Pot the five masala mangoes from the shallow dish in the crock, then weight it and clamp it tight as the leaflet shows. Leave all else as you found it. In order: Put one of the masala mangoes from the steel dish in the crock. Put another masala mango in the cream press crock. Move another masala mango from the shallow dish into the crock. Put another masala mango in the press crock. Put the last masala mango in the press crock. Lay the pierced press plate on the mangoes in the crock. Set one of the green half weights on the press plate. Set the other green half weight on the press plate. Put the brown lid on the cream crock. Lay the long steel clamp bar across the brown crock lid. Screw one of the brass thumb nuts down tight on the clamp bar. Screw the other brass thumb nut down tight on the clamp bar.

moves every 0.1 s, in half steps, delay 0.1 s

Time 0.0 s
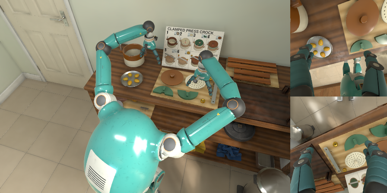C549 R567721460500600499422501562126t500425646i512574647m488574647e587677389 L496714526499600500579501439126t500575645i512426647m488426647e426675505

hold
R500494500e505508503 L500494500
R499482498e512518511 L499482498e503506510
R499468498e514514514 L499466498502500499500e506506516
R500454500e510504515 L498454501e506494513
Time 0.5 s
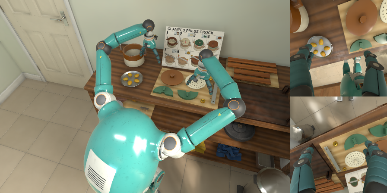C549 R567717459500600499422501562126t500425646i512574647m488574647e589679391 L496710526500600500579501439126t500575645i512426647m488426647e427675507

R500442500502500499500e504494515 L497442500e511480507
R500448497e500488513 L499446498e511476504
R500452497e498480510 L500450500e508470501
R500454500e496476508 L500454500e506466498
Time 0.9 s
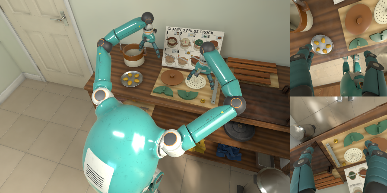C549 R567705459501600500421501562126t500425646i512574647m488574647e589676394 L496698525500600501579500439126t500575645i512426647m488426647e429670508

R500456500500502500500e494474508 L500456500e505466496
R500458500e495476507 L500458500502500499500e505468496
R500464500e494478505 L500462500e503472497
R500466500e492478506 L500464500500500500500e507472496
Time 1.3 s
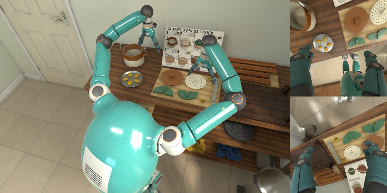C549 R567695459501600501422500562126t500425646i512574647m488574647e588671395 L495689525501600501579500439126t500575645i512426647m488426647e430663507

R501474502498500501500e493480504 L501474502498500501500e507478496
R504490502e493482498 L503492503e504484499
R503502503498500501500 L503504503498500501500e504498502
R501506502
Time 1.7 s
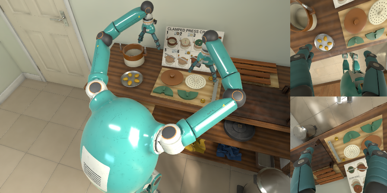C549 R567692460500600500422500562126t500425646i512574647m488574647e587667395 L496685526500600500579500439126t500575645i512426647m488426647e431659506

hold
hold
L499494498
B503499496
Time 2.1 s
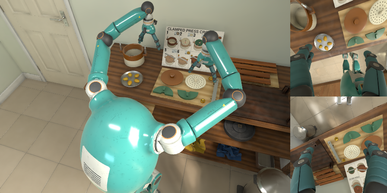C549 R567693460500600499422500562126t500425646i512574647m488574647e587668395 L496686526500600500579500439126t500575645i512426647m488426647e431660507

B515497483
B531493465
B541490453
L512506505500500503500 B543490452
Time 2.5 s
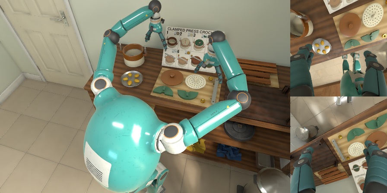C549 R582693457500600500428501569126t500425646i512574647m488574647e597668391 L517686529500600500573500432126t500575645i512426647m488426647e451660516

B535492461
B518496479
hold
hold
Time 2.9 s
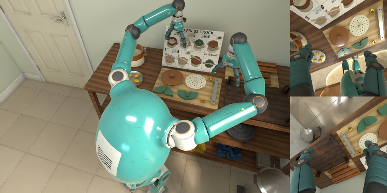C549 R597693454500600499433500574126t500425646i512574647m488574647e605668387 L537686531499600500568501427126t500575645i512426647m488426647e470660522

hold
hold
hold
hold
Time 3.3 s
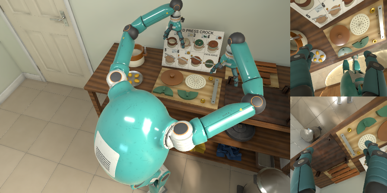C549 R595693454500600499433500574126t500425646i512574647m488574647e604668387 L536686530499600500568501427126t500575645i512426647m488426647e469660522

hold
hold
hold
R504500471e506488464 L473506499500504500500t500498500i500502500m500502500e464494504
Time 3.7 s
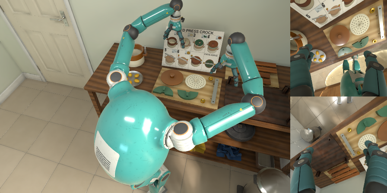C549 R595693453500600499433500574126t500425646i512574647m488574647e604668387 L536686530499600500568501427126t500575645i512426647m488426647e469660522

R504498436e511474426 L441512498500510500500t500490500i500510500m500510500e425488508
R504496408e509462396 L415522495500514500500t500488500i500512500m500512500e397482505
R506498396e502462381 L404538494500516500500t500489500i500511500m500511500e388494503
R510496390500500500500e494470377 L404546497500516500500t500492500i500511500m500511500e388510500
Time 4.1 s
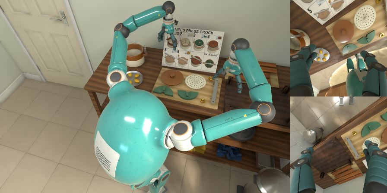C549 R597693436500600500433500574126t500425646i512574647m488574647e606661366 L519691529500600501561501421108t500563646i512438647m488438647e449657523

R511500389500500500500e491490383 L405554499500518500500t500494500i500511500m500511500
R508500389 L408554496500518500500t500495500i500511500m500511500
R508498389 L408556496498516501500t500494500i500511500m500511500
R510500387 L409560498498516501500t500493500i500511500m500511500
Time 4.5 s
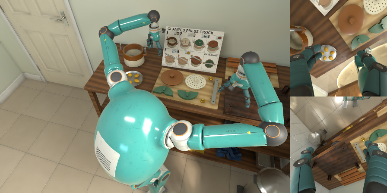C549 R599693412500600501433500574126t500425646i512574647m488574647e603661341 L499703529500600500550500414088t500556646i512451647m488451647e426662521

R508498389 L411560496500518500500t500492500i500511500m500511500
R508498391 L411562496500518500500t500492500i500511500m500511500
R509500396 L412564498498518501500t500491500i500512500m500512500
R509500411499500498500 L412566498498518501500t500491500i500511500m500511500
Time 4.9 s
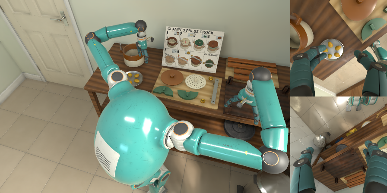C549 R601693388500600501433499574126t500425646i512574647m488574647e593663319 L479717528500600500538500407065t500546646i512464647m488464647e406665512

R506498432 L414564497500516500500t500491500i500505500m500505500
R502498465 L415564498501516502500t500490500i500504500m500504500
R501500489 L415568498501518502500t500489500
L418568498500518500500t500494498i500507498m500507498
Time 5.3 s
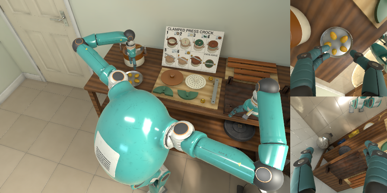C549 R602693379500600501433500574126t500425646i512574647m488574647e587663311 L461731527500600500526500403047t500535646i512471647m488471647e392665498

L422564497500516500500t500497500i500501500m500501500
L433552498500514500500t500497500
L452538499500510500500
L474522501t500498500i500499500m500499500
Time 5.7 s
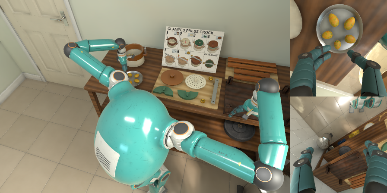C549 R602693379500600500433500574126t500425646i512574647m488574647e588663311 L446743526500600500516500401041t500530646i512472647m488472647e385664488

hold
L500500500
hold
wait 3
L503528503e506508513
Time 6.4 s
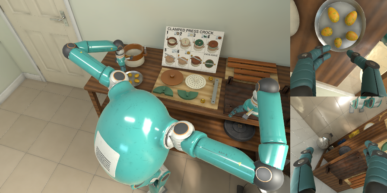C549 R602693379500600500433500574126t500425646i512574647m488574647e588663311 L445744526500600500515500401040t500529646i512472647m488472647e385664487

L505556506e513508525
L505566506e517504530
L503560503e516502526
L500548500
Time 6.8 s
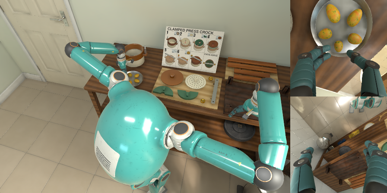C549 R602693379500600500433500574126t500425646i512574647m488574647e588663311 L446755527500600500515500401040t500529646i512472647m488472647e388665493

L500536500
L500520500
L500506500
hold
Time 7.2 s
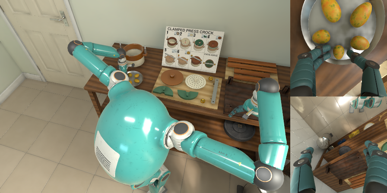C549 R602693379500600500433500574126t500425646i512574647m488574647e588663311 L446762527500600500515500401040t500529646i512472647m488472647e389665495

hold
Lt500491500i500509500m500509500
Lt500498500i500501500m500501500
Lt500495499i500504499m500504499
Lt500494500i500505500m500505500
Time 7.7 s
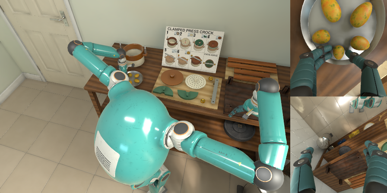C549 R602693379500600500433500574126t500425646i512574647m488574647e588663311 L446762527500600500515500401032t500525646i512476647m488476647e389665495

Lt500495500i500505500m500505500
Lt500496500i500504500m500504500
Lt500501500i500500499m500505500
Lt500497499i500502499m500502499
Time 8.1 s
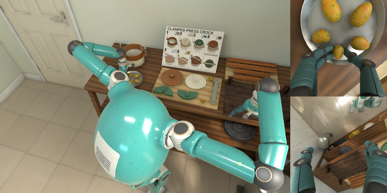C549 R602693379500600500433500574126t500425646i512574647m488574647e588663311 L446762527500600500515500401025t500521646i512479647m488480647e389665495

Lt500493498i500505499m500503499
Lt500494498i500504499m500501499
L500486500t500496499i500503500
L501460502
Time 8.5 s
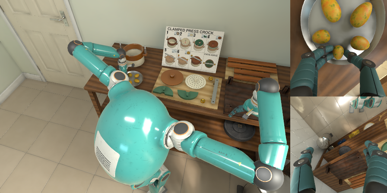C549 R602693379500600500433500574126t500425646i512574647m488574647e588663311 L446761527500600500515500401023t500520645i512479646m488480646e389665495

L504436515500498497500i500503499
L513424534499498493500
L518424553499498490500t500496499i500504499m500503500e498510504
L525426565499500490500e508512519
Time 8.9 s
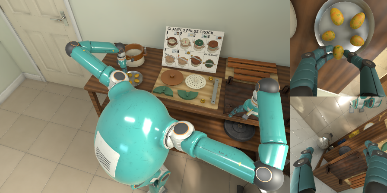C549 R602693379500600500433500574126t500425646i512574647m488574647e588663311 L448747532504600500516499401023t500520645i512479646m488480646e387665492

L528432573499500490500m500503499e520508530
L527440576498498488500
L531446581498498488500t500495499i500504499
L532454585499498490500
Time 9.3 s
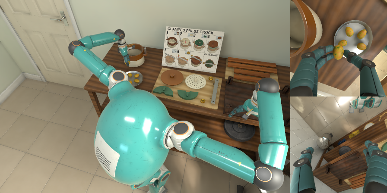C549 R602693379500600500433500574126t500425646i512574647m488574647e588663311 L454733548512599499517497402023t500520645i512479647m488481646e393666500

L535466588499498490500t500495498
L536476593499498490500i500505498
L536488593499498490500
L535500591502498490500
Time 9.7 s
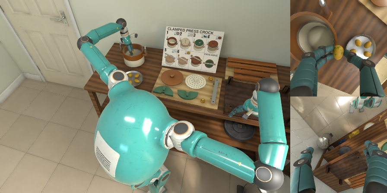C549 R602693379500600500433500574126t500425646i512574647m488574647e588663311 L462726568519598498518495402022t500520645i512480646m488481646e405667512

L530512582502498490500
L523518564502498493500
L513514541502498496500
hold
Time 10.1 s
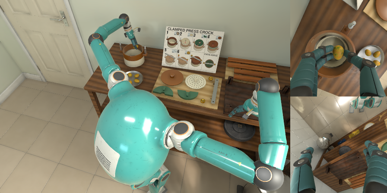C549 R602693379500600500433500574126t500425646i512574647m488574647e588663311 L468729584525597499519494402022t500520645i512480646m488481646e417670519

L500500503
hold
L500500500
hold
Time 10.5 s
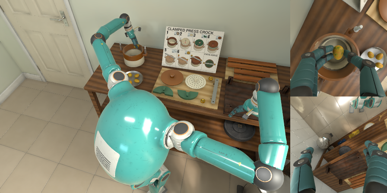C549 R602693379500600500433500574126t500425646i512574647m488574647e588663311 L468729585525597499519494402022t500520645i512480646m488481646e417670519

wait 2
L503528503
L504558505
L505582503e511514509
L504592502e512518511
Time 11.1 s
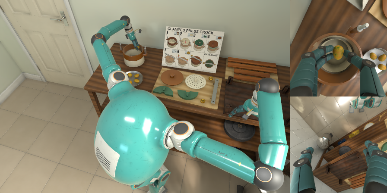C549 R602693379500600500433500574126t500425646i512574647m488574647e588663311 L469738585525597499519494402022t500520645i512480646m488481646e418672521

L503590500e515518511
L500578500
L501556502
L498542501
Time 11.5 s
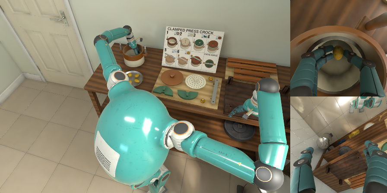C549 R602693379500600500433500574126t500425646i512574647m488574647e588663311 L469756585525597499519494402022t500520645i512480646m488481646e421676523

L500522500
hold
hold
hold
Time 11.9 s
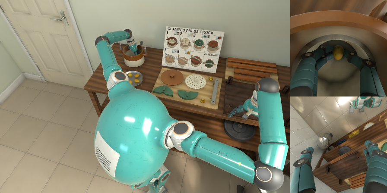C549 R602693379500600500433500574126t500425646i512574647m488574647e588663311 L469760585525597499519494402022t500520645i512480646m488481646e421677523

L500500500
Lt500496499i500503499
Lt500499500i500501500m500501500
Lt500501500i500499500m500499500
Lt500502500i500498500m500498500
Lt500503500i500497500m500496500
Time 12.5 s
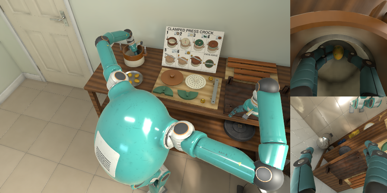C549 R602693379500600500433500574126t500425646i512574647m488574647e588663311 L469760585525597500519494402025t500521646i512479646m488480646e421677523

Lt500503500i500497500m500496500
Lt500503500
Lt500503500m500498500
L500496500
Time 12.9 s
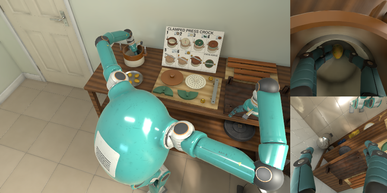C549 R602693379500600500433500574126t500425646i512574647m488574647e588663311 L469760585525597499519494402031t500525646i512476646m488476646e421677523

L500476500m500499500
L500452500
L499428498
L497412497
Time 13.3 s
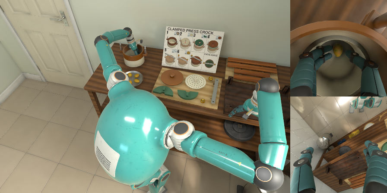C549 R602693379500600500433500574126t500425646i512574647m488574647e588663311 L469753585525597499519494402034t500526646i512475646m488475646e419674522

L498408494497492503500
L497412487494482505500
L493434467492474506500
L488454445492468506500
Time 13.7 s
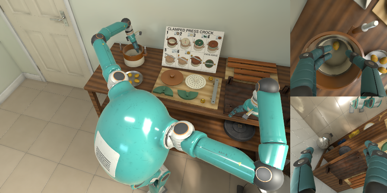C549 R602693379500600500433500574126t500425646i512574647m488574647e588663311 L468734583523597499528493404034t500526646i512475646m488475646e415670518

L485474429492464506500
L484490425494464508500
L484502425492464509500
L484510425492466506500
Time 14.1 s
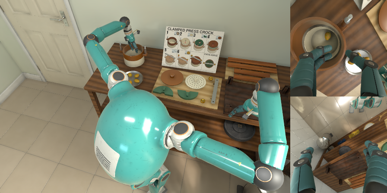C549 R602693379500600500433500574126t500425646i512574647m488574647e588663311 L465729568518598500552491415034t500526646i512475646m488475646e404667510

L485514423492466506500
L484516425494464508500e463500468
L485518426494464508500e467504470
L485522426495464507500
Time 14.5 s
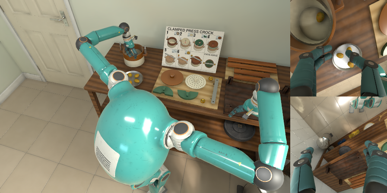C549 R602693379500600500433500574126t500425646i512574647m488574647e588663311 L462732552513599500573491432034t500526646i512475646m488475646e395667503

L485524426496464508500
L485524426496464508500
L485526426496464508500
L487528428498464507500
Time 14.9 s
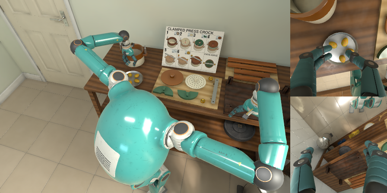C549 R602693379500600500433500574126t500425646i512574647m488574647e588663311 L458737535507600500589494454034t500526646i512475646m488475646e390666496

L486528431498464507500
L487526435497466505500e485500482
L488522445498472504500e490502485
L491518458498478504500e494500490
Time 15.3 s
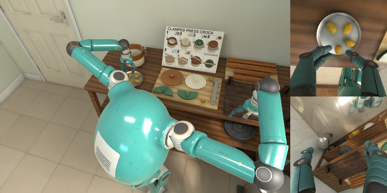C549 R602693379500600500433500574126t500425646i512574647m488574647e588663311 L455742521502600500598498478034t500526646i512475646m488475646e387665492

L495512478500488503500
hold
L500500500
hold
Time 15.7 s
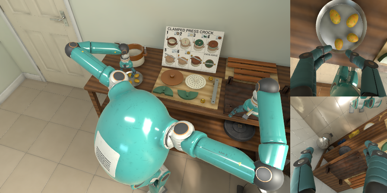C549 R602693379500600500433500574126t500425646i512574647m488574647e588663311 L454744516500600500599500486034t500526646i512475646m488475646e387665491

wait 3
L502528499500498500500t500505500i500495500m500495500
L500556497
L500562497
L502554499500498500500
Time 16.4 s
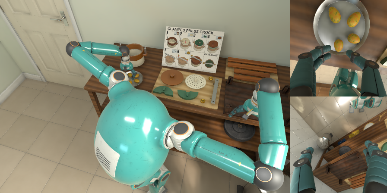C549 R602693379500600500433500574126t500425646i512574647m488574647e588663311 L454752516500600500599500487042t500530646i512472646m488471646e389664494

L500546500
L500536500
L500520500
hold
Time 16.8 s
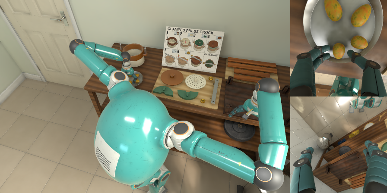C549 R602693379500600500433500574126t500425646i512574647m488574647e588663311 L454761516500600500599500488043t500531646i512470646m488470646e392665498

hold
hold
Lt500491500i500508500m500508500
Lt500488500i500512500m500512500
Lt500498500i500501500m500501500
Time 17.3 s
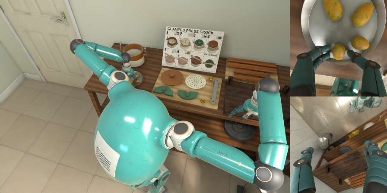C549 R602693379500600500433500574126t500425646i512574647m488574647e588663311 L454762516500600500599500488036t500527646i512474646m488474647e392665498

Lt500495498i500504499m500504499
Lt500495498i500504499m500503499
Lt500493498i500506499m500505499
L501486502t500495499
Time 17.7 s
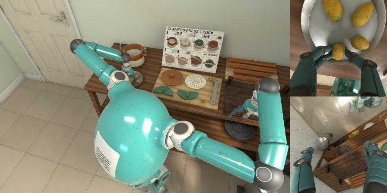C549 R602693379500600500433500574126t500425646i512574647m488574647e588663311 L454762516500600500599500488027t500522645i512477646m488479646e392665498

L500460503
L503438519502502499500e479502475
L504432546506504498500e484506484
L508434569507504496500
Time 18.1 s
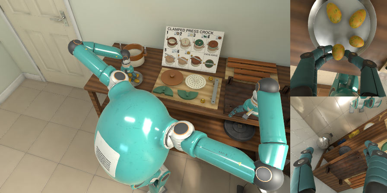C549 R602693379500600500433500574126t500425646i512574647m488574647e588663311 L455752519501600501599499487026t500522645i512477646m488479646e389665494

L510440583507504496500
L511448588507504496500
L510450590509502495500
L510456593509502495500
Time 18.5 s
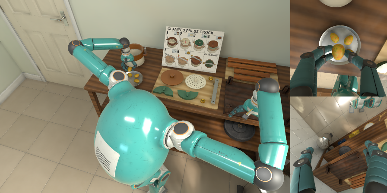C549 R602693379500600500433500574126t500425646i512574647m488574647e588663311 L457740537504600507599497484026t500522645i512477646m488479646e391665497

L511462595509504498500
L511466598509504498500
L511472598509504495500
L511478600509504495500
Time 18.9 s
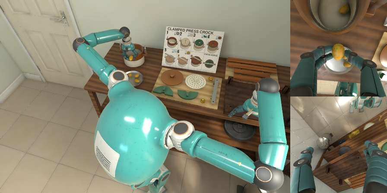C549 R602693379500600500433500574126t500425646i512574647m488574647e588663311 L459732558507599513598496481026t500522645i512477646m488479646e398666505

L512484602510504497500
L513492599510502497500
L511498598510502497500
L511500588509502498500
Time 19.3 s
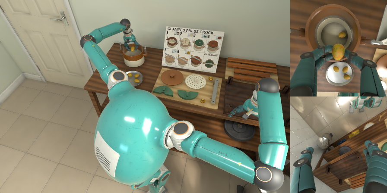C549 R602693379500600500433500574126t500425646i512574647m488574647e588663311 L462729580510598519597494478026t500522645i512477646m488479646e408668514

L509504570507502499500
L504504546504502499500
L501502520
hold
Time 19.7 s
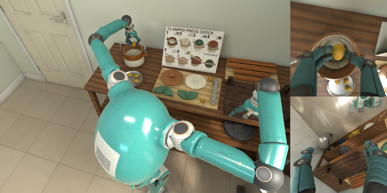C549 R602693379500600500433500574126t500425646i512574647m488574647e588663311 L463729593511597522597494476026t500522645i512477646m488479646e415670518

L500500500503500500500
hold
hold
hold
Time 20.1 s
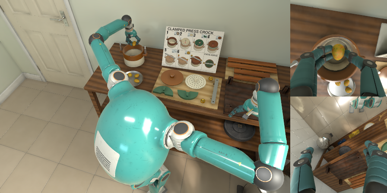C549 R602693379500600500433500574126t500425646i512574647m488574647e588663311 L464730593511597523597494476026t500522645i512477646m488479646e414670518

hold
L500528497
L500558497
L502582499
L503592500
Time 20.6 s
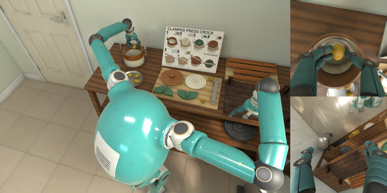C549 R602693379500600500433500574126t500425646i512574647m488574647e588663311 L464740593511597523597494476026t500522645i512477646m488479646e414671519

L502588499e513514510
L500578500e515510508
L501556502
L500542500
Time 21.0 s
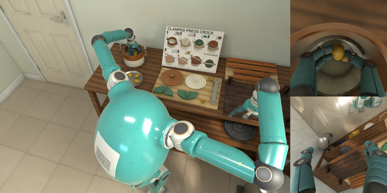C549 R602693379500600500433500574126t500425646i512574647m488574647e588663311 L464757593511597523597494476026t500522645i512477646m488479646e418674521

L499524498
hold
hold
L500498500
Lt500497500i500504499
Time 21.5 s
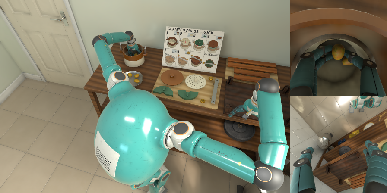C549 R602693379500600500433500574126t500425646i512574647m488574647e588663311 L464760593511597523597494476026t500522645i512477646m488479646e418675521

Lt500499500i500501500m500501500
Lt500501500i500499500m500499500
Lt500502499i500498500m500497500
Lt500503500i500496500m500496500
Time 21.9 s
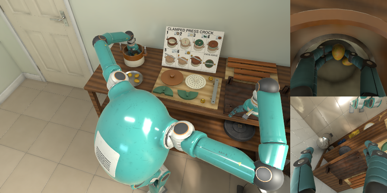C549 R602693379500600500433500574126t500425646i512574647m488574647e588663311 L464760593511597523597494476028t500523645i512477647m488479646e418675521

Lt500503500m500496500
Lt500503500m500497500
Lt500503500m500498500
L500496500m500498500
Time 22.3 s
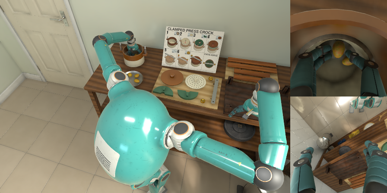C549 R602693379500600500433500574126t500425646i512574647m488574647e588663311 L464760593511597523597494476035t500526645i512473647m488475646e418675521

L500478500
L500456500
L500432500
L499416498
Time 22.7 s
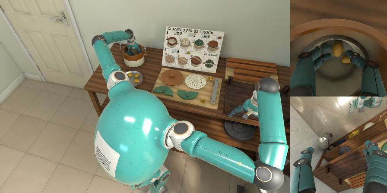C549 R602693379500600500433500574126t500425646i512574647m488574647e588663311 L464753593511597523597494476037t500528645i512473647m488473646e416673520

L498406494496494498500
L496406485493486498500
L491426458490478501500
L488450429487470500500
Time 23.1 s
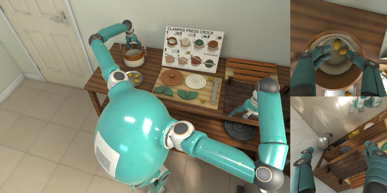C549 R602693379500600500433500574126t500425646i512574647m488574647e588663311 L463734590511597521598493483038t500528645i512473647m488473646e412669516

L484478412487468500500
L481498406487468500500
L482514403487468500500
L483524405486468502500
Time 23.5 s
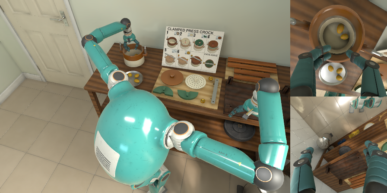C549 R602693379500600500433500574126t500425646i512574647m488574647e588663311 L459730571506599514599493508038t500528645i512473647m488473646e401666508

L484530406486468502500
L484534409486468502500e466502469
L485540413487468503500
L486542421488468502500
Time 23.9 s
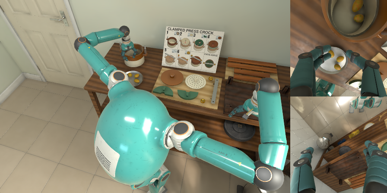C549 R602693379500600500433500574126t500425646i512574647m488574647e588663311 L456736551503600506595496532038t500528645i512473647m488473646e394666502

L488542439491474502500
L492536460493482504500
L496522480496490501500
L499508493
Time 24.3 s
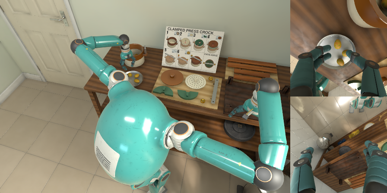C549 R602693379500600500433500574126t500425646i512574647m488574647e588663311 L454744539500600500588500548038t500528645i512473647m488473646e392665499

hold
hold
hold
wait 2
L503528503t500501501i500499500m500499501
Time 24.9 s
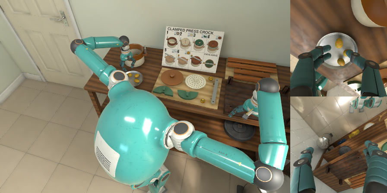C549 R602693379500600500433500574126t500425646i512574647m488574647e588663311 L454745538500600500588500548038t500528645i512473647m488473646e392665499

L504554505
L503562503t500501500m500499500
L501556502
L500546500
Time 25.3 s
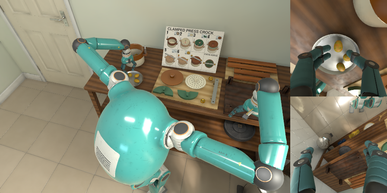C549 R602693379500600500433500574126t500425646i512574647m488574647e588663311 L454755539500600500588500548039t500529646i512472647m488472647e396666503

L498534501
L500520500
hold
hold
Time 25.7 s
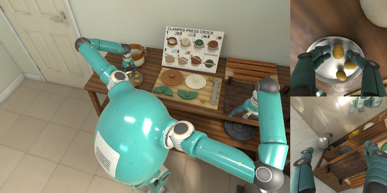C549 R602693379500600500433500574126t500425646i512574647m488574647e588663311 L454762539500600500588500548040t500529645i512472647m488472646e397667505

hold
Lt500492500i500509500m500508500
Lt500488500i500512500m500511500
Lt500497500i500501500m500501500
Lt500496499i500504499m500503499
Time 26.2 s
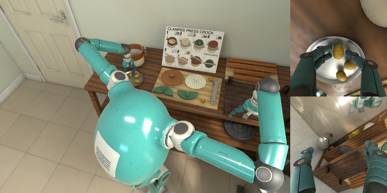C549 R602693379500600500433500574126t500425646i512574647m488574647e588663311 L454762539500600500588500548025t500522646i512480647m488479647e397667505

Lt500495498i500504498m500504499
Lt500494498i500506498m500506499
L500484500i500504499
L498456501501498502500m500504499
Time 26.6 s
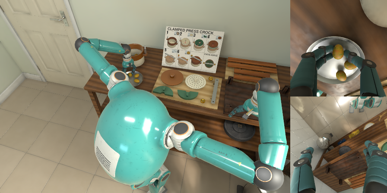C549 R602693379500600500433500574126t500425646i512574647m488574647e588663311 L454761539500600500588500548024t500521645i512480646m488479646e397666504

L499430511503494503500e484500484
L500414528505486506500
L501408548508482506500
L501416564509482508500
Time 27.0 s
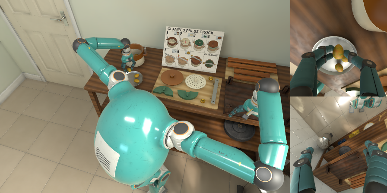C549 R602693379500600500433500574126t500425646i512574647m488574647e588663311 L454745543497600503584500554023t500521645i512480646m488480646e395666502

L502426577511482507500
L502436587511480507500
L503448594511480507500
L503462600511480504500
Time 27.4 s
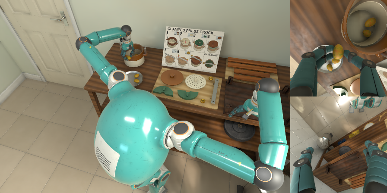C549 R602693379500600500433500574126t500425646i512574647m488574647e588663311 L454730561492599510576500566023t500521645i512480646m488480646e402666509

L502480602512482505500
L504498604512482505500
L502512592511484504500
L501520572510488502500
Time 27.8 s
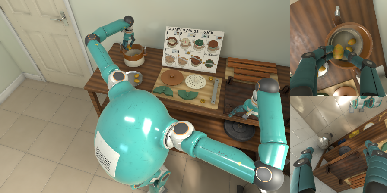C549 R602693379500600500433500574126t500425646i512574647m488574647e588663311 L455727583486598516566497575023t500521645i512480646m488480646e414669518

L500518547508492504500
L500510521
hold
L500500500502500499500
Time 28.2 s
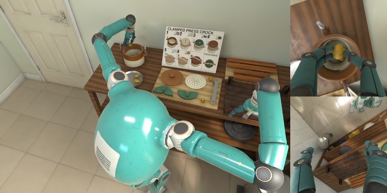C549 R602693379500600500433500574126t500425646i512574647m488574647e588663311 L454729592484597519562495578023t500521645i512480646m488480646e418671520

hold
hold
hold
hold
L502528499
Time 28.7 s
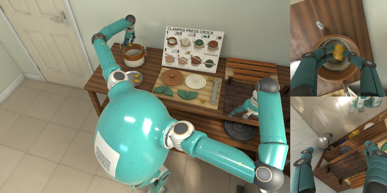C549 R602693379500600500433500574126t500425646i512574647m488574647e588663311 L455729592484597520562494578023t500521645i512480646m488480646e418671520

L503558500
L503582500e508510506
L503592500
L502588499
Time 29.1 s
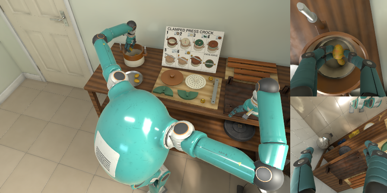C549 R602693379500600500433500574126t500425646i512574647m488574647e587663311 L455745592484597520562494578023t500521645i512480646m488480646e419673521

L500578500
L501558502
L500542500
L499522498
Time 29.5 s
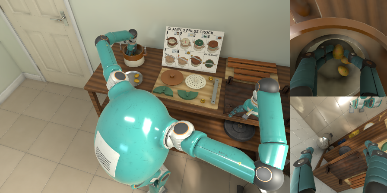C549 R602693379500600500433500574126t500425646i512574647m488574647e588663311 L455759591484597520562494578023t500521645i512480646m488480646e422677523

L500506500
L500500500
hold
Lt500497499i500502499m500503499
Lt500499500i500501500m500501500
Lt500501500i500499500m500499500
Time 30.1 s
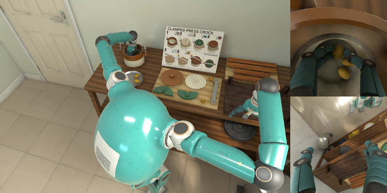C549 R602693379500600500433500574126t500425646i512574647m488574647e588663311 L455760591484597520562494578024t500521645i512480646m488479646e422677523

Lt500502500i500498500m500498500
Lt500503500i500496500m500496500
Lt500503500i500496500
Lt500503500
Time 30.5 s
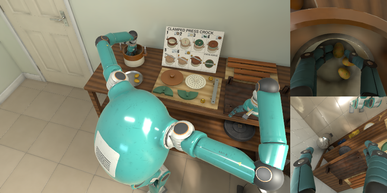C549 R602693379500600500433500574126t500425646i512574647m488574647e588663311 L455760591484597520562494578030t500524645i512477646m488476646e422677523

Li500498500
L500496500t500502500m500499500
L500478500i500499500m500499500
L500454500i500499500
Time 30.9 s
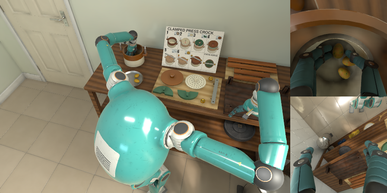C549 R602693379500600500433500574126t500425646i512574647m488574647e588663311 L455758591484597520562494578034t500526645i512475646m488475646e421677523

L500432500
L500416497
L501410486499500498500
L506418469496500498500
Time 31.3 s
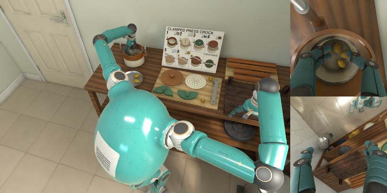C549 R602693379500600500433500574126t500425646i512574647m488574647e588663311 L455741590485597520562494578035t500527645i512474646m488474646e418672520

L509438443495498497500
L514460418493498495500
L514476405492498494500
L517488402492500494500
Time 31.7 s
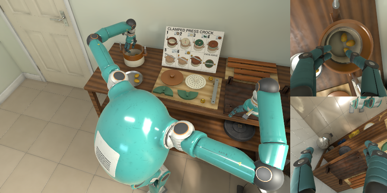C549 R602693379500600500433500574126t500425646i512574647m488574647e588663311 L458731574488598515561495579035t500527645i512474646m488474646e409668515

L519498401492500494500
L519506401489498493500
L517514402489498493500e471500478
L517522402492498494500
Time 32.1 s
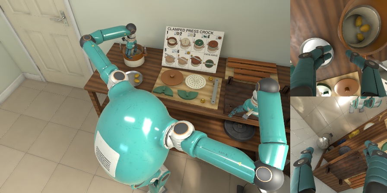C549 R602693379500600500433500574126t500425646i512574647m488574647e588663311 L462732553493599509560497580035t500527645i512474646m488474646e402666509

L517526405492498494500
L515532406489498493500
L516538411489500493500
L516542419492500494500
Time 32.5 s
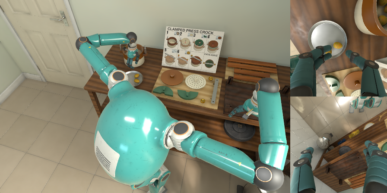C549 R602693379500600500433500574126t500425646i512574647m488574647e588663311 L466738532497600504559499581035t500527645i512474646m488474646e398666505

L513538434493498495500
L510528453495498497500
L505516475
L501506492
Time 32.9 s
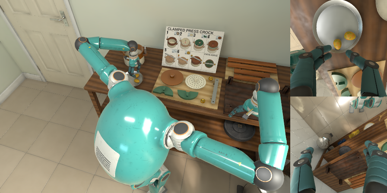C549 R602693379500600500433500574126t500425646i512574647m488574647e588663311 L468744521500600500558500581035t500527645i512474646m488474646e397666505

hold
hold
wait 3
L500514500500494500500t500504500i500497500m500496500
L500532500500486500500
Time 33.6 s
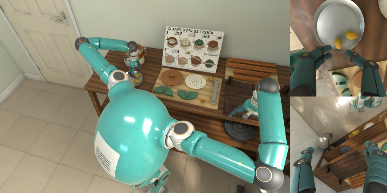C549 R602693379500600500433500574126t500425646i512574647m488574647e588663311 L468745521500600500558500582035t500527645i512474646m488474646e397666505

L500546500500480500500i500497500m500497500
L500552500500480500500
L500548500500488500500
L500540500
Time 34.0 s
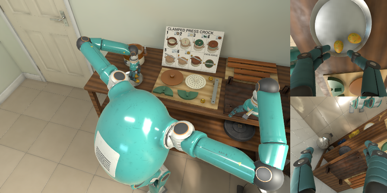C549 R602693379500600500433500574126t500425646i512574647m488574647e588663311 L468755521499600500547500588042t500531645i512471646m488471647e400667508

L500532500
L500528500
L500516500
hold
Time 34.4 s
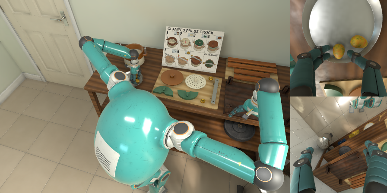C549 R602693379500600500433500574126t500425646i512574647m488574647e588663311 L468762521500600500546501589042t500531645i512471646m488471647e402668510

L500500500
hold
Lt500496500i500504500m500504500
Lt500489500i500512500m500512500
Lt500489500
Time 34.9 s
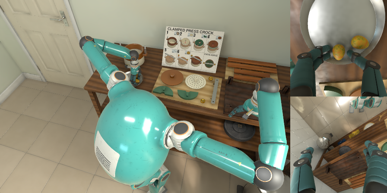C549 R602693379500600500433500574126t500425646i512574647m488574647e588663311 L468762521500600500546500589035t500527645i512475647m488475647e402668510

Lt500498500i500502500m500502500
Lt500496499i500503499m500502499
Lt500496498
L500496500t500494499i500506499m500504499
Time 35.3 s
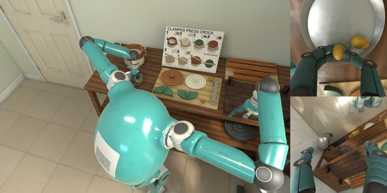C549 R602693379500600500433500574126t500425646i512574647m488574647e588663311 L468762521500600500546500589026t500522645i512478647m488480646e402668510

L501474502500498500500t500495499
L500450506500494500500i500506498
L494438524500484503500
L489434543498474507500
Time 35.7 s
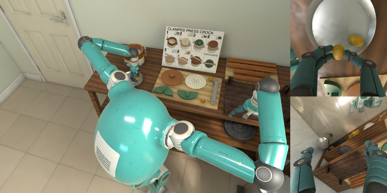C549 R602693379500600500433500574126t500425646i512574647m488574647e588663311 L467753523499600500541500591025t500522645i512479647m488481646e400666507

L486438558498468510500
L486444564499466508500
L484450568499466508500
L482454572501466510500
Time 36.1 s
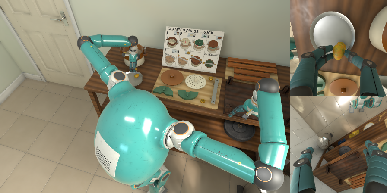C549 R602693379500600500433500574126t500425646i512574647m488574647e588663311 L464740537493600498517504598024t500522645i512479646m488481646e401666508

L483460577501466510500
L483464579503468510500
L481468581503468510500
L480472582503466510500
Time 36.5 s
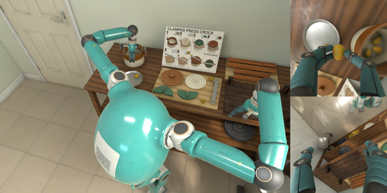C549 R602693379500600500433500574126t500425646i512574647m488574647e588663311 L460732554486599496492503600024t500522645i512479646m488481646e407667513

L480480582503466510500
L480486585505468512500e550504529
L481494584505468512500e553508529
L483496579506470510500e554512528
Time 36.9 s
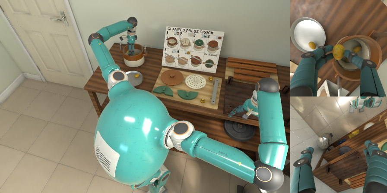C549 R602693379500600500433500574126t500425646i512574647m488574647e588663311 L455728572479598494468499595024t500522645i512479646m488481646e417669519

L483506564505476509500e549514524
L487506550505482506500
L493504526
hold
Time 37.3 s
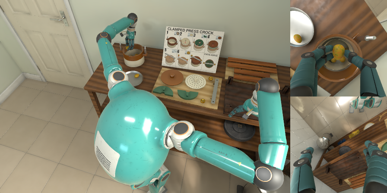C549 R602693379500600500433500574126t500425646i512574647m488574647e588663311 L453730583476597493455495589024t500522645i512479646m488481646e426671523

L500500500501500502500
hold
hold
hold
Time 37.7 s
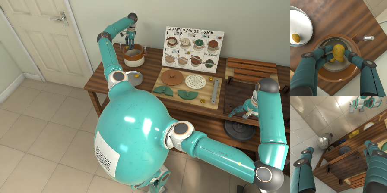C549 R602693379500600500433500574126t500425646i512574647m488574647e588663311 L453730583475597494455494589024t500522645i512479646m488481646e426671523

hold
L500526503
L500558503
L500584503
L501592502
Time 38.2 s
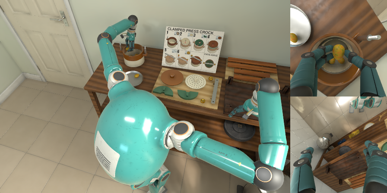C549 R602693379500600500433500574126t500425646i512574647m488574647e588663311 L452738583475597494455494589024t500522645i512479646m488481646e426675524

L501588502
L500576500
L500558500
L500540500
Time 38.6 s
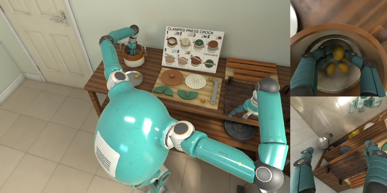C549 R602693379500600500433500574126t500425646i512574647m488574647e588663311 L452756583475597494455494589024t500522645i512479646m488481646e428680526

L500522500
hold
hold
hold
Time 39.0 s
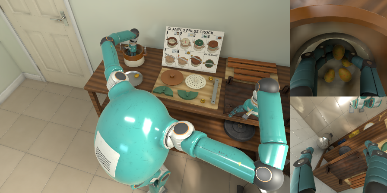C549 R602693379500600500433500574126t500425646i512574647m488574647e588663311 L452760583475597494455494589024t500522645i512479646m488481646e428681526

Lt500496499i500503500
Lt500499500i500501500m500501500
L500500500t500501500i500499500m500499500
Lt500502500i500498500m500498500
Lt500503500i500497500m500496500
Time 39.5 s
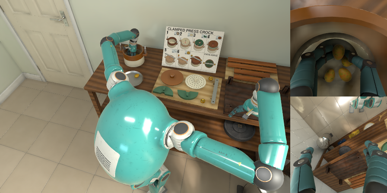C549 R602693379500600500433500574126t500425646i512574647m488574647e588663311 L452760583475597494455494589027t500523646i512478647m488480646e428681526

Lt500503500i500497500m500496500
Lm500496500
Lt500502500m500497500
L500496500
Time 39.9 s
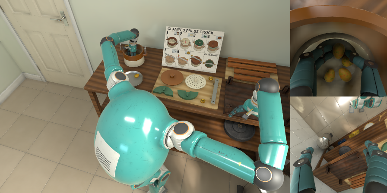C549 R602693379500600500433500574126t500425646i512574647m488574647e588663311 L452760583475597494455494589033t500526646i512475647m488476646e428681526

L500478500
L500454500m500499500
L500428500i500499500
L500414497
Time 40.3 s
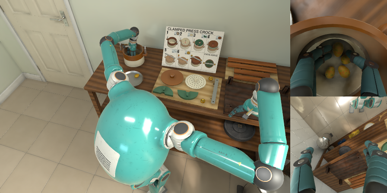C549 R602693379500600500433500574126t500425646i512574647m488574647e588663311 L452753583475597494455494589035t500527646i512475647m488475646e427678525

L503408485502496496500
L509414467503492495500
L515436440504488492500
L523460415505484488500
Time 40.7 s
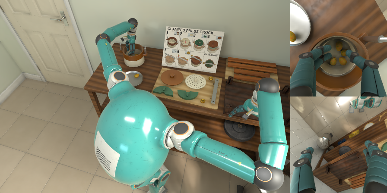C549 R602693379500600500433500574126t500425646i512574647m488574647e588663311 L454734578478598495451494587036t500527646i512474647m488474646e419671521

L527484404505484488500
L529500400505484488500
L529520400504484486500
L528532406503484487500
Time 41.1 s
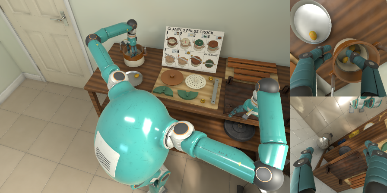C549 R602693379500600500433500574126t500425646i512574647m488574647e588663311 L460731558488599498441494581036t500527646i512474647m488474646e406667512

L526544410503484487500
L524550420503484487500
L518546438501486489500
L514538454499490490500
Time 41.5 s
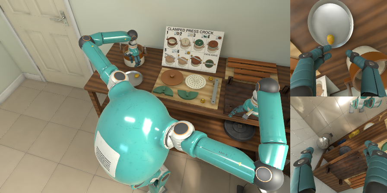C549 R602693379500600500433500574126t500425646i512574647m488574647e588663311 L466741539497600500432498573036t500527646i512474647m488474646e401666508

L508522475
hold
hold
hold
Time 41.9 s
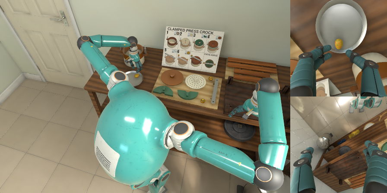C549 R602693379500600500433500574126t500425646i512574647m488574647e588663311 L467745535500600500429500571036t500527646i512474647m488474646e400666507

hold
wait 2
L501530502500498500500t500503500i500497500m500497500
L503556503500496500500
L501562502
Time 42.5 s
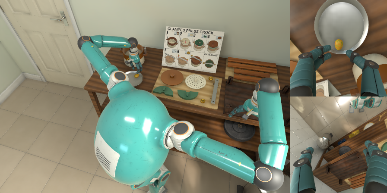C549 R602693379500600500433500574126t500425646i512574647m488574647e588663311 L467751535500600499428500570040t500529646i512472647m488472646e402667509

L500556503
L500546500
L500536500
L500520500
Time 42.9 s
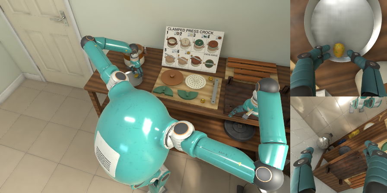C549 R602693379500600500433500574126t500425646i512574647m488574647e588663311 L467761535500600499428500569042t500530646i512471647m488471646e404669511

hold
hold
hold
Lt500491500i500509500m500508500
Lt500498499i500502499m500501500
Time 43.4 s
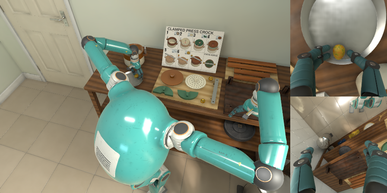C549 R602693379500600500433500574126t500425646i512574647m488574647e588663311 L467762535500600499428500569039t500528646i512472647m488473646e405669512

Lt500495499i500504499m500504500
Lt500495500i500506500m500505500
Lt500496500i500504500m500505500
Lt500496500i500504500m500505500
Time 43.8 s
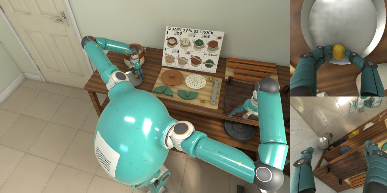C549 R602693379500600500433500574126t500425646i512574647m488574647e588663311 L467762535500600499428500570027t500523645i512478647m488478646e404669512

Lt500501500i500499500m500505500
Lt500497499i500503499m500501499
Lt500494499i500505499m500502499
Lt500495498i500504499m500501499
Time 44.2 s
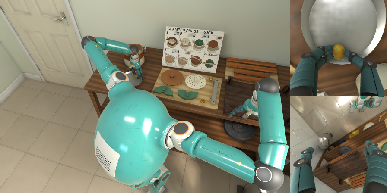C549 R602693379500600500433500574126t500425646i512574647m488574647e588663311 L467762535500600499428500569025t500522645i512478647m488480646e404669512

L500486500500498500500t500495499i500504499
L500464500m500502500
L499444508497490500500i500505499
L495436522494478502500m500503499
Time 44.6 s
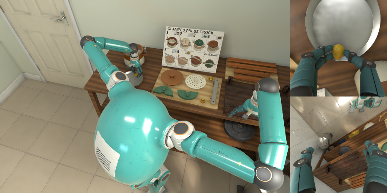C549 R602693379500600500433500574126t500425646i512574647m488574647e588663311 L467755536500600499426501567025t500521645i512478647m488480646e403667510

L493436535490470503500
L492440543490468503500t500495499
L491444552490468503500i500505499
L489446556490468506500
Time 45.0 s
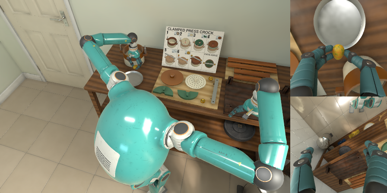C549 R602693379500600500433500574126t500425646i512574647m488574647e588663311 L465742545499600492412503548024t500521646i512479647m488481646e404667510

L491452557490466506500
L489456561491466505500
L488464567492468506500
L488470570491468508500
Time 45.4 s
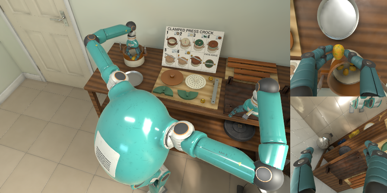C549 R602693379500600500433500574126t500425646i512574647m488574647e588663311 L463732558497599484403502524024t500521646i512479647m488481646e410669515

L488480573491468508500
L488490573492470509500e564512533
L489498564494474508500e564510530
L491502552495478507500e556514523
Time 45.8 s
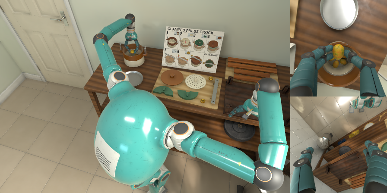C549 R602693379500600500433500574126t500425646i512574647m488574647e588663311 L461729573496597476400497503024t500521646i512479647m488481646e423672523

L493506532497486505500e538514515
L496504514500494503500e516506507
Le501500502
hold
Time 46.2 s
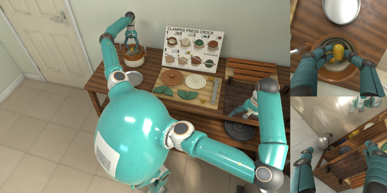C549 R602693379500600500433500574126t500425646i512574647m488574647e588663311 L459730577495597475400494496024t500521646i512479647m488481646e428674525

hold
hold
hold
L500498500
hold
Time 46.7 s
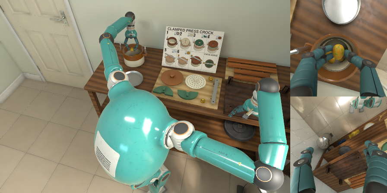C549 R602693379500600500433500574126t500425646i512574647m488574647e588663311 L459730577495597475400494496024t500521646i512479647m488481646e428674525

hold
hold
L500528500
L500558500
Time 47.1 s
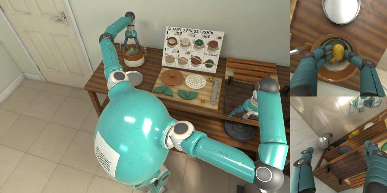C549 R602693379500600500433500574126t500425646i512574647m488574647e588663311 L460732577495597475400494496024t500521646i512479647m488481646e428674525

L500582500
L500592500
L500588500
L501574502
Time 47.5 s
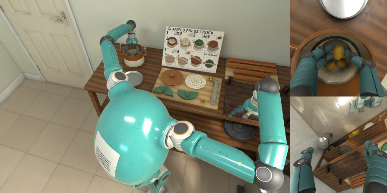C549 R602693379500600500433500574126t500425646i512574647m488574647e588663311 L459750577495597475400494496024t500521646i512479647m488481646e428681526

L501556502
L500542500
L500522500
hold
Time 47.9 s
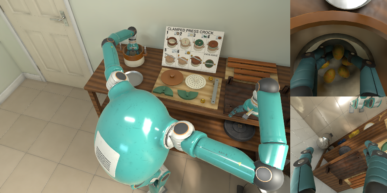C549 R602693379500600500433500574126t500425646i512574647m488574647e588663311 L459760577495597475400494496024t500521646i512479647m488481646e429684527

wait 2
Lt500497499i500503499m500501500
Lt500501500i500501500m500501500
Lt500502500i500498500m500498500
Lt500503500i500497500m500497500
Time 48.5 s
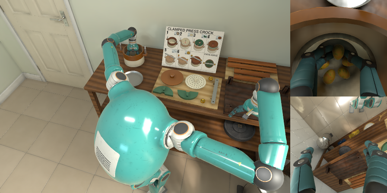C549 R602693379500600500433500574126t500425646i512574647m488574647e588663311 L459760577495597475400494496026t500522646i512478647m488480646e429684527

Lt500503500i500496500m500496500
Lt500503500
Li500499500m500498500
hold
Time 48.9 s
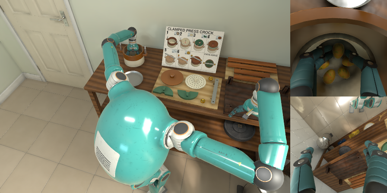C549 R602693379500600500433500574126t500425646i512574647m488574647e588663311 L459760577495597475400494496033t500526646i512475647m488477646e429684527

L500488500m500499501
L499464498
L499438498m500499500
L500416500
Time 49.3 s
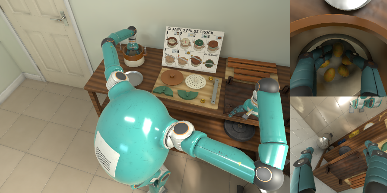C549 R602693379500600500433500574126t500425646i512574647m488574647e588663311 L459754577495597475400494496034t500526646i512475647m488475647e428681526

L505406496500504500500
L512404493500514497500
L530418483502524493500
L555444469504532492500
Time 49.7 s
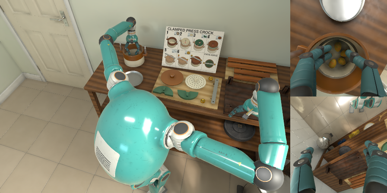C549 R602693379500600500433500574126t500425646i512574647m488574647e588663311 L461735576495597476400496503034t500526646i512475647m488475646e427675524

L576468460504536492500
L583484456504536492500
L585496455502536490500
L585502455502536490500
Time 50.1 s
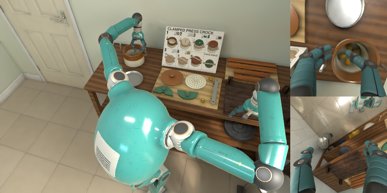C549 R602693379500600500433500574126t500425646i512574647m488574647e588663311 L478728567496598480404502529034t500526646i512475647m488475646e429673525

L585506455504536492500e529500507
L586508457504536492500e535500507
L583510456502536493500e540502508
L585512455502536493500
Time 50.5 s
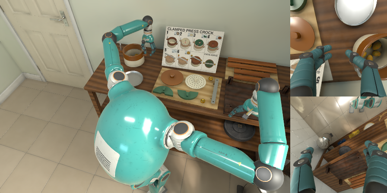C549 R602693379500600500433500574126t500425646i512574647m488574647e588663311 L496730558497599483416506554034t500526646i512475647m488475646e436674527

L585514455505536493500
L585514455505536493500
L585514455505536493500
L586514457505536493500
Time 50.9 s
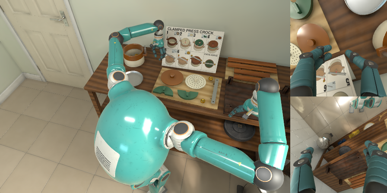C549 R602693379500600500433500574126t500425646i512574647m488574647e588663311 L515732548497599487434508575034t500526646i512475647m488475646e448676528

L583514456503536495500
L583514456503536495500
L585514455503536495500
L585514455505536496500
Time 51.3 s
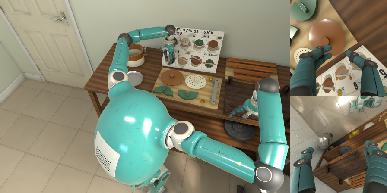C549 R602693379500600500433500574126t500425646i512574647m488574647e588663311 L533736539498600491457508590034t500526646i512475647m488475646e463679528

L583514456505536496500e575502484
L585514455506538495500e577502480
L583514456506536495500
L585514455505536496500
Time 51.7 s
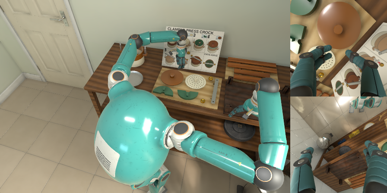C549 R602693379500600500433500574126t500425646i512574647m488574647e588663311 L551739529499600495484505599034t500526646i512475647m488475646e479680524

L583512456504536499500
L582512455506536498500
L574510461505532496500
L558506470503524497500
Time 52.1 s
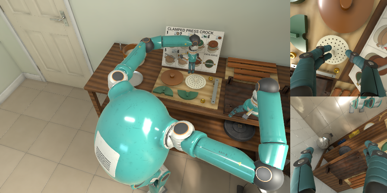C549 R602693379500600500433500574126t500425646i512574647m488574647e588663311 L569741519500600498511502599034t500526646i512475647m488475646e496682515

L536504480503516500500
L516502492
hold
hold
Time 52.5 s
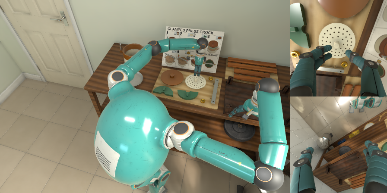C549 R602693379500600500433500574126t500425646i512574647m488574647e588663311 L576742516499600500521500598034t500526646i512475647m488475646e501683511

hold
hold
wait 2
L499524496
L501550492
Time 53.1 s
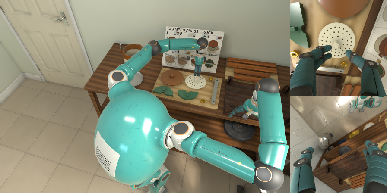C549 R602693379500600500433500574126t500425646i512574647m488574647e588663311 L576742516500600500521500598034t500526646i512475647m488475646e501684512

L501558492
L502550496
L502540499
L500534500
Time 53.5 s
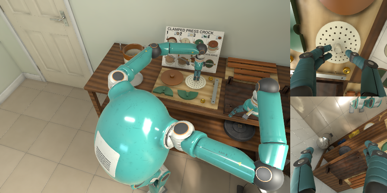C549 R602693379500600500433500574126t500425646i512574647m488574647e588663311 L576754515499600500521500598034t500526646i512475647m488475646e502689512

L500518500
hold
hold
Lt500495500i500505500m500504500
Lt500494500i500506500m500505500
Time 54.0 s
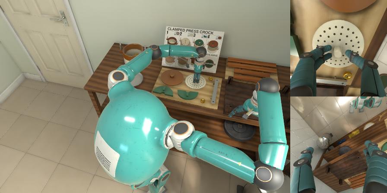C549 R602693379500600500433500574126t500425646i512574647m488574647e588663311 L576757514500600500521500598034t500526646i512475647m488475646e502691512

Lt500494500i500506500
Lt500494500i500506500m500505500
Lt500494500i500506500m500505500
Lt500494500i500506500m500505500
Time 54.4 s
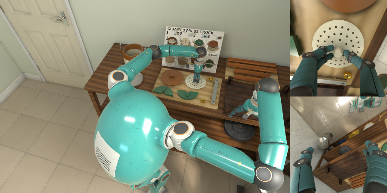C549 R602693379500600500433500574126t500425646i512574647m488574647e588663311 L576757514500600500521500598020t500518646i512482647m488481646e502691512

Lt500499499i500506499m500505500
Lt500500499i500501499m500505500
Lt500495498i500504498m500502499
Lt500485495i500509497m500506497
Lt500481493i500512496m500509496
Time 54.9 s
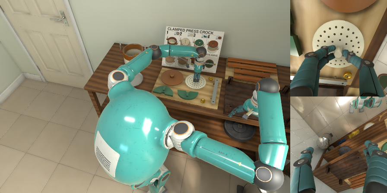C549 R602693379500600500433500574126t500425646i512574647m488574647e588663311 L576757515500600500521500598014t500517646i512485647m488485647e502691512

L500500500t500483493i500513495m500510496
L500496500t500485494
L500474500
L495446504
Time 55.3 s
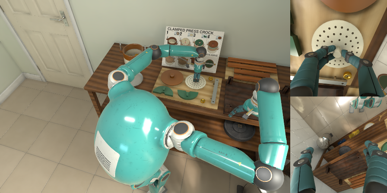C549 R602693379500600500433500574126t500425646i512574647m488574647e588663311 L576757515499600500521500598012t500514645i512485647m488485646e502690512

L471430519500502497500t500485493i500514495m500511496
L443428535t500483492i500516494m500513495
L425434547500502500500t500481491i500518493m500515494
L419442550t500480490
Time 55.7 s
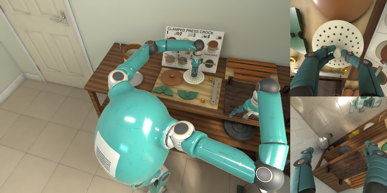C549 R602693379500600500433500574126t500425646i512574647m488574647e588663311 L568743520501600500522500598011t500514645i512485647m488485646e490682519

L415450551
L413452552500502500500
L412456553
L412458553498502501500
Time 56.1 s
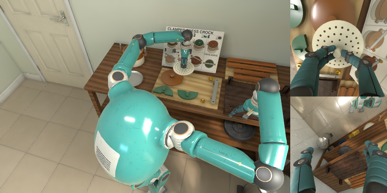C549 R602693379500600500433500574126t500425646i512574647m488574647e588663311 L549732531501600500523500597011t500514645i512485647m488486646e472677526

L411460556
L410460557501502502500
L410462554
L408466556500502500500
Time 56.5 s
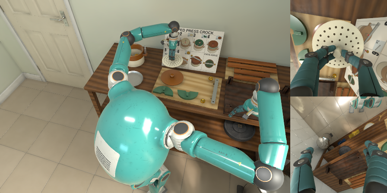C549 R602693379500600500433500574126t500425646i512574647m488574647e588663311 L530723543500600500524500597011t500514645i512485647m488486646e454673528

L408468556498502501500e431482498
L408468556e435480491
L408470556500502500500
L407474557
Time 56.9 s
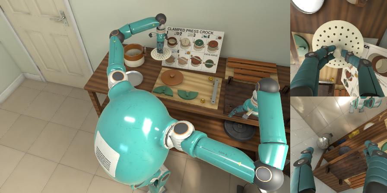C549 R602693379500600500433500574126t500425646i512574647m488574647e588663311 L510717555500600499525500597011t500514645i512485647m488486646e440670526

L407478557501502502500
L407480557
L407486557500502500500
L407490557
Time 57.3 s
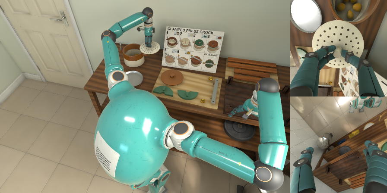C549 R602693379500600500433500574126t500425646i512574647m488574647e588663311 L490712568500600500527500596011t500514645i512485647m488486646e429669524

L407498557
L407510557501502502500
L416528552
L426546546
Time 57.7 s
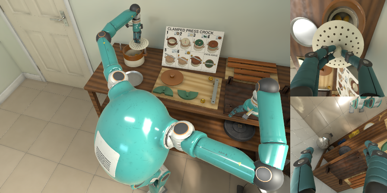C549 R602693379500600500433500574126t500425646i512574647m488574647e588663311 L470714580500600500528500596011t500514645i512485647m488486646e423670522

L450554531500502500500
L474552516
L492530506
L500508500
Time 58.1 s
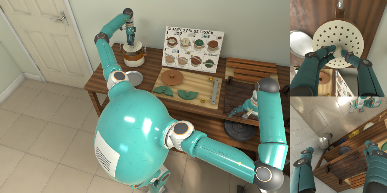C549 R602693379500600500433500574126t500425646i512574647m488574647e588663311 L460725586500600499529501596011t500514645i512485647m488486646e421672522

L502498499
hold
hold
hold
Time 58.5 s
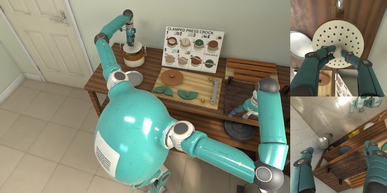C549 R602693379500600500433500574126t500425646i512574647m488574647e588663311 L460725586500600500529500596011t500514645i512485647m488486646e421672522

hold
L502528499498500501500
L501556502497500505500
L501568502
L501562502
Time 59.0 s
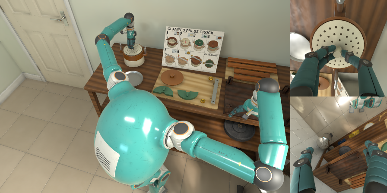C549 R602693379500600500433500574126t500425646i512574647m488574647e588663311 L460735586498600498529503596011t500514645i512485647m488486646e422675523

L500548500
L500532500e504502502
L500514500
hold
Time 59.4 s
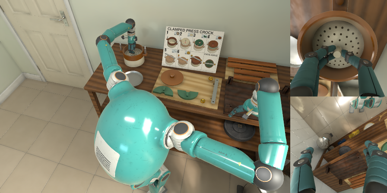C549 R602693379500600500433500574126t500425646i512574647m488574647e588664311 L460743586498600498529502596011t500514645i512485647m488486646e423676523

hold
hold
L500500500t500485493i500514494m500512495
Lt500495498i500505498m500504498
Lt500501500i500499500m500499500
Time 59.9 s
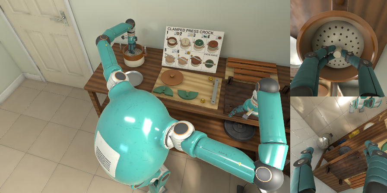C549 R602693379500600500433500574126t500425646i512574647m488574647e588664311 L460743586498600498529502596012t500515645i512485647m488485646e423676523

Lt500502500i500498500m500498500
Lt500503500i500497500m500497500
Lt500504500i500496500m500496500
Lt500507500i500494500m500493500
Lt500505500m500495500
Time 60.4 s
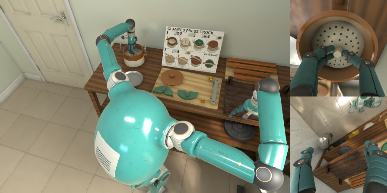C549 R602693379500600500433500574126t500425646i512574647m488574647e588664311 L460743586498600498529502596022t500520646i512480647m488480646e423676523

Li500498499m500498500
Lt500501500
L500496500
L500476500
L502452496500502500500
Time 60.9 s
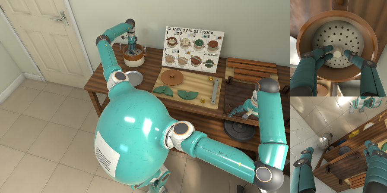C549 R602693379500600500433500574126t500425646i512574647m488574647e588664311 L460742586498600498529503596027t500523646i512478646m488478646e423676523

L510442484499508498500
L520448465500518500500
L535468445500528500500
L543490430500534500500
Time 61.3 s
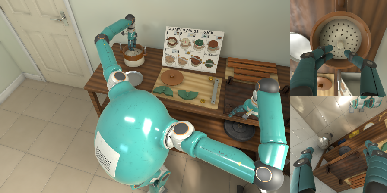C549 R602693379500600500433500574126t500425646i512574647m488574647e588664311 L464731581498600498538502593027t500523646i512478646m488478646e419672521

L548504423499538498500
L548506423499538498500
L548508423499538498500
L550510422499540498500
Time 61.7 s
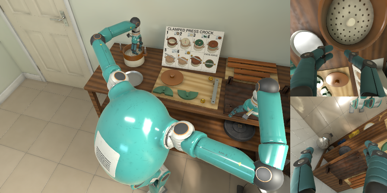C549 R602693379500600500433500574126t500425646i512574647m488574647e588664311 L474731565498600499562502579027t500523646i512478646m488478646e415671519

L548510423499540498500
L546510425499538498500
L548512423500538500500
L548512423500538500500
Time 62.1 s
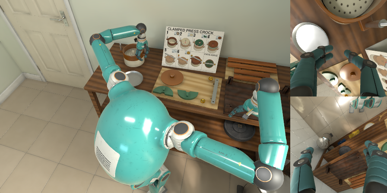C549 R602693379500600500433500574126t500425646i512574647m488574647e588664311 L484733548499600499582502557027t500523646i512478646m488478646e416671519

L549512425499538498500e521496509
L549512425499538498500e526500512
L548512423499538498500e533504514
L546514425500538500500
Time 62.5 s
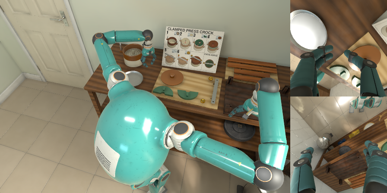C549 R602693379500600500433500574126t500425646i512574647m488574647e588663311 L495736531499600499595501531027t500523646i512478646m488478646e422671522

L548512426500538500500
L548512423499538498500
L548514423499538498500
L549512425502538499500
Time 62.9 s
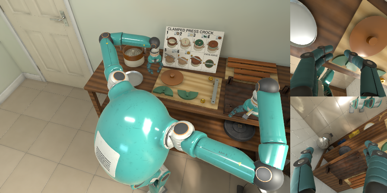C549 R602693379500600500433500574126t500425646i512574647m488574647e588663311 L505739514499600499600501503027t500523646i512478646m488478646e433674526

L548512426502538499500
L545512429500534500500
L536512441499530498500e564510504
L528508456499522498500e548506501
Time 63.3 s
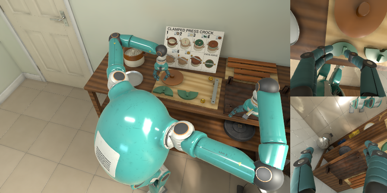C549 R602693379500600500433500574126t500425646i512574647m488574647e588663311 L515741499500600500597500476027t500523646i512478646m488478646e448677529

L514504476500512500500e528502500
L504502492
hold
hold
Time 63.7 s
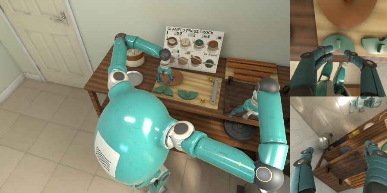C549 R602693379500600500433500574126t500425646i512574647m488574647e588663311 L518742494500600500595500468027t500523646i512478646m488478646e451677529

hold
hold
hold
L498524501
L497548500
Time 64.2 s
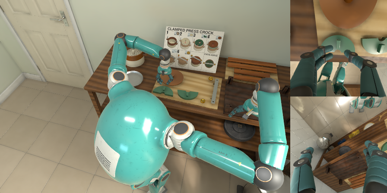C549 R602693379500600500433500574126t500425646i512574647m488574647e588663311 L518744494500600500595500468027t500523646i512478646m488478646e451678529

L497554500
L497548500
L500540500
L500532500
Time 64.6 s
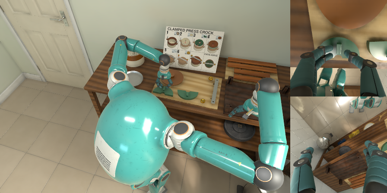C549 R602693379500600500433500574126t500425646i512574647m488574647e588663311 L517755494500600500595500468027t500523646i512478646m488478646e452684529

L500518500
hold
hold
Lt500496500i500503500m500503500
Lt500495500i500504500m500504500
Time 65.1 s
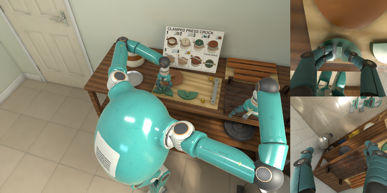C549 R602693379500600500433500574126t500425646i512574647m488574647e588663311 L517757494500600500595500468026t500522646i512479646m488479646e452685529

Lt500495500m500504500
Lt500495500i500504500m500504500
Lt500495500i500504500m500504500
Lt500495500i500504500m500504500
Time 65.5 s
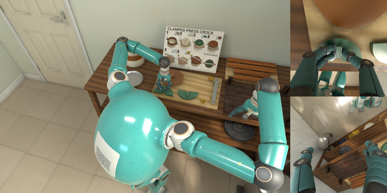C549 R602693379500600500433500574126t500425646i512574647m488574647e588663311 L517757494500600500595500468015t500516646i512483646m488483646e452685529

Lt500497500i500504500m500504500
Lt500500499i500504500m500504500
Li500504500m500499500
Lt500492498i500503499m500503499
Lt500481492i500510495m500511495
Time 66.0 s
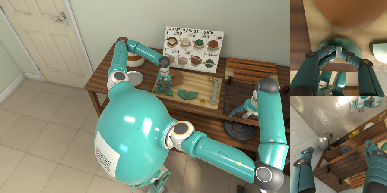C549 R602693379500600500433500574126t500425646i512574647m488574647e588663311 L517757494500600500595500468012t500516645i512487647m488486647e452685529

Lt500473486i500517492m500519492
L500496500t500473484i500520490m500521490
L500474500t500474485i500521490m500521490
L495450504
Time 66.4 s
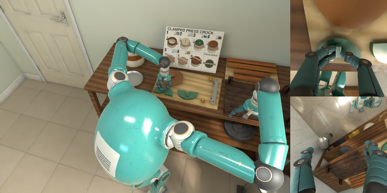C549 R602693379500600500433500574126t500425646i512574647m488574647e588663311 L517756494500600500595500468008t500512645i512487646m488487646e452684529

L471440522
L445440541500498500500e419452490
L428450558
L423460564
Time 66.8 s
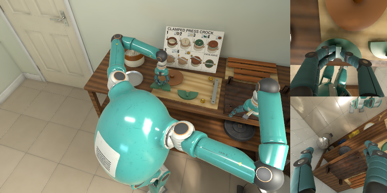C549 R602693379500600500433500574126t500425646i512574647m488574647e588663311 L510744500500600500595500469008t500512645i512487646m488487646e437675527

L424466571
L429468577
L432472581
L436474582
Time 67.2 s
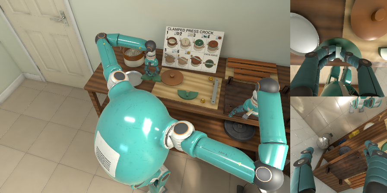C549 R602693379500600500433500574126t500425646i512574647m488574647e588663311 L494737516500600500595500469008t500512645i512487646m488487646e417670519

L438476585
L441476588
L445478590498498501500
L451478594
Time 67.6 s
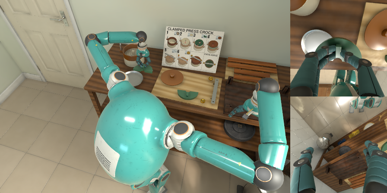C549 R602693379500600500433500574126t500425646i512574647m488574647e588663311 L480732535500600500595499470008t500512645i512487646m488487646e408667513

L455480595
L459480597
L463482599
L467484601
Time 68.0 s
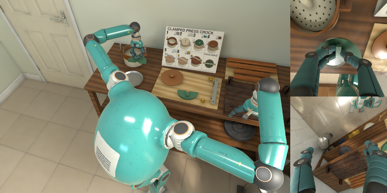C549 R602693379500600500433500574126t500425646i512574647m488574647e588663311 L471728556500600499596499470008t500512645i512487646m488487646e409668514

L471486602
L478488605e553514532
L482490603
L487492600503498500500t500475487m500522490
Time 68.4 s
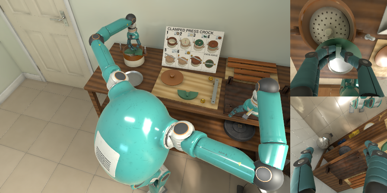C549 R602693379500600500433500574126t500425646i512574647m488574647e588663311 L464726579500600499595500470008t500512645i512487646m488487646e420671521

L493502582
L499506561
L501504533
L502500509500500500500
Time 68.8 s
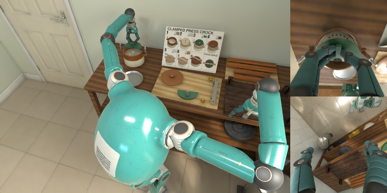C549 R602693379500600500433500574126t500425646i512574647m488574647e588663311 L463727595500600500596500471008t500512645i512487646m488487646e433676526

L500498500
hold
hold
hold
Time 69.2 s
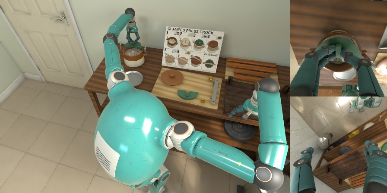C549 R602693379500600500433500574126t500425646i512574647m488574647e588663311 L463727595500600499596500471008t500512645i512487646m488487646e434676526

hold
L503522497501500502500
L506546498501500504500
L504554499
L503548500
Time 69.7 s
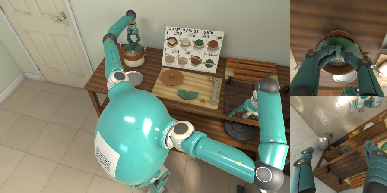C549 R602693379500600500433500574126t500425646i512574647m488574647e588663311 L464733595498600500596502471008t500512645i512487646m488487646e433678527

L500538500
L502526499
L502512499
hold
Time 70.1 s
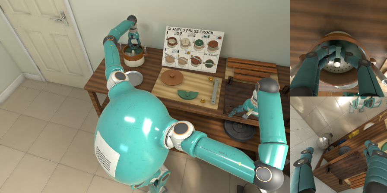C549 R602693379500600500433500574126t500425646i512574647m488574647e588663311 L464741595498600500596502471008t500512645i512487646m488487646e432680527

hold
L499502498t500487494i500511495m500512495
Lt500499500i500501500m500501500
Lt500501500i500499500m500499500
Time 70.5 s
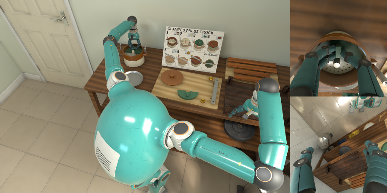C549 R602693379500600500433500574126t500425646i512574647m488574647e588663311 L464741595498600500596502471010t500513646i512486646m488486646e432680527

Lt500502500i500497500m500497500
Lt500503500i500496500m500496500
Lt500506500i500495500m500495500
Lt500508500m500497500
Lt500508500i500498500
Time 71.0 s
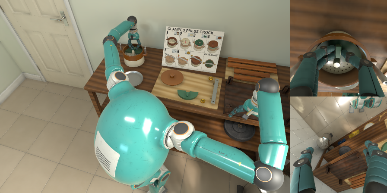C549 R602693379500600500433500574126t500425646i512574647m488574647e588663311 L464741594498600500596502471018t500516645i512482646m488481646e432680527

Lt500506500
Lt500504500
L501486502
L500462500t500494499i500504499m500504499
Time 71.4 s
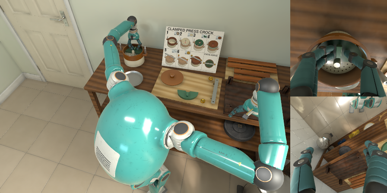C549 R602693379500600500433500574126t500425646i512574647m488574647e588663311 L464741594498600500596502471025t500523645i512480646m488481646e432680527

L507450481t500486496i500509497m500509497
L518458443t500480493i500514495m500514495
L529472413500498500500t500503502i500497501m500496501
L537484398
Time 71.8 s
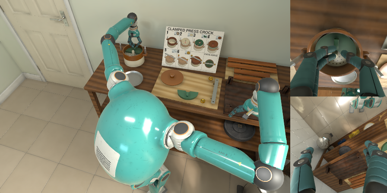C549 R602693379500600500433500574126t500425646i512574647m488574647e588663311 L467732587498600500596502471001t500508640i512490643m488491643e424675523

L543494396
L549502399499498498500
L552504400
L556504401499498498500
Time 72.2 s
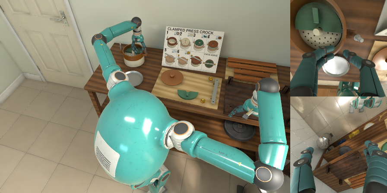C549 R602693379500600500433500574126t500425646i512574647m488574647e588663311 L476731565499600500596501472022t500520646i512481646m488481646e416671519

L557506403
L561508405499498498500e515496506
L564508408e525498511
L566508411499498498500e537502516
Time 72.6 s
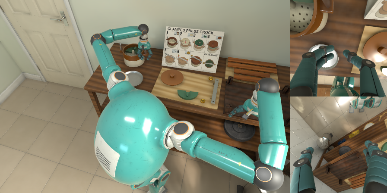C549 R602693379500600500433500574126t500425646i512574647m488574647e588663311 L489732544499600500596501474022t500520646i512481646m488481646e419670520

L567510412
L569510414498498501500
L572510414500498500500
L574510417499498498500
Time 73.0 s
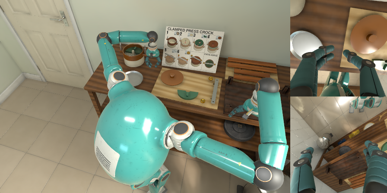C549 R602693379500600500433500574126t500425646i512574647m488574647e588663311 L504734525499600500597501475022t500520646i512481646m488481646e431673525

L575512419499498498500
L578512422499498498500e594512513
L581512422499498498500e603506505
L583512425e608510498
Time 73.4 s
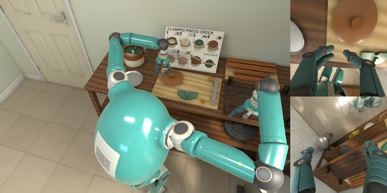C549 R602693379500600500433500574126t500425646i512574647m488574647e588663311 L520737507500600500597501476022t500520646i512481646m488481646e451675528

L585512427499498498500
L587510430
L588512434500498500500
L589512438500498500500
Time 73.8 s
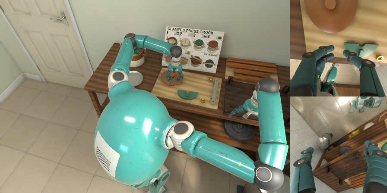C549 R602693379500600500433500574126t500425646i512574647m488574647e588663311 L539739491500600500597500477022t500520646i512481646m488481646e475679525

L580512446
L568510459
L545506476
L518502490
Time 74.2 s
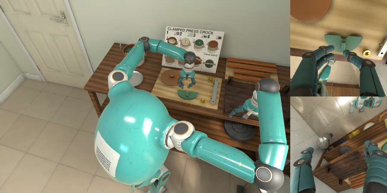C549 R602693379500600500433500574126t500425646i512574647m488574647e588663311 L555742481499600500598501478022t500520646i512481646m488481646e491681518

L503500497499498498500
hold
hold
hold
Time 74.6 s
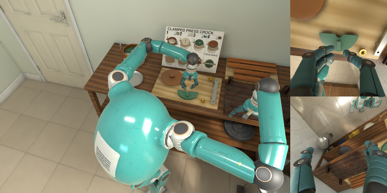C549 R602693379500600500433500574126t500425646i512574647m488574647e588663311 L556742480500600500598500479022t500520646i512481646m488481646e491681518

hold
hold
L499526498500502500500t500503500i500497500m500497500
L497550497
L497558497m500498500
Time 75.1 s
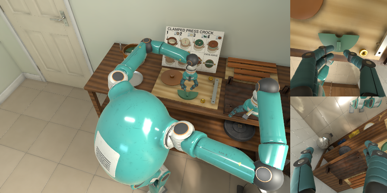C549 R602693379500600500433500574126t500425646i512574647m488574647e588663311 L556747480500600500598500478026t500522646i512479646m488479646e491684518

L500550500e500518500
L500542500
L502532499
L500520500
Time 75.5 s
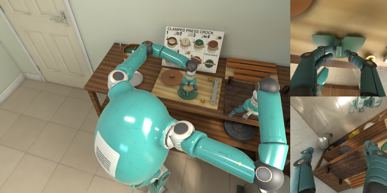C549 R602693379500600500433500574126t500425646i512574647m488574647e588663311 L556756480500600500598500478028t500523646i512478646m488478646e492688518

L500506500
hold
hold
Lt500495500i500504500m500504500
hold
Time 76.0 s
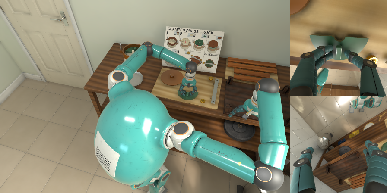C549 R602693379500600500433500574126t500425646i512574647m488574647e588663311 L556757480500600500598500478026t500522646i512479646m488479646e492689518

Lt500495500i500504500m500504500
Lt500495500i500504500m500505500
Lt500495500i500504500
Lt500495500i500504500m500505500
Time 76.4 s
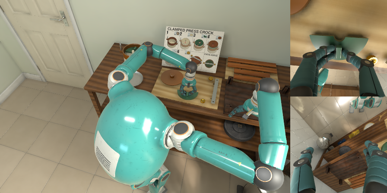C549 R602693379500600500433500574126t500425646i512574647m488574647e588663311 L556757480500600500598500478015t500516646i512484646m488484646e492689518

Lt500495500i500504500m500505500
Lt500499500i500504500m500500501
Lt500494498i500503499m500504499
Lt500484492i500511495m500512494
Lt500474485i500518491m500520490
Lt500473484i500520491m500521490
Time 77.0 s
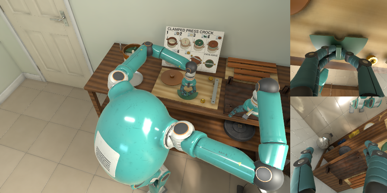C549 R602693379500600500433500574126t500425646i512574647m488574647e588663311 L556757480500600500598500478009t500513645i512487646m488487646e492689518

L500486500m500521490
L500462500i500520491
L487446513
L464442535
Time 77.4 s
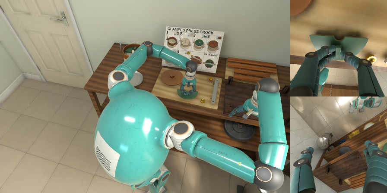C549 R602693379500600500433500574126t500425646i512574647m488574647e588663311 L556752480500600500598500478008t500512645i512487646m488487646e490685519

L443450556500502500500
L433458566
L428466570
L427470572500502500500
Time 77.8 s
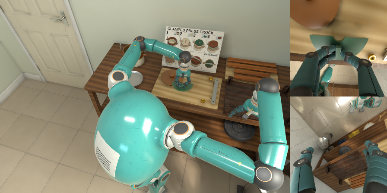C549 R602693379500600500433500574126t500425646i512574647m488574647e588663311 L543743492500600500597500477008t500512645i512487646m488487646e473680526

L426474570
L426476570501502502500e410480510
L427476572e412476504
L427478572e412478498
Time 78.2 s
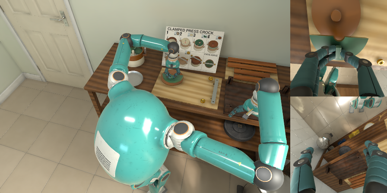C549 R602693379500600500433500574126t500425646i512574647m488574647e588664311 L527737508500600500597500476008t500512645i512487646m488487646e452676528

L427476572500502500500
L424480571
L425482573501502502500
L427484572
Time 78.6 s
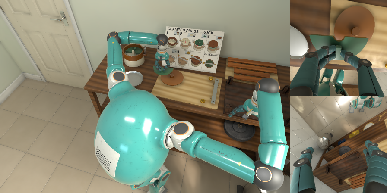C549 R602693379500600500433500574126t500425646i512574647m488574647e588664311 L511733523500600499597499475008t500512645i512487646m488487646e434673526

L427484572
L427484572500502500500
L427486572
L425486573
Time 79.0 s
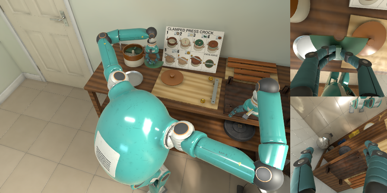C549 R602693379500600500433500574126t500425646i512574647m488574647e588664311 L495730539500600499596500473008t500512645i512487646m488487646e421671521

L427488572501502502500
L427488572
L427490572
L425492573500502500500
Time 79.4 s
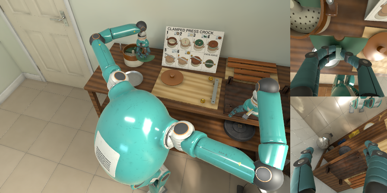C549 R602693379500600500433500574126t500425646i512574647m488574647e588664311 L479728555500600499596500473008t500512645i512487646m488487646e413669517

L427494572t500475486i500521490
L428494570
L436496561
L447496549503502500500
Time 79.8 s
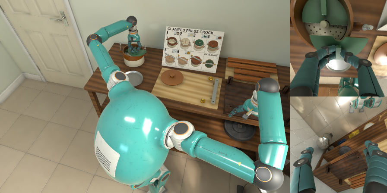C549 R602693379500600500433500574126t500425646i512574647m488574647e588664311 L463727570500600499596500472008t500512645i512487646m488487646e411670516

L469496531
L487498513
L498500501500500500500
hold
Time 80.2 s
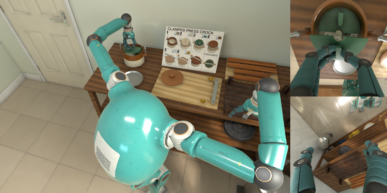C549 R602693379500600500433500574126t500425646i512574647m488574647e588664311 L457727576500600500596500471008t500512645i512487646m488487646e411670516

hold
hold
L500496500
hold
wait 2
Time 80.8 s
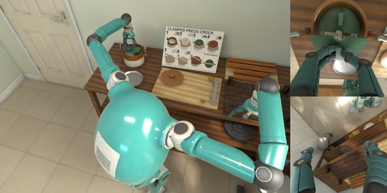C549 R602693379500600500433500574126t500425646i512574647m488574647e588664311 L457727576500600500596500471008t500512645i512487646m488487646e411670516

L500524497501500502500
L502548496504500502500
L500554497
L499548498
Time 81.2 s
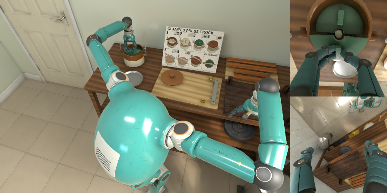C549 R602693379500600500433500574126t500425646i512574647m488574647e588664311 L458735575499600501596501471008t500512645i512487646m488487646e411671516

L502538499
L502526499
L500514500
hold
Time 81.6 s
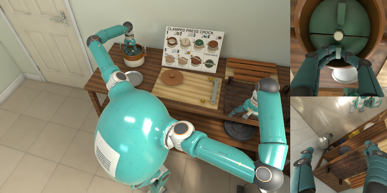C549 R602693379500600500433500574126t500425646i512574647m488574647e588664311 L457741575499600501596501471008t500512645i512487646m488487646e411672517

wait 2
L500500500t500487494i500511495m500511495
Lt500501500i500501500m500501500
Lt500502500i500499500m500499500
Lt500502500i500497500m500497500
Lt500503500i500496500m500496500
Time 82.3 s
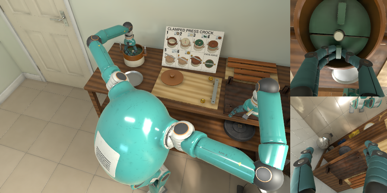C549 R602693379500600500433500574126t500425646i512574647m488574647e588664311 L457741575499600501596501471012t500515645i512485646m488485646e411672517

Lt500505500i500495500m500495500
Lt500506500i500497500
Lt500506500
Lt500505500
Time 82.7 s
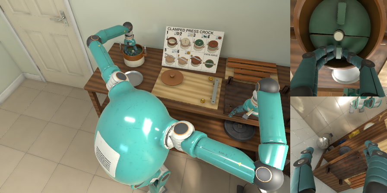C549 R602693379500600500433500574126t500425646i512574647m488574647e588664311 L457741575499600501596501471022t500520645i512481646m488481646e411672517

Lm500499500
L500488500t500503500
L500468500t500496499i500503499m500503499
L514454491500498500500t500489497i500507498m500507498
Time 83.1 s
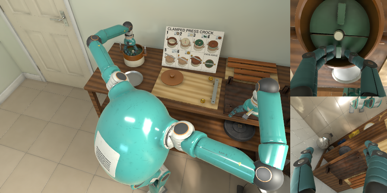C549 R602693379500600500433500574126t500425646i512574647m488574647e588664311 L458738575500600501596501471024t500523645i512481646m488481646e411671516

L538454474500496500500t500482494i500512496m500512496
L562466459500496500500t500501501i500499501m500500501
L578484450498496501500t500507503i500493502m500494502e522496510
L584500445498496501500t500510504
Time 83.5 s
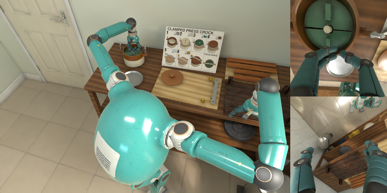C549 R602693379500600500433500574126t500425646i512574647m488574647e588663311 L470731567499600501597501474014t500516644i512485646m488485645e413670517

L587504445499496498500
L586512444499494498500
L584512445
L584512445499496498500
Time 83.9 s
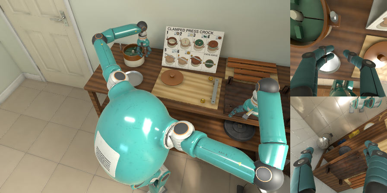C549 R602693379500600500433500574126t500425646i512574647m488574647e588663311 L488733555499600501597501477022t500520645i512481646m488481646e421672522

L584514445499494498500
L584514445e558510519
L584516445500496500500e565510519
L584516445500494500500e569514518
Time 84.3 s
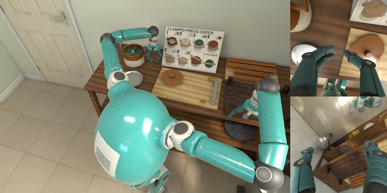C549 R602693379500600500433500574126t500425646i512574647m488574647e588663311 L507736543500600501598501480023t500520645i512481646m488481646e434675526

L584518445499494498500e574512514
L586518447499496498500e576512510
L581518448499496498500
L571518454
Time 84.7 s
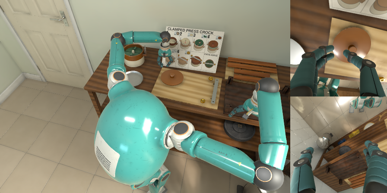C549 R602693379500600500433500574126t500425646i512574647m488574647e588663311 L525740531500600500599500484023t500520645i512481646m488481646e450678529

L556512464499498498500
L538508476
L515504490500498500500
hold
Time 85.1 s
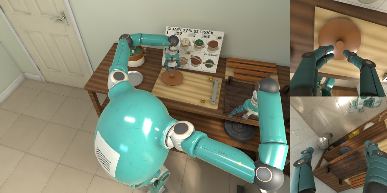C549 R602693379500600500433500574126t500425646i512574647m488574647e588663311 L534742526500600500599500486023t500520645i512481646m488481646e458680529

L500500500
hold
hold
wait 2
L501526502t500509500i500491500m500491500
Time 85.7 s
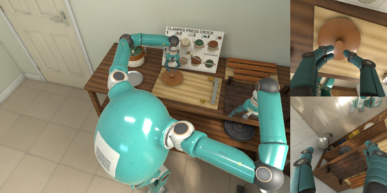C549 R602693379500600500433500574126t500425646i512574647m488574647e588663311 L534742526500600500599500486023t500520645i512481646m488481646e458680529

L504550502t500511500i500489500m500489500
L504558502
L503548500
L500540500
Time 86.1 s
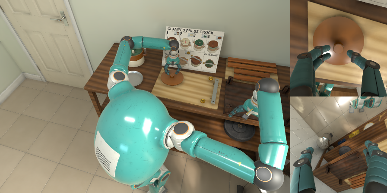C549 R602693379500600500433500574126t500425646i512574647m488574647e588663311 L534753526500600500599500486043t500531645i512470646m488471646e460685529

L500532500
L500518500
hold
hold
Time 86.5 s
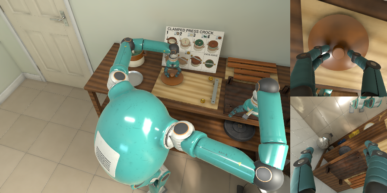C549 R602693379500600500433500574126t500425646i512574647m488574647e588663311 L534757526500600500599500486044t500531645i512470646m488470646e460687529

L500500500
Lt500496500i500504500m500504500
Lt500495500i500505500
Lt500495500m500505500
Lt500495500i500505500m500504500
Lt500495500i500505500m500504500
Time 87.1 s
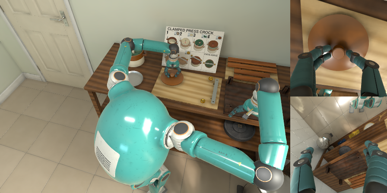C549 R602693379500600500433500574126t500425646i512574647m488574647e588663311 L534757526500600500599500486035t500526645i512474646m488474646e460687529

Lt500495500m500504500
Lt500495500i500505500m500504500
Lt500501500i500504500m500504500
Lt500501500i500499500m500504500
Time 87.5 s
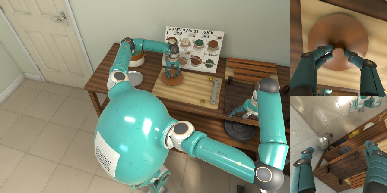C549 R602693379500600500433500574126t500425646i512574647m488574647e588663311 L534757526500600500599500486026t500522646i512479647m488479646e460687529

Li500499500m500501500
Lt500487496i500508498m500506498
Lt500479492i500515495m500512496
L500496500t500485495i500511497m500509497
L500476500t500484494i500512496m500511496
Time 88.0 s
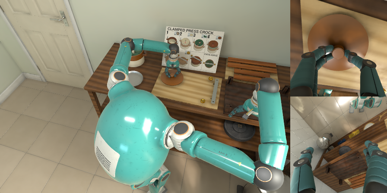C549 R602693379500600500433500574126t500425646i512574647m488574647e588663311 L534757526500600500599500486023t500520645i512480646m488481646e460687529

L496452501500498500500t500482493i500514495m500513496
L470434504502486499500t500479491i500517493m500515494
L440430509502472499500t500477489i500519492m500517493
L420434517500466500500t500475488i500521491m500519492
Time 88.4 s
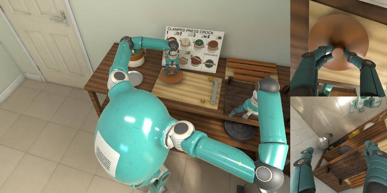C549 R602693379500600500433500574126t500425646i512574647m488574647e588663311 L530748527500600500600500493022t500520645i512480646m488481646e452681529

L417438522500464500500t500474487i500522491m500520492
L417444528500464500500
L418446532500464500500
L419448537498464501500
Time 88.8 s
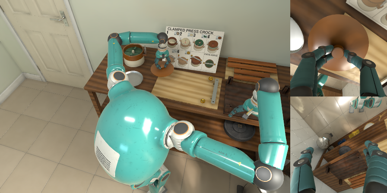C549 R602693379500600500433500574126t500425646i512574647m488574647e588663311 L512735532501600500598499520022t500519645i512480646m488481646e434674526

L420448541498466501500
L422450547500466500500
L422454550500464500500
L424454556500464500500
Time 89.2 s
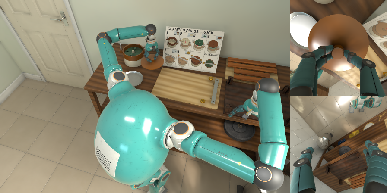C549 R602693379500600500433500574126t500425646i512574647m488574647e588663311 L495725542501600500589499545022t500519645i512480646m488481646e420670521

L427456559498464501500
L430460563498464501500
L434466568500464500500
L435470575501464502500
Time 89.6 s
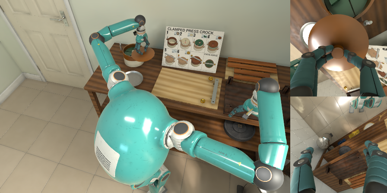C549 R602693379500600500433500574126t500425646i512574647m488574647e588663311 L479717555501600499574500568022t500519645i512480646m488481646e414668517

L441476578501464502500
L444488583500464500500
L450502584500464500500e523504512
L460524580501466502500e531504516
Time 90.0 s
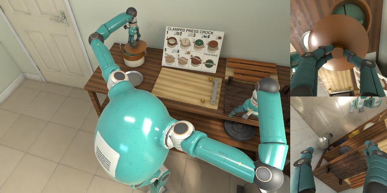C549 R602693379500600500433500574126t500425646i512574647m488574647e588663311 L466714573501600499552501585022t500519645i512480646m488481646e417669519

L473540570501468502500e533512517
L485550544501472502500
L494548521501478502500
L500528506
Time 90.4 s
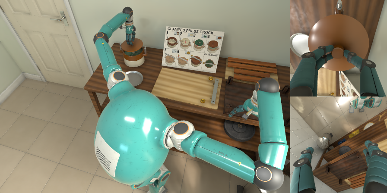C549 R602693379500600500433500574126t500425646i512574647m488574647e588663311 L460723586500600499532501595022t500519645i512480646m488481646e421671522

L500506500
L500496497502500499500
hold
hold
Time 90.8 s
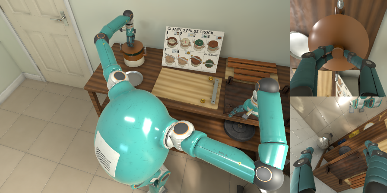C549 R602693379500600500433500574126t500425646i512574647m488574647e588663311 L460726586500600500529500596022t500519645i512480646m488481646e421672522

hold
hold
hold
hold
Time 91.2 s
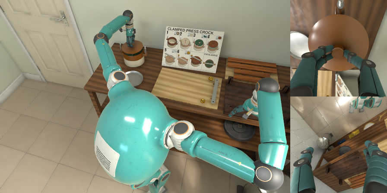C549 R602693379500600500433500574126t500425646i512574647m488574647e588663311 L460726586500600500529500596022t500519645i512480646m488481646e421672522

L502494499
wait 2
Lt500475488i500523490
hold
L499498498
L502510499498500504500
L503524500497500505500
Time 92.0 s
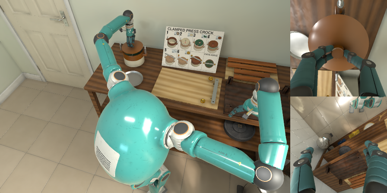C549 R602693379500600500433500574126t500425646i512574647m488574647e588663311 L460727586499600499529501596022t500519645i512480646m488481646e421672522

L503528500497500505500
L502520499
L500508497500500500500
L499500498
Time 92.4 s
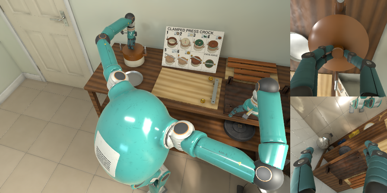C549 R602693379500600500433500574126t500425646i512574647m488574647e588663311 L461732586497600498529503596022t500519645i512480646m488481646e422674523

hold
L500496500
L500500500t500481492i500518493m500516494
Lt500493498i500506498m500505498
Lt500501500i500499500m500499500
Lt500502500i500498500m500498500
Lt500503500i500497500m500497500
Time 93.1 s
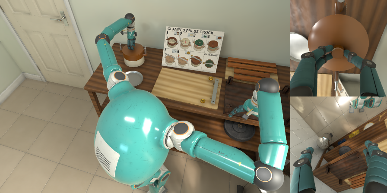C549 R602693379500600500433500574126t500425646i512574647m488574647e588663311 L461732586498600498529503596026t500522645i512478647m488479646e422674523

Lt500504500i500496500m500496500
Lt500505500i500495500m500495500
Li500497500
Lt500503500
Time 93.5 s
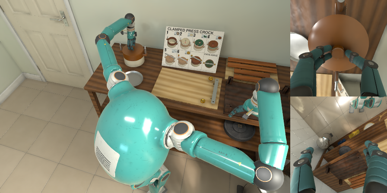C549 R602693379500600500433500574126t500425646i512574647m488574647e588663311 L461732586497600498529503596035t500527645i512473647m488474646e422674523

hold
L500496500
L500476500
L503456497500502500500
L524444488500512500500
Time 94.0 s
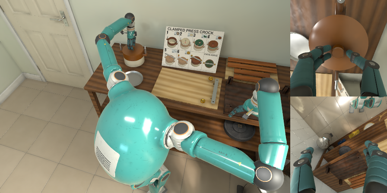C549 R602693379500600500433500574126t500425646i512574647m488574647e588663311 L461729586498600498529503596037t500528645i512473647m488473646e423673523

L548444476500524500500
L571462464500532500500
L587480458499532498500
L595494454499532498500
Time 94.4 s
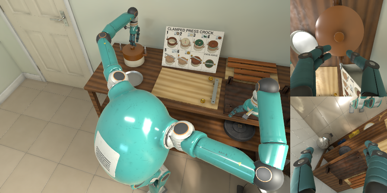C549 R602693379500600500433500574126t500425646i512574647m488574647e588663311 L473719580498600499546502589037t500528645i512473647m488473646e427671524

L593502456499532498500
L593506456499534498500e542500509
L593510456500534497500e545500510
L592512454502532499500e547504510
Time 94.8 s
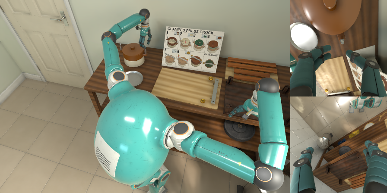C549 R602693379500600500433500574126t500425646i512574647m488574647e588663311 L493719570498600499567502574037t500528645i512473647m488473646e436671526

L592516454500532500500e555508509
L593514456499532498500
L592518457499532498500
L592520457500532497500
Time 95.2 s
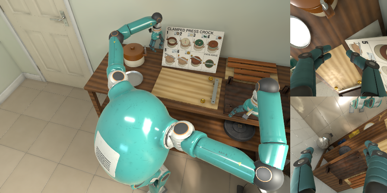C549 R602693379500600500433500574126t500425646i512574647m488574647e588663311 L513723560498600499583502556037t500528645i512473647m488473646e449673528

L593520456500534497500
L591522455502534499500
L592522457502532499500
L592522457500532500500
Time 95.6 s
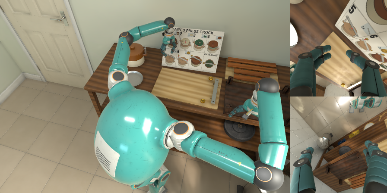C549 R602693379500600500433500574126t500425646i512574647m488574647e588663311 L533727551499600500594501534037t500528645i512473647m488473646e465677527

L591524455499532498500
L589524457500532497500
L583522459502530499500
L568520466502526499500
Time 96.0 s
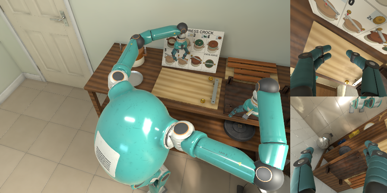C549 R602693379500600500433500574126t500425646i512574647m488574647e588663311 L553733541500600499599500510037t500528645i512473647m488473646e482680523

L552516475502518499500
L528508487500510500500
hold
hold
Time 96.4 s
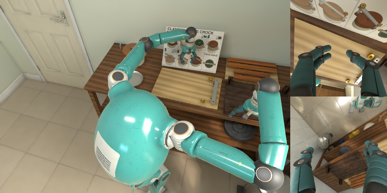C549 R602693379500600500433500574126t500425646i512574647m488574647e588663311 L562735537499600500600501498037t500528645i512473647m488473646e489681519

hold
hold
hold
L500502503
hold
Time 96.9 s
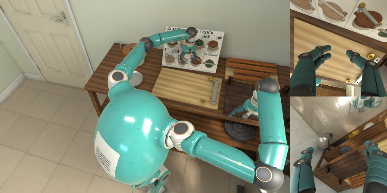C549 R602693379500600500433500574126t500425646i512574647m488574647e588663311 L562735537500600500600500498037t500528645i512473647m488473646e489681519

hold
hold
B500500496
B502498483
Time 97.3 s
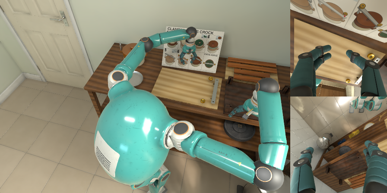C549 R602693379500600500433500575126t500425646i512574647m488574647e587663311 L562736537500600500600500498037t500528645i512473647m488473646e490681519

B504496465
B506494449
B507494440
B508493436
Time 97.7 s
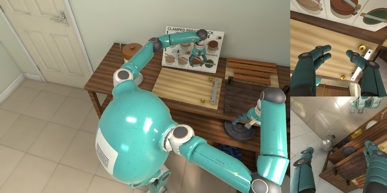C549 R602693361500600500444500583126t500425646i512574647m488574647e578663296 L585736524499600500599500484037t500528645i512473647m488473646e510681516

B507493438
B506494445
B505496459
B503498477
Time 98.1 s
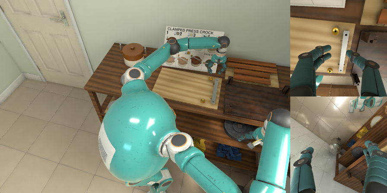C549 R599693341500600500459500591126t500425646i512574647m488574647e565663281 L608735504499600500595501468037t500528645i512473647m488473646e534681509

hold
hold
hold
hold
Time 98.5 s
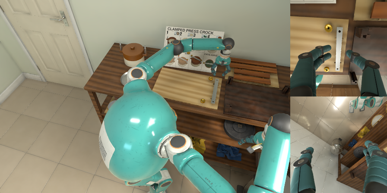C549 R598693340500600500460500592126t500425646i512574647m488574647e564663280 L610735503500600500595500467037t500528645i512473647m488473646e535681508

hold
L500518500t500499500i500502500m500501500
L499534498t500495499i500505499m500504499
L499540498t500498500i500502500m500501500
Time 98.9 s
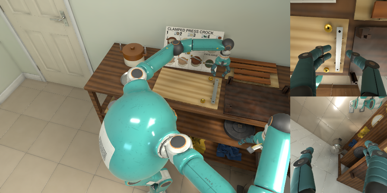C549 R599693340500600500460500592126t500425646i512574647m488574647e564663280 L610739503499600500595500467035t500527645i512475646m488474646e535683509

L500534500t500500501i500499500
L500520500t500502501
hold
hold
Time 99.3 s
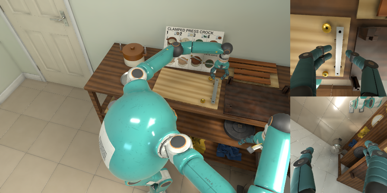C549 R599693340500600500460500592126t500425646i512574647m488574647e564663280 L610744502500600500594500467035t500527646i512474646m488475646e535685509

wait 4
L492514478
L486528455
L481538440
L480542439
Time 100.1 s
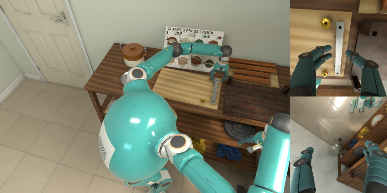C549 R599693340500600500460500592126t500425646i512574647m488574647e564663280 L608748496500600500595500467035t500527646i512474646m488475646e534688510

L484546456
L493544480
L499540493
L502534499
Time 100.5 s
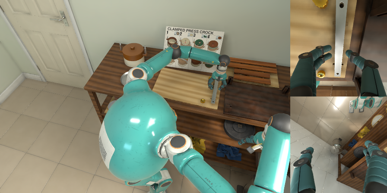C549 R599693340500600500460500592126t500425646i512574647m488574647e564663280 L605757488499600500594500467035t500527646i512474646m488475646e534692511

L500520500
hold
L500500500502500499500
hold
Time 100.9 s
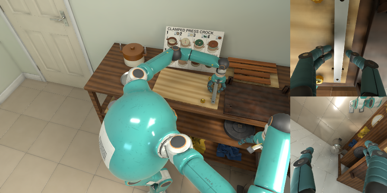C549 R599693340500600500460500592126t500425646i512574647m488574647e564663280 L605761488500600500594500467035t500527646i512474646m488475646e534693510

hold
Lt500495499i500504500m500503500
Lt500494499i500505500m500504500
Lt500495500
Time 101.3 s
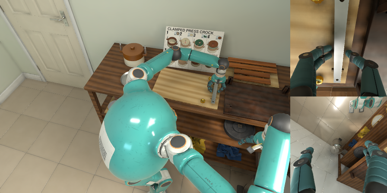C549 R599693340500600500460500592126t500425646i512574647m488574647e564663280 L605761488500600500594500467030t500524645i512477646m488477646e534693510

Lt500496500i500505500m500504500
Lt500496500i500505500m500504500
Lt500496500m500504500
Lt500501500i500501500m500504500
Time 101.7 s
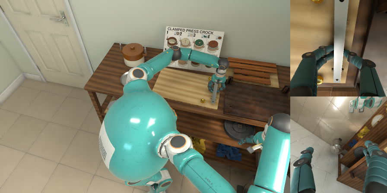C549 R599693340500600500460500592126t500425646i512574647m488574647e564663280 L605761488500600500594500467022t500521646i512481647m488481646e534693510

Lt500499500m500499500
Lt500489496i500509497m500507498
Lt500478491i500516494m500514495
L500496500t500472486i500522491m500521492
L500474500
L494450502500498500500i500522490m500521491
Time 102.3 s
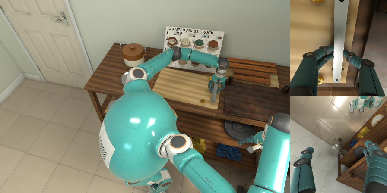C549 R599693340500600500460500592126t500425646i512574647m488574647e564663280 L605759488500600500594500467018t500517645i512482646m488482646e534693511

L467444520499490498500i500522491
L437452537499482498500
L416462549500476500500
L410470552500474500500
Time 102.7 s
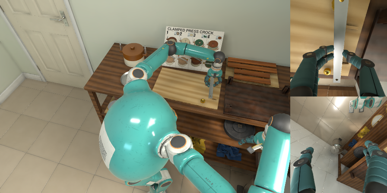C549 R599693340500600500460500592126t500425646i512574647m488574647e564663280 L593749495501600500598499479018t500517645i512482646m488482646e522687520

L409476553498474501500
L409476553500474503500
L407476554501472502500
L409478553500474500500
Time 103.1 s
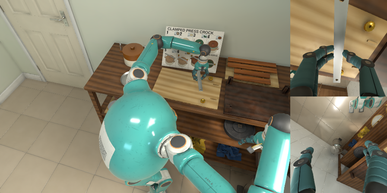C549 R599693340500600500460500592126t500425646i512574647m488574647e564663280 L573744507500600500600500499018t500517645i512482646m488482646e502682530

L410478554498474501500e405468520
L407478554498474501500e399466514
L407478554500474500500e400468505
L409480553501474502500e402472498
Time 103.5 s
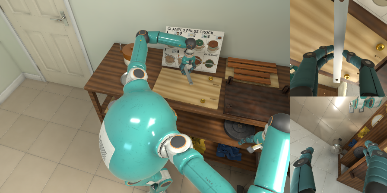C549 R599693340500600500460500592126t500425646i512574647m488574647e564663280 L553740518501600500598500519018t500517645i512482646m488482646e479675533

L409478553501474502500e403468490
L407482554498474501500e405468483
L409480553498474501500
L409480553500474500500
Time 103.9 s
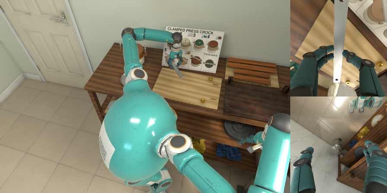C549 R599693340500600500460500592126t500425646i512574647m488574647e564663280 L534736530500600500593500538018t500517645i512482646m488482646e459668529

L409480553500474500500
L409480553501474502500
L407480554500474503500e431478461
L407480554498474501500e438484460
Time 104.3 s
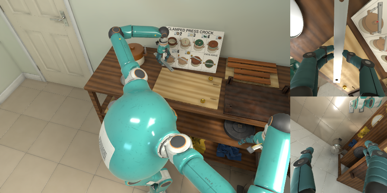C549 R599693340500600500460500592126t500425646i512574647m488574647e564663280 L513732542500600500583500555018t500517645i512482646m488482646e442662521

L409480553500474500500e444484461
L409480553501474502500
L409480553500474500500
L409482553500474500500
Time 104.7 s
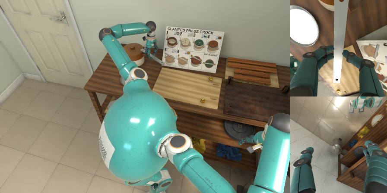C549 R599693340500600500460500592126t500425646i512574647m488574647e563663280 L493728553500600500571500570018t500517645i512482646m488482646e431658512

L407480554501472502500
L409480553501474502500e478498477
L409480553500474500500e483502483
L410480554500474500500e488500489
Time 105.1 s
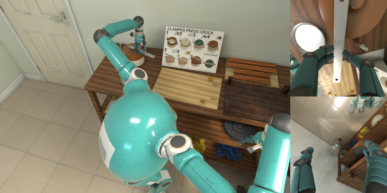C549 R599693340500600500460500592126t500425646i512574647m488574647e564663280 L473724565500600500555500583018t500517645i512482646m488482646e426657507

L407480554500474500500e493498495
L409482553500474500500e497500500
L415484551501476502500e504504505
L424484546501478502500
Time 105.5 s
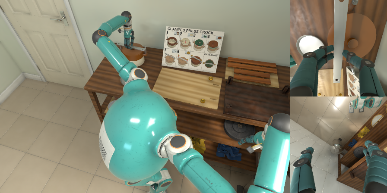C549 R599693340500600500460500592126t500425646i512574647m488574647e564663280 L453721577500600500538500592018t500517645i512482646m488482646e425657507

L440488534501482502500
L458490525501488502500
L481494511500494500500
L494496502
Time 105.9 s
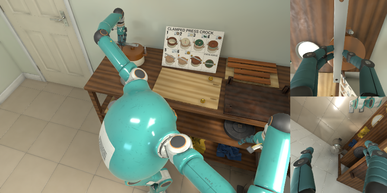C549 R599693340500600500460500592126t500425646i512574647m488574647e564663280 L444719582500600500529500596018t500517645i512482646m488482646e427658509

hold
hold
hold
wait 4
L521498503
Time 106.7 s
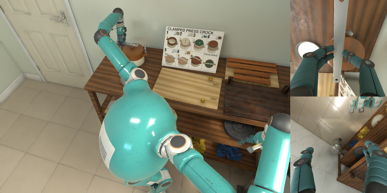C549 R599693340500600500460500592126t500425646i512574647m488574647e564663280 L444719582500600500529500596018t500517645i512482646m488482646e427658509

L543500508
L560500512
L563500513
L555500509
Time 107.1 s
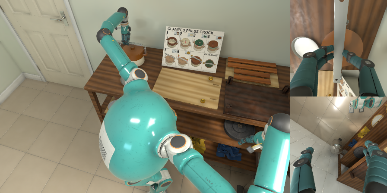C549 R599693340500600500460500592126t500425646i512574647m488574647e564663280 L455719585500600500529500596018t500517645i512482646m488482646e432659513

L539504506
L521508503
L508510501t500475487m500522490
L503506500
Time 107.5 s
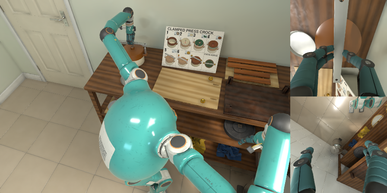C549 R599693340500600500460500592126t500425646i512574647m488574647e564663280 L460721586500600500529500596018t500517645i512482646m488482646e434659515

hold
hold
L499498498
hold
L499500498
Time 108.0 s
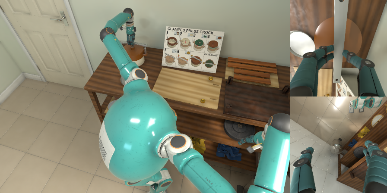C549 R599693340500600500460500592126t500425646i512574647m488574647e564663280 L461722586500600500529500596018t500517645i512482646m488482646e434659515

L500502500
L500504500
L500506500
L500508500
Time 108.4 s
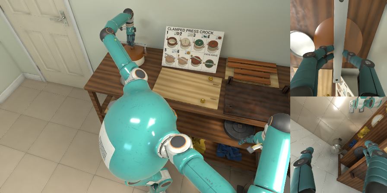C549 R599693340500600500460500592126t500425646i512574647m488574647e564663280 L460723586500600500529500596018t500517645i512482646m488482646e434659515

L500508500
hold
hold
hold
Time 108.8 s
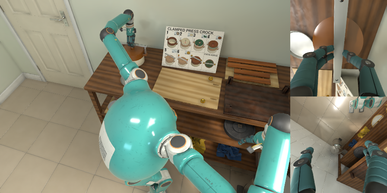C549 R599693340500600500460500592126t500425646i512574647m488574647e564663280 L460725586500600500529500596018t500517645i512482646m488482646e434660515

hold
L500506500
L500512500e497508503
L502514499
L502512499
L500512500
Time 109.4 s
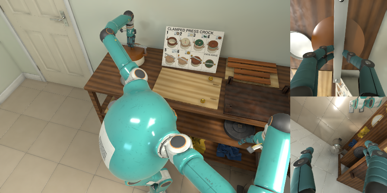C549 R599693340500600500460500592126t500425646i512574647m488574647e564663280 L461727586500600500529500596018t500517645i512482646m488482646e434661516

L500510500
hold
hold
L500506500t500481491i500517493m500517493
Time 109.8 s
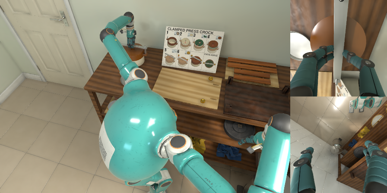C549 R599693340500600500460500592126t500425646i512574647m488574647e564663280 L460729586500600500529500596018t500517645i512482646m488483646e434661516

Lt500493498i500506498m500506498
Lt500501500i500499500m500499500
Lt500502500i500498500m500498500
Lt500503500i500497500m500497500
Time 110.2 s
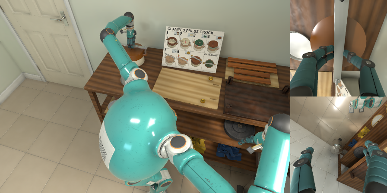C549 R599693340500600500460500592126t500425646i512574647m488574647e564663280 L460729586500600500529500596022t500520645i512481646m488481646e434661516

Lt500503500i500496500m500496500
Lt500505500i500494500m500495500
Lt500506500i500494500
Li500497500
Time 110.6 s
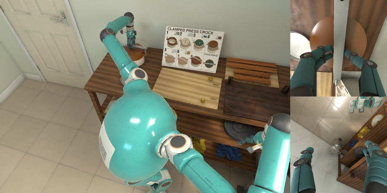C549 R599693340500600500460500592126t500425646i512574647m488574647e564663280 L460729586500600500529500596032t500525645i512475646m488476646e434661516

Lt500502500
L500496500
L500476500t500499500
L503456497
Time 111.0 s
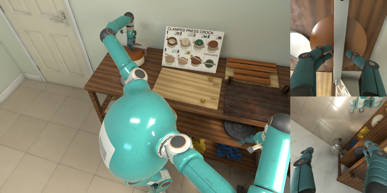C549 R599693340500600500460500592126t500425646i512574647m488574647e564663280 L461727586500600500529500596035t500527645i512474646m488475646e434661516

L527450485500498500500
L553458474498496501500
L577474464500496503500
L592492457500496500500m500500501e508502506
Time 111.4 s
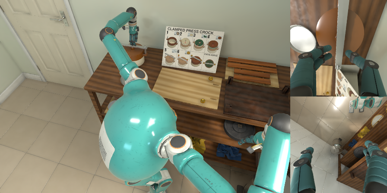C549 R599693340500600500460500592126t500425646i512574647m488574647e564663280 L471719581499600500527500596034t500526645i512474646m488475646e435659515

L595502454500494500500e512508511
L596504456500494500500
L595506457500496500500
L596510456499496498500
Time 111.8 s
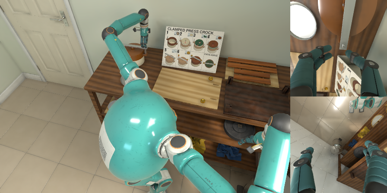C549 R599693340500600500460500592126t500425646i512574647m488574647e564663280 L492719571499600501523500597034t500526645i512474646m488475647e439660518

L593512456499494498500
L595512454499494498500
L595512454500494500500
L595514457500496500500
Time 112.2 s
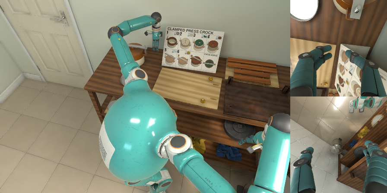C549 R599693340500600500460500592126t500425646i512574647m488574647e564663280 L513722561499600500519500598034t500526645i512474646m488475647e448663524

L595514457499496498500
L596516456499494498500
L596516456500494500500
L596518456500494500500e574522519
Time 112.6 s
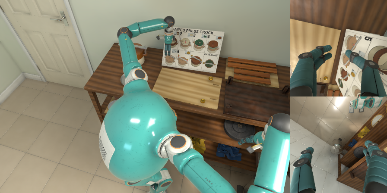C549 R599693340500600500460500592126t500425646i512574647m488574647e564663280 L533725552499600500515500599034t500526645i512474646m488475647e462670530

L593518456e578522515
L595516457500496497500e580526511
L592522457499494498500e583528506
L593520459500494500500
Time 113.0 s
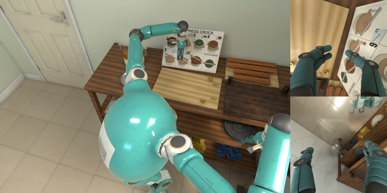C549 R599693340500600500460500592126t500425646i512574647m488574647e564663280 L554729542500600500512500599034t500526645i512474646m488475647e479675533

L593522456500494500500
L593522456
L593524456500496497500
L593526459500494497500
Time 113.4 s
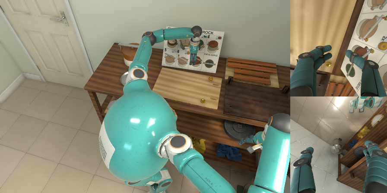C549 R599693340500600500460500592126t500425646i512574647m488574647e564663280 L574734533500600500508500600034t500526645i512474646m488475647e499681530

L593528459500494500500
L592530457500494500500
L587534458
L580538462502496499500
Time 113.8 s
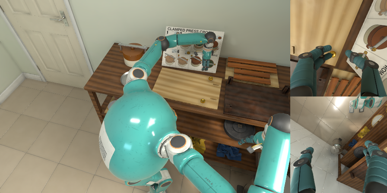C549 R599693340500600500460500592126t500425646i512574647m488574647e564663280 L594741524499600500504500600034t500526645i512474646m488475647e519686522

L562538471502496499500
L541536481
L521522490499498498500
hold
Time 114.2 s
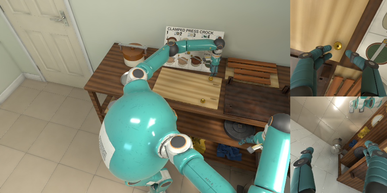C549 R599693340500600500460500592126t500425646i512574647m488574647e564663280 L604748519500600500502500600034t500526645i512474646m488475647e529689515

hold
hold
hold
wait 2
L501522502t500502501i500499501m500498500
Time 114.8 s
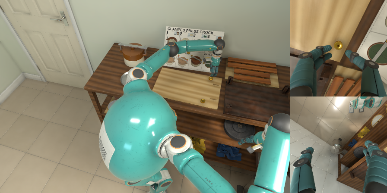C549 R599693340500600500460500592126t500425646i512574647m488574647e564663280 L604748519500600500502500600034t500526645i512474646m488475647e529689515

L503542500
L503548500t500502500i500499500
L503540500
L500534500
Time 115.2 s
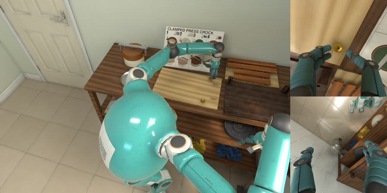C549 R599693340500600500460500592126t500425646i512574647m488574647e564663280 L604756519500600500502500600037t500528646i512473647m488473647e530694514

L500526500
L500516500
hold
hold
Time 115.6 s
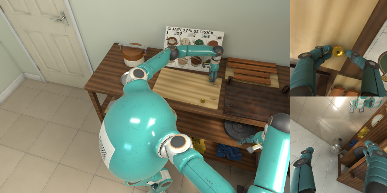C549 R599693340500600500460500592126t500425646i512574647m488574647e564663280 L604761519500600500502500600038t500528645i512473646m488473647e530696514

L500500500
Lt500496500i500504500m500505499
Li500505500m500506499
Lt500496500m500506500
Lt500496500i500505500m500505500
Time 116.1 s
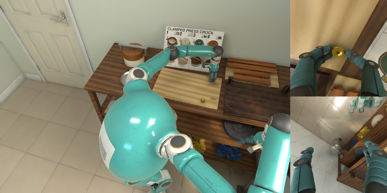C549 R599693340500600500460500592126t500425646i512574647m488574647e564663280 L604761519500600500502500600031t500525645i512477646m488477646e530696514

Lt500496500i500505500m500504500
Lt500496500i500505500m500505500
Lt500501500i500499500m500505500
Lt500495499i500504499m500503499
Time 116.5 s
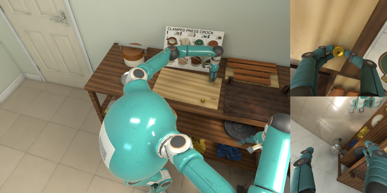C549 R599693340500600500460500592126t500425646i512574647m488574647e564663280 L604761519500600500502500600025t500523646i512480647m488481647e530696514

Lt500484494i500512496m500511496
Lt500478491i500516494m500514494
L500496500
L498476501500498500500i500516494m500515494
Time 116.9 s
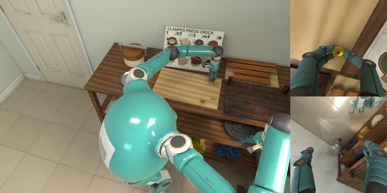C549 R599693340500600500460500592126t500425646i512574647m488574647e564663280 L604761519500600500502500600021t500521645i512481646m488483646e530696514

L493454504500494500500
L472446513500482500500
L452448524500472500500t500479492i500517494m500516494
L439452533500466500500t500477490i500519493m500518493
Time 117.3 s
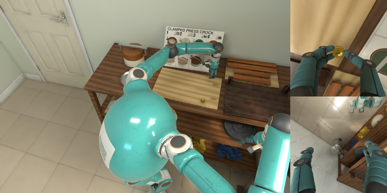C549 R599693340500600500460500592126t500425646i512574647m488574647e564663280 L600752521500600500492500600021t500520645i512481646m488483646e523690519

L433458535500464500500t500474488i500521491m500520491
L430462538500462500500t500473487i500522491m500522491
L430462538500462500500
L429464536498462501500
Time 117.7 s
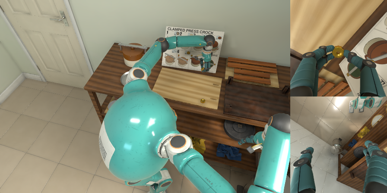C549 R599693340500600500460500592126t500425646i512574647m488574647e564663280 L586742529501600500466500594021t500520645i512481646m488483646e508685528

L427466538498462501500e436470523
L430468538498464501500
L428468539500464500500
L427472538500464500500
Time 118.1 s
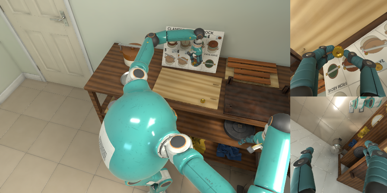C549 R599693340500600500460500592126t500425646i512574647m488574647e564663280 L571735537500600500441500581021t500520645i512481646m488483646e493679532

L427472538500462500500
L426474539498462501500
L426474539498464501500
L427476538500464500500
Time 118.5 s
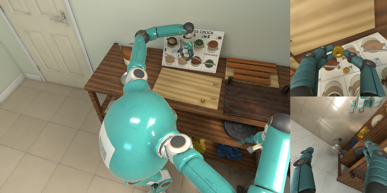C549 R599693340500600500460500592126t500425646i512574647m488574647e564663280 L554729545500600500421500561021t500520645i512481646m488483646e478675533

L426476539500464500500
L426476539500462500500
L427478540498462501500
L427480540500464503500
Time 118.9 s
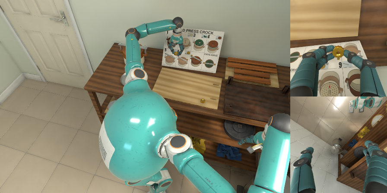C549 R599693340500600500460500592126t500425646i512574647m488574647e564663280 L538724554501600500407501536021t500520645i512481646m488483646e465670531

L426482539501464502500
L423484539500464500500
L424484540500464500500
L424484540500462500500
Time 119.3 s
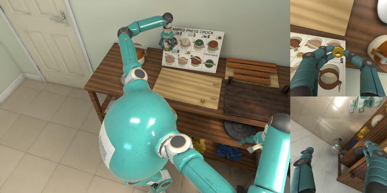C549 R599693340500600500460500592126t500425646i512574647m488574647e564663280 L522720562500600500400500510021t500520645i512481646m488483646e454666527

L424486540500462500500
L424488540500464500500
L424490540500464500500
L424490540500462500500e473496486
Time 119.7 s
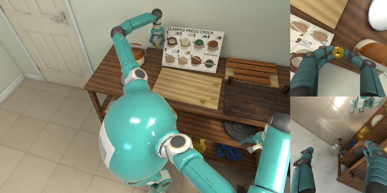C549 R599693340500600500460500592126t500425646i512574647m488574647e564663280 L505718571500600500402500482021t500520645i512481646m488483646e446662523

L424492540500462500500
L426494539500464500500
L429496536501466502500
L440498532501472502500
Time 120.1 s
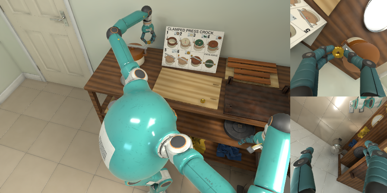C549 R599693340500600500460500592126t500425646i512574647m488574647e564663280 L489716580500600500411500455021t500520645i512481646m488483646e442661520

L457498523500478500500
L476500512
L493500504
hold
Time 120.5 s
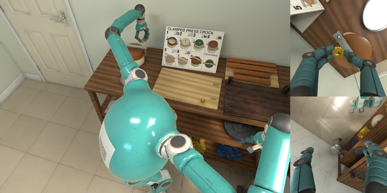C549 R599693340500600500460500592126t500425646i512574647m488574647e564663280 L481716584500600500417500444021t500520645i512481646m488483646e441661520

hold
hold
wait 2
L513504484
L523510468
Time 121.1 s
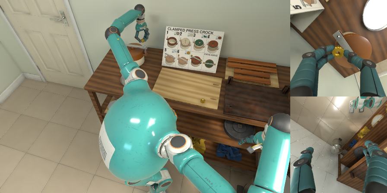C549 R599693340500600500460500592126t500425646i512574647m488574647e564663280 L482716583500600500417500444021t500520645i512481646m488483646e440661519

L521514469
L515516480
L506510492
hold
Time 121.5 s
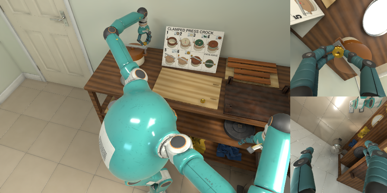C549 R599693340500600500460500592126t500425646i512574647m488574647e564663280 L485719578500600500417500444021t500520645i512481646m488483646e439660518

hold
L499502498
L500504497
L500506500
L500508500
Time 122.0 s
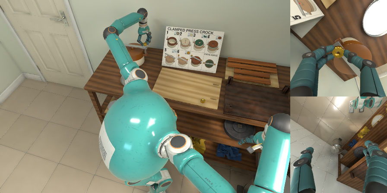C549 R599693340500600500460500592126t500425646i512574647m488574647e564663280 L485720578500600500417500444021t500520645i512481646m488483646e439660518

L500512500
L500514500
L500516500
L500514500t500474488m500522490
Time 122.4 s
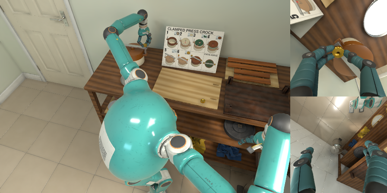C549 R599693340500600500460500592126t500425646i512574647m488574647e564663280 L485723578500600500417500444021t500520645i512481646m488483646e439660518

L500508500
hold
hold
L501502502498546501500
L501502502500592500500e498510504
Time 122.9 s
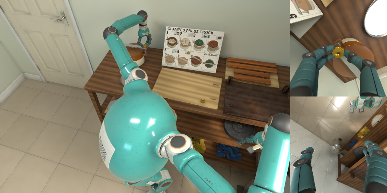C549 R599693340500600500460500592126t500425646i512574647m488574647e564663280 L485724578500600500415500447020t500520645i512482646m488483646e439660518

L501502502500610500500
L500502500501612502500
L500502500501614502500
L500502500501612502500
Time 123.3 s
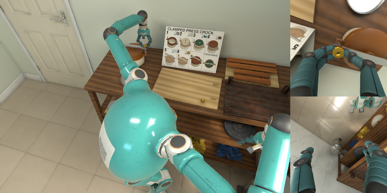C549 R599693340500600500460500592126t500425646i512574647m488574647e564663280 L485724578500600500403500525020t500520645i512482646m488483646e439661519

L500502500501612502500e498508504
L500502500501614502500
L500502500501612502500
L500502500501612502500
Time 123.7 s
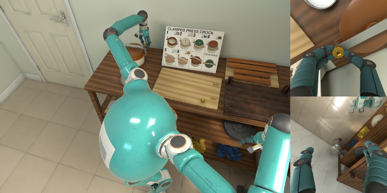C549 R599693340500600500460500592126t500425646i512574647m488574647e564663280 L485724578500600500454500589020t500520645i512482646m488483646e438662519

L500502500501612502500
L498502501501612502500e497508503
L498502501501612502500
L498502501500612500500
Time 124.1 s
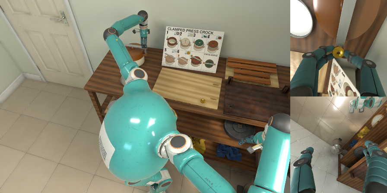C549 R599693340500600500460500592126t500425646i512574647m488574647e564663280 L486724578500600500534500594021t500520645i512482646m488483646e438663519

L498502501501612502500
L498502501503612500500e497506500
L498502501502614499500
L498502501500612500500
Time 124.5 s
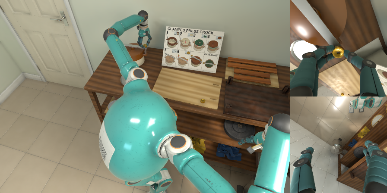C549 R599693340500600500460500592126t500425646i512574647m488574647e564663280 L486724577500600500593500537020t500520645i512482646m488483646e438664519

L498502501500612500500
L498502501502612499500e496506501
L500502503502612499500
L500502503502612499500
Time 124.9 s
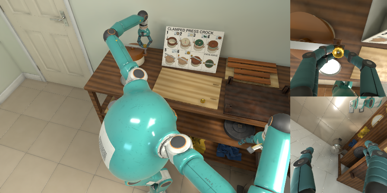C549 R599693340500600500460500592126t500425646i512574647m488574647e564663280 L485724577500600500590500457021t500520645i512482646m488483646e437665519

L500502503501614502500
L500502503500612500500e498506501
L500502503500614500500
L500502503502614499500
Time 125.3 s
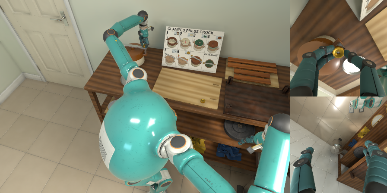C549 R599693340500600500460500592126t500425646i512574647m488574647e564663280 L485724577500600500528500404021t500520645i512482646m488483646e437665520

L500502500502612499500
L501502502500604500500e498508501
L501502502498564501500
L500502500500524500500
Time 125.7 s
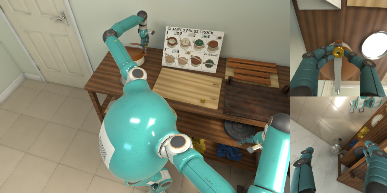C549 R599693340500600500460500592126t500425646i512574647m488574647e564663280 L485724578500600500453500412020t500520645i512482646m488483646e437666520

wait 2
Lt500480492i500516494m500516494
Lt500493498i500506498m500506498
Lt500501500i500499500m500499500
L500502500500490500500t500502500i500498500m500498500
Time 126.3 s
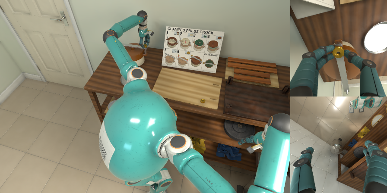C549 R599693340500600500460500592126t500425646i512574647m488574647e564663280 L485724578500600500449500414023t500522645i512481646m488482646e437666520

L500500500498452501500t500503500i500497500m500497500
L502500499498410501500t500503500i500496500m500497500
L502498499500392500500t500503500m500497500
L502498499502390499500
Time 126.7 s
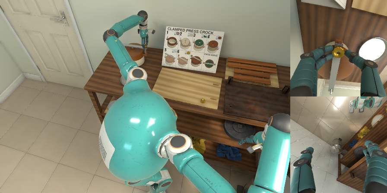C549 R599693340500600500460500592126t500425646i512574647m488574647e564663280 L485724577500600500502500400030t500525645i512477646m488479646e437665519

L500498500499388498500i500498500m500497500e499502498
L500500500499388498500m500497500
L501500502500388500500
L500498500500390500500
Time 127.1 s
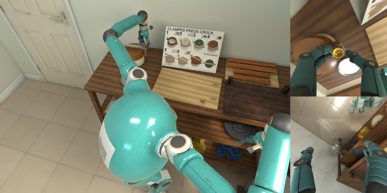C549 R599693340500600500460500592126t500425646i512574647m488574647e564663280 L485724578500600500575500434034t500526645i512475646m488476646e437664519

L500498500499388498500e501500502
L500500500499388498500
L501500502500388500500
L500500503498388501500
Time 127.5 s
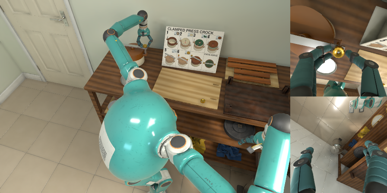C549 R599693340500600500460500592126t500425646i512574647m488574647e564663280 L485723578500600500599500511034t500526645i512475646m488475646e438664519

L501500502500388500500e501500502
L500502500500390500500
L498500501499388498500
L498500501499386498500
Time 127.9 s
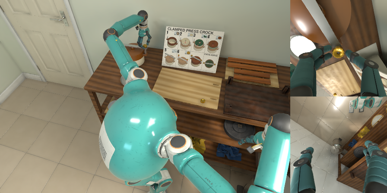C549 R599693340500600500460500592126t500425646i512574647m488574647e564663280 L485724578500600500559500581034t500526645i512475646m488475646e438663519

L498500501500388500500e500500500
L500500500500388500500
L500500500499388498500
L497500500499388498500
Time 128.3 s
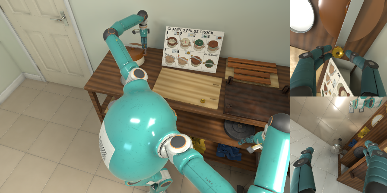C549 R599693340500600500460500592126t500425646i512574647m488574647e564663280 L485724578500600500480500598034t500526645i512475646m488475646e438662519

L499500498500388500500e500498500
L500498500500390500500
L500500500499388498500
L499500498499388498500
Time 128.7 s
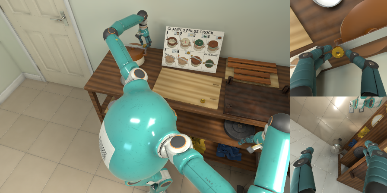C549 R599693340500600500460500592126t500425646i512574647m488574647e564663280 L485724578500600500414500551034t500526645i512475646m488475646e438661519

L499500498499388498500e500500500
L500500497500388500500
L502500499498388501500
L500500500499396498500
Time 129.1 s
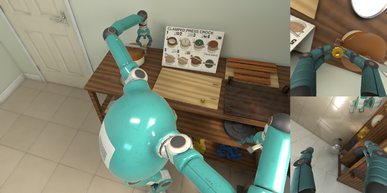C549 R599693340500600500460500592126t500425646i512574647m488574647e564663280 L485723578500600500404500471034t500526645i512475646m488475646e439660518

L500500500499434498500
L499500498500476500500
hold
hold
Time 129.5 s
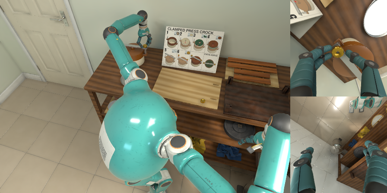C549 R599693340500600500460500592126t500425646i512574647m488574647e564663280 L485724577500600500417500445034t500526645i512475646m488475646e439660518

Lt500496500i500504500m500504500
L501500502500502500500m500505500
Lt500496500i500504500
L502500499500502500500t500496500i500504500m500505500
Lt500496500i500504500m500505500
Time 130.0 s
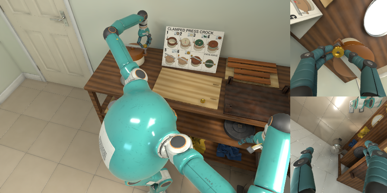C549 R599693340500600500460500592126t500425646i512574647m488574647e564663280 L485724578500600500416500445026t500522645i512479646m488480647e439660518

L500500500500510500500t500501500i500505500m500499500
L500500500500548500500t500491497i500507498m500507498e497508503
L500500500500588500500t500480491i500515494m500515494
L498500501500608500500t500478491i500515494m500517494
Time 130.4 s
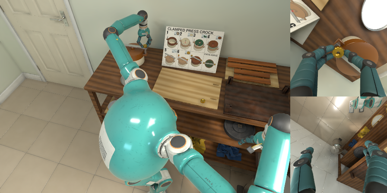C549 R599693340500600500460500592126t500425646i512574647m488574647e564663280 L485724578500600500403500477022t500521645i512481646m488481646e438661518

L498500501501610502500t500481492i500513495m500514495
L500500500501612502500t500481492i500514495m500515495
L501500502501612502500e498508504
L501500502500612500500
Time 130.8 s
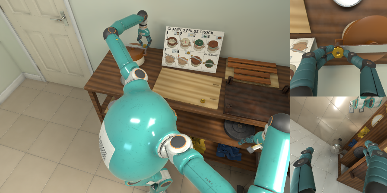C549 R599693340500600500460500592126t500425646i512574647m488574647e564663280 L485724578500600500417500556021t500520645i512481646m488482646e438661519

L500500500500612500500
L500500500501612502500
L500500500501614502500e498508501
L500500500501614502500t500479491i500516494m500516494
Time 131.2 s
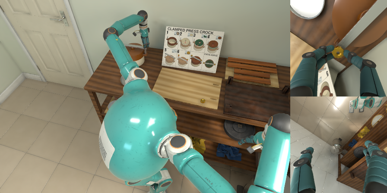C549 R599693340500600500460500592126t500425646i512574647m488574647e564663280 L485724578500600500486500599021t500520645i512481646m488482646e438662519

L500500500500612500500
L500500500500612500500
L500500500501612502500
L500500500503612500500e496508501
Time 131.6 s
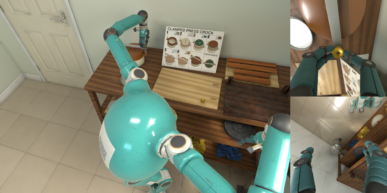C549 R599693340500600500460500592126t500425646i512574647m488574647e564663280 L485724578500600500564501577021t500520645i512481646m488482646e438663519

L499500498502612499500t500478491m500517494
L499500498500612500500t500477490i500518493m500518493
L499500498501612502500t500475489m500519493
L499500498500612500500t500473487i500520492m500521492
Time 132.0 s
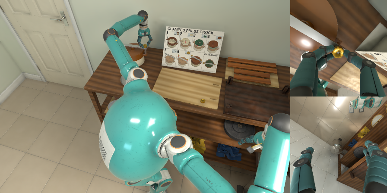C549 R599693340500600500460500592126t500425646i512574647m488574647e564663280 L486724578500600500600500505021t500520645i512482646m488482646e438664519

L499500498500612500500t500475489i500518493m500519493e496508501
L499500498500610500500t500474488i500519492m500520492
L499500498502612499500t500473487i500520492
L497500500502612499500t500478491i500516494m500517494
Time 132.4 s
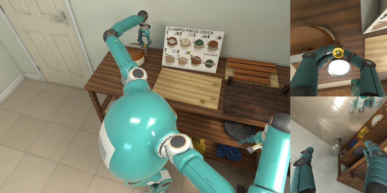C549 R599693340500600500460500592126t500425646i512574647m488574647e564663280 L485724577500600500571500429021t500520645i512482646m488482646e437665519

L497500500500612500500t500481492i500514495m500515495
L497500500501612502500e498508501
L497502500501612502500t500479491i500515494m500516494
L498502501500612500500t500481492i500514495m500515494
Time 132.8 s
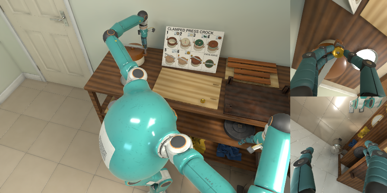C549 R599693340500600500460500592126t500425646i512574647m488574647e564663280 L485724577500600500495500400021t500520645i512481646m488482646e437666519

L498500501500604500500t500478491i500516494m500517494
L498500501500566500500t500475489i500519493m500519493
L498502501500524500500t500474488i500520492m500520492
Lt500473487i500521491m500521491
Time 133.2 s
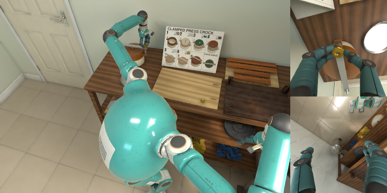C549 R599693340500600500460500592126t500425646i512574647m488574647e564663280 L485724577500600500448500415021t500520645i512481646m488482646e437665519

hold
Lt500479491i500516494m500516494
L500500500t500493498i500505499m500506499
Lt500501500i500499500m500499500
L500502500500498500500t500502500i500498500m500498500
L500502500500490500500t500503500i500497500m500497500
L500502500500452500500t500504500i500496500m500496500
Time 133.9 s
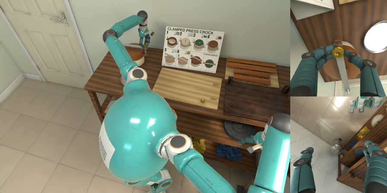C549 R599693340500600500460500592126t500425646i512574647m488574647e564663280 L485724577500600500449500414026t500522645i512479646m488480647e437665519

L500500500499412498500e498502501
L500500500499394498500t500502500m500497500
L503500500499388498500m500498500
L503500500498388501500t500501500i500499500
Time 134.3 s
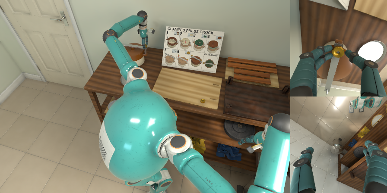C549 R599693340500600500460500592126t500425646i512574647m488574647e564663280 L485724577500600500510500400032t500526645i512476647m488476647e437665519

L503498500500388500500m500499500e501500502
L500500500500388500500
L500500500500388500500
L501500502500386500500
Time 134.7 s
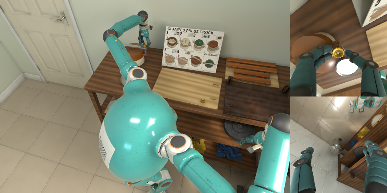C549 R599693340500600500460500592126t500425646i512574647m488574647e564663280 L485724577500600500580500441034t500526645i512475647m488475647e437664519

L501500502499388498500e501504502
L501500502499390498500
L501500502500388500500
L500500500500386500500
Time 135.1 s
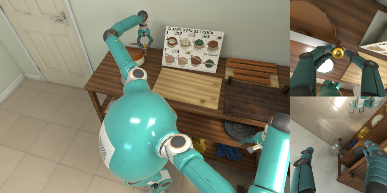C549 R599693340500600500460500592126t500425646i512574647m488574647e564663280 L485724578500600500598500520034t500526645i512475647m488475647e438664519

L500500500500388500500
L498498501500388500500
L498500501499388498500e500502500
L498500501499388498500
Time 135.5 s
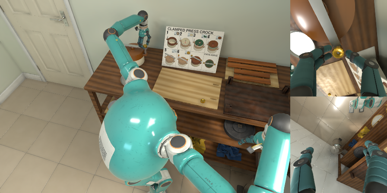C549 R599693340500600500460500592126t500425646i512574647m488574647e564663280 L485724578500600500551500586034t500526645i512475647m488475647e438663519

L500500500500388500500
L499500498500388500500
L499500498499388498500e499498498
L498498501499388498500
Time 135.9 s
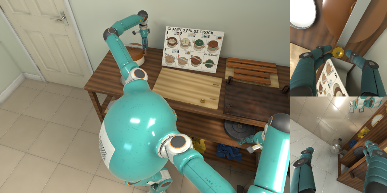C549 R599693340500600500460500592126t500425646i512574647m488574647e564663280 L485724578500600500471500596034t500526645i512475647m488475647e438662519

L498500501500388500500
L500500500500388500500
L500500497499388498500e498500501
L500500497499388498500
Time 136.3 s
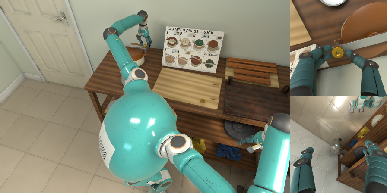C549 R599693340500600500460500592126t500425646i512574647m488574647e564663280 L485724578500600500409500542034t500526645i512475647m488475647e438661518

L500500500500390500500
L500500500498388501500
L502500499499394498500e500498500
L502500499499434498500
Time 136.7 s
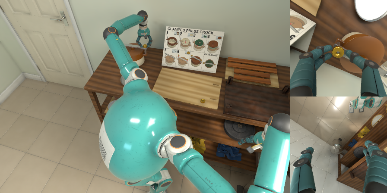C549 R599693340500600500460500592126t500425646i512574647m488574647e564663280 L485724578500600500408500462034t500526645i512475647m488475647e439660518

L499500498500476500500
hold
hold
Lt500496500i500504500m500505500
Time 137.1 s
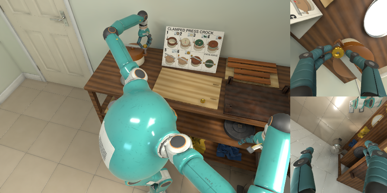C549 R599693340500600500460500592126t500425646i512574647m488574647e564663280 L485724577500600500417500444034t500526645i512475647m488475647e438660518

L498500501500502500500i500505500
Lt500496500i500505500m500505500
L498500501500502500500t500496500i500505500m500505500
Lt500496500i500501500m500506500
L500500500500510500500t500499500m500501500
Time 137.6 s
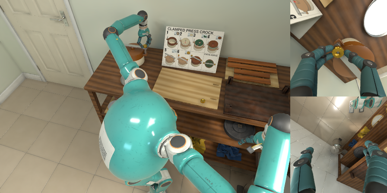C549 R599693340500600500460500592126t500425646i512574647m488574647e564663280 L485724578500600500416500446025t500522645i512479647m488480647e438660518

L500500500500548500500t500490496i500509497m500508497
L500500500500588500500t500482492i500516494m500515494
L500500500500606500500t500481492i500517494m500516494
L500500500501612502500t500481492i500517494e498508501
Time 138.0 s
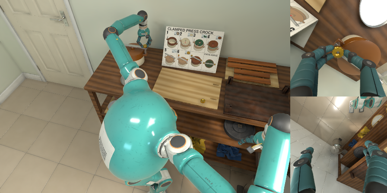C549 R599693340500600500460500592126t500425646i512574647m488574647e564663280 L485724578500600500401500487022t500520645i512480646m488482647e438660518

L500500500501612502500
L498498501500612500500
L498500501500612500500t500479491i500518494m500517493
L500500500501612502500t500476489i500520492m500520492e497508503
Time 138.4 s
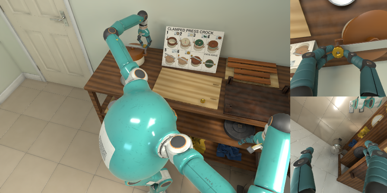C549 R599693340500600500460500592126t500425646i512574647m488574647e564663280 L485724578500600500423500564021t500520645i512481646m488482647e439661519

L499500498501614502500t500474487i500522491m500522491
L497500500500612500500
L497500500500612500500m500521491
L497500500501612502500
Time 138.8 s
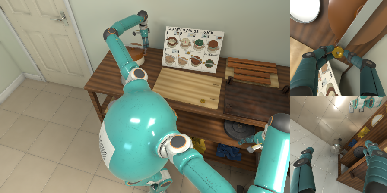C549 R599693340500600500460500592126t500425646i512574647m488574647e564663280 L485724578500600499497501600021t500520644i512481646m488482646e438663519

L497500500501612502500e496508501
L497500500501612502500
L497500500503612500500
L497500500503612500500
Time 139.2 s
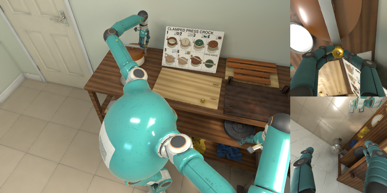C549 R599693340500600500460500592126t500425646i512574647m488574647e564663280 L486724578500600500572500569021t500520644i512481646m488482646e438663519

L497500500500612500500
L497500500500612500500e498508501
L497500500500612500500
L496500501503612500500
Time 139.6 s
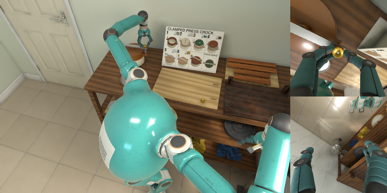C549 R599693340500600500460500592126t500425646i512574647m488574647e564663280 L486724577500600500600500493021t500520645i512481646m488482646e438664519

L496500501503612500500
L496500501500612500500
L497500503500612500500e497508503
L498500501500612500500
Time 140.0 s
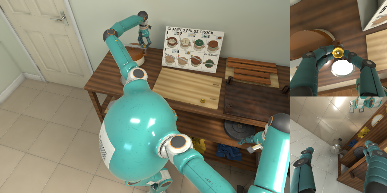C549 R599693340500600500460500592126t500425646i512574647m488574647e564663280 L485724577500600500562500422021t500520645i512481646m488483646e437665519

L498500501500612500500
L497500500500612500500
L497500500502612499500
L498500501502606499500e497508500
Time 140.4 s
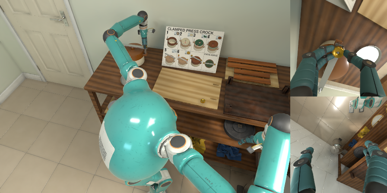C549 R599693340500600500460500592126t500425646i512574647m488574647e564663280 L485724577500600500484500401021t500520644i512481646m488482646e437665519

L498500501501568502500
hold
hold
hold
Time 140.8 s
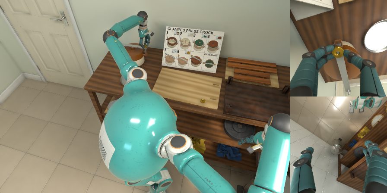C549 R599693340500600500460500592126t500425646i512574647m488574647e564663280 L485724577500600500446500416021t500520644i512481646m488482646e437666519

Lt500480491i500517494m500516494
Lt500493498i500506499m500506499
L500500500500498500500t500501500i500499500m500499500
L500500500500490500500t500502500i500498500m500498500
L500502500499452498500t500503500i500497500m500497500
L500502500499412498500t500503500i500497500m500497500
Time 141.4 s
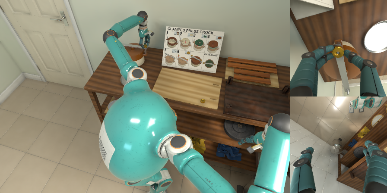C549 R599693340500600500460500592126t500425646i512574647m488574647e564663280 L485724577500600500453500412026t500522645i512479647m488480647e437666519

L500500500500392500500t500503500
L502498499500388500500e501500502
L502500499499388498500i500498500m500497500
L501500502499388498500
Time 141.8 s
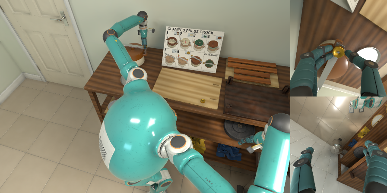C549 R599693340500600500460500592126t500425646i512574647m488574647e564663280 L485724577500600500530500405031t500525645i512476647m488477647e437665519

L501500502500388500500
L503500500500388500500t500501501e501500502
L501500502499388498500
L500500503499388498500
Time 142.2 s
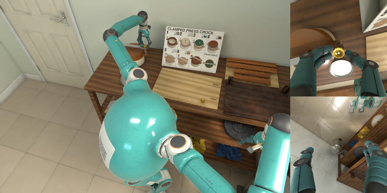C549 R599693340500600500460500592126t500425646i512574647m488574647e564663280 L485724578500600500591500458034t500526645i512475647m488475647e437664519

L500500500500388500500
L500500500500388500500e500500500
L500500500499388498500
L501500502499388498500
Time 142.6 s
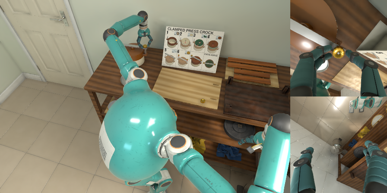C549 R599693340500600500460500592126t500425646i512574647m488574647e564663280 L485724578500600500592500540034t500527646i512475647m488475647e438664519

L498500501498386501500
L498500501498388501500e500500500
L500500500500388500500
L500500500500388500500
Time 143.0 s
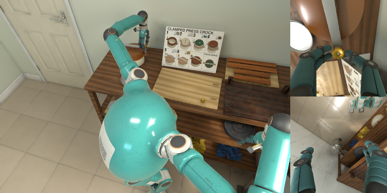C549 R599693340500600500460500592126t500425646i512574647m488574647e564663280 L485724578500600500532500595034t500527646i512475647m488475647e438663519

L497500500499388498500
L500498500499396498500e499500498
L500500500500434500500
L500500500
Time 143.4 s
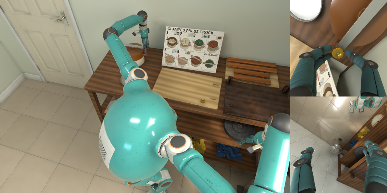C549 R599693340500600500460500592126t500425646i512574647m488574647e564663280 L485724578500600500457500590034t500527646i512475647m488475647e438662519

L500500500500496500500
L500500500
Lt500495500i500505500m500505500
Lt500494500m500506500
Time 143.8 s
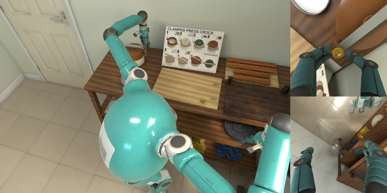C549 R599693340500600500460500592126t500425646i512574647m488574647e564663280 L485724578500600500452500588033t500526646i512476647m488476647e438662519

L500500500500502500500t500494500i500505500
Lt500494500i500506500m500506500
L500500500500502500500t500499500i500502500m500501500
Lt500489496i500508497m500509497
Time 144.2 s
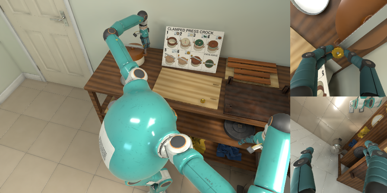C549 R599693340500600500460500592126t500425646i512574647m488574647e564663280 L485724578500600500453500589024t500521646i512480647m488479648e438662519

L500500500500510500500t500478490i500516493m500517493
L501500502500546500500t500471485i500522491m500523490
L501500502500586500500i500521491
L502498499501606502500t500472486i500522491m500523491
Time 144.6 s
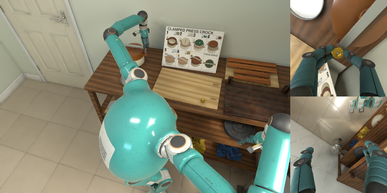C549 R599693340500600500460500592126t500425646i512574647m488574647e564663280 L485725578500600499485501599021t500519645i512481646m488481646e438662519

L502498499503610500500e497506500
L502500499500610500500
L502498499500612500500
L500500497500612500500
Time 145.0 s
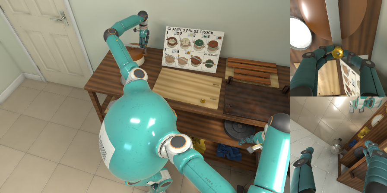C549 R599693340500600500460500592126t500425646i512574647m488574647e564663280 L485725578500600500562500578021t500519645i512481646m488481646e438663519

L500500497502610499500e494506500
L499500498503610500500
L499500498501612502500
L499500498501612502500
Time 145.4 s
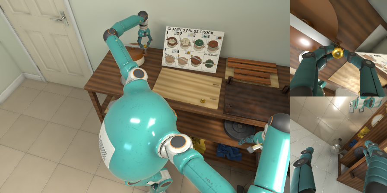C549 R599693340500600500460500592126t500425646i512574647m488574647e564663280 L486725578500600500600500508021t500519645i512481646m488481646e438664519

L499500498500612500500
L497500500500612500500e494508500
L497500500500610500500
L497500500500610500500
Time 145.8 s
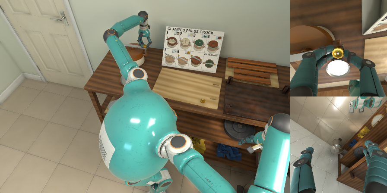C549 R599693340500600500460500592126t500425646i512574647m488574647e564663280 L486725577500600500573500432021t500519645i512481646m488481646e438665520

L497500500500604500500
L497500500502568499500
L503500503502528499500i500524490m500518492
hold
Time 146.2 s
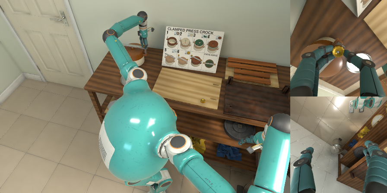C549 R598693340500600500460500592126t500425646i512574647m488574647e564663280 L485725577500600500532500405020t500519645i512479647m488485646e437665519

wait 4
Lt500485494i500513496m500508497
Lt500501500i500501500m500501500
L505500503502498499500t500501500i500499500m500499500
L505500503499494498500t500502500i500497500m500497500
L504500502499474498500t500502500i500496500m500496500
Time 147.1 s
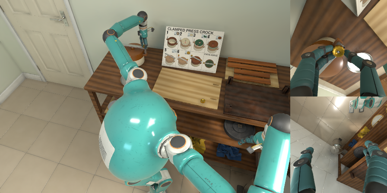C549 R598693340500600500460500592126t500425646i512574647m488574647e564663280 L485724577500600500533500406024t500522646i512478647m488483646e437665519

L503500500500450500500t500504500i500495500m500493500e498504501
L503500500500438500500t500504500i500498500m500493500
L501500502500440500500
L500500500500462500500t500501500
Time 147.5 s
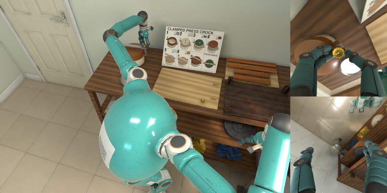C549 R599693340500600500460500592126t500425646i512574647m488574647e564663280 L485724577500600500564500423034t500526646i512474647m488476646e437665520

Lm500499500
hold
hold
Lt500495500i500506500m500505500
hold
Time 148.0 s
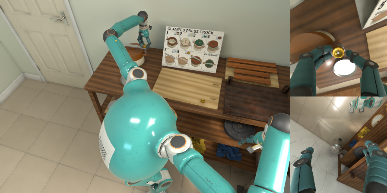C549 R599693340500600500460500592126t500425646i512574647m488574647e564663280 L485724577500600500572500431035t500527646i512474647m488474646e437665519

L500500500500502500500t500495500i500506500
Lt500495500i500506500m500505500
L500500500500502500500t500499500i500506500m500505500
Li500501499m500505500
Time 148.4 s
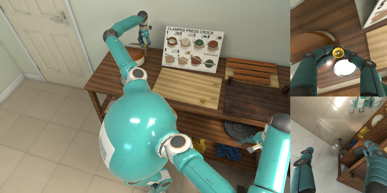C549 R599693340500600500460500592126t500425646i512574647m488574647e564663280 L485724577500600500571500430025t500522646i512480647m488480647e437665519

L500500500500502500500t500493498i500506498m500503499
L500500500500504500500t500481493i500513495m500510496
L500500500500514500500t500473488i500521492m500517493
L500500500500524500500t500478491i500517494m500514495
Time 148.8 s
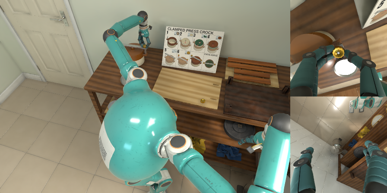C549 R599693340500600500460500592126t500425646i512574647m488574647e564663280 L485724577500600500569500428022t500521646i512481647m488482646e437665519

L501500502500528500500t500478490i500518493m500515494
L501500502500530500500t500475489i500521492m500517494
L501500502500530500500t500473487i500523491m500518493
L503500503500532500500t500471486i500524490m500519492
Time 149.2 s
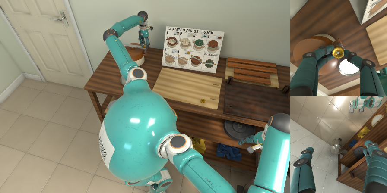C549 R599693340500600500460500592126t500425646i512574647m488574647e564663280 L485724577500600500554500416021t500520646i512481647m488483646e437665519

L504500505502532499500m500517493
L507500505502530499500i500525489
L508500504502520499500
hold
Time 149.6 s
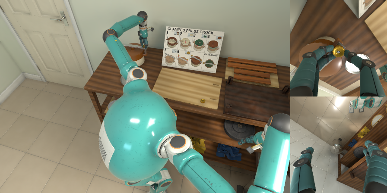C549 R598693340500600500460500592126t500425646i512574647m488574647e564663280 L484725577499600500535500407020t500520645i512480647m488486645e437664519

Li500526489m500514494
hold
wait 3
Lt500485494i500514495m500507497
Lt500501500i500501500m500501500
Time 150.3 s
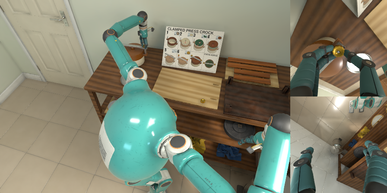C549 R598693340500600500460500592126t500425646i512574647m488574647e564663280 L485725577500600500534500406021t500521646i512479647m488486646e437664519

Lt500501500i500499500m500498500
Lt500502500i500498500m500497500
Lt500503500i500496500m500496500
Lt500507500i500493500m500491500
Lt500508500i500493500m500489500
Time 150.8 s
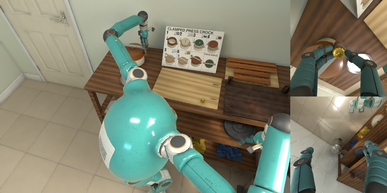C549 R599693340500600500460500592126t500425646i512574647m488574647e564663280 L486725578500600500533500406031t500526646i512476647m488479646e438665520

Lt500505499i500495499m500489500
Lm500495500
hold
L500488500
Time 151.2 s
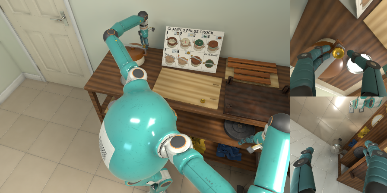C549 R599693340500600500460500592126t500425646i512574647m488574647e564663280 L486725578500600500533500406043t500531645i512471647m488470646e438665520

L500466500500498500500
L508458488500490500500e498504501
L524468469498478501500
L540484454498468501500
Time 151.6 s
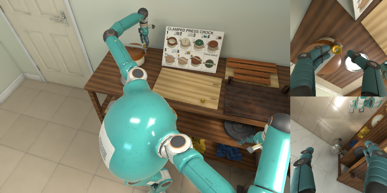C549 R599693340500600500460500592126t500425646i512574647m488574647e564663280 L488717575500600500541500409043t500531645i512471646m488470646e437665520

L544500447500464500500
L548508445500464500500
L548512445500462500500
L549514443499462498500
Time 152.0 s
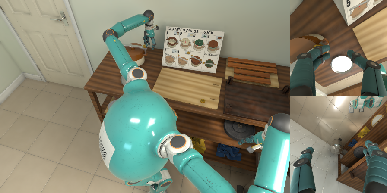C549 R599693340500600500460500592126t500425646i512574647m488574647e564663280 L499718563499600501564501423043t500531645i512471646m488470646e437664519

L548516445499462498500
L548516445499462498500
L548518445500464500500
L548518445500464500500e519508513
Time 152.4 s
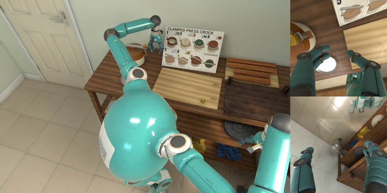C549 R599693340500600500460500592126t500425646i512574647m488574647e564663280 L509722551500600500583501444043t500531645i512471646m488470646e440664520

L548518445499462498500
L546518446499462498500
L546518446500462500500
L548518445500462500500
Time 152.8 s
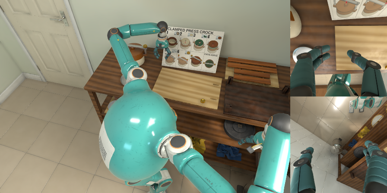C549 R599693340500600500460500592126t500425646i512574647m488574647e564663280 L519726539500600501595500469043t500531645i512471646m488470646e445665524

L549520446499462498500
L549520446499462498500
L548520445499462498500
L548520445499462498500
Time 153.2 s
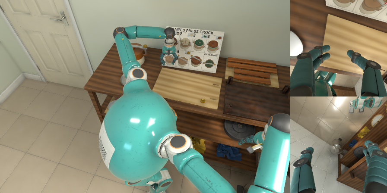C549 R599693340500600500460500592126t500425646i512574647m488574647e564663280 L530730527500600500600500497043t500531645i512471646m488470646e454666527

L546518446500462500500
L546518446500462500500
L548520445499462498500
L548520445499464498500
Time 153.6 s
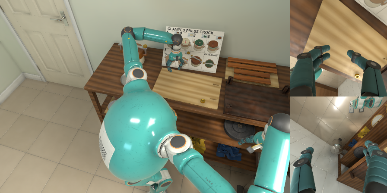C549 R599693340500600500460500592126t500425646i512574647m488574647e564663280 L540734515500600500597500525043t500531645i512471646m488470646e467669531

L548520445499464498500e565508506
L548518445500462500500
L548518445500462500500
L547518447499462498500
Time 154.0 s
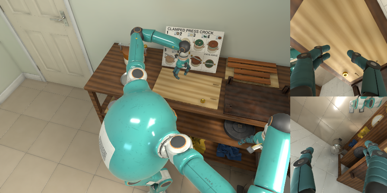C549 R599693340500600500460500592126t500425646i512574647m488574647e564663280 L550739502500600501587500550043t500531645i512471646m488470646e481671532

L548518445499462498500
L548518445499462498500
L548518445500462500500
L548516445500462500500
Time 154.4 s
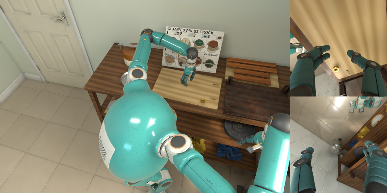C549 R599693340500600500460500592126t500425646i512574647m488574647e564663280 L560743490500600500569500572043t500531645i512471646m488470646e497675530

L548516445499464498500e572508477
L548516445499462498500e569508473
L548514445499462498500e567508470
L548512445499464498500
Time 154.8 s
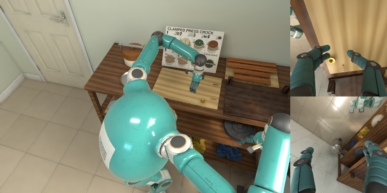C549 R599693340500600500460500592126t500425646i512574647m488574647e564663280 L571746478500600500546500589043t500531645i512471646m488470646e512677525

L546512446500464500500
L541510450500468500500
L533504459499474498500
L521502475499484498500
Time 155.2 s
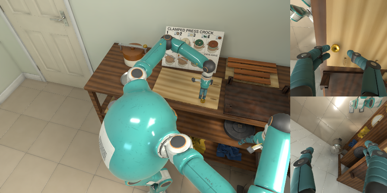C549 R599693340500600500460500592126t500425646i512574647m488574647e564663280 L580748468500600500524500597043t500531645i512471646m488470646e524679518

L509500489500492500500
L502500499500498500500
hold
hold
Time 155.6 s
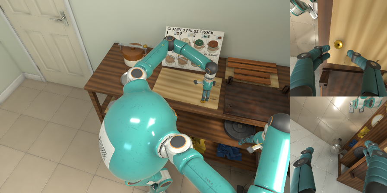C549 R599693340500600500460500592126t500425646i512574647m488574647e564663280 L581748466500600500521500598043t500531645i512471646m488470646e526679517

hold
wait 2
L497520500t500498500i500502500m500502500
L497540500t500489497i500509498m500508498
L497546500t500496500i500503500m500503500
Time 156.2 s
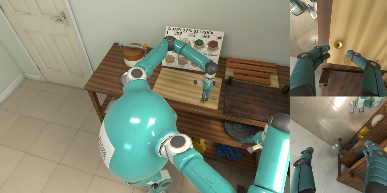C549 R599693340500600500460500592126t500425646i512574647m488574647e564663280 L580751466500600500521500598041t500530645i512471646m488471646e526681517

L498540501t500487497i500510498m500510498
L500534500t500504502i500497501m500498501
L500528500
L500516500
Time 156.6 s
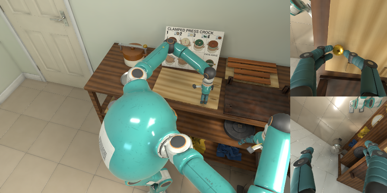C549 R599693340500600500460500592126t500425646i512574647m488574647e564663280 L580759466500600500521500598029t500523644i512477646m488477645e526685517

L500506500
hold
hold
Lt500495500i500505500m500504500
hold
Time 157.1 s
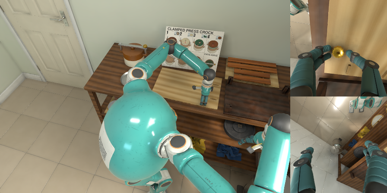C549 R599693340500600500460500592126t500425646i512574647m488574647e564663280 L580760466500600500521500598036t500527646i512474647m488474646e527686517

Lt500495500i500505500m500504500
Lt500495500i500505500m500504500
Lt500495500i500505500m500504500
Lt500499500i500501500m500504500
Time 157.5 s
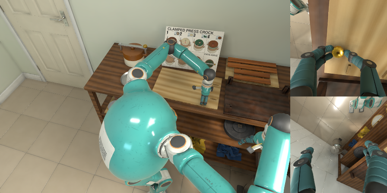C549 R599693340500600500460500592126t500425646i512574647m488574647e564663280 L580760466500600500521500598025t500521646i512479647m488479646e527685517

Lt500501500m500504501
Lt500489496i500508497m500506498
Lt500478491i500516494m500513495
Lt500477490i500516494m500513494
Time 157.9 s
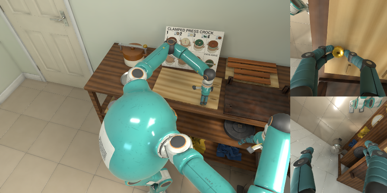C549 R599693340500600500460500592126t500425646i512574647m488574647e564663280 L580760466500600500521500598022t500520645i512480646m488481646e527685517

L498488501t500480492i500516495m500514495
L497466503500498500500
L483456514500488500500
L460464533500476500500i500517494e456470529
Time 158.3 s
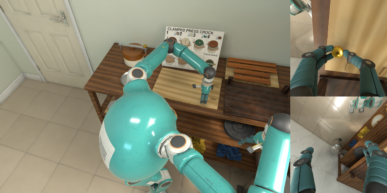C549 R599693340500600500460500592126t500425646i512574647m488574647e564663280 L579755468500600500517500598021t500519645i512480647m488480646e524683518

L443472548500468500500t500478491i500519493m500517494e436468538
L437476555500464500500t500476489i500521492m500519493
L437476555500462500500t500473487i500523491m500521492
L436484554498462501500
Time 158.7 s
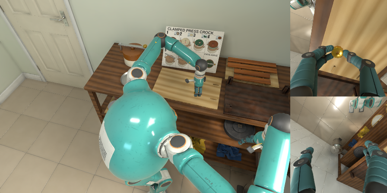C549 R599693340500600500460500592126t500425646i512574647m488574647e563663280 L566749479500600500491500600021t500518645i512480646m488481646e509677526

L436482554498464501500
L434482555500464500500t500474487
L434482555501462502500
L434482555501462502500
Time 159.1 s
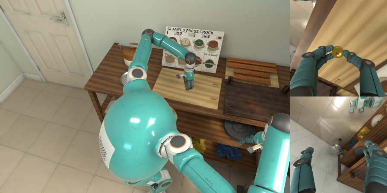C549 R599693340500600500460500592126t500425646i512574647m488574647e563663280 L552745491500600500464500593021t500518645i512480646m488481646e490673531

L437482555500464500500
L435482557500464500500
L434484555498464501500
L434484555498462501500
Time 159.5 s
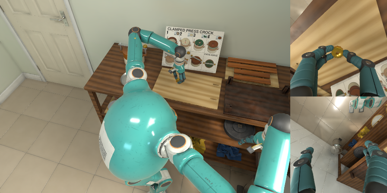C549 R599693340500600500460500592126t500425646i512574647m488574647e563663280 L537742503500600500440500580021t500518645i512480646m488481646e469669531

L436482554500464500500
L437482555501464502500
L436484554501462502500
L437484555500462500500e422494469
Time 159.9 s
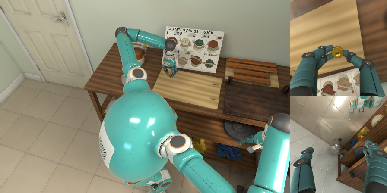C549 R599693340500600500460500592126t500425646i512574647m488574647e563663280 L524738515500600500420500560021t500518645i512480646m488481646e450666526

L434484555500464500500
L434484555500464500500
L436484554501464502500
L437484555498464501500
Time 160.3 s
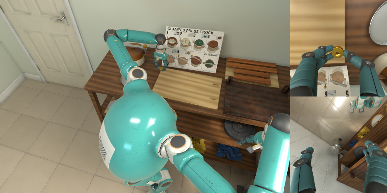C549 R599693340500600500460500592126t500425646i512574647m488574647e564663280 L509734527500600500407500536021t500518645i512480646m488481646e435664518

L437484555500464500500e453498466
L436484554501462502500e457500468
L436484554501462502500e464498470
L434484555500462500500e468496472
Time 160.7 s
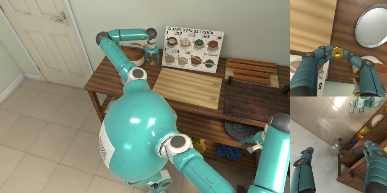C549 R599693340500600500460500592126t500425646i512574647m488574647e564663280 L495731539500600500400500508021t500518645i512480646m488481646e426664511

L436484554500464500500e474496475
L435484557500464500500e478496477
L437486555500464500500e485496482
L434484555500462500500e487496485
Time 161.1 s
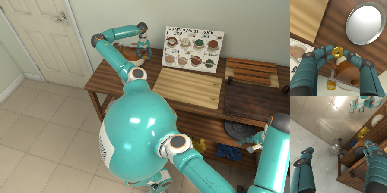C549 R599693340500600500460500592126t500425646i512574647m488574647e564663280 L481728551500600500402500481021t500518645i512480646m488481646e421663506

L434484555501462502500e491496489
L436484554501464502500e496498493
L437484555500464500500e500498497
L437484555500464500500e501498502
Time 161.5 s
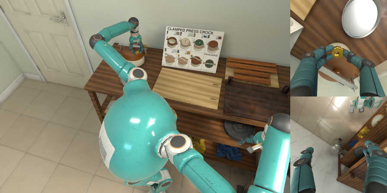C549 R599693340500600500460500592126t500425646i512574647m488574647e564663280 L467724563500600500411500454021t500518645i512480646m488481646e420662504

L436484554500464500500m500521491e505496506
L434486555500462500500e511498509
L435486557501462502500e514500514
L437486555501464502500e518502519
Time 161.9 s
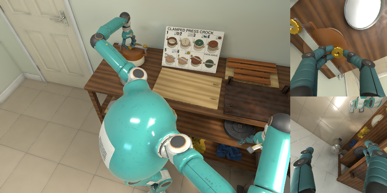C549 R599693340500600500460500592126t500425646i512574647m488574647e564663280 L453721575500600500427500431021t500518645i512480646m488481646e422662506

L436486554500464500500e522502523
L437486555500464500500e529504528
L437486555501462502500e537508534
L437488555500464500500
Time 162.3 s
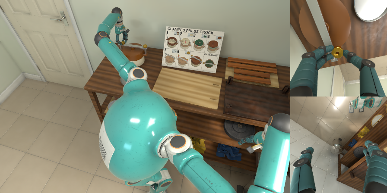C549 R599693340500600500460500592126t500425646i512574647m488574647e564663280 L439718587500600500449500414021t500518645i512480646m488481646e428663513

L445490549500468500500
L454490539501474502500
L471492524501482502500
L486496512
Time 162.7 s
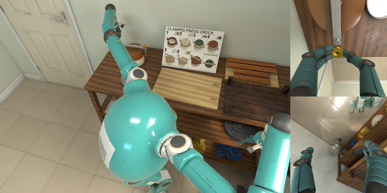C549 R599693340500600500460500592126t500425646i512574647m488574647e564663280 L429716595500600500467500406021t500518645i512480646m488481646e440667522

hold
hold
hold
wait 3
L518504493
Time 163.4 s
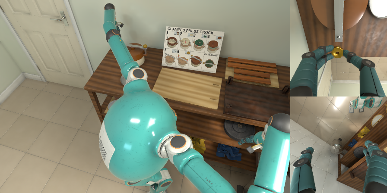C549 R599693340500600500460500592126t500425646i512574647m488574647e564663280 L429716596500600500467500406021t500518645i512480646m488481646e441667522

L535508486
L532512486
L521514490
L512510495
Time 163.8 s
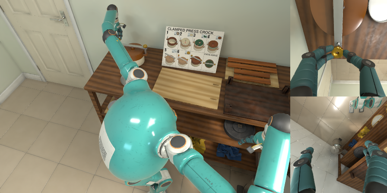C549 R599693340500600500460500592126t500425646i512574647m488574647e564663280 L434718593500600500467500405021t500518645i512480646m488481646e435665518

Lt500475488i500523490
L500500500
hold
hold
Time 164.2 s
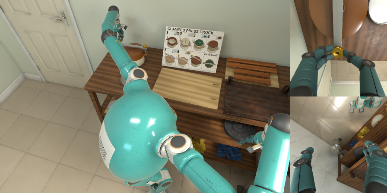C549 R599693340500600500460500592126t500425646i512574647m488574647e564663280 L435719593500600500467500405021t500518645i512480646m488481646e435665518

L500502500
L500504500
L500506500
L500508500
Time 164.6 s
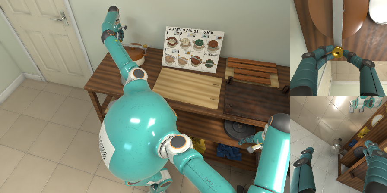C549 R599693340500600500460500592126t500425646i512574647m488574647e564663280 L435720593500600500467500406021t500518645i512480646m488481646e435665518

L500512500
L500516500
L501516502
L498514501
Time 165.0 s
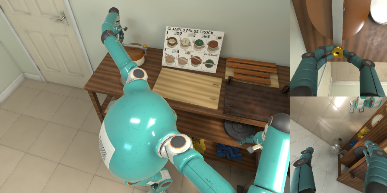C549 R599693340500600500460500592126t500425646i512574647m488574647e564663280 L435723593500600500467500405021t500519645i512481646m488481646e434665518

L498508501
hold
hold
L498506501500546500500
L497506503501592502500e494510502
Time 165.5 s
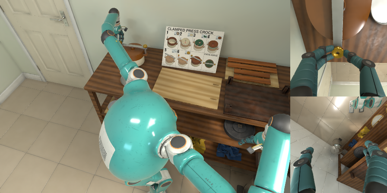C549 R599693340500600500460500592126t500425646i512574647m488574647e564663280 L435723593500600500464500407021t500519645i512481646m488481645e434666518

L497504503501612502500
L497504503500614500500
L497504503500614500500
L497504503501612502500
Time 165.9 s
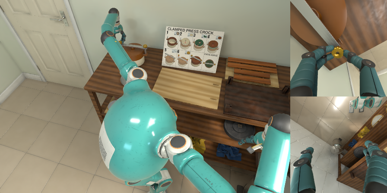C549 R599693340500600500460500592126t500425646i512574647m488574647e564663280 L435723593500600500407500462021t500519645i512481646m488481646e434667518

L497504503501612502500e498510501
L497504503501614502500
L497504503500614500500
L497504503500612500500
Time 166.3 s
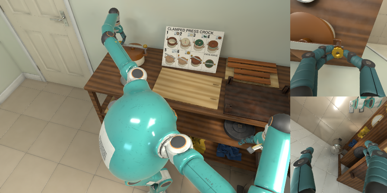C549 R599693340500600500460500592126t500425646i512574647m488574647e564663280 L435723594500600500410500543021t500519645i512481646m488481646e434668519

L497504503501612502500
L497504503503614500500e494508500
L497504503503614500500
L497504503501614502500
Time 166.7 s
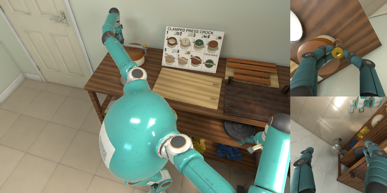C549 R599693340500600500460500592126t500425646i512574647m488574647e564663280 L435723594501600500471500596021t500519645i512481646m488481646e434669519

L497504503501614502500
L497504503501612502500e498508501
L497504503501614502500
L496504501502614499500
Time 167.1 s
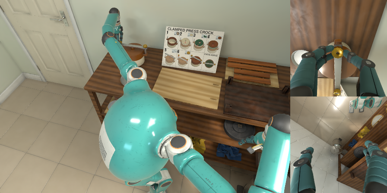C549 R599693340500600500460500592126t500425646i512574647m488574647e564663280 L436723594500600500551500586021t500519645i512481646m488481646e434670519

L496504501502614499500
L497504503503612500500e494508500
L497504503503612500500
L496504501503614500500
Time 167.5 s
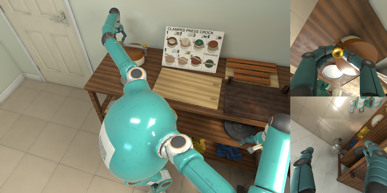C549 R599693340500600500460500592126t500425646i512574647m488574647e564663280 L436723593500600500598500520021t500519645i512481646m488481646e433671519

L496504501501614502500
L496504501501612502500i500521492e497506500
L496504501501612502500
L496504501502614499500
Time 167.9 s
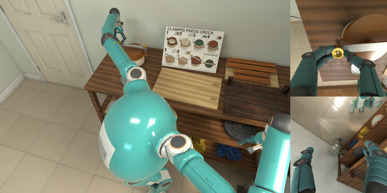C549 R599693340500600500460500592126t500425646i512574647m488574647e564663280 L436723593500600500581500441021t500519645i512481646m488482645e432671518

L496504501500614500500
L496504501501606502500e496506498
L497504503501568502500
hold
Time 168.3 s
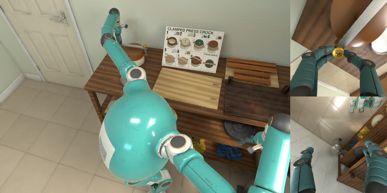C549 R599693340500600500460500592126t500425646i512574647m488574647e564663280 L436723593500600500517500401021t500519645i512481646m488482645e432672518

hold
L498504501
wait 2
Lt500480491i500516494m500516494
Lt500493498i500506499m500505499
Lt500501500i500499500m500499500
L498504501500498500500t500502500i500498500m500498500
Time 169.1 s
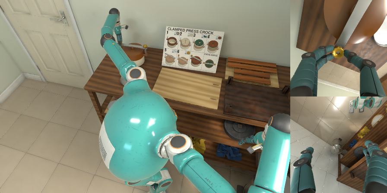C549 R599693340500600500460500592126t500425646i512574647m488574647e564663280 L436723593500600500512500401023t500521645i512480646m488481646e432672518

L498502501t500503500i500497500m500497500
L497498500500490500500t500503500i500497500m500496500
L500496500500454500500i500497500m500497500
L500498500499414498500t500502500m500499500
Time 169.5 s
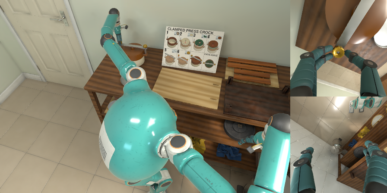C549 R599693340500600500460500592126t500425646i512574647m488574647e564663280 L435723593500600500528500404030t500524645i512477646m488477646e432671518

L501500502497392500500m500499500e505500503
L501500502497388500500i500499500m500498501
L503500500500390500500t500501500
L500500500498390501500
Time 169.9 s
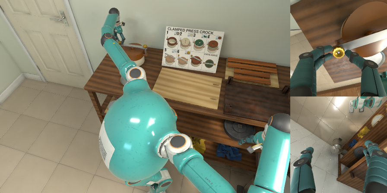C549 R599693340500600500460500592126t500425646i512574647m488574647e564663280 L436723593500600500589500454033t500526645i512475646m488476646e432671518

L500498500498388501500e503502500
L501500502500390500500i500499500
L501500502500390500500
L498500501499388498500
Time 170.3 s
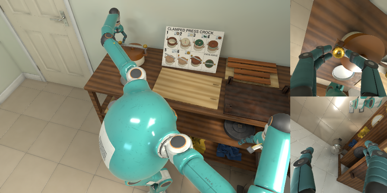C549 R599693340500600500460500592126t500425646i512574647m488574647e564663280 L435723593500600500594500534034t500526645i512475646m488475647e433670518

L501500502499388498500
L498500501498388501500e501502502
L498500501498390501500
L498500501500388500500
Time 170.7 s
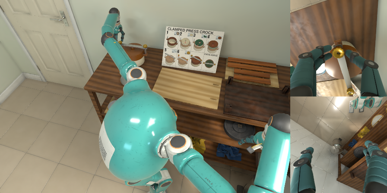C549 R599693340500600500460500592126t500425646i512574647m488574647e564663280 L435723594500600500538500592034t500526645i512475646m488475647e433670519

L499500498500388500500
L499500498499388498500
L499500498497390500500e504502502
L500500500497390500500
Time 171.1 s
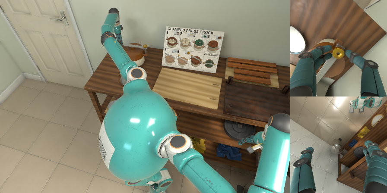C549 R599693340500600500460500592126t500425646i512574647m488574647e564663280 L435723593500600500457500590034t500526645i512475646m488475647e433669518

L500500500500390500500
L497498500500388500500
L499500498500388500500e498496501
L502500499499388498500
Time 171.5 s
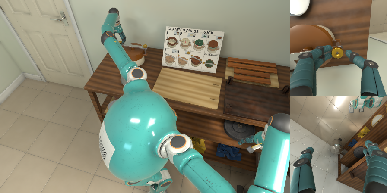C549 R599693340500600500460500592126t500425646i512574647m488574647e564663280 L435723593500600500405500530034t500526645i512475646m488475647e434667518

L500500500497388500500
L500500500497388500500e503500500
L502500499500388500500
L500500497500388500500
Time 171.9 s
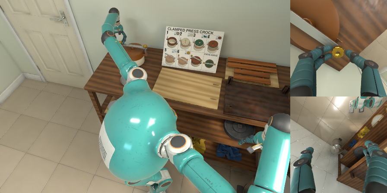C549 R599693340500600500460500592126t500425646i512574647m488574647e564663280 L435723593500600500414500449034t500526645i512475646m488475647e434667518

L500500497499390498500
L501500502499398498500e503500500
L501500502498436501500
L500500500500476500500
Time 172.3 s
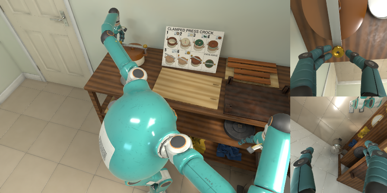C549 R599693340500600500460500592126t500425646i512574647m488574647e564663280 L435723593500600500465500406034t500526645i512475646m488475647e434666518

L500500500500496500500
hold
L500500500
Lt500496500i500503500m500504500
Lt500495500i500504500m500505500
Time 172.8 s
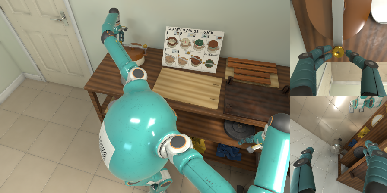C549 R599693340500600500460500592126t500425646i512574647m488574647e564663280 L435723593500600500467500406034t500526645i512475646m488475647e434666518

Lt500495500m500505500
L500500500500502500500t500495500i500504500m500505500
Lt500499500i500504500m500505500
L500500500500502500500t500501500m500501500
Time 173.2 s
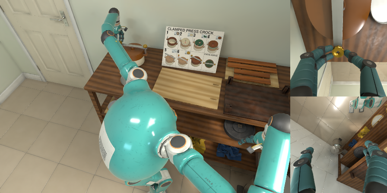C549 R599693340500600500460500592126t500425646i512574647m488574647e564663280 L435723593500600500466500406025t500521646i512478646m488480647e434666518

L500500500500510500500t500489496i500506498m500508497
L500500500500548500500t500478491i500514495m500515494
L500500500500588500500t500470486i500520492m500521491
L500500500502606499500t500472486i500520492m500521491
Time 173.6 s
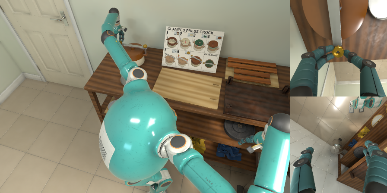C549 R599693340500600500460500592126t500425646i512574647m488574647e564663280 L435723593500600500444500417021t500520645i512480646m488482646e434666518

L500500500503610500500i500521492m500522491e492508499
L500500500501612502500
L500500500500612500500
L500500500500612500500
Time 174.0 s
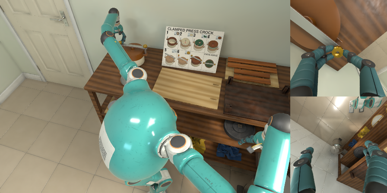C549 R599693340500600500460500592126t500425646i512574647m488574647e564663280 L435723593500600500401500484021t500519645i512480646m488482646e434667518

L500500500501612502500
L502500499501614502500e497508500
L500500497500612500500
L499500498500612500500
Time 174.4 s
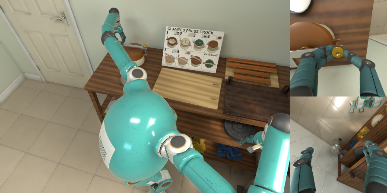C549 R599693340500600500460500592126t500425646i512574647m488574647e564663280 L435723594500600500422500563021t500519645i512480646m488482646e434669519

L499500498501612502500
L497500497501610502500e494506500
L497500497501612502500
L497502497500612500500
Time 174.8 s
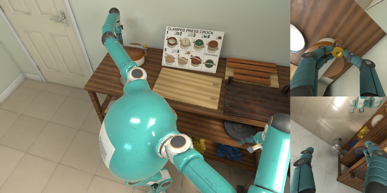C549 R599693340500600500460500592126t500425646i512574647m488574647e564663280 L436723594500600500494500600021t500519645i512480646m488482646e434669519

L496500498501612502500
L496500498503610500500e493508498
L496502498502610499500
L496502498500612500500
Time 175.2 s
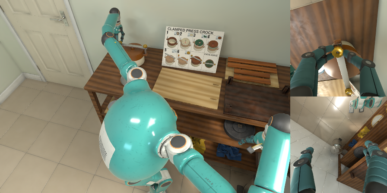C549 R599693340500600500460500592126t500425646i512574647m488574647e564663280 L436723593500600500570500572021t500519645i512480646m488482646e433670519

L494502500501612502500
L494502500503612500500e492506496
L494502500502612499500
L496502501502612499500
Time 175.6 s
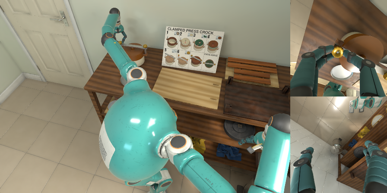C549 R599693340500600500460500592126t500425646i512574647m488574647e564663280 L436723593500600500600500497021t500519645i512480646m488482646e433671518

L496502501503612500500
L496502501503612500500e494506500
L496502501500612500500
L496502501500612500500
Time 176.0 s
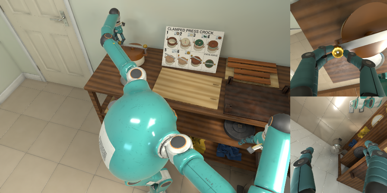C549 R599693340500600500460500592126t500425646i512574647m488574647e564663280 L436723593500600500565500424021t500519645i512480646m488482646e432671518

L497502503500604500500
L498502501500566500500
L498502501500524500500e497508500
hold
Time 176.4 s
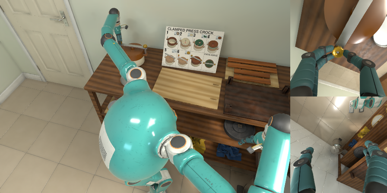C549 R599693340500600500460500592126t500425646i512574647m488574647e564663280 L435723593500600500510500401021t500519645i512480646m488482646e432672518

L498502501500500500500
hold
Lt500479491i500516494m500517494
Lt500493497i500506498m500506498
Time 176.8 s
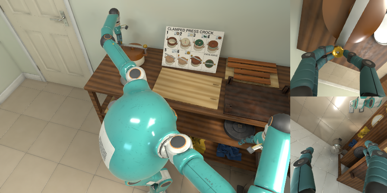C549 R599693340500600500460500592126t500425646i512574647m488574647e564663280 L435723593500600500510500400022t500520645i512480646m488482646e432672518

Lt500501500i500499500m500499500
L500502500500498500500t500502500i500498500m500498500
L500502500500490500500t500502500i500497500m500497500
L500502500500452500500t500503500i500496500m500496500
L501500502499412498500t500503500
L501498502499394498500i500498500
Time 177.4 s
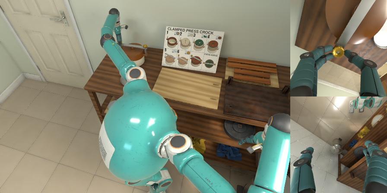C549 R599693340500600500460500592126t500425646i512574647m488574647e564663280 L435723593500600500534500406029t500523645i512476646m488478646e432672518

L501500502498388501500m500498500e504500502
L503500500498388501500t500501500m500498500
L501500502499390498500t500501500
L500500500499388498500t500501500
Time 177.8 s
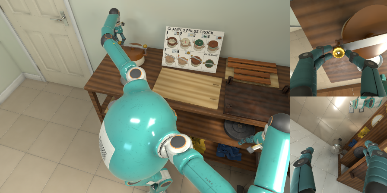C549 R599693340500600500460500592126t500425646i512574647m488574647e564663280 L436723593500600500592500461033t500525645i512475646m488475647e433671518

L500500500498388501500e500500497
L501500502498390501500t500501500
L500500503500388500500
L498500501500388500500
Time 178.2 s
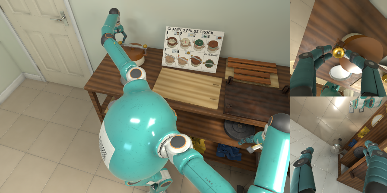C549 R599693340500600500460500592126t500425646i512574647m488574647e564663280 L436723593500600500591500541034t500526645i512475646m488475647e433670518

L500498500500388500500e500500503
L500500500497388500500
L498500501499386498500
L498500501500388500500
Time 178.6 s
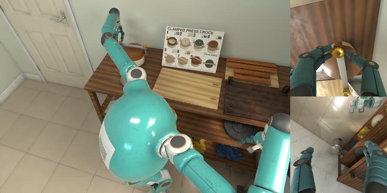C549 R599693340500600500460500592126t500425646i512574647m488574647e564663280 L436723593500600500530500595034t500527645i512475646m488475647e434669519

L497500500498388501500e500498497
L499500498497388500500
L500500500499390498500
L499500498500388500500
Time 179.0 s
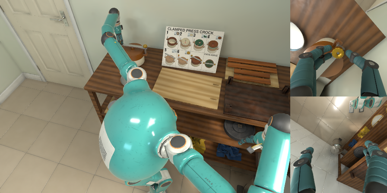C549 R599693340500600500460500592126t500425646i512574647m488574647e564663280 L435723593500600500450500586034t500527645i512475646m488475647e434668518

L499500498498388501500e499500498
L499498498497388500500
L500500500499388498500
L500500500500388500500
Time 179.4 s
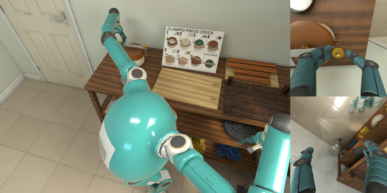C549 R599693340500600500460500592126t500425646i512574647m488574647e564663280 L435723593500600500402500521034t500527645i512475646m488475647e434668518

L500500500498388501500e500500497
L502500499497388500500
L502500499499388498500
L500498500500388500500
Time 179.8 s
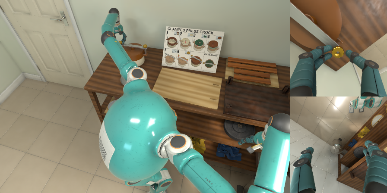C549 R599693340500600500460500592126t500425646i512574647m488574647e564663280 L435723593500600500419500442034t500527645i512475646m488475647e434667518

L500498500500394500500
L502500499500436500500
L502502499500478500500
L500500500500496500500
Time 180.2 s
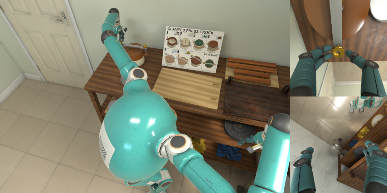C549 R599693340500600500460500592126t500425646i512574647m488574647e564663280 L435723593500600500466500406034t500527645i512475646m488475647e434665518

hold
Lt500496500i500503500m500504500
Li500504500m500505500
L500500500500502500500t500496500m500505500
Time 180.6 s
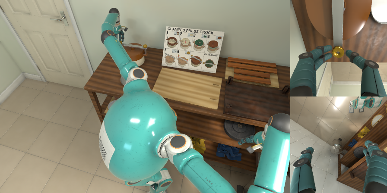C549 R599693340500600500460500592126t500425646i512574647m488574647e564663280 L435723593500600500467500406031t500525645i512476646m488476647e434665518

Lt500496500i500504500m500505500
L500500500500502500500t500496500i500504500m500505500e497508500
Lt500501500i500504500m500501500
L500500500500510500500t500495499m500504499
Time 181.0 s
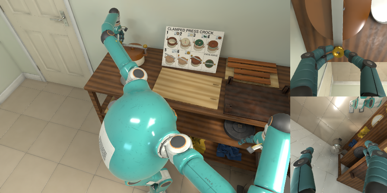C549 R599693340500600500460500592126t500425646i512574647m488574647e564663280 L435723593500600500465500406025t500522646i512480646m488481647e434666518

L500500500500548500500t500484494i500510496m500512495
L499502498500588500500t500474488i500518493m500520492
L498502501500608500500t500473486i500521491m500522491
L498500501500612500500t500473487m500522491e498510501
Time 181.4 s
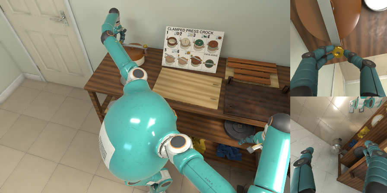C549 R599693340500600500460500592126t500425646i512574647m488574647e564663280 L435723593500600500429500430021t500519645i512481646m488482646e434666518

L500500500501612502500
L500500500503612500500i500521492
L500500500500610500500
L500500500500612500500
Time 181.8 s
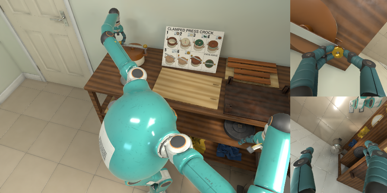C549 R599693340500600500460500592126t500425646i512574647m488574647e564663280 L435723593500600501400500505021t500519644i512481646m488482646e434667518

L500500500501614502500e498508501
L500500500501612502500
L500500500500612500500
L500500500500610500500
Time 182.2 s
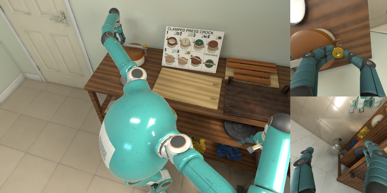C549 R599693340500600500460500592126t500425646i512574647m488574647e564663280 L435723594500600500437500578021t500519644i512481646m488482646e434669519

L499502498503610500500e492506499
L499502498503612500500
L499500498503614500500
L499500498501612502500
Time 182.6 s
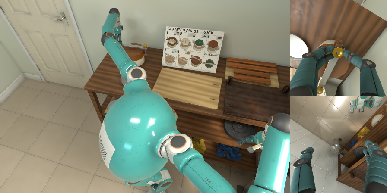C549 R599693340500600500460500592126t500425646i512574647m488574647e564663280 L436723594500600500515500599021t500519645i512481646m488482646e433669519

L499502498500612500500e498510501
L499502498500610500500
L497502500502612499500
L497502500503612500500
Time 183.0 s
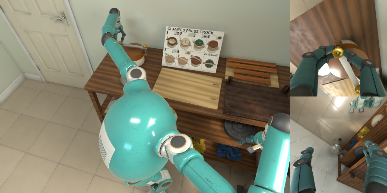C549 R599693340500600500460500592126t500425646i512574647m488574647e564663280 L436723593500600499583500555021t500520645i512481646m488482646e433670519

L497502500503610500500
L497502500502612499500e495508497
L497502500502612499500
L497502500502612499500
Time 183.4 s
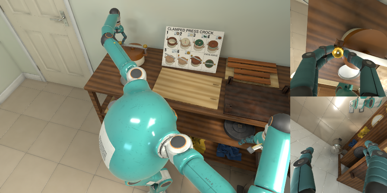C549 R599693340500600500460500592126t500425646i512574647m488574647e564663280 L436723593500600500597500476021t500520645i512481646m488482646e432671518

L497502500500612500500
L497502500500614500500e499508498
L497502500502612499500
L497502500502604499500
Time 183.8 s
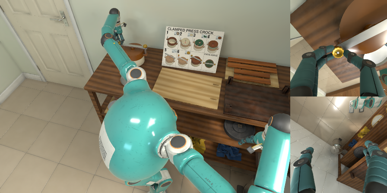C549 R599693340500600500460500592126t500425646i512574647m488574647e564663280 L436723593500600500547500412021t500519645i512481646m488482646e432672518

L497502500500566500500
hold
L500502500500504500500
hold
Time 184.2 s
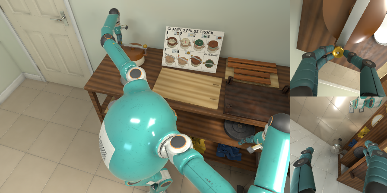C549 R599693340500600500460500592126t500425646i512574647m488574647e564663280 L436723593500600500510500400021t500519645i512481646m488482646e432672518

hold
Lt500480492i500516494m500517494
L500502500500498500500t500493498i500506499m500506499
Lt500501500i500499500m500499500
L500502500499490498500t500502500i500498500m500498500
L500502500499450498500t500503500i500497500m500497500
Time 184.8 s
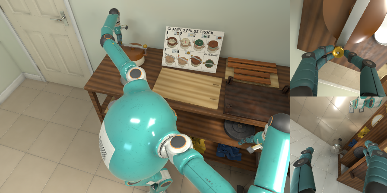C549 R599693340500600500460500592126t500425646i512574647m488574647e564663280 L436723593500600500512500401025t500522645i512479646m488480647e432672518

L500502500498410501500t500503500i500497500m500497500e501502502
L501500502498392501500t500503500i500497500
L501498502499388498500
L501498502500388500500m500497500
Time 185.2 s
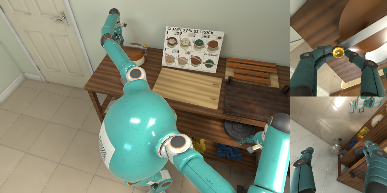C549 R599693340500600500460500592126t500425646i512574647m488574647e564663280 L435724593500600500576500435031t500525645i512476646m488477647e432671518

L501500502500388500500t500501500i500499500e498500501
L503500500499388498500
L500500500499386498500i500499500
L498500501498388501500
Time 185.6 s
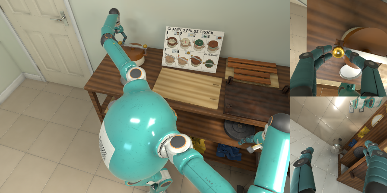C549 R599693340500600500460500592126t500425646i512574647m488574647e564663280 L436724593500600500599500513034t500526645i512475646m488475647e432670518

L501500502498388501500e504500502
L501500502500388500500t500501500
L498500501500388500500
L498500501497386500500
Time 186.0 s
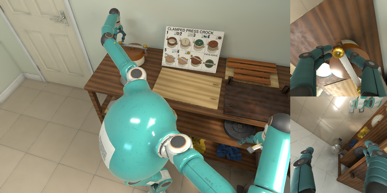C549 R599693340500600500460500592126t500425646i512574647m488574647e564663280 L435724593500600500557500582035t500527645i512475646m488475647e433670518

L500500500497386500500e504500502
L500500500500388500500
L497500500500388500500
L497500500497388500500
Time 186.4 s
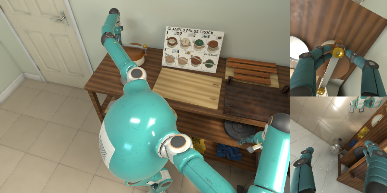C549 R599693340500600500460500592126t500425646i512574647m488574647e564663280 L435724593500600500477500597035t500527645i512475646m488475647e433669518

L500500500497388500500e503502500
L500500500500388500500
L499500498500396500500
L499500498500434500500
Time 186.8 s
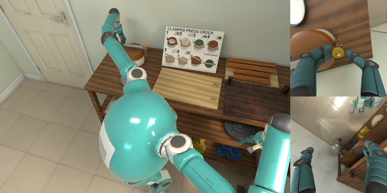C549 R599693340500600500460500592126t500425646i512574647m488574647e564663280 L435724593500600500413500550035t500527645i512475646m488475647e433668518

L500500500500476500500
hold
hold
Lt500496500i500504500m500504500
Li500505500m500505500
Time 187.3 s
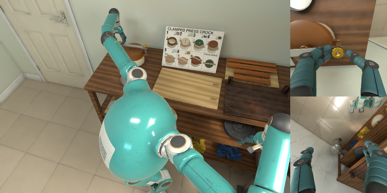C549 R599693340500600500460500592126t500425646i512574647m488574647e564663280 L435724593500600500408500540035t500527645i512475646m488475647e433668518

L501500502500502500500t500496500m500505500
Lt500496500i500505500m500505500
Lt500496500i500505500m500505500
L500500500500510500500t500499500i500499500m500502500
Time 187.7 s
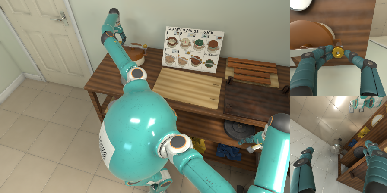C549 R599693340500600500460500592126t500425646i512574647m488574647e564663280 L435724593500600500409500541025t500522645i512479647m488480647e434668518

L500500500500546500500t500491497i500507497m500508497
L501500502500586500500t500480492i500516494m500516494
L501500502500606500500t500479491i500517494m500516494e501510502
L500500500501608502500t500482492i500515495m500514494
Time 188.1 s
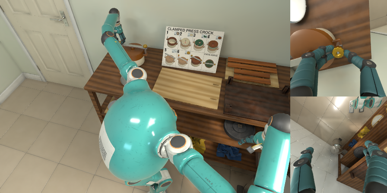C549 R599693340500600500460500592126t500425646i512574647m488574647e564663280 L435724594500600500434500575022t500520645i512481646m488482646e434669519

L500500500503610500500t500481492i500516495m500515494
L500500500502610499500
L500500500500610500500
L500500500501610502500e497508500
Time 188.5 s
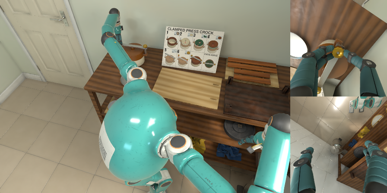C549 R599693340500600500460500592126t500425646i512574647m488574647e564663280 L436724594500600500510500599021t500520645i512481646m488482646e434669519

L500500500503610500500
L500500500502610499500
L500500500502610499500
L500500500502608499500t500478491i500518494m500517494e497506500
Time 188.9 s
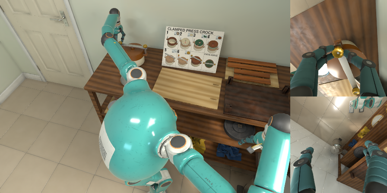C549 R599693340500600500460500592126t500425646i512574647m488574647e564663280 L436724593500600500580500560021t500520645i512481646m488482646e433670519

L500500500503610500500t500476489i500520493m500519493
L500502500503610500500t500473487i500522491m500521491
L500502500500610500500
L500500500500604500500e500508503
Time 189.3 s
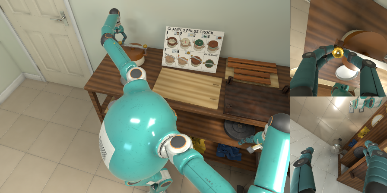C549 R599693340500600500460500592126t500425646i512574647m488574647e564663280 L436724593500600500599500484021t500520645i512481646m488483646e433670518

L501500504502566499500m500518493
L504500505502526499500i500525490m500514494
hold
hold
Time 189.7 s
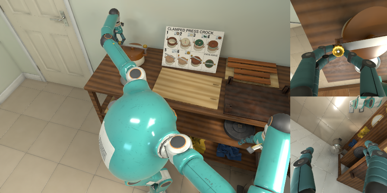C549 R599693340500600500460500592126t500425646i512574647m488574647e564663280 L435724593500600500585500447019t500520645i512479647m488487645e432672518

hold
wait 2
Lt500486495i500513496m500506498
L505500503500498500500t500501500i500501500m500501500
Lt500502500i500499500m500499500
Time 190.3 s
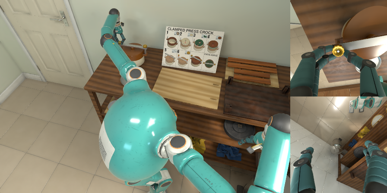C549 R599693340500600500460500592126t500425646i512574647m488574647e564663280 L435724593499600500585501448021t500521645i512478647m488487645e432672518

L505500503499494498500t500503500i500498500m500498500
L505500506499468498500t500503500i500497500m500496500
L505500506500440500500t500504500i500496500m500491500
L504500505500428500500t500504500i500498499m500489500
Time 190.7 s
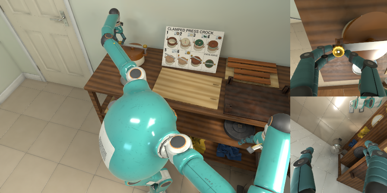C549 R599693340500600500460500592126t500425646i512574647m488574647e564663280 L436724594500600500595500468029t500525645i512475647m488482646e433671519

L501500502500430500500t500502500m500490500
L500500500500454500500m500495501
Lm500499501
hold
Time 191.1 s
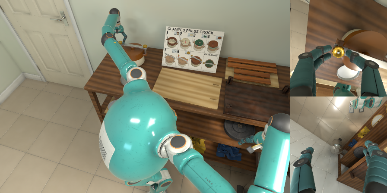C549 R599693340500600500460500592126t500425646i512574647m488574647e564663280 L436724594500600500600500502036t500527645i512474646m488473646e433670519

hold
Lt500496500i500504500m500505500
Lm500505500
L500500500500502500500t500496500m500505500
Lt500496500i500504500m500505500
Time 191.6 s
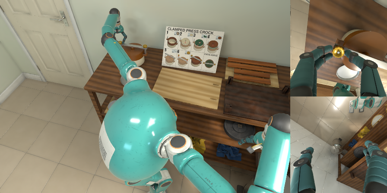C549 R599693340500600500460500592126t500425646i512574647m488574647e564663280 L436724594500600500600500501028t500523645i512478646m488478647e433670519

L500500500500502500500t500496500m500505500
Lt500501500i500504500m500505500
L500500500500502500500i500499500m500502500
L500500500500504500500t500489496i500507498m500507497
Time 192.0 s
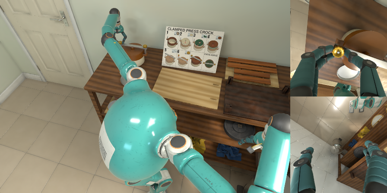C549 R599693340500600500460500592126t500425646i512574647m488574647e564663280 L436724594500600500600500500026t500524646i512479646m488482647e433670519

L501500502500514500500t500477491i500514495m500514494
L501500502500524500500t500471486i500521492m500520491
L498500501500528500500t500473487m500520491e500508503
L498500501500530500500m500521491
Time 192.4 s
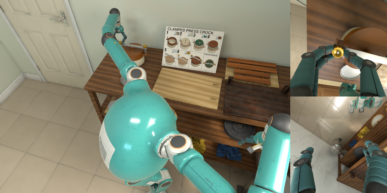C549 R599693340500600500460500592126t500425646i512574647m488574647e564663280 L436724594500600500599500485021t500520645i512480646m488483646e433671519

L498500504502530499500i500521492
L500500506502530499500m500519492
L502500506500532500500
L502500506500530500500t500473487i500522491m500516493
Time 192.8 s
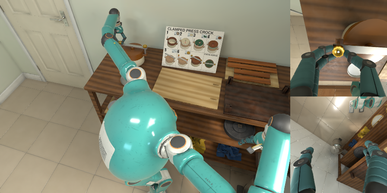C549 R599693340500600500460500592126t500425646i512574647m488574647e564663280 L436724594500600500593500464019t500520644i512480646m488487645e434671519

L502500506502518499500
L504500505502508499500
Li500524491m500514494
hold
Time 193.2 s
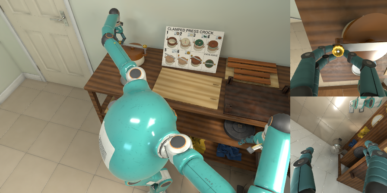C549 R599693340500600500460500592126t500425646i512574647m488574647e564663280 L435724594500600500591500457019t500519644i512479646m488487645e433671519

hold
L504500505500502500500
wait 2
Lt500486495i500513496m500507497
Lt500501500i500501500m500501500
Lt500501500i500499500m500499500
Lt500502500i500498500m500498500
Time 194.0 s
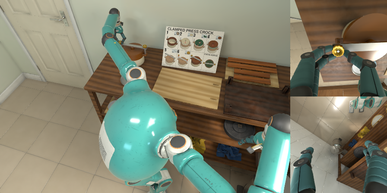C549 R599693340500600500460500592126t500425646i512574647m488574647e564663280 L435724594500600500590500457022t500521645i512478647m488486646e434671519

L504500502t500503500i500497500m500496500
Lt500508500i500492500m500488500
Lt500508500m500485500
Lt500505500i500496500m500485500
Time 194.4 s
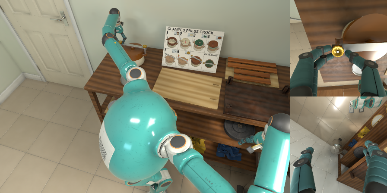C549 R599693340500600500460500592126t500425646i512574647m488574647e564663280 L436724594500600500590500457037t500528645i512471647m488476646e434671520

Li500500499m500494501
Lt500501501i500501500m500500501
L500488500
L500468500m500502500
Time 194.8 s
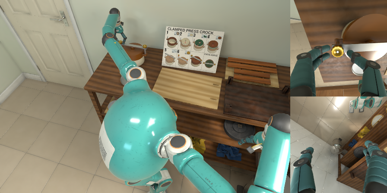C549 R599693340500600500460500592126t500425646i512574647m488574647e564663280 L436723594500600500590500457043t500530646i512471646m488470647e434671520

L503452485
L511444460
L516444435
L520450418501500502500
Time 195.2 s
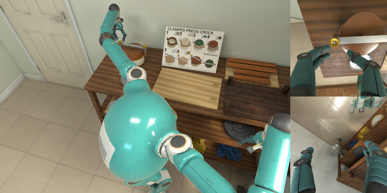C549 R599693340500600500460500592126t500425646i512574647m488574647e564663280 L438712587500600500590500457042t500530646i512471647m488471647e427668514

L523460413e440478435
L526466413e452472436
L524472423
L519480435e470516470
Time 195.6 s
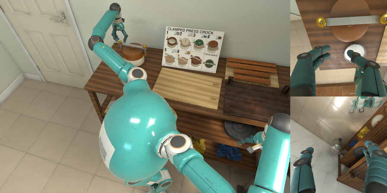C549 R599693340500600500460500592126t500425646i512574647m488574647e564663280 L443704568499600501590501457042t500530646i512471647m488471647e416663500

L511490460e479542494
L504498483e493532504
hold
hold
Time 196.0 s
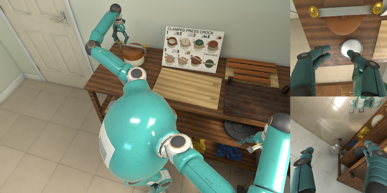C549 R599693340500600500460500592126t500425646i512574647m488574647e564663280 L445703563500600500590500457042t500530646i512471647m488471647e413669499

hold
hold
hold
hold
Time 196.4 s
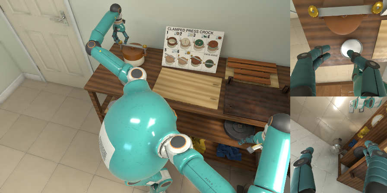C549 R599693340500600500460500592126t500425646i512574647m488574647e564663280 L445703563500600500590500457042t500530646i512471647m488471647e413669499

hold
hold
hold
hold
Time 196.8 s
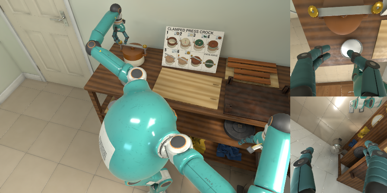C549 R599693340500600500460500592126t500425646i512574647m488574647e564663280 L445703563500600500590500457042t500530646i512471647m488471647e413669499

done
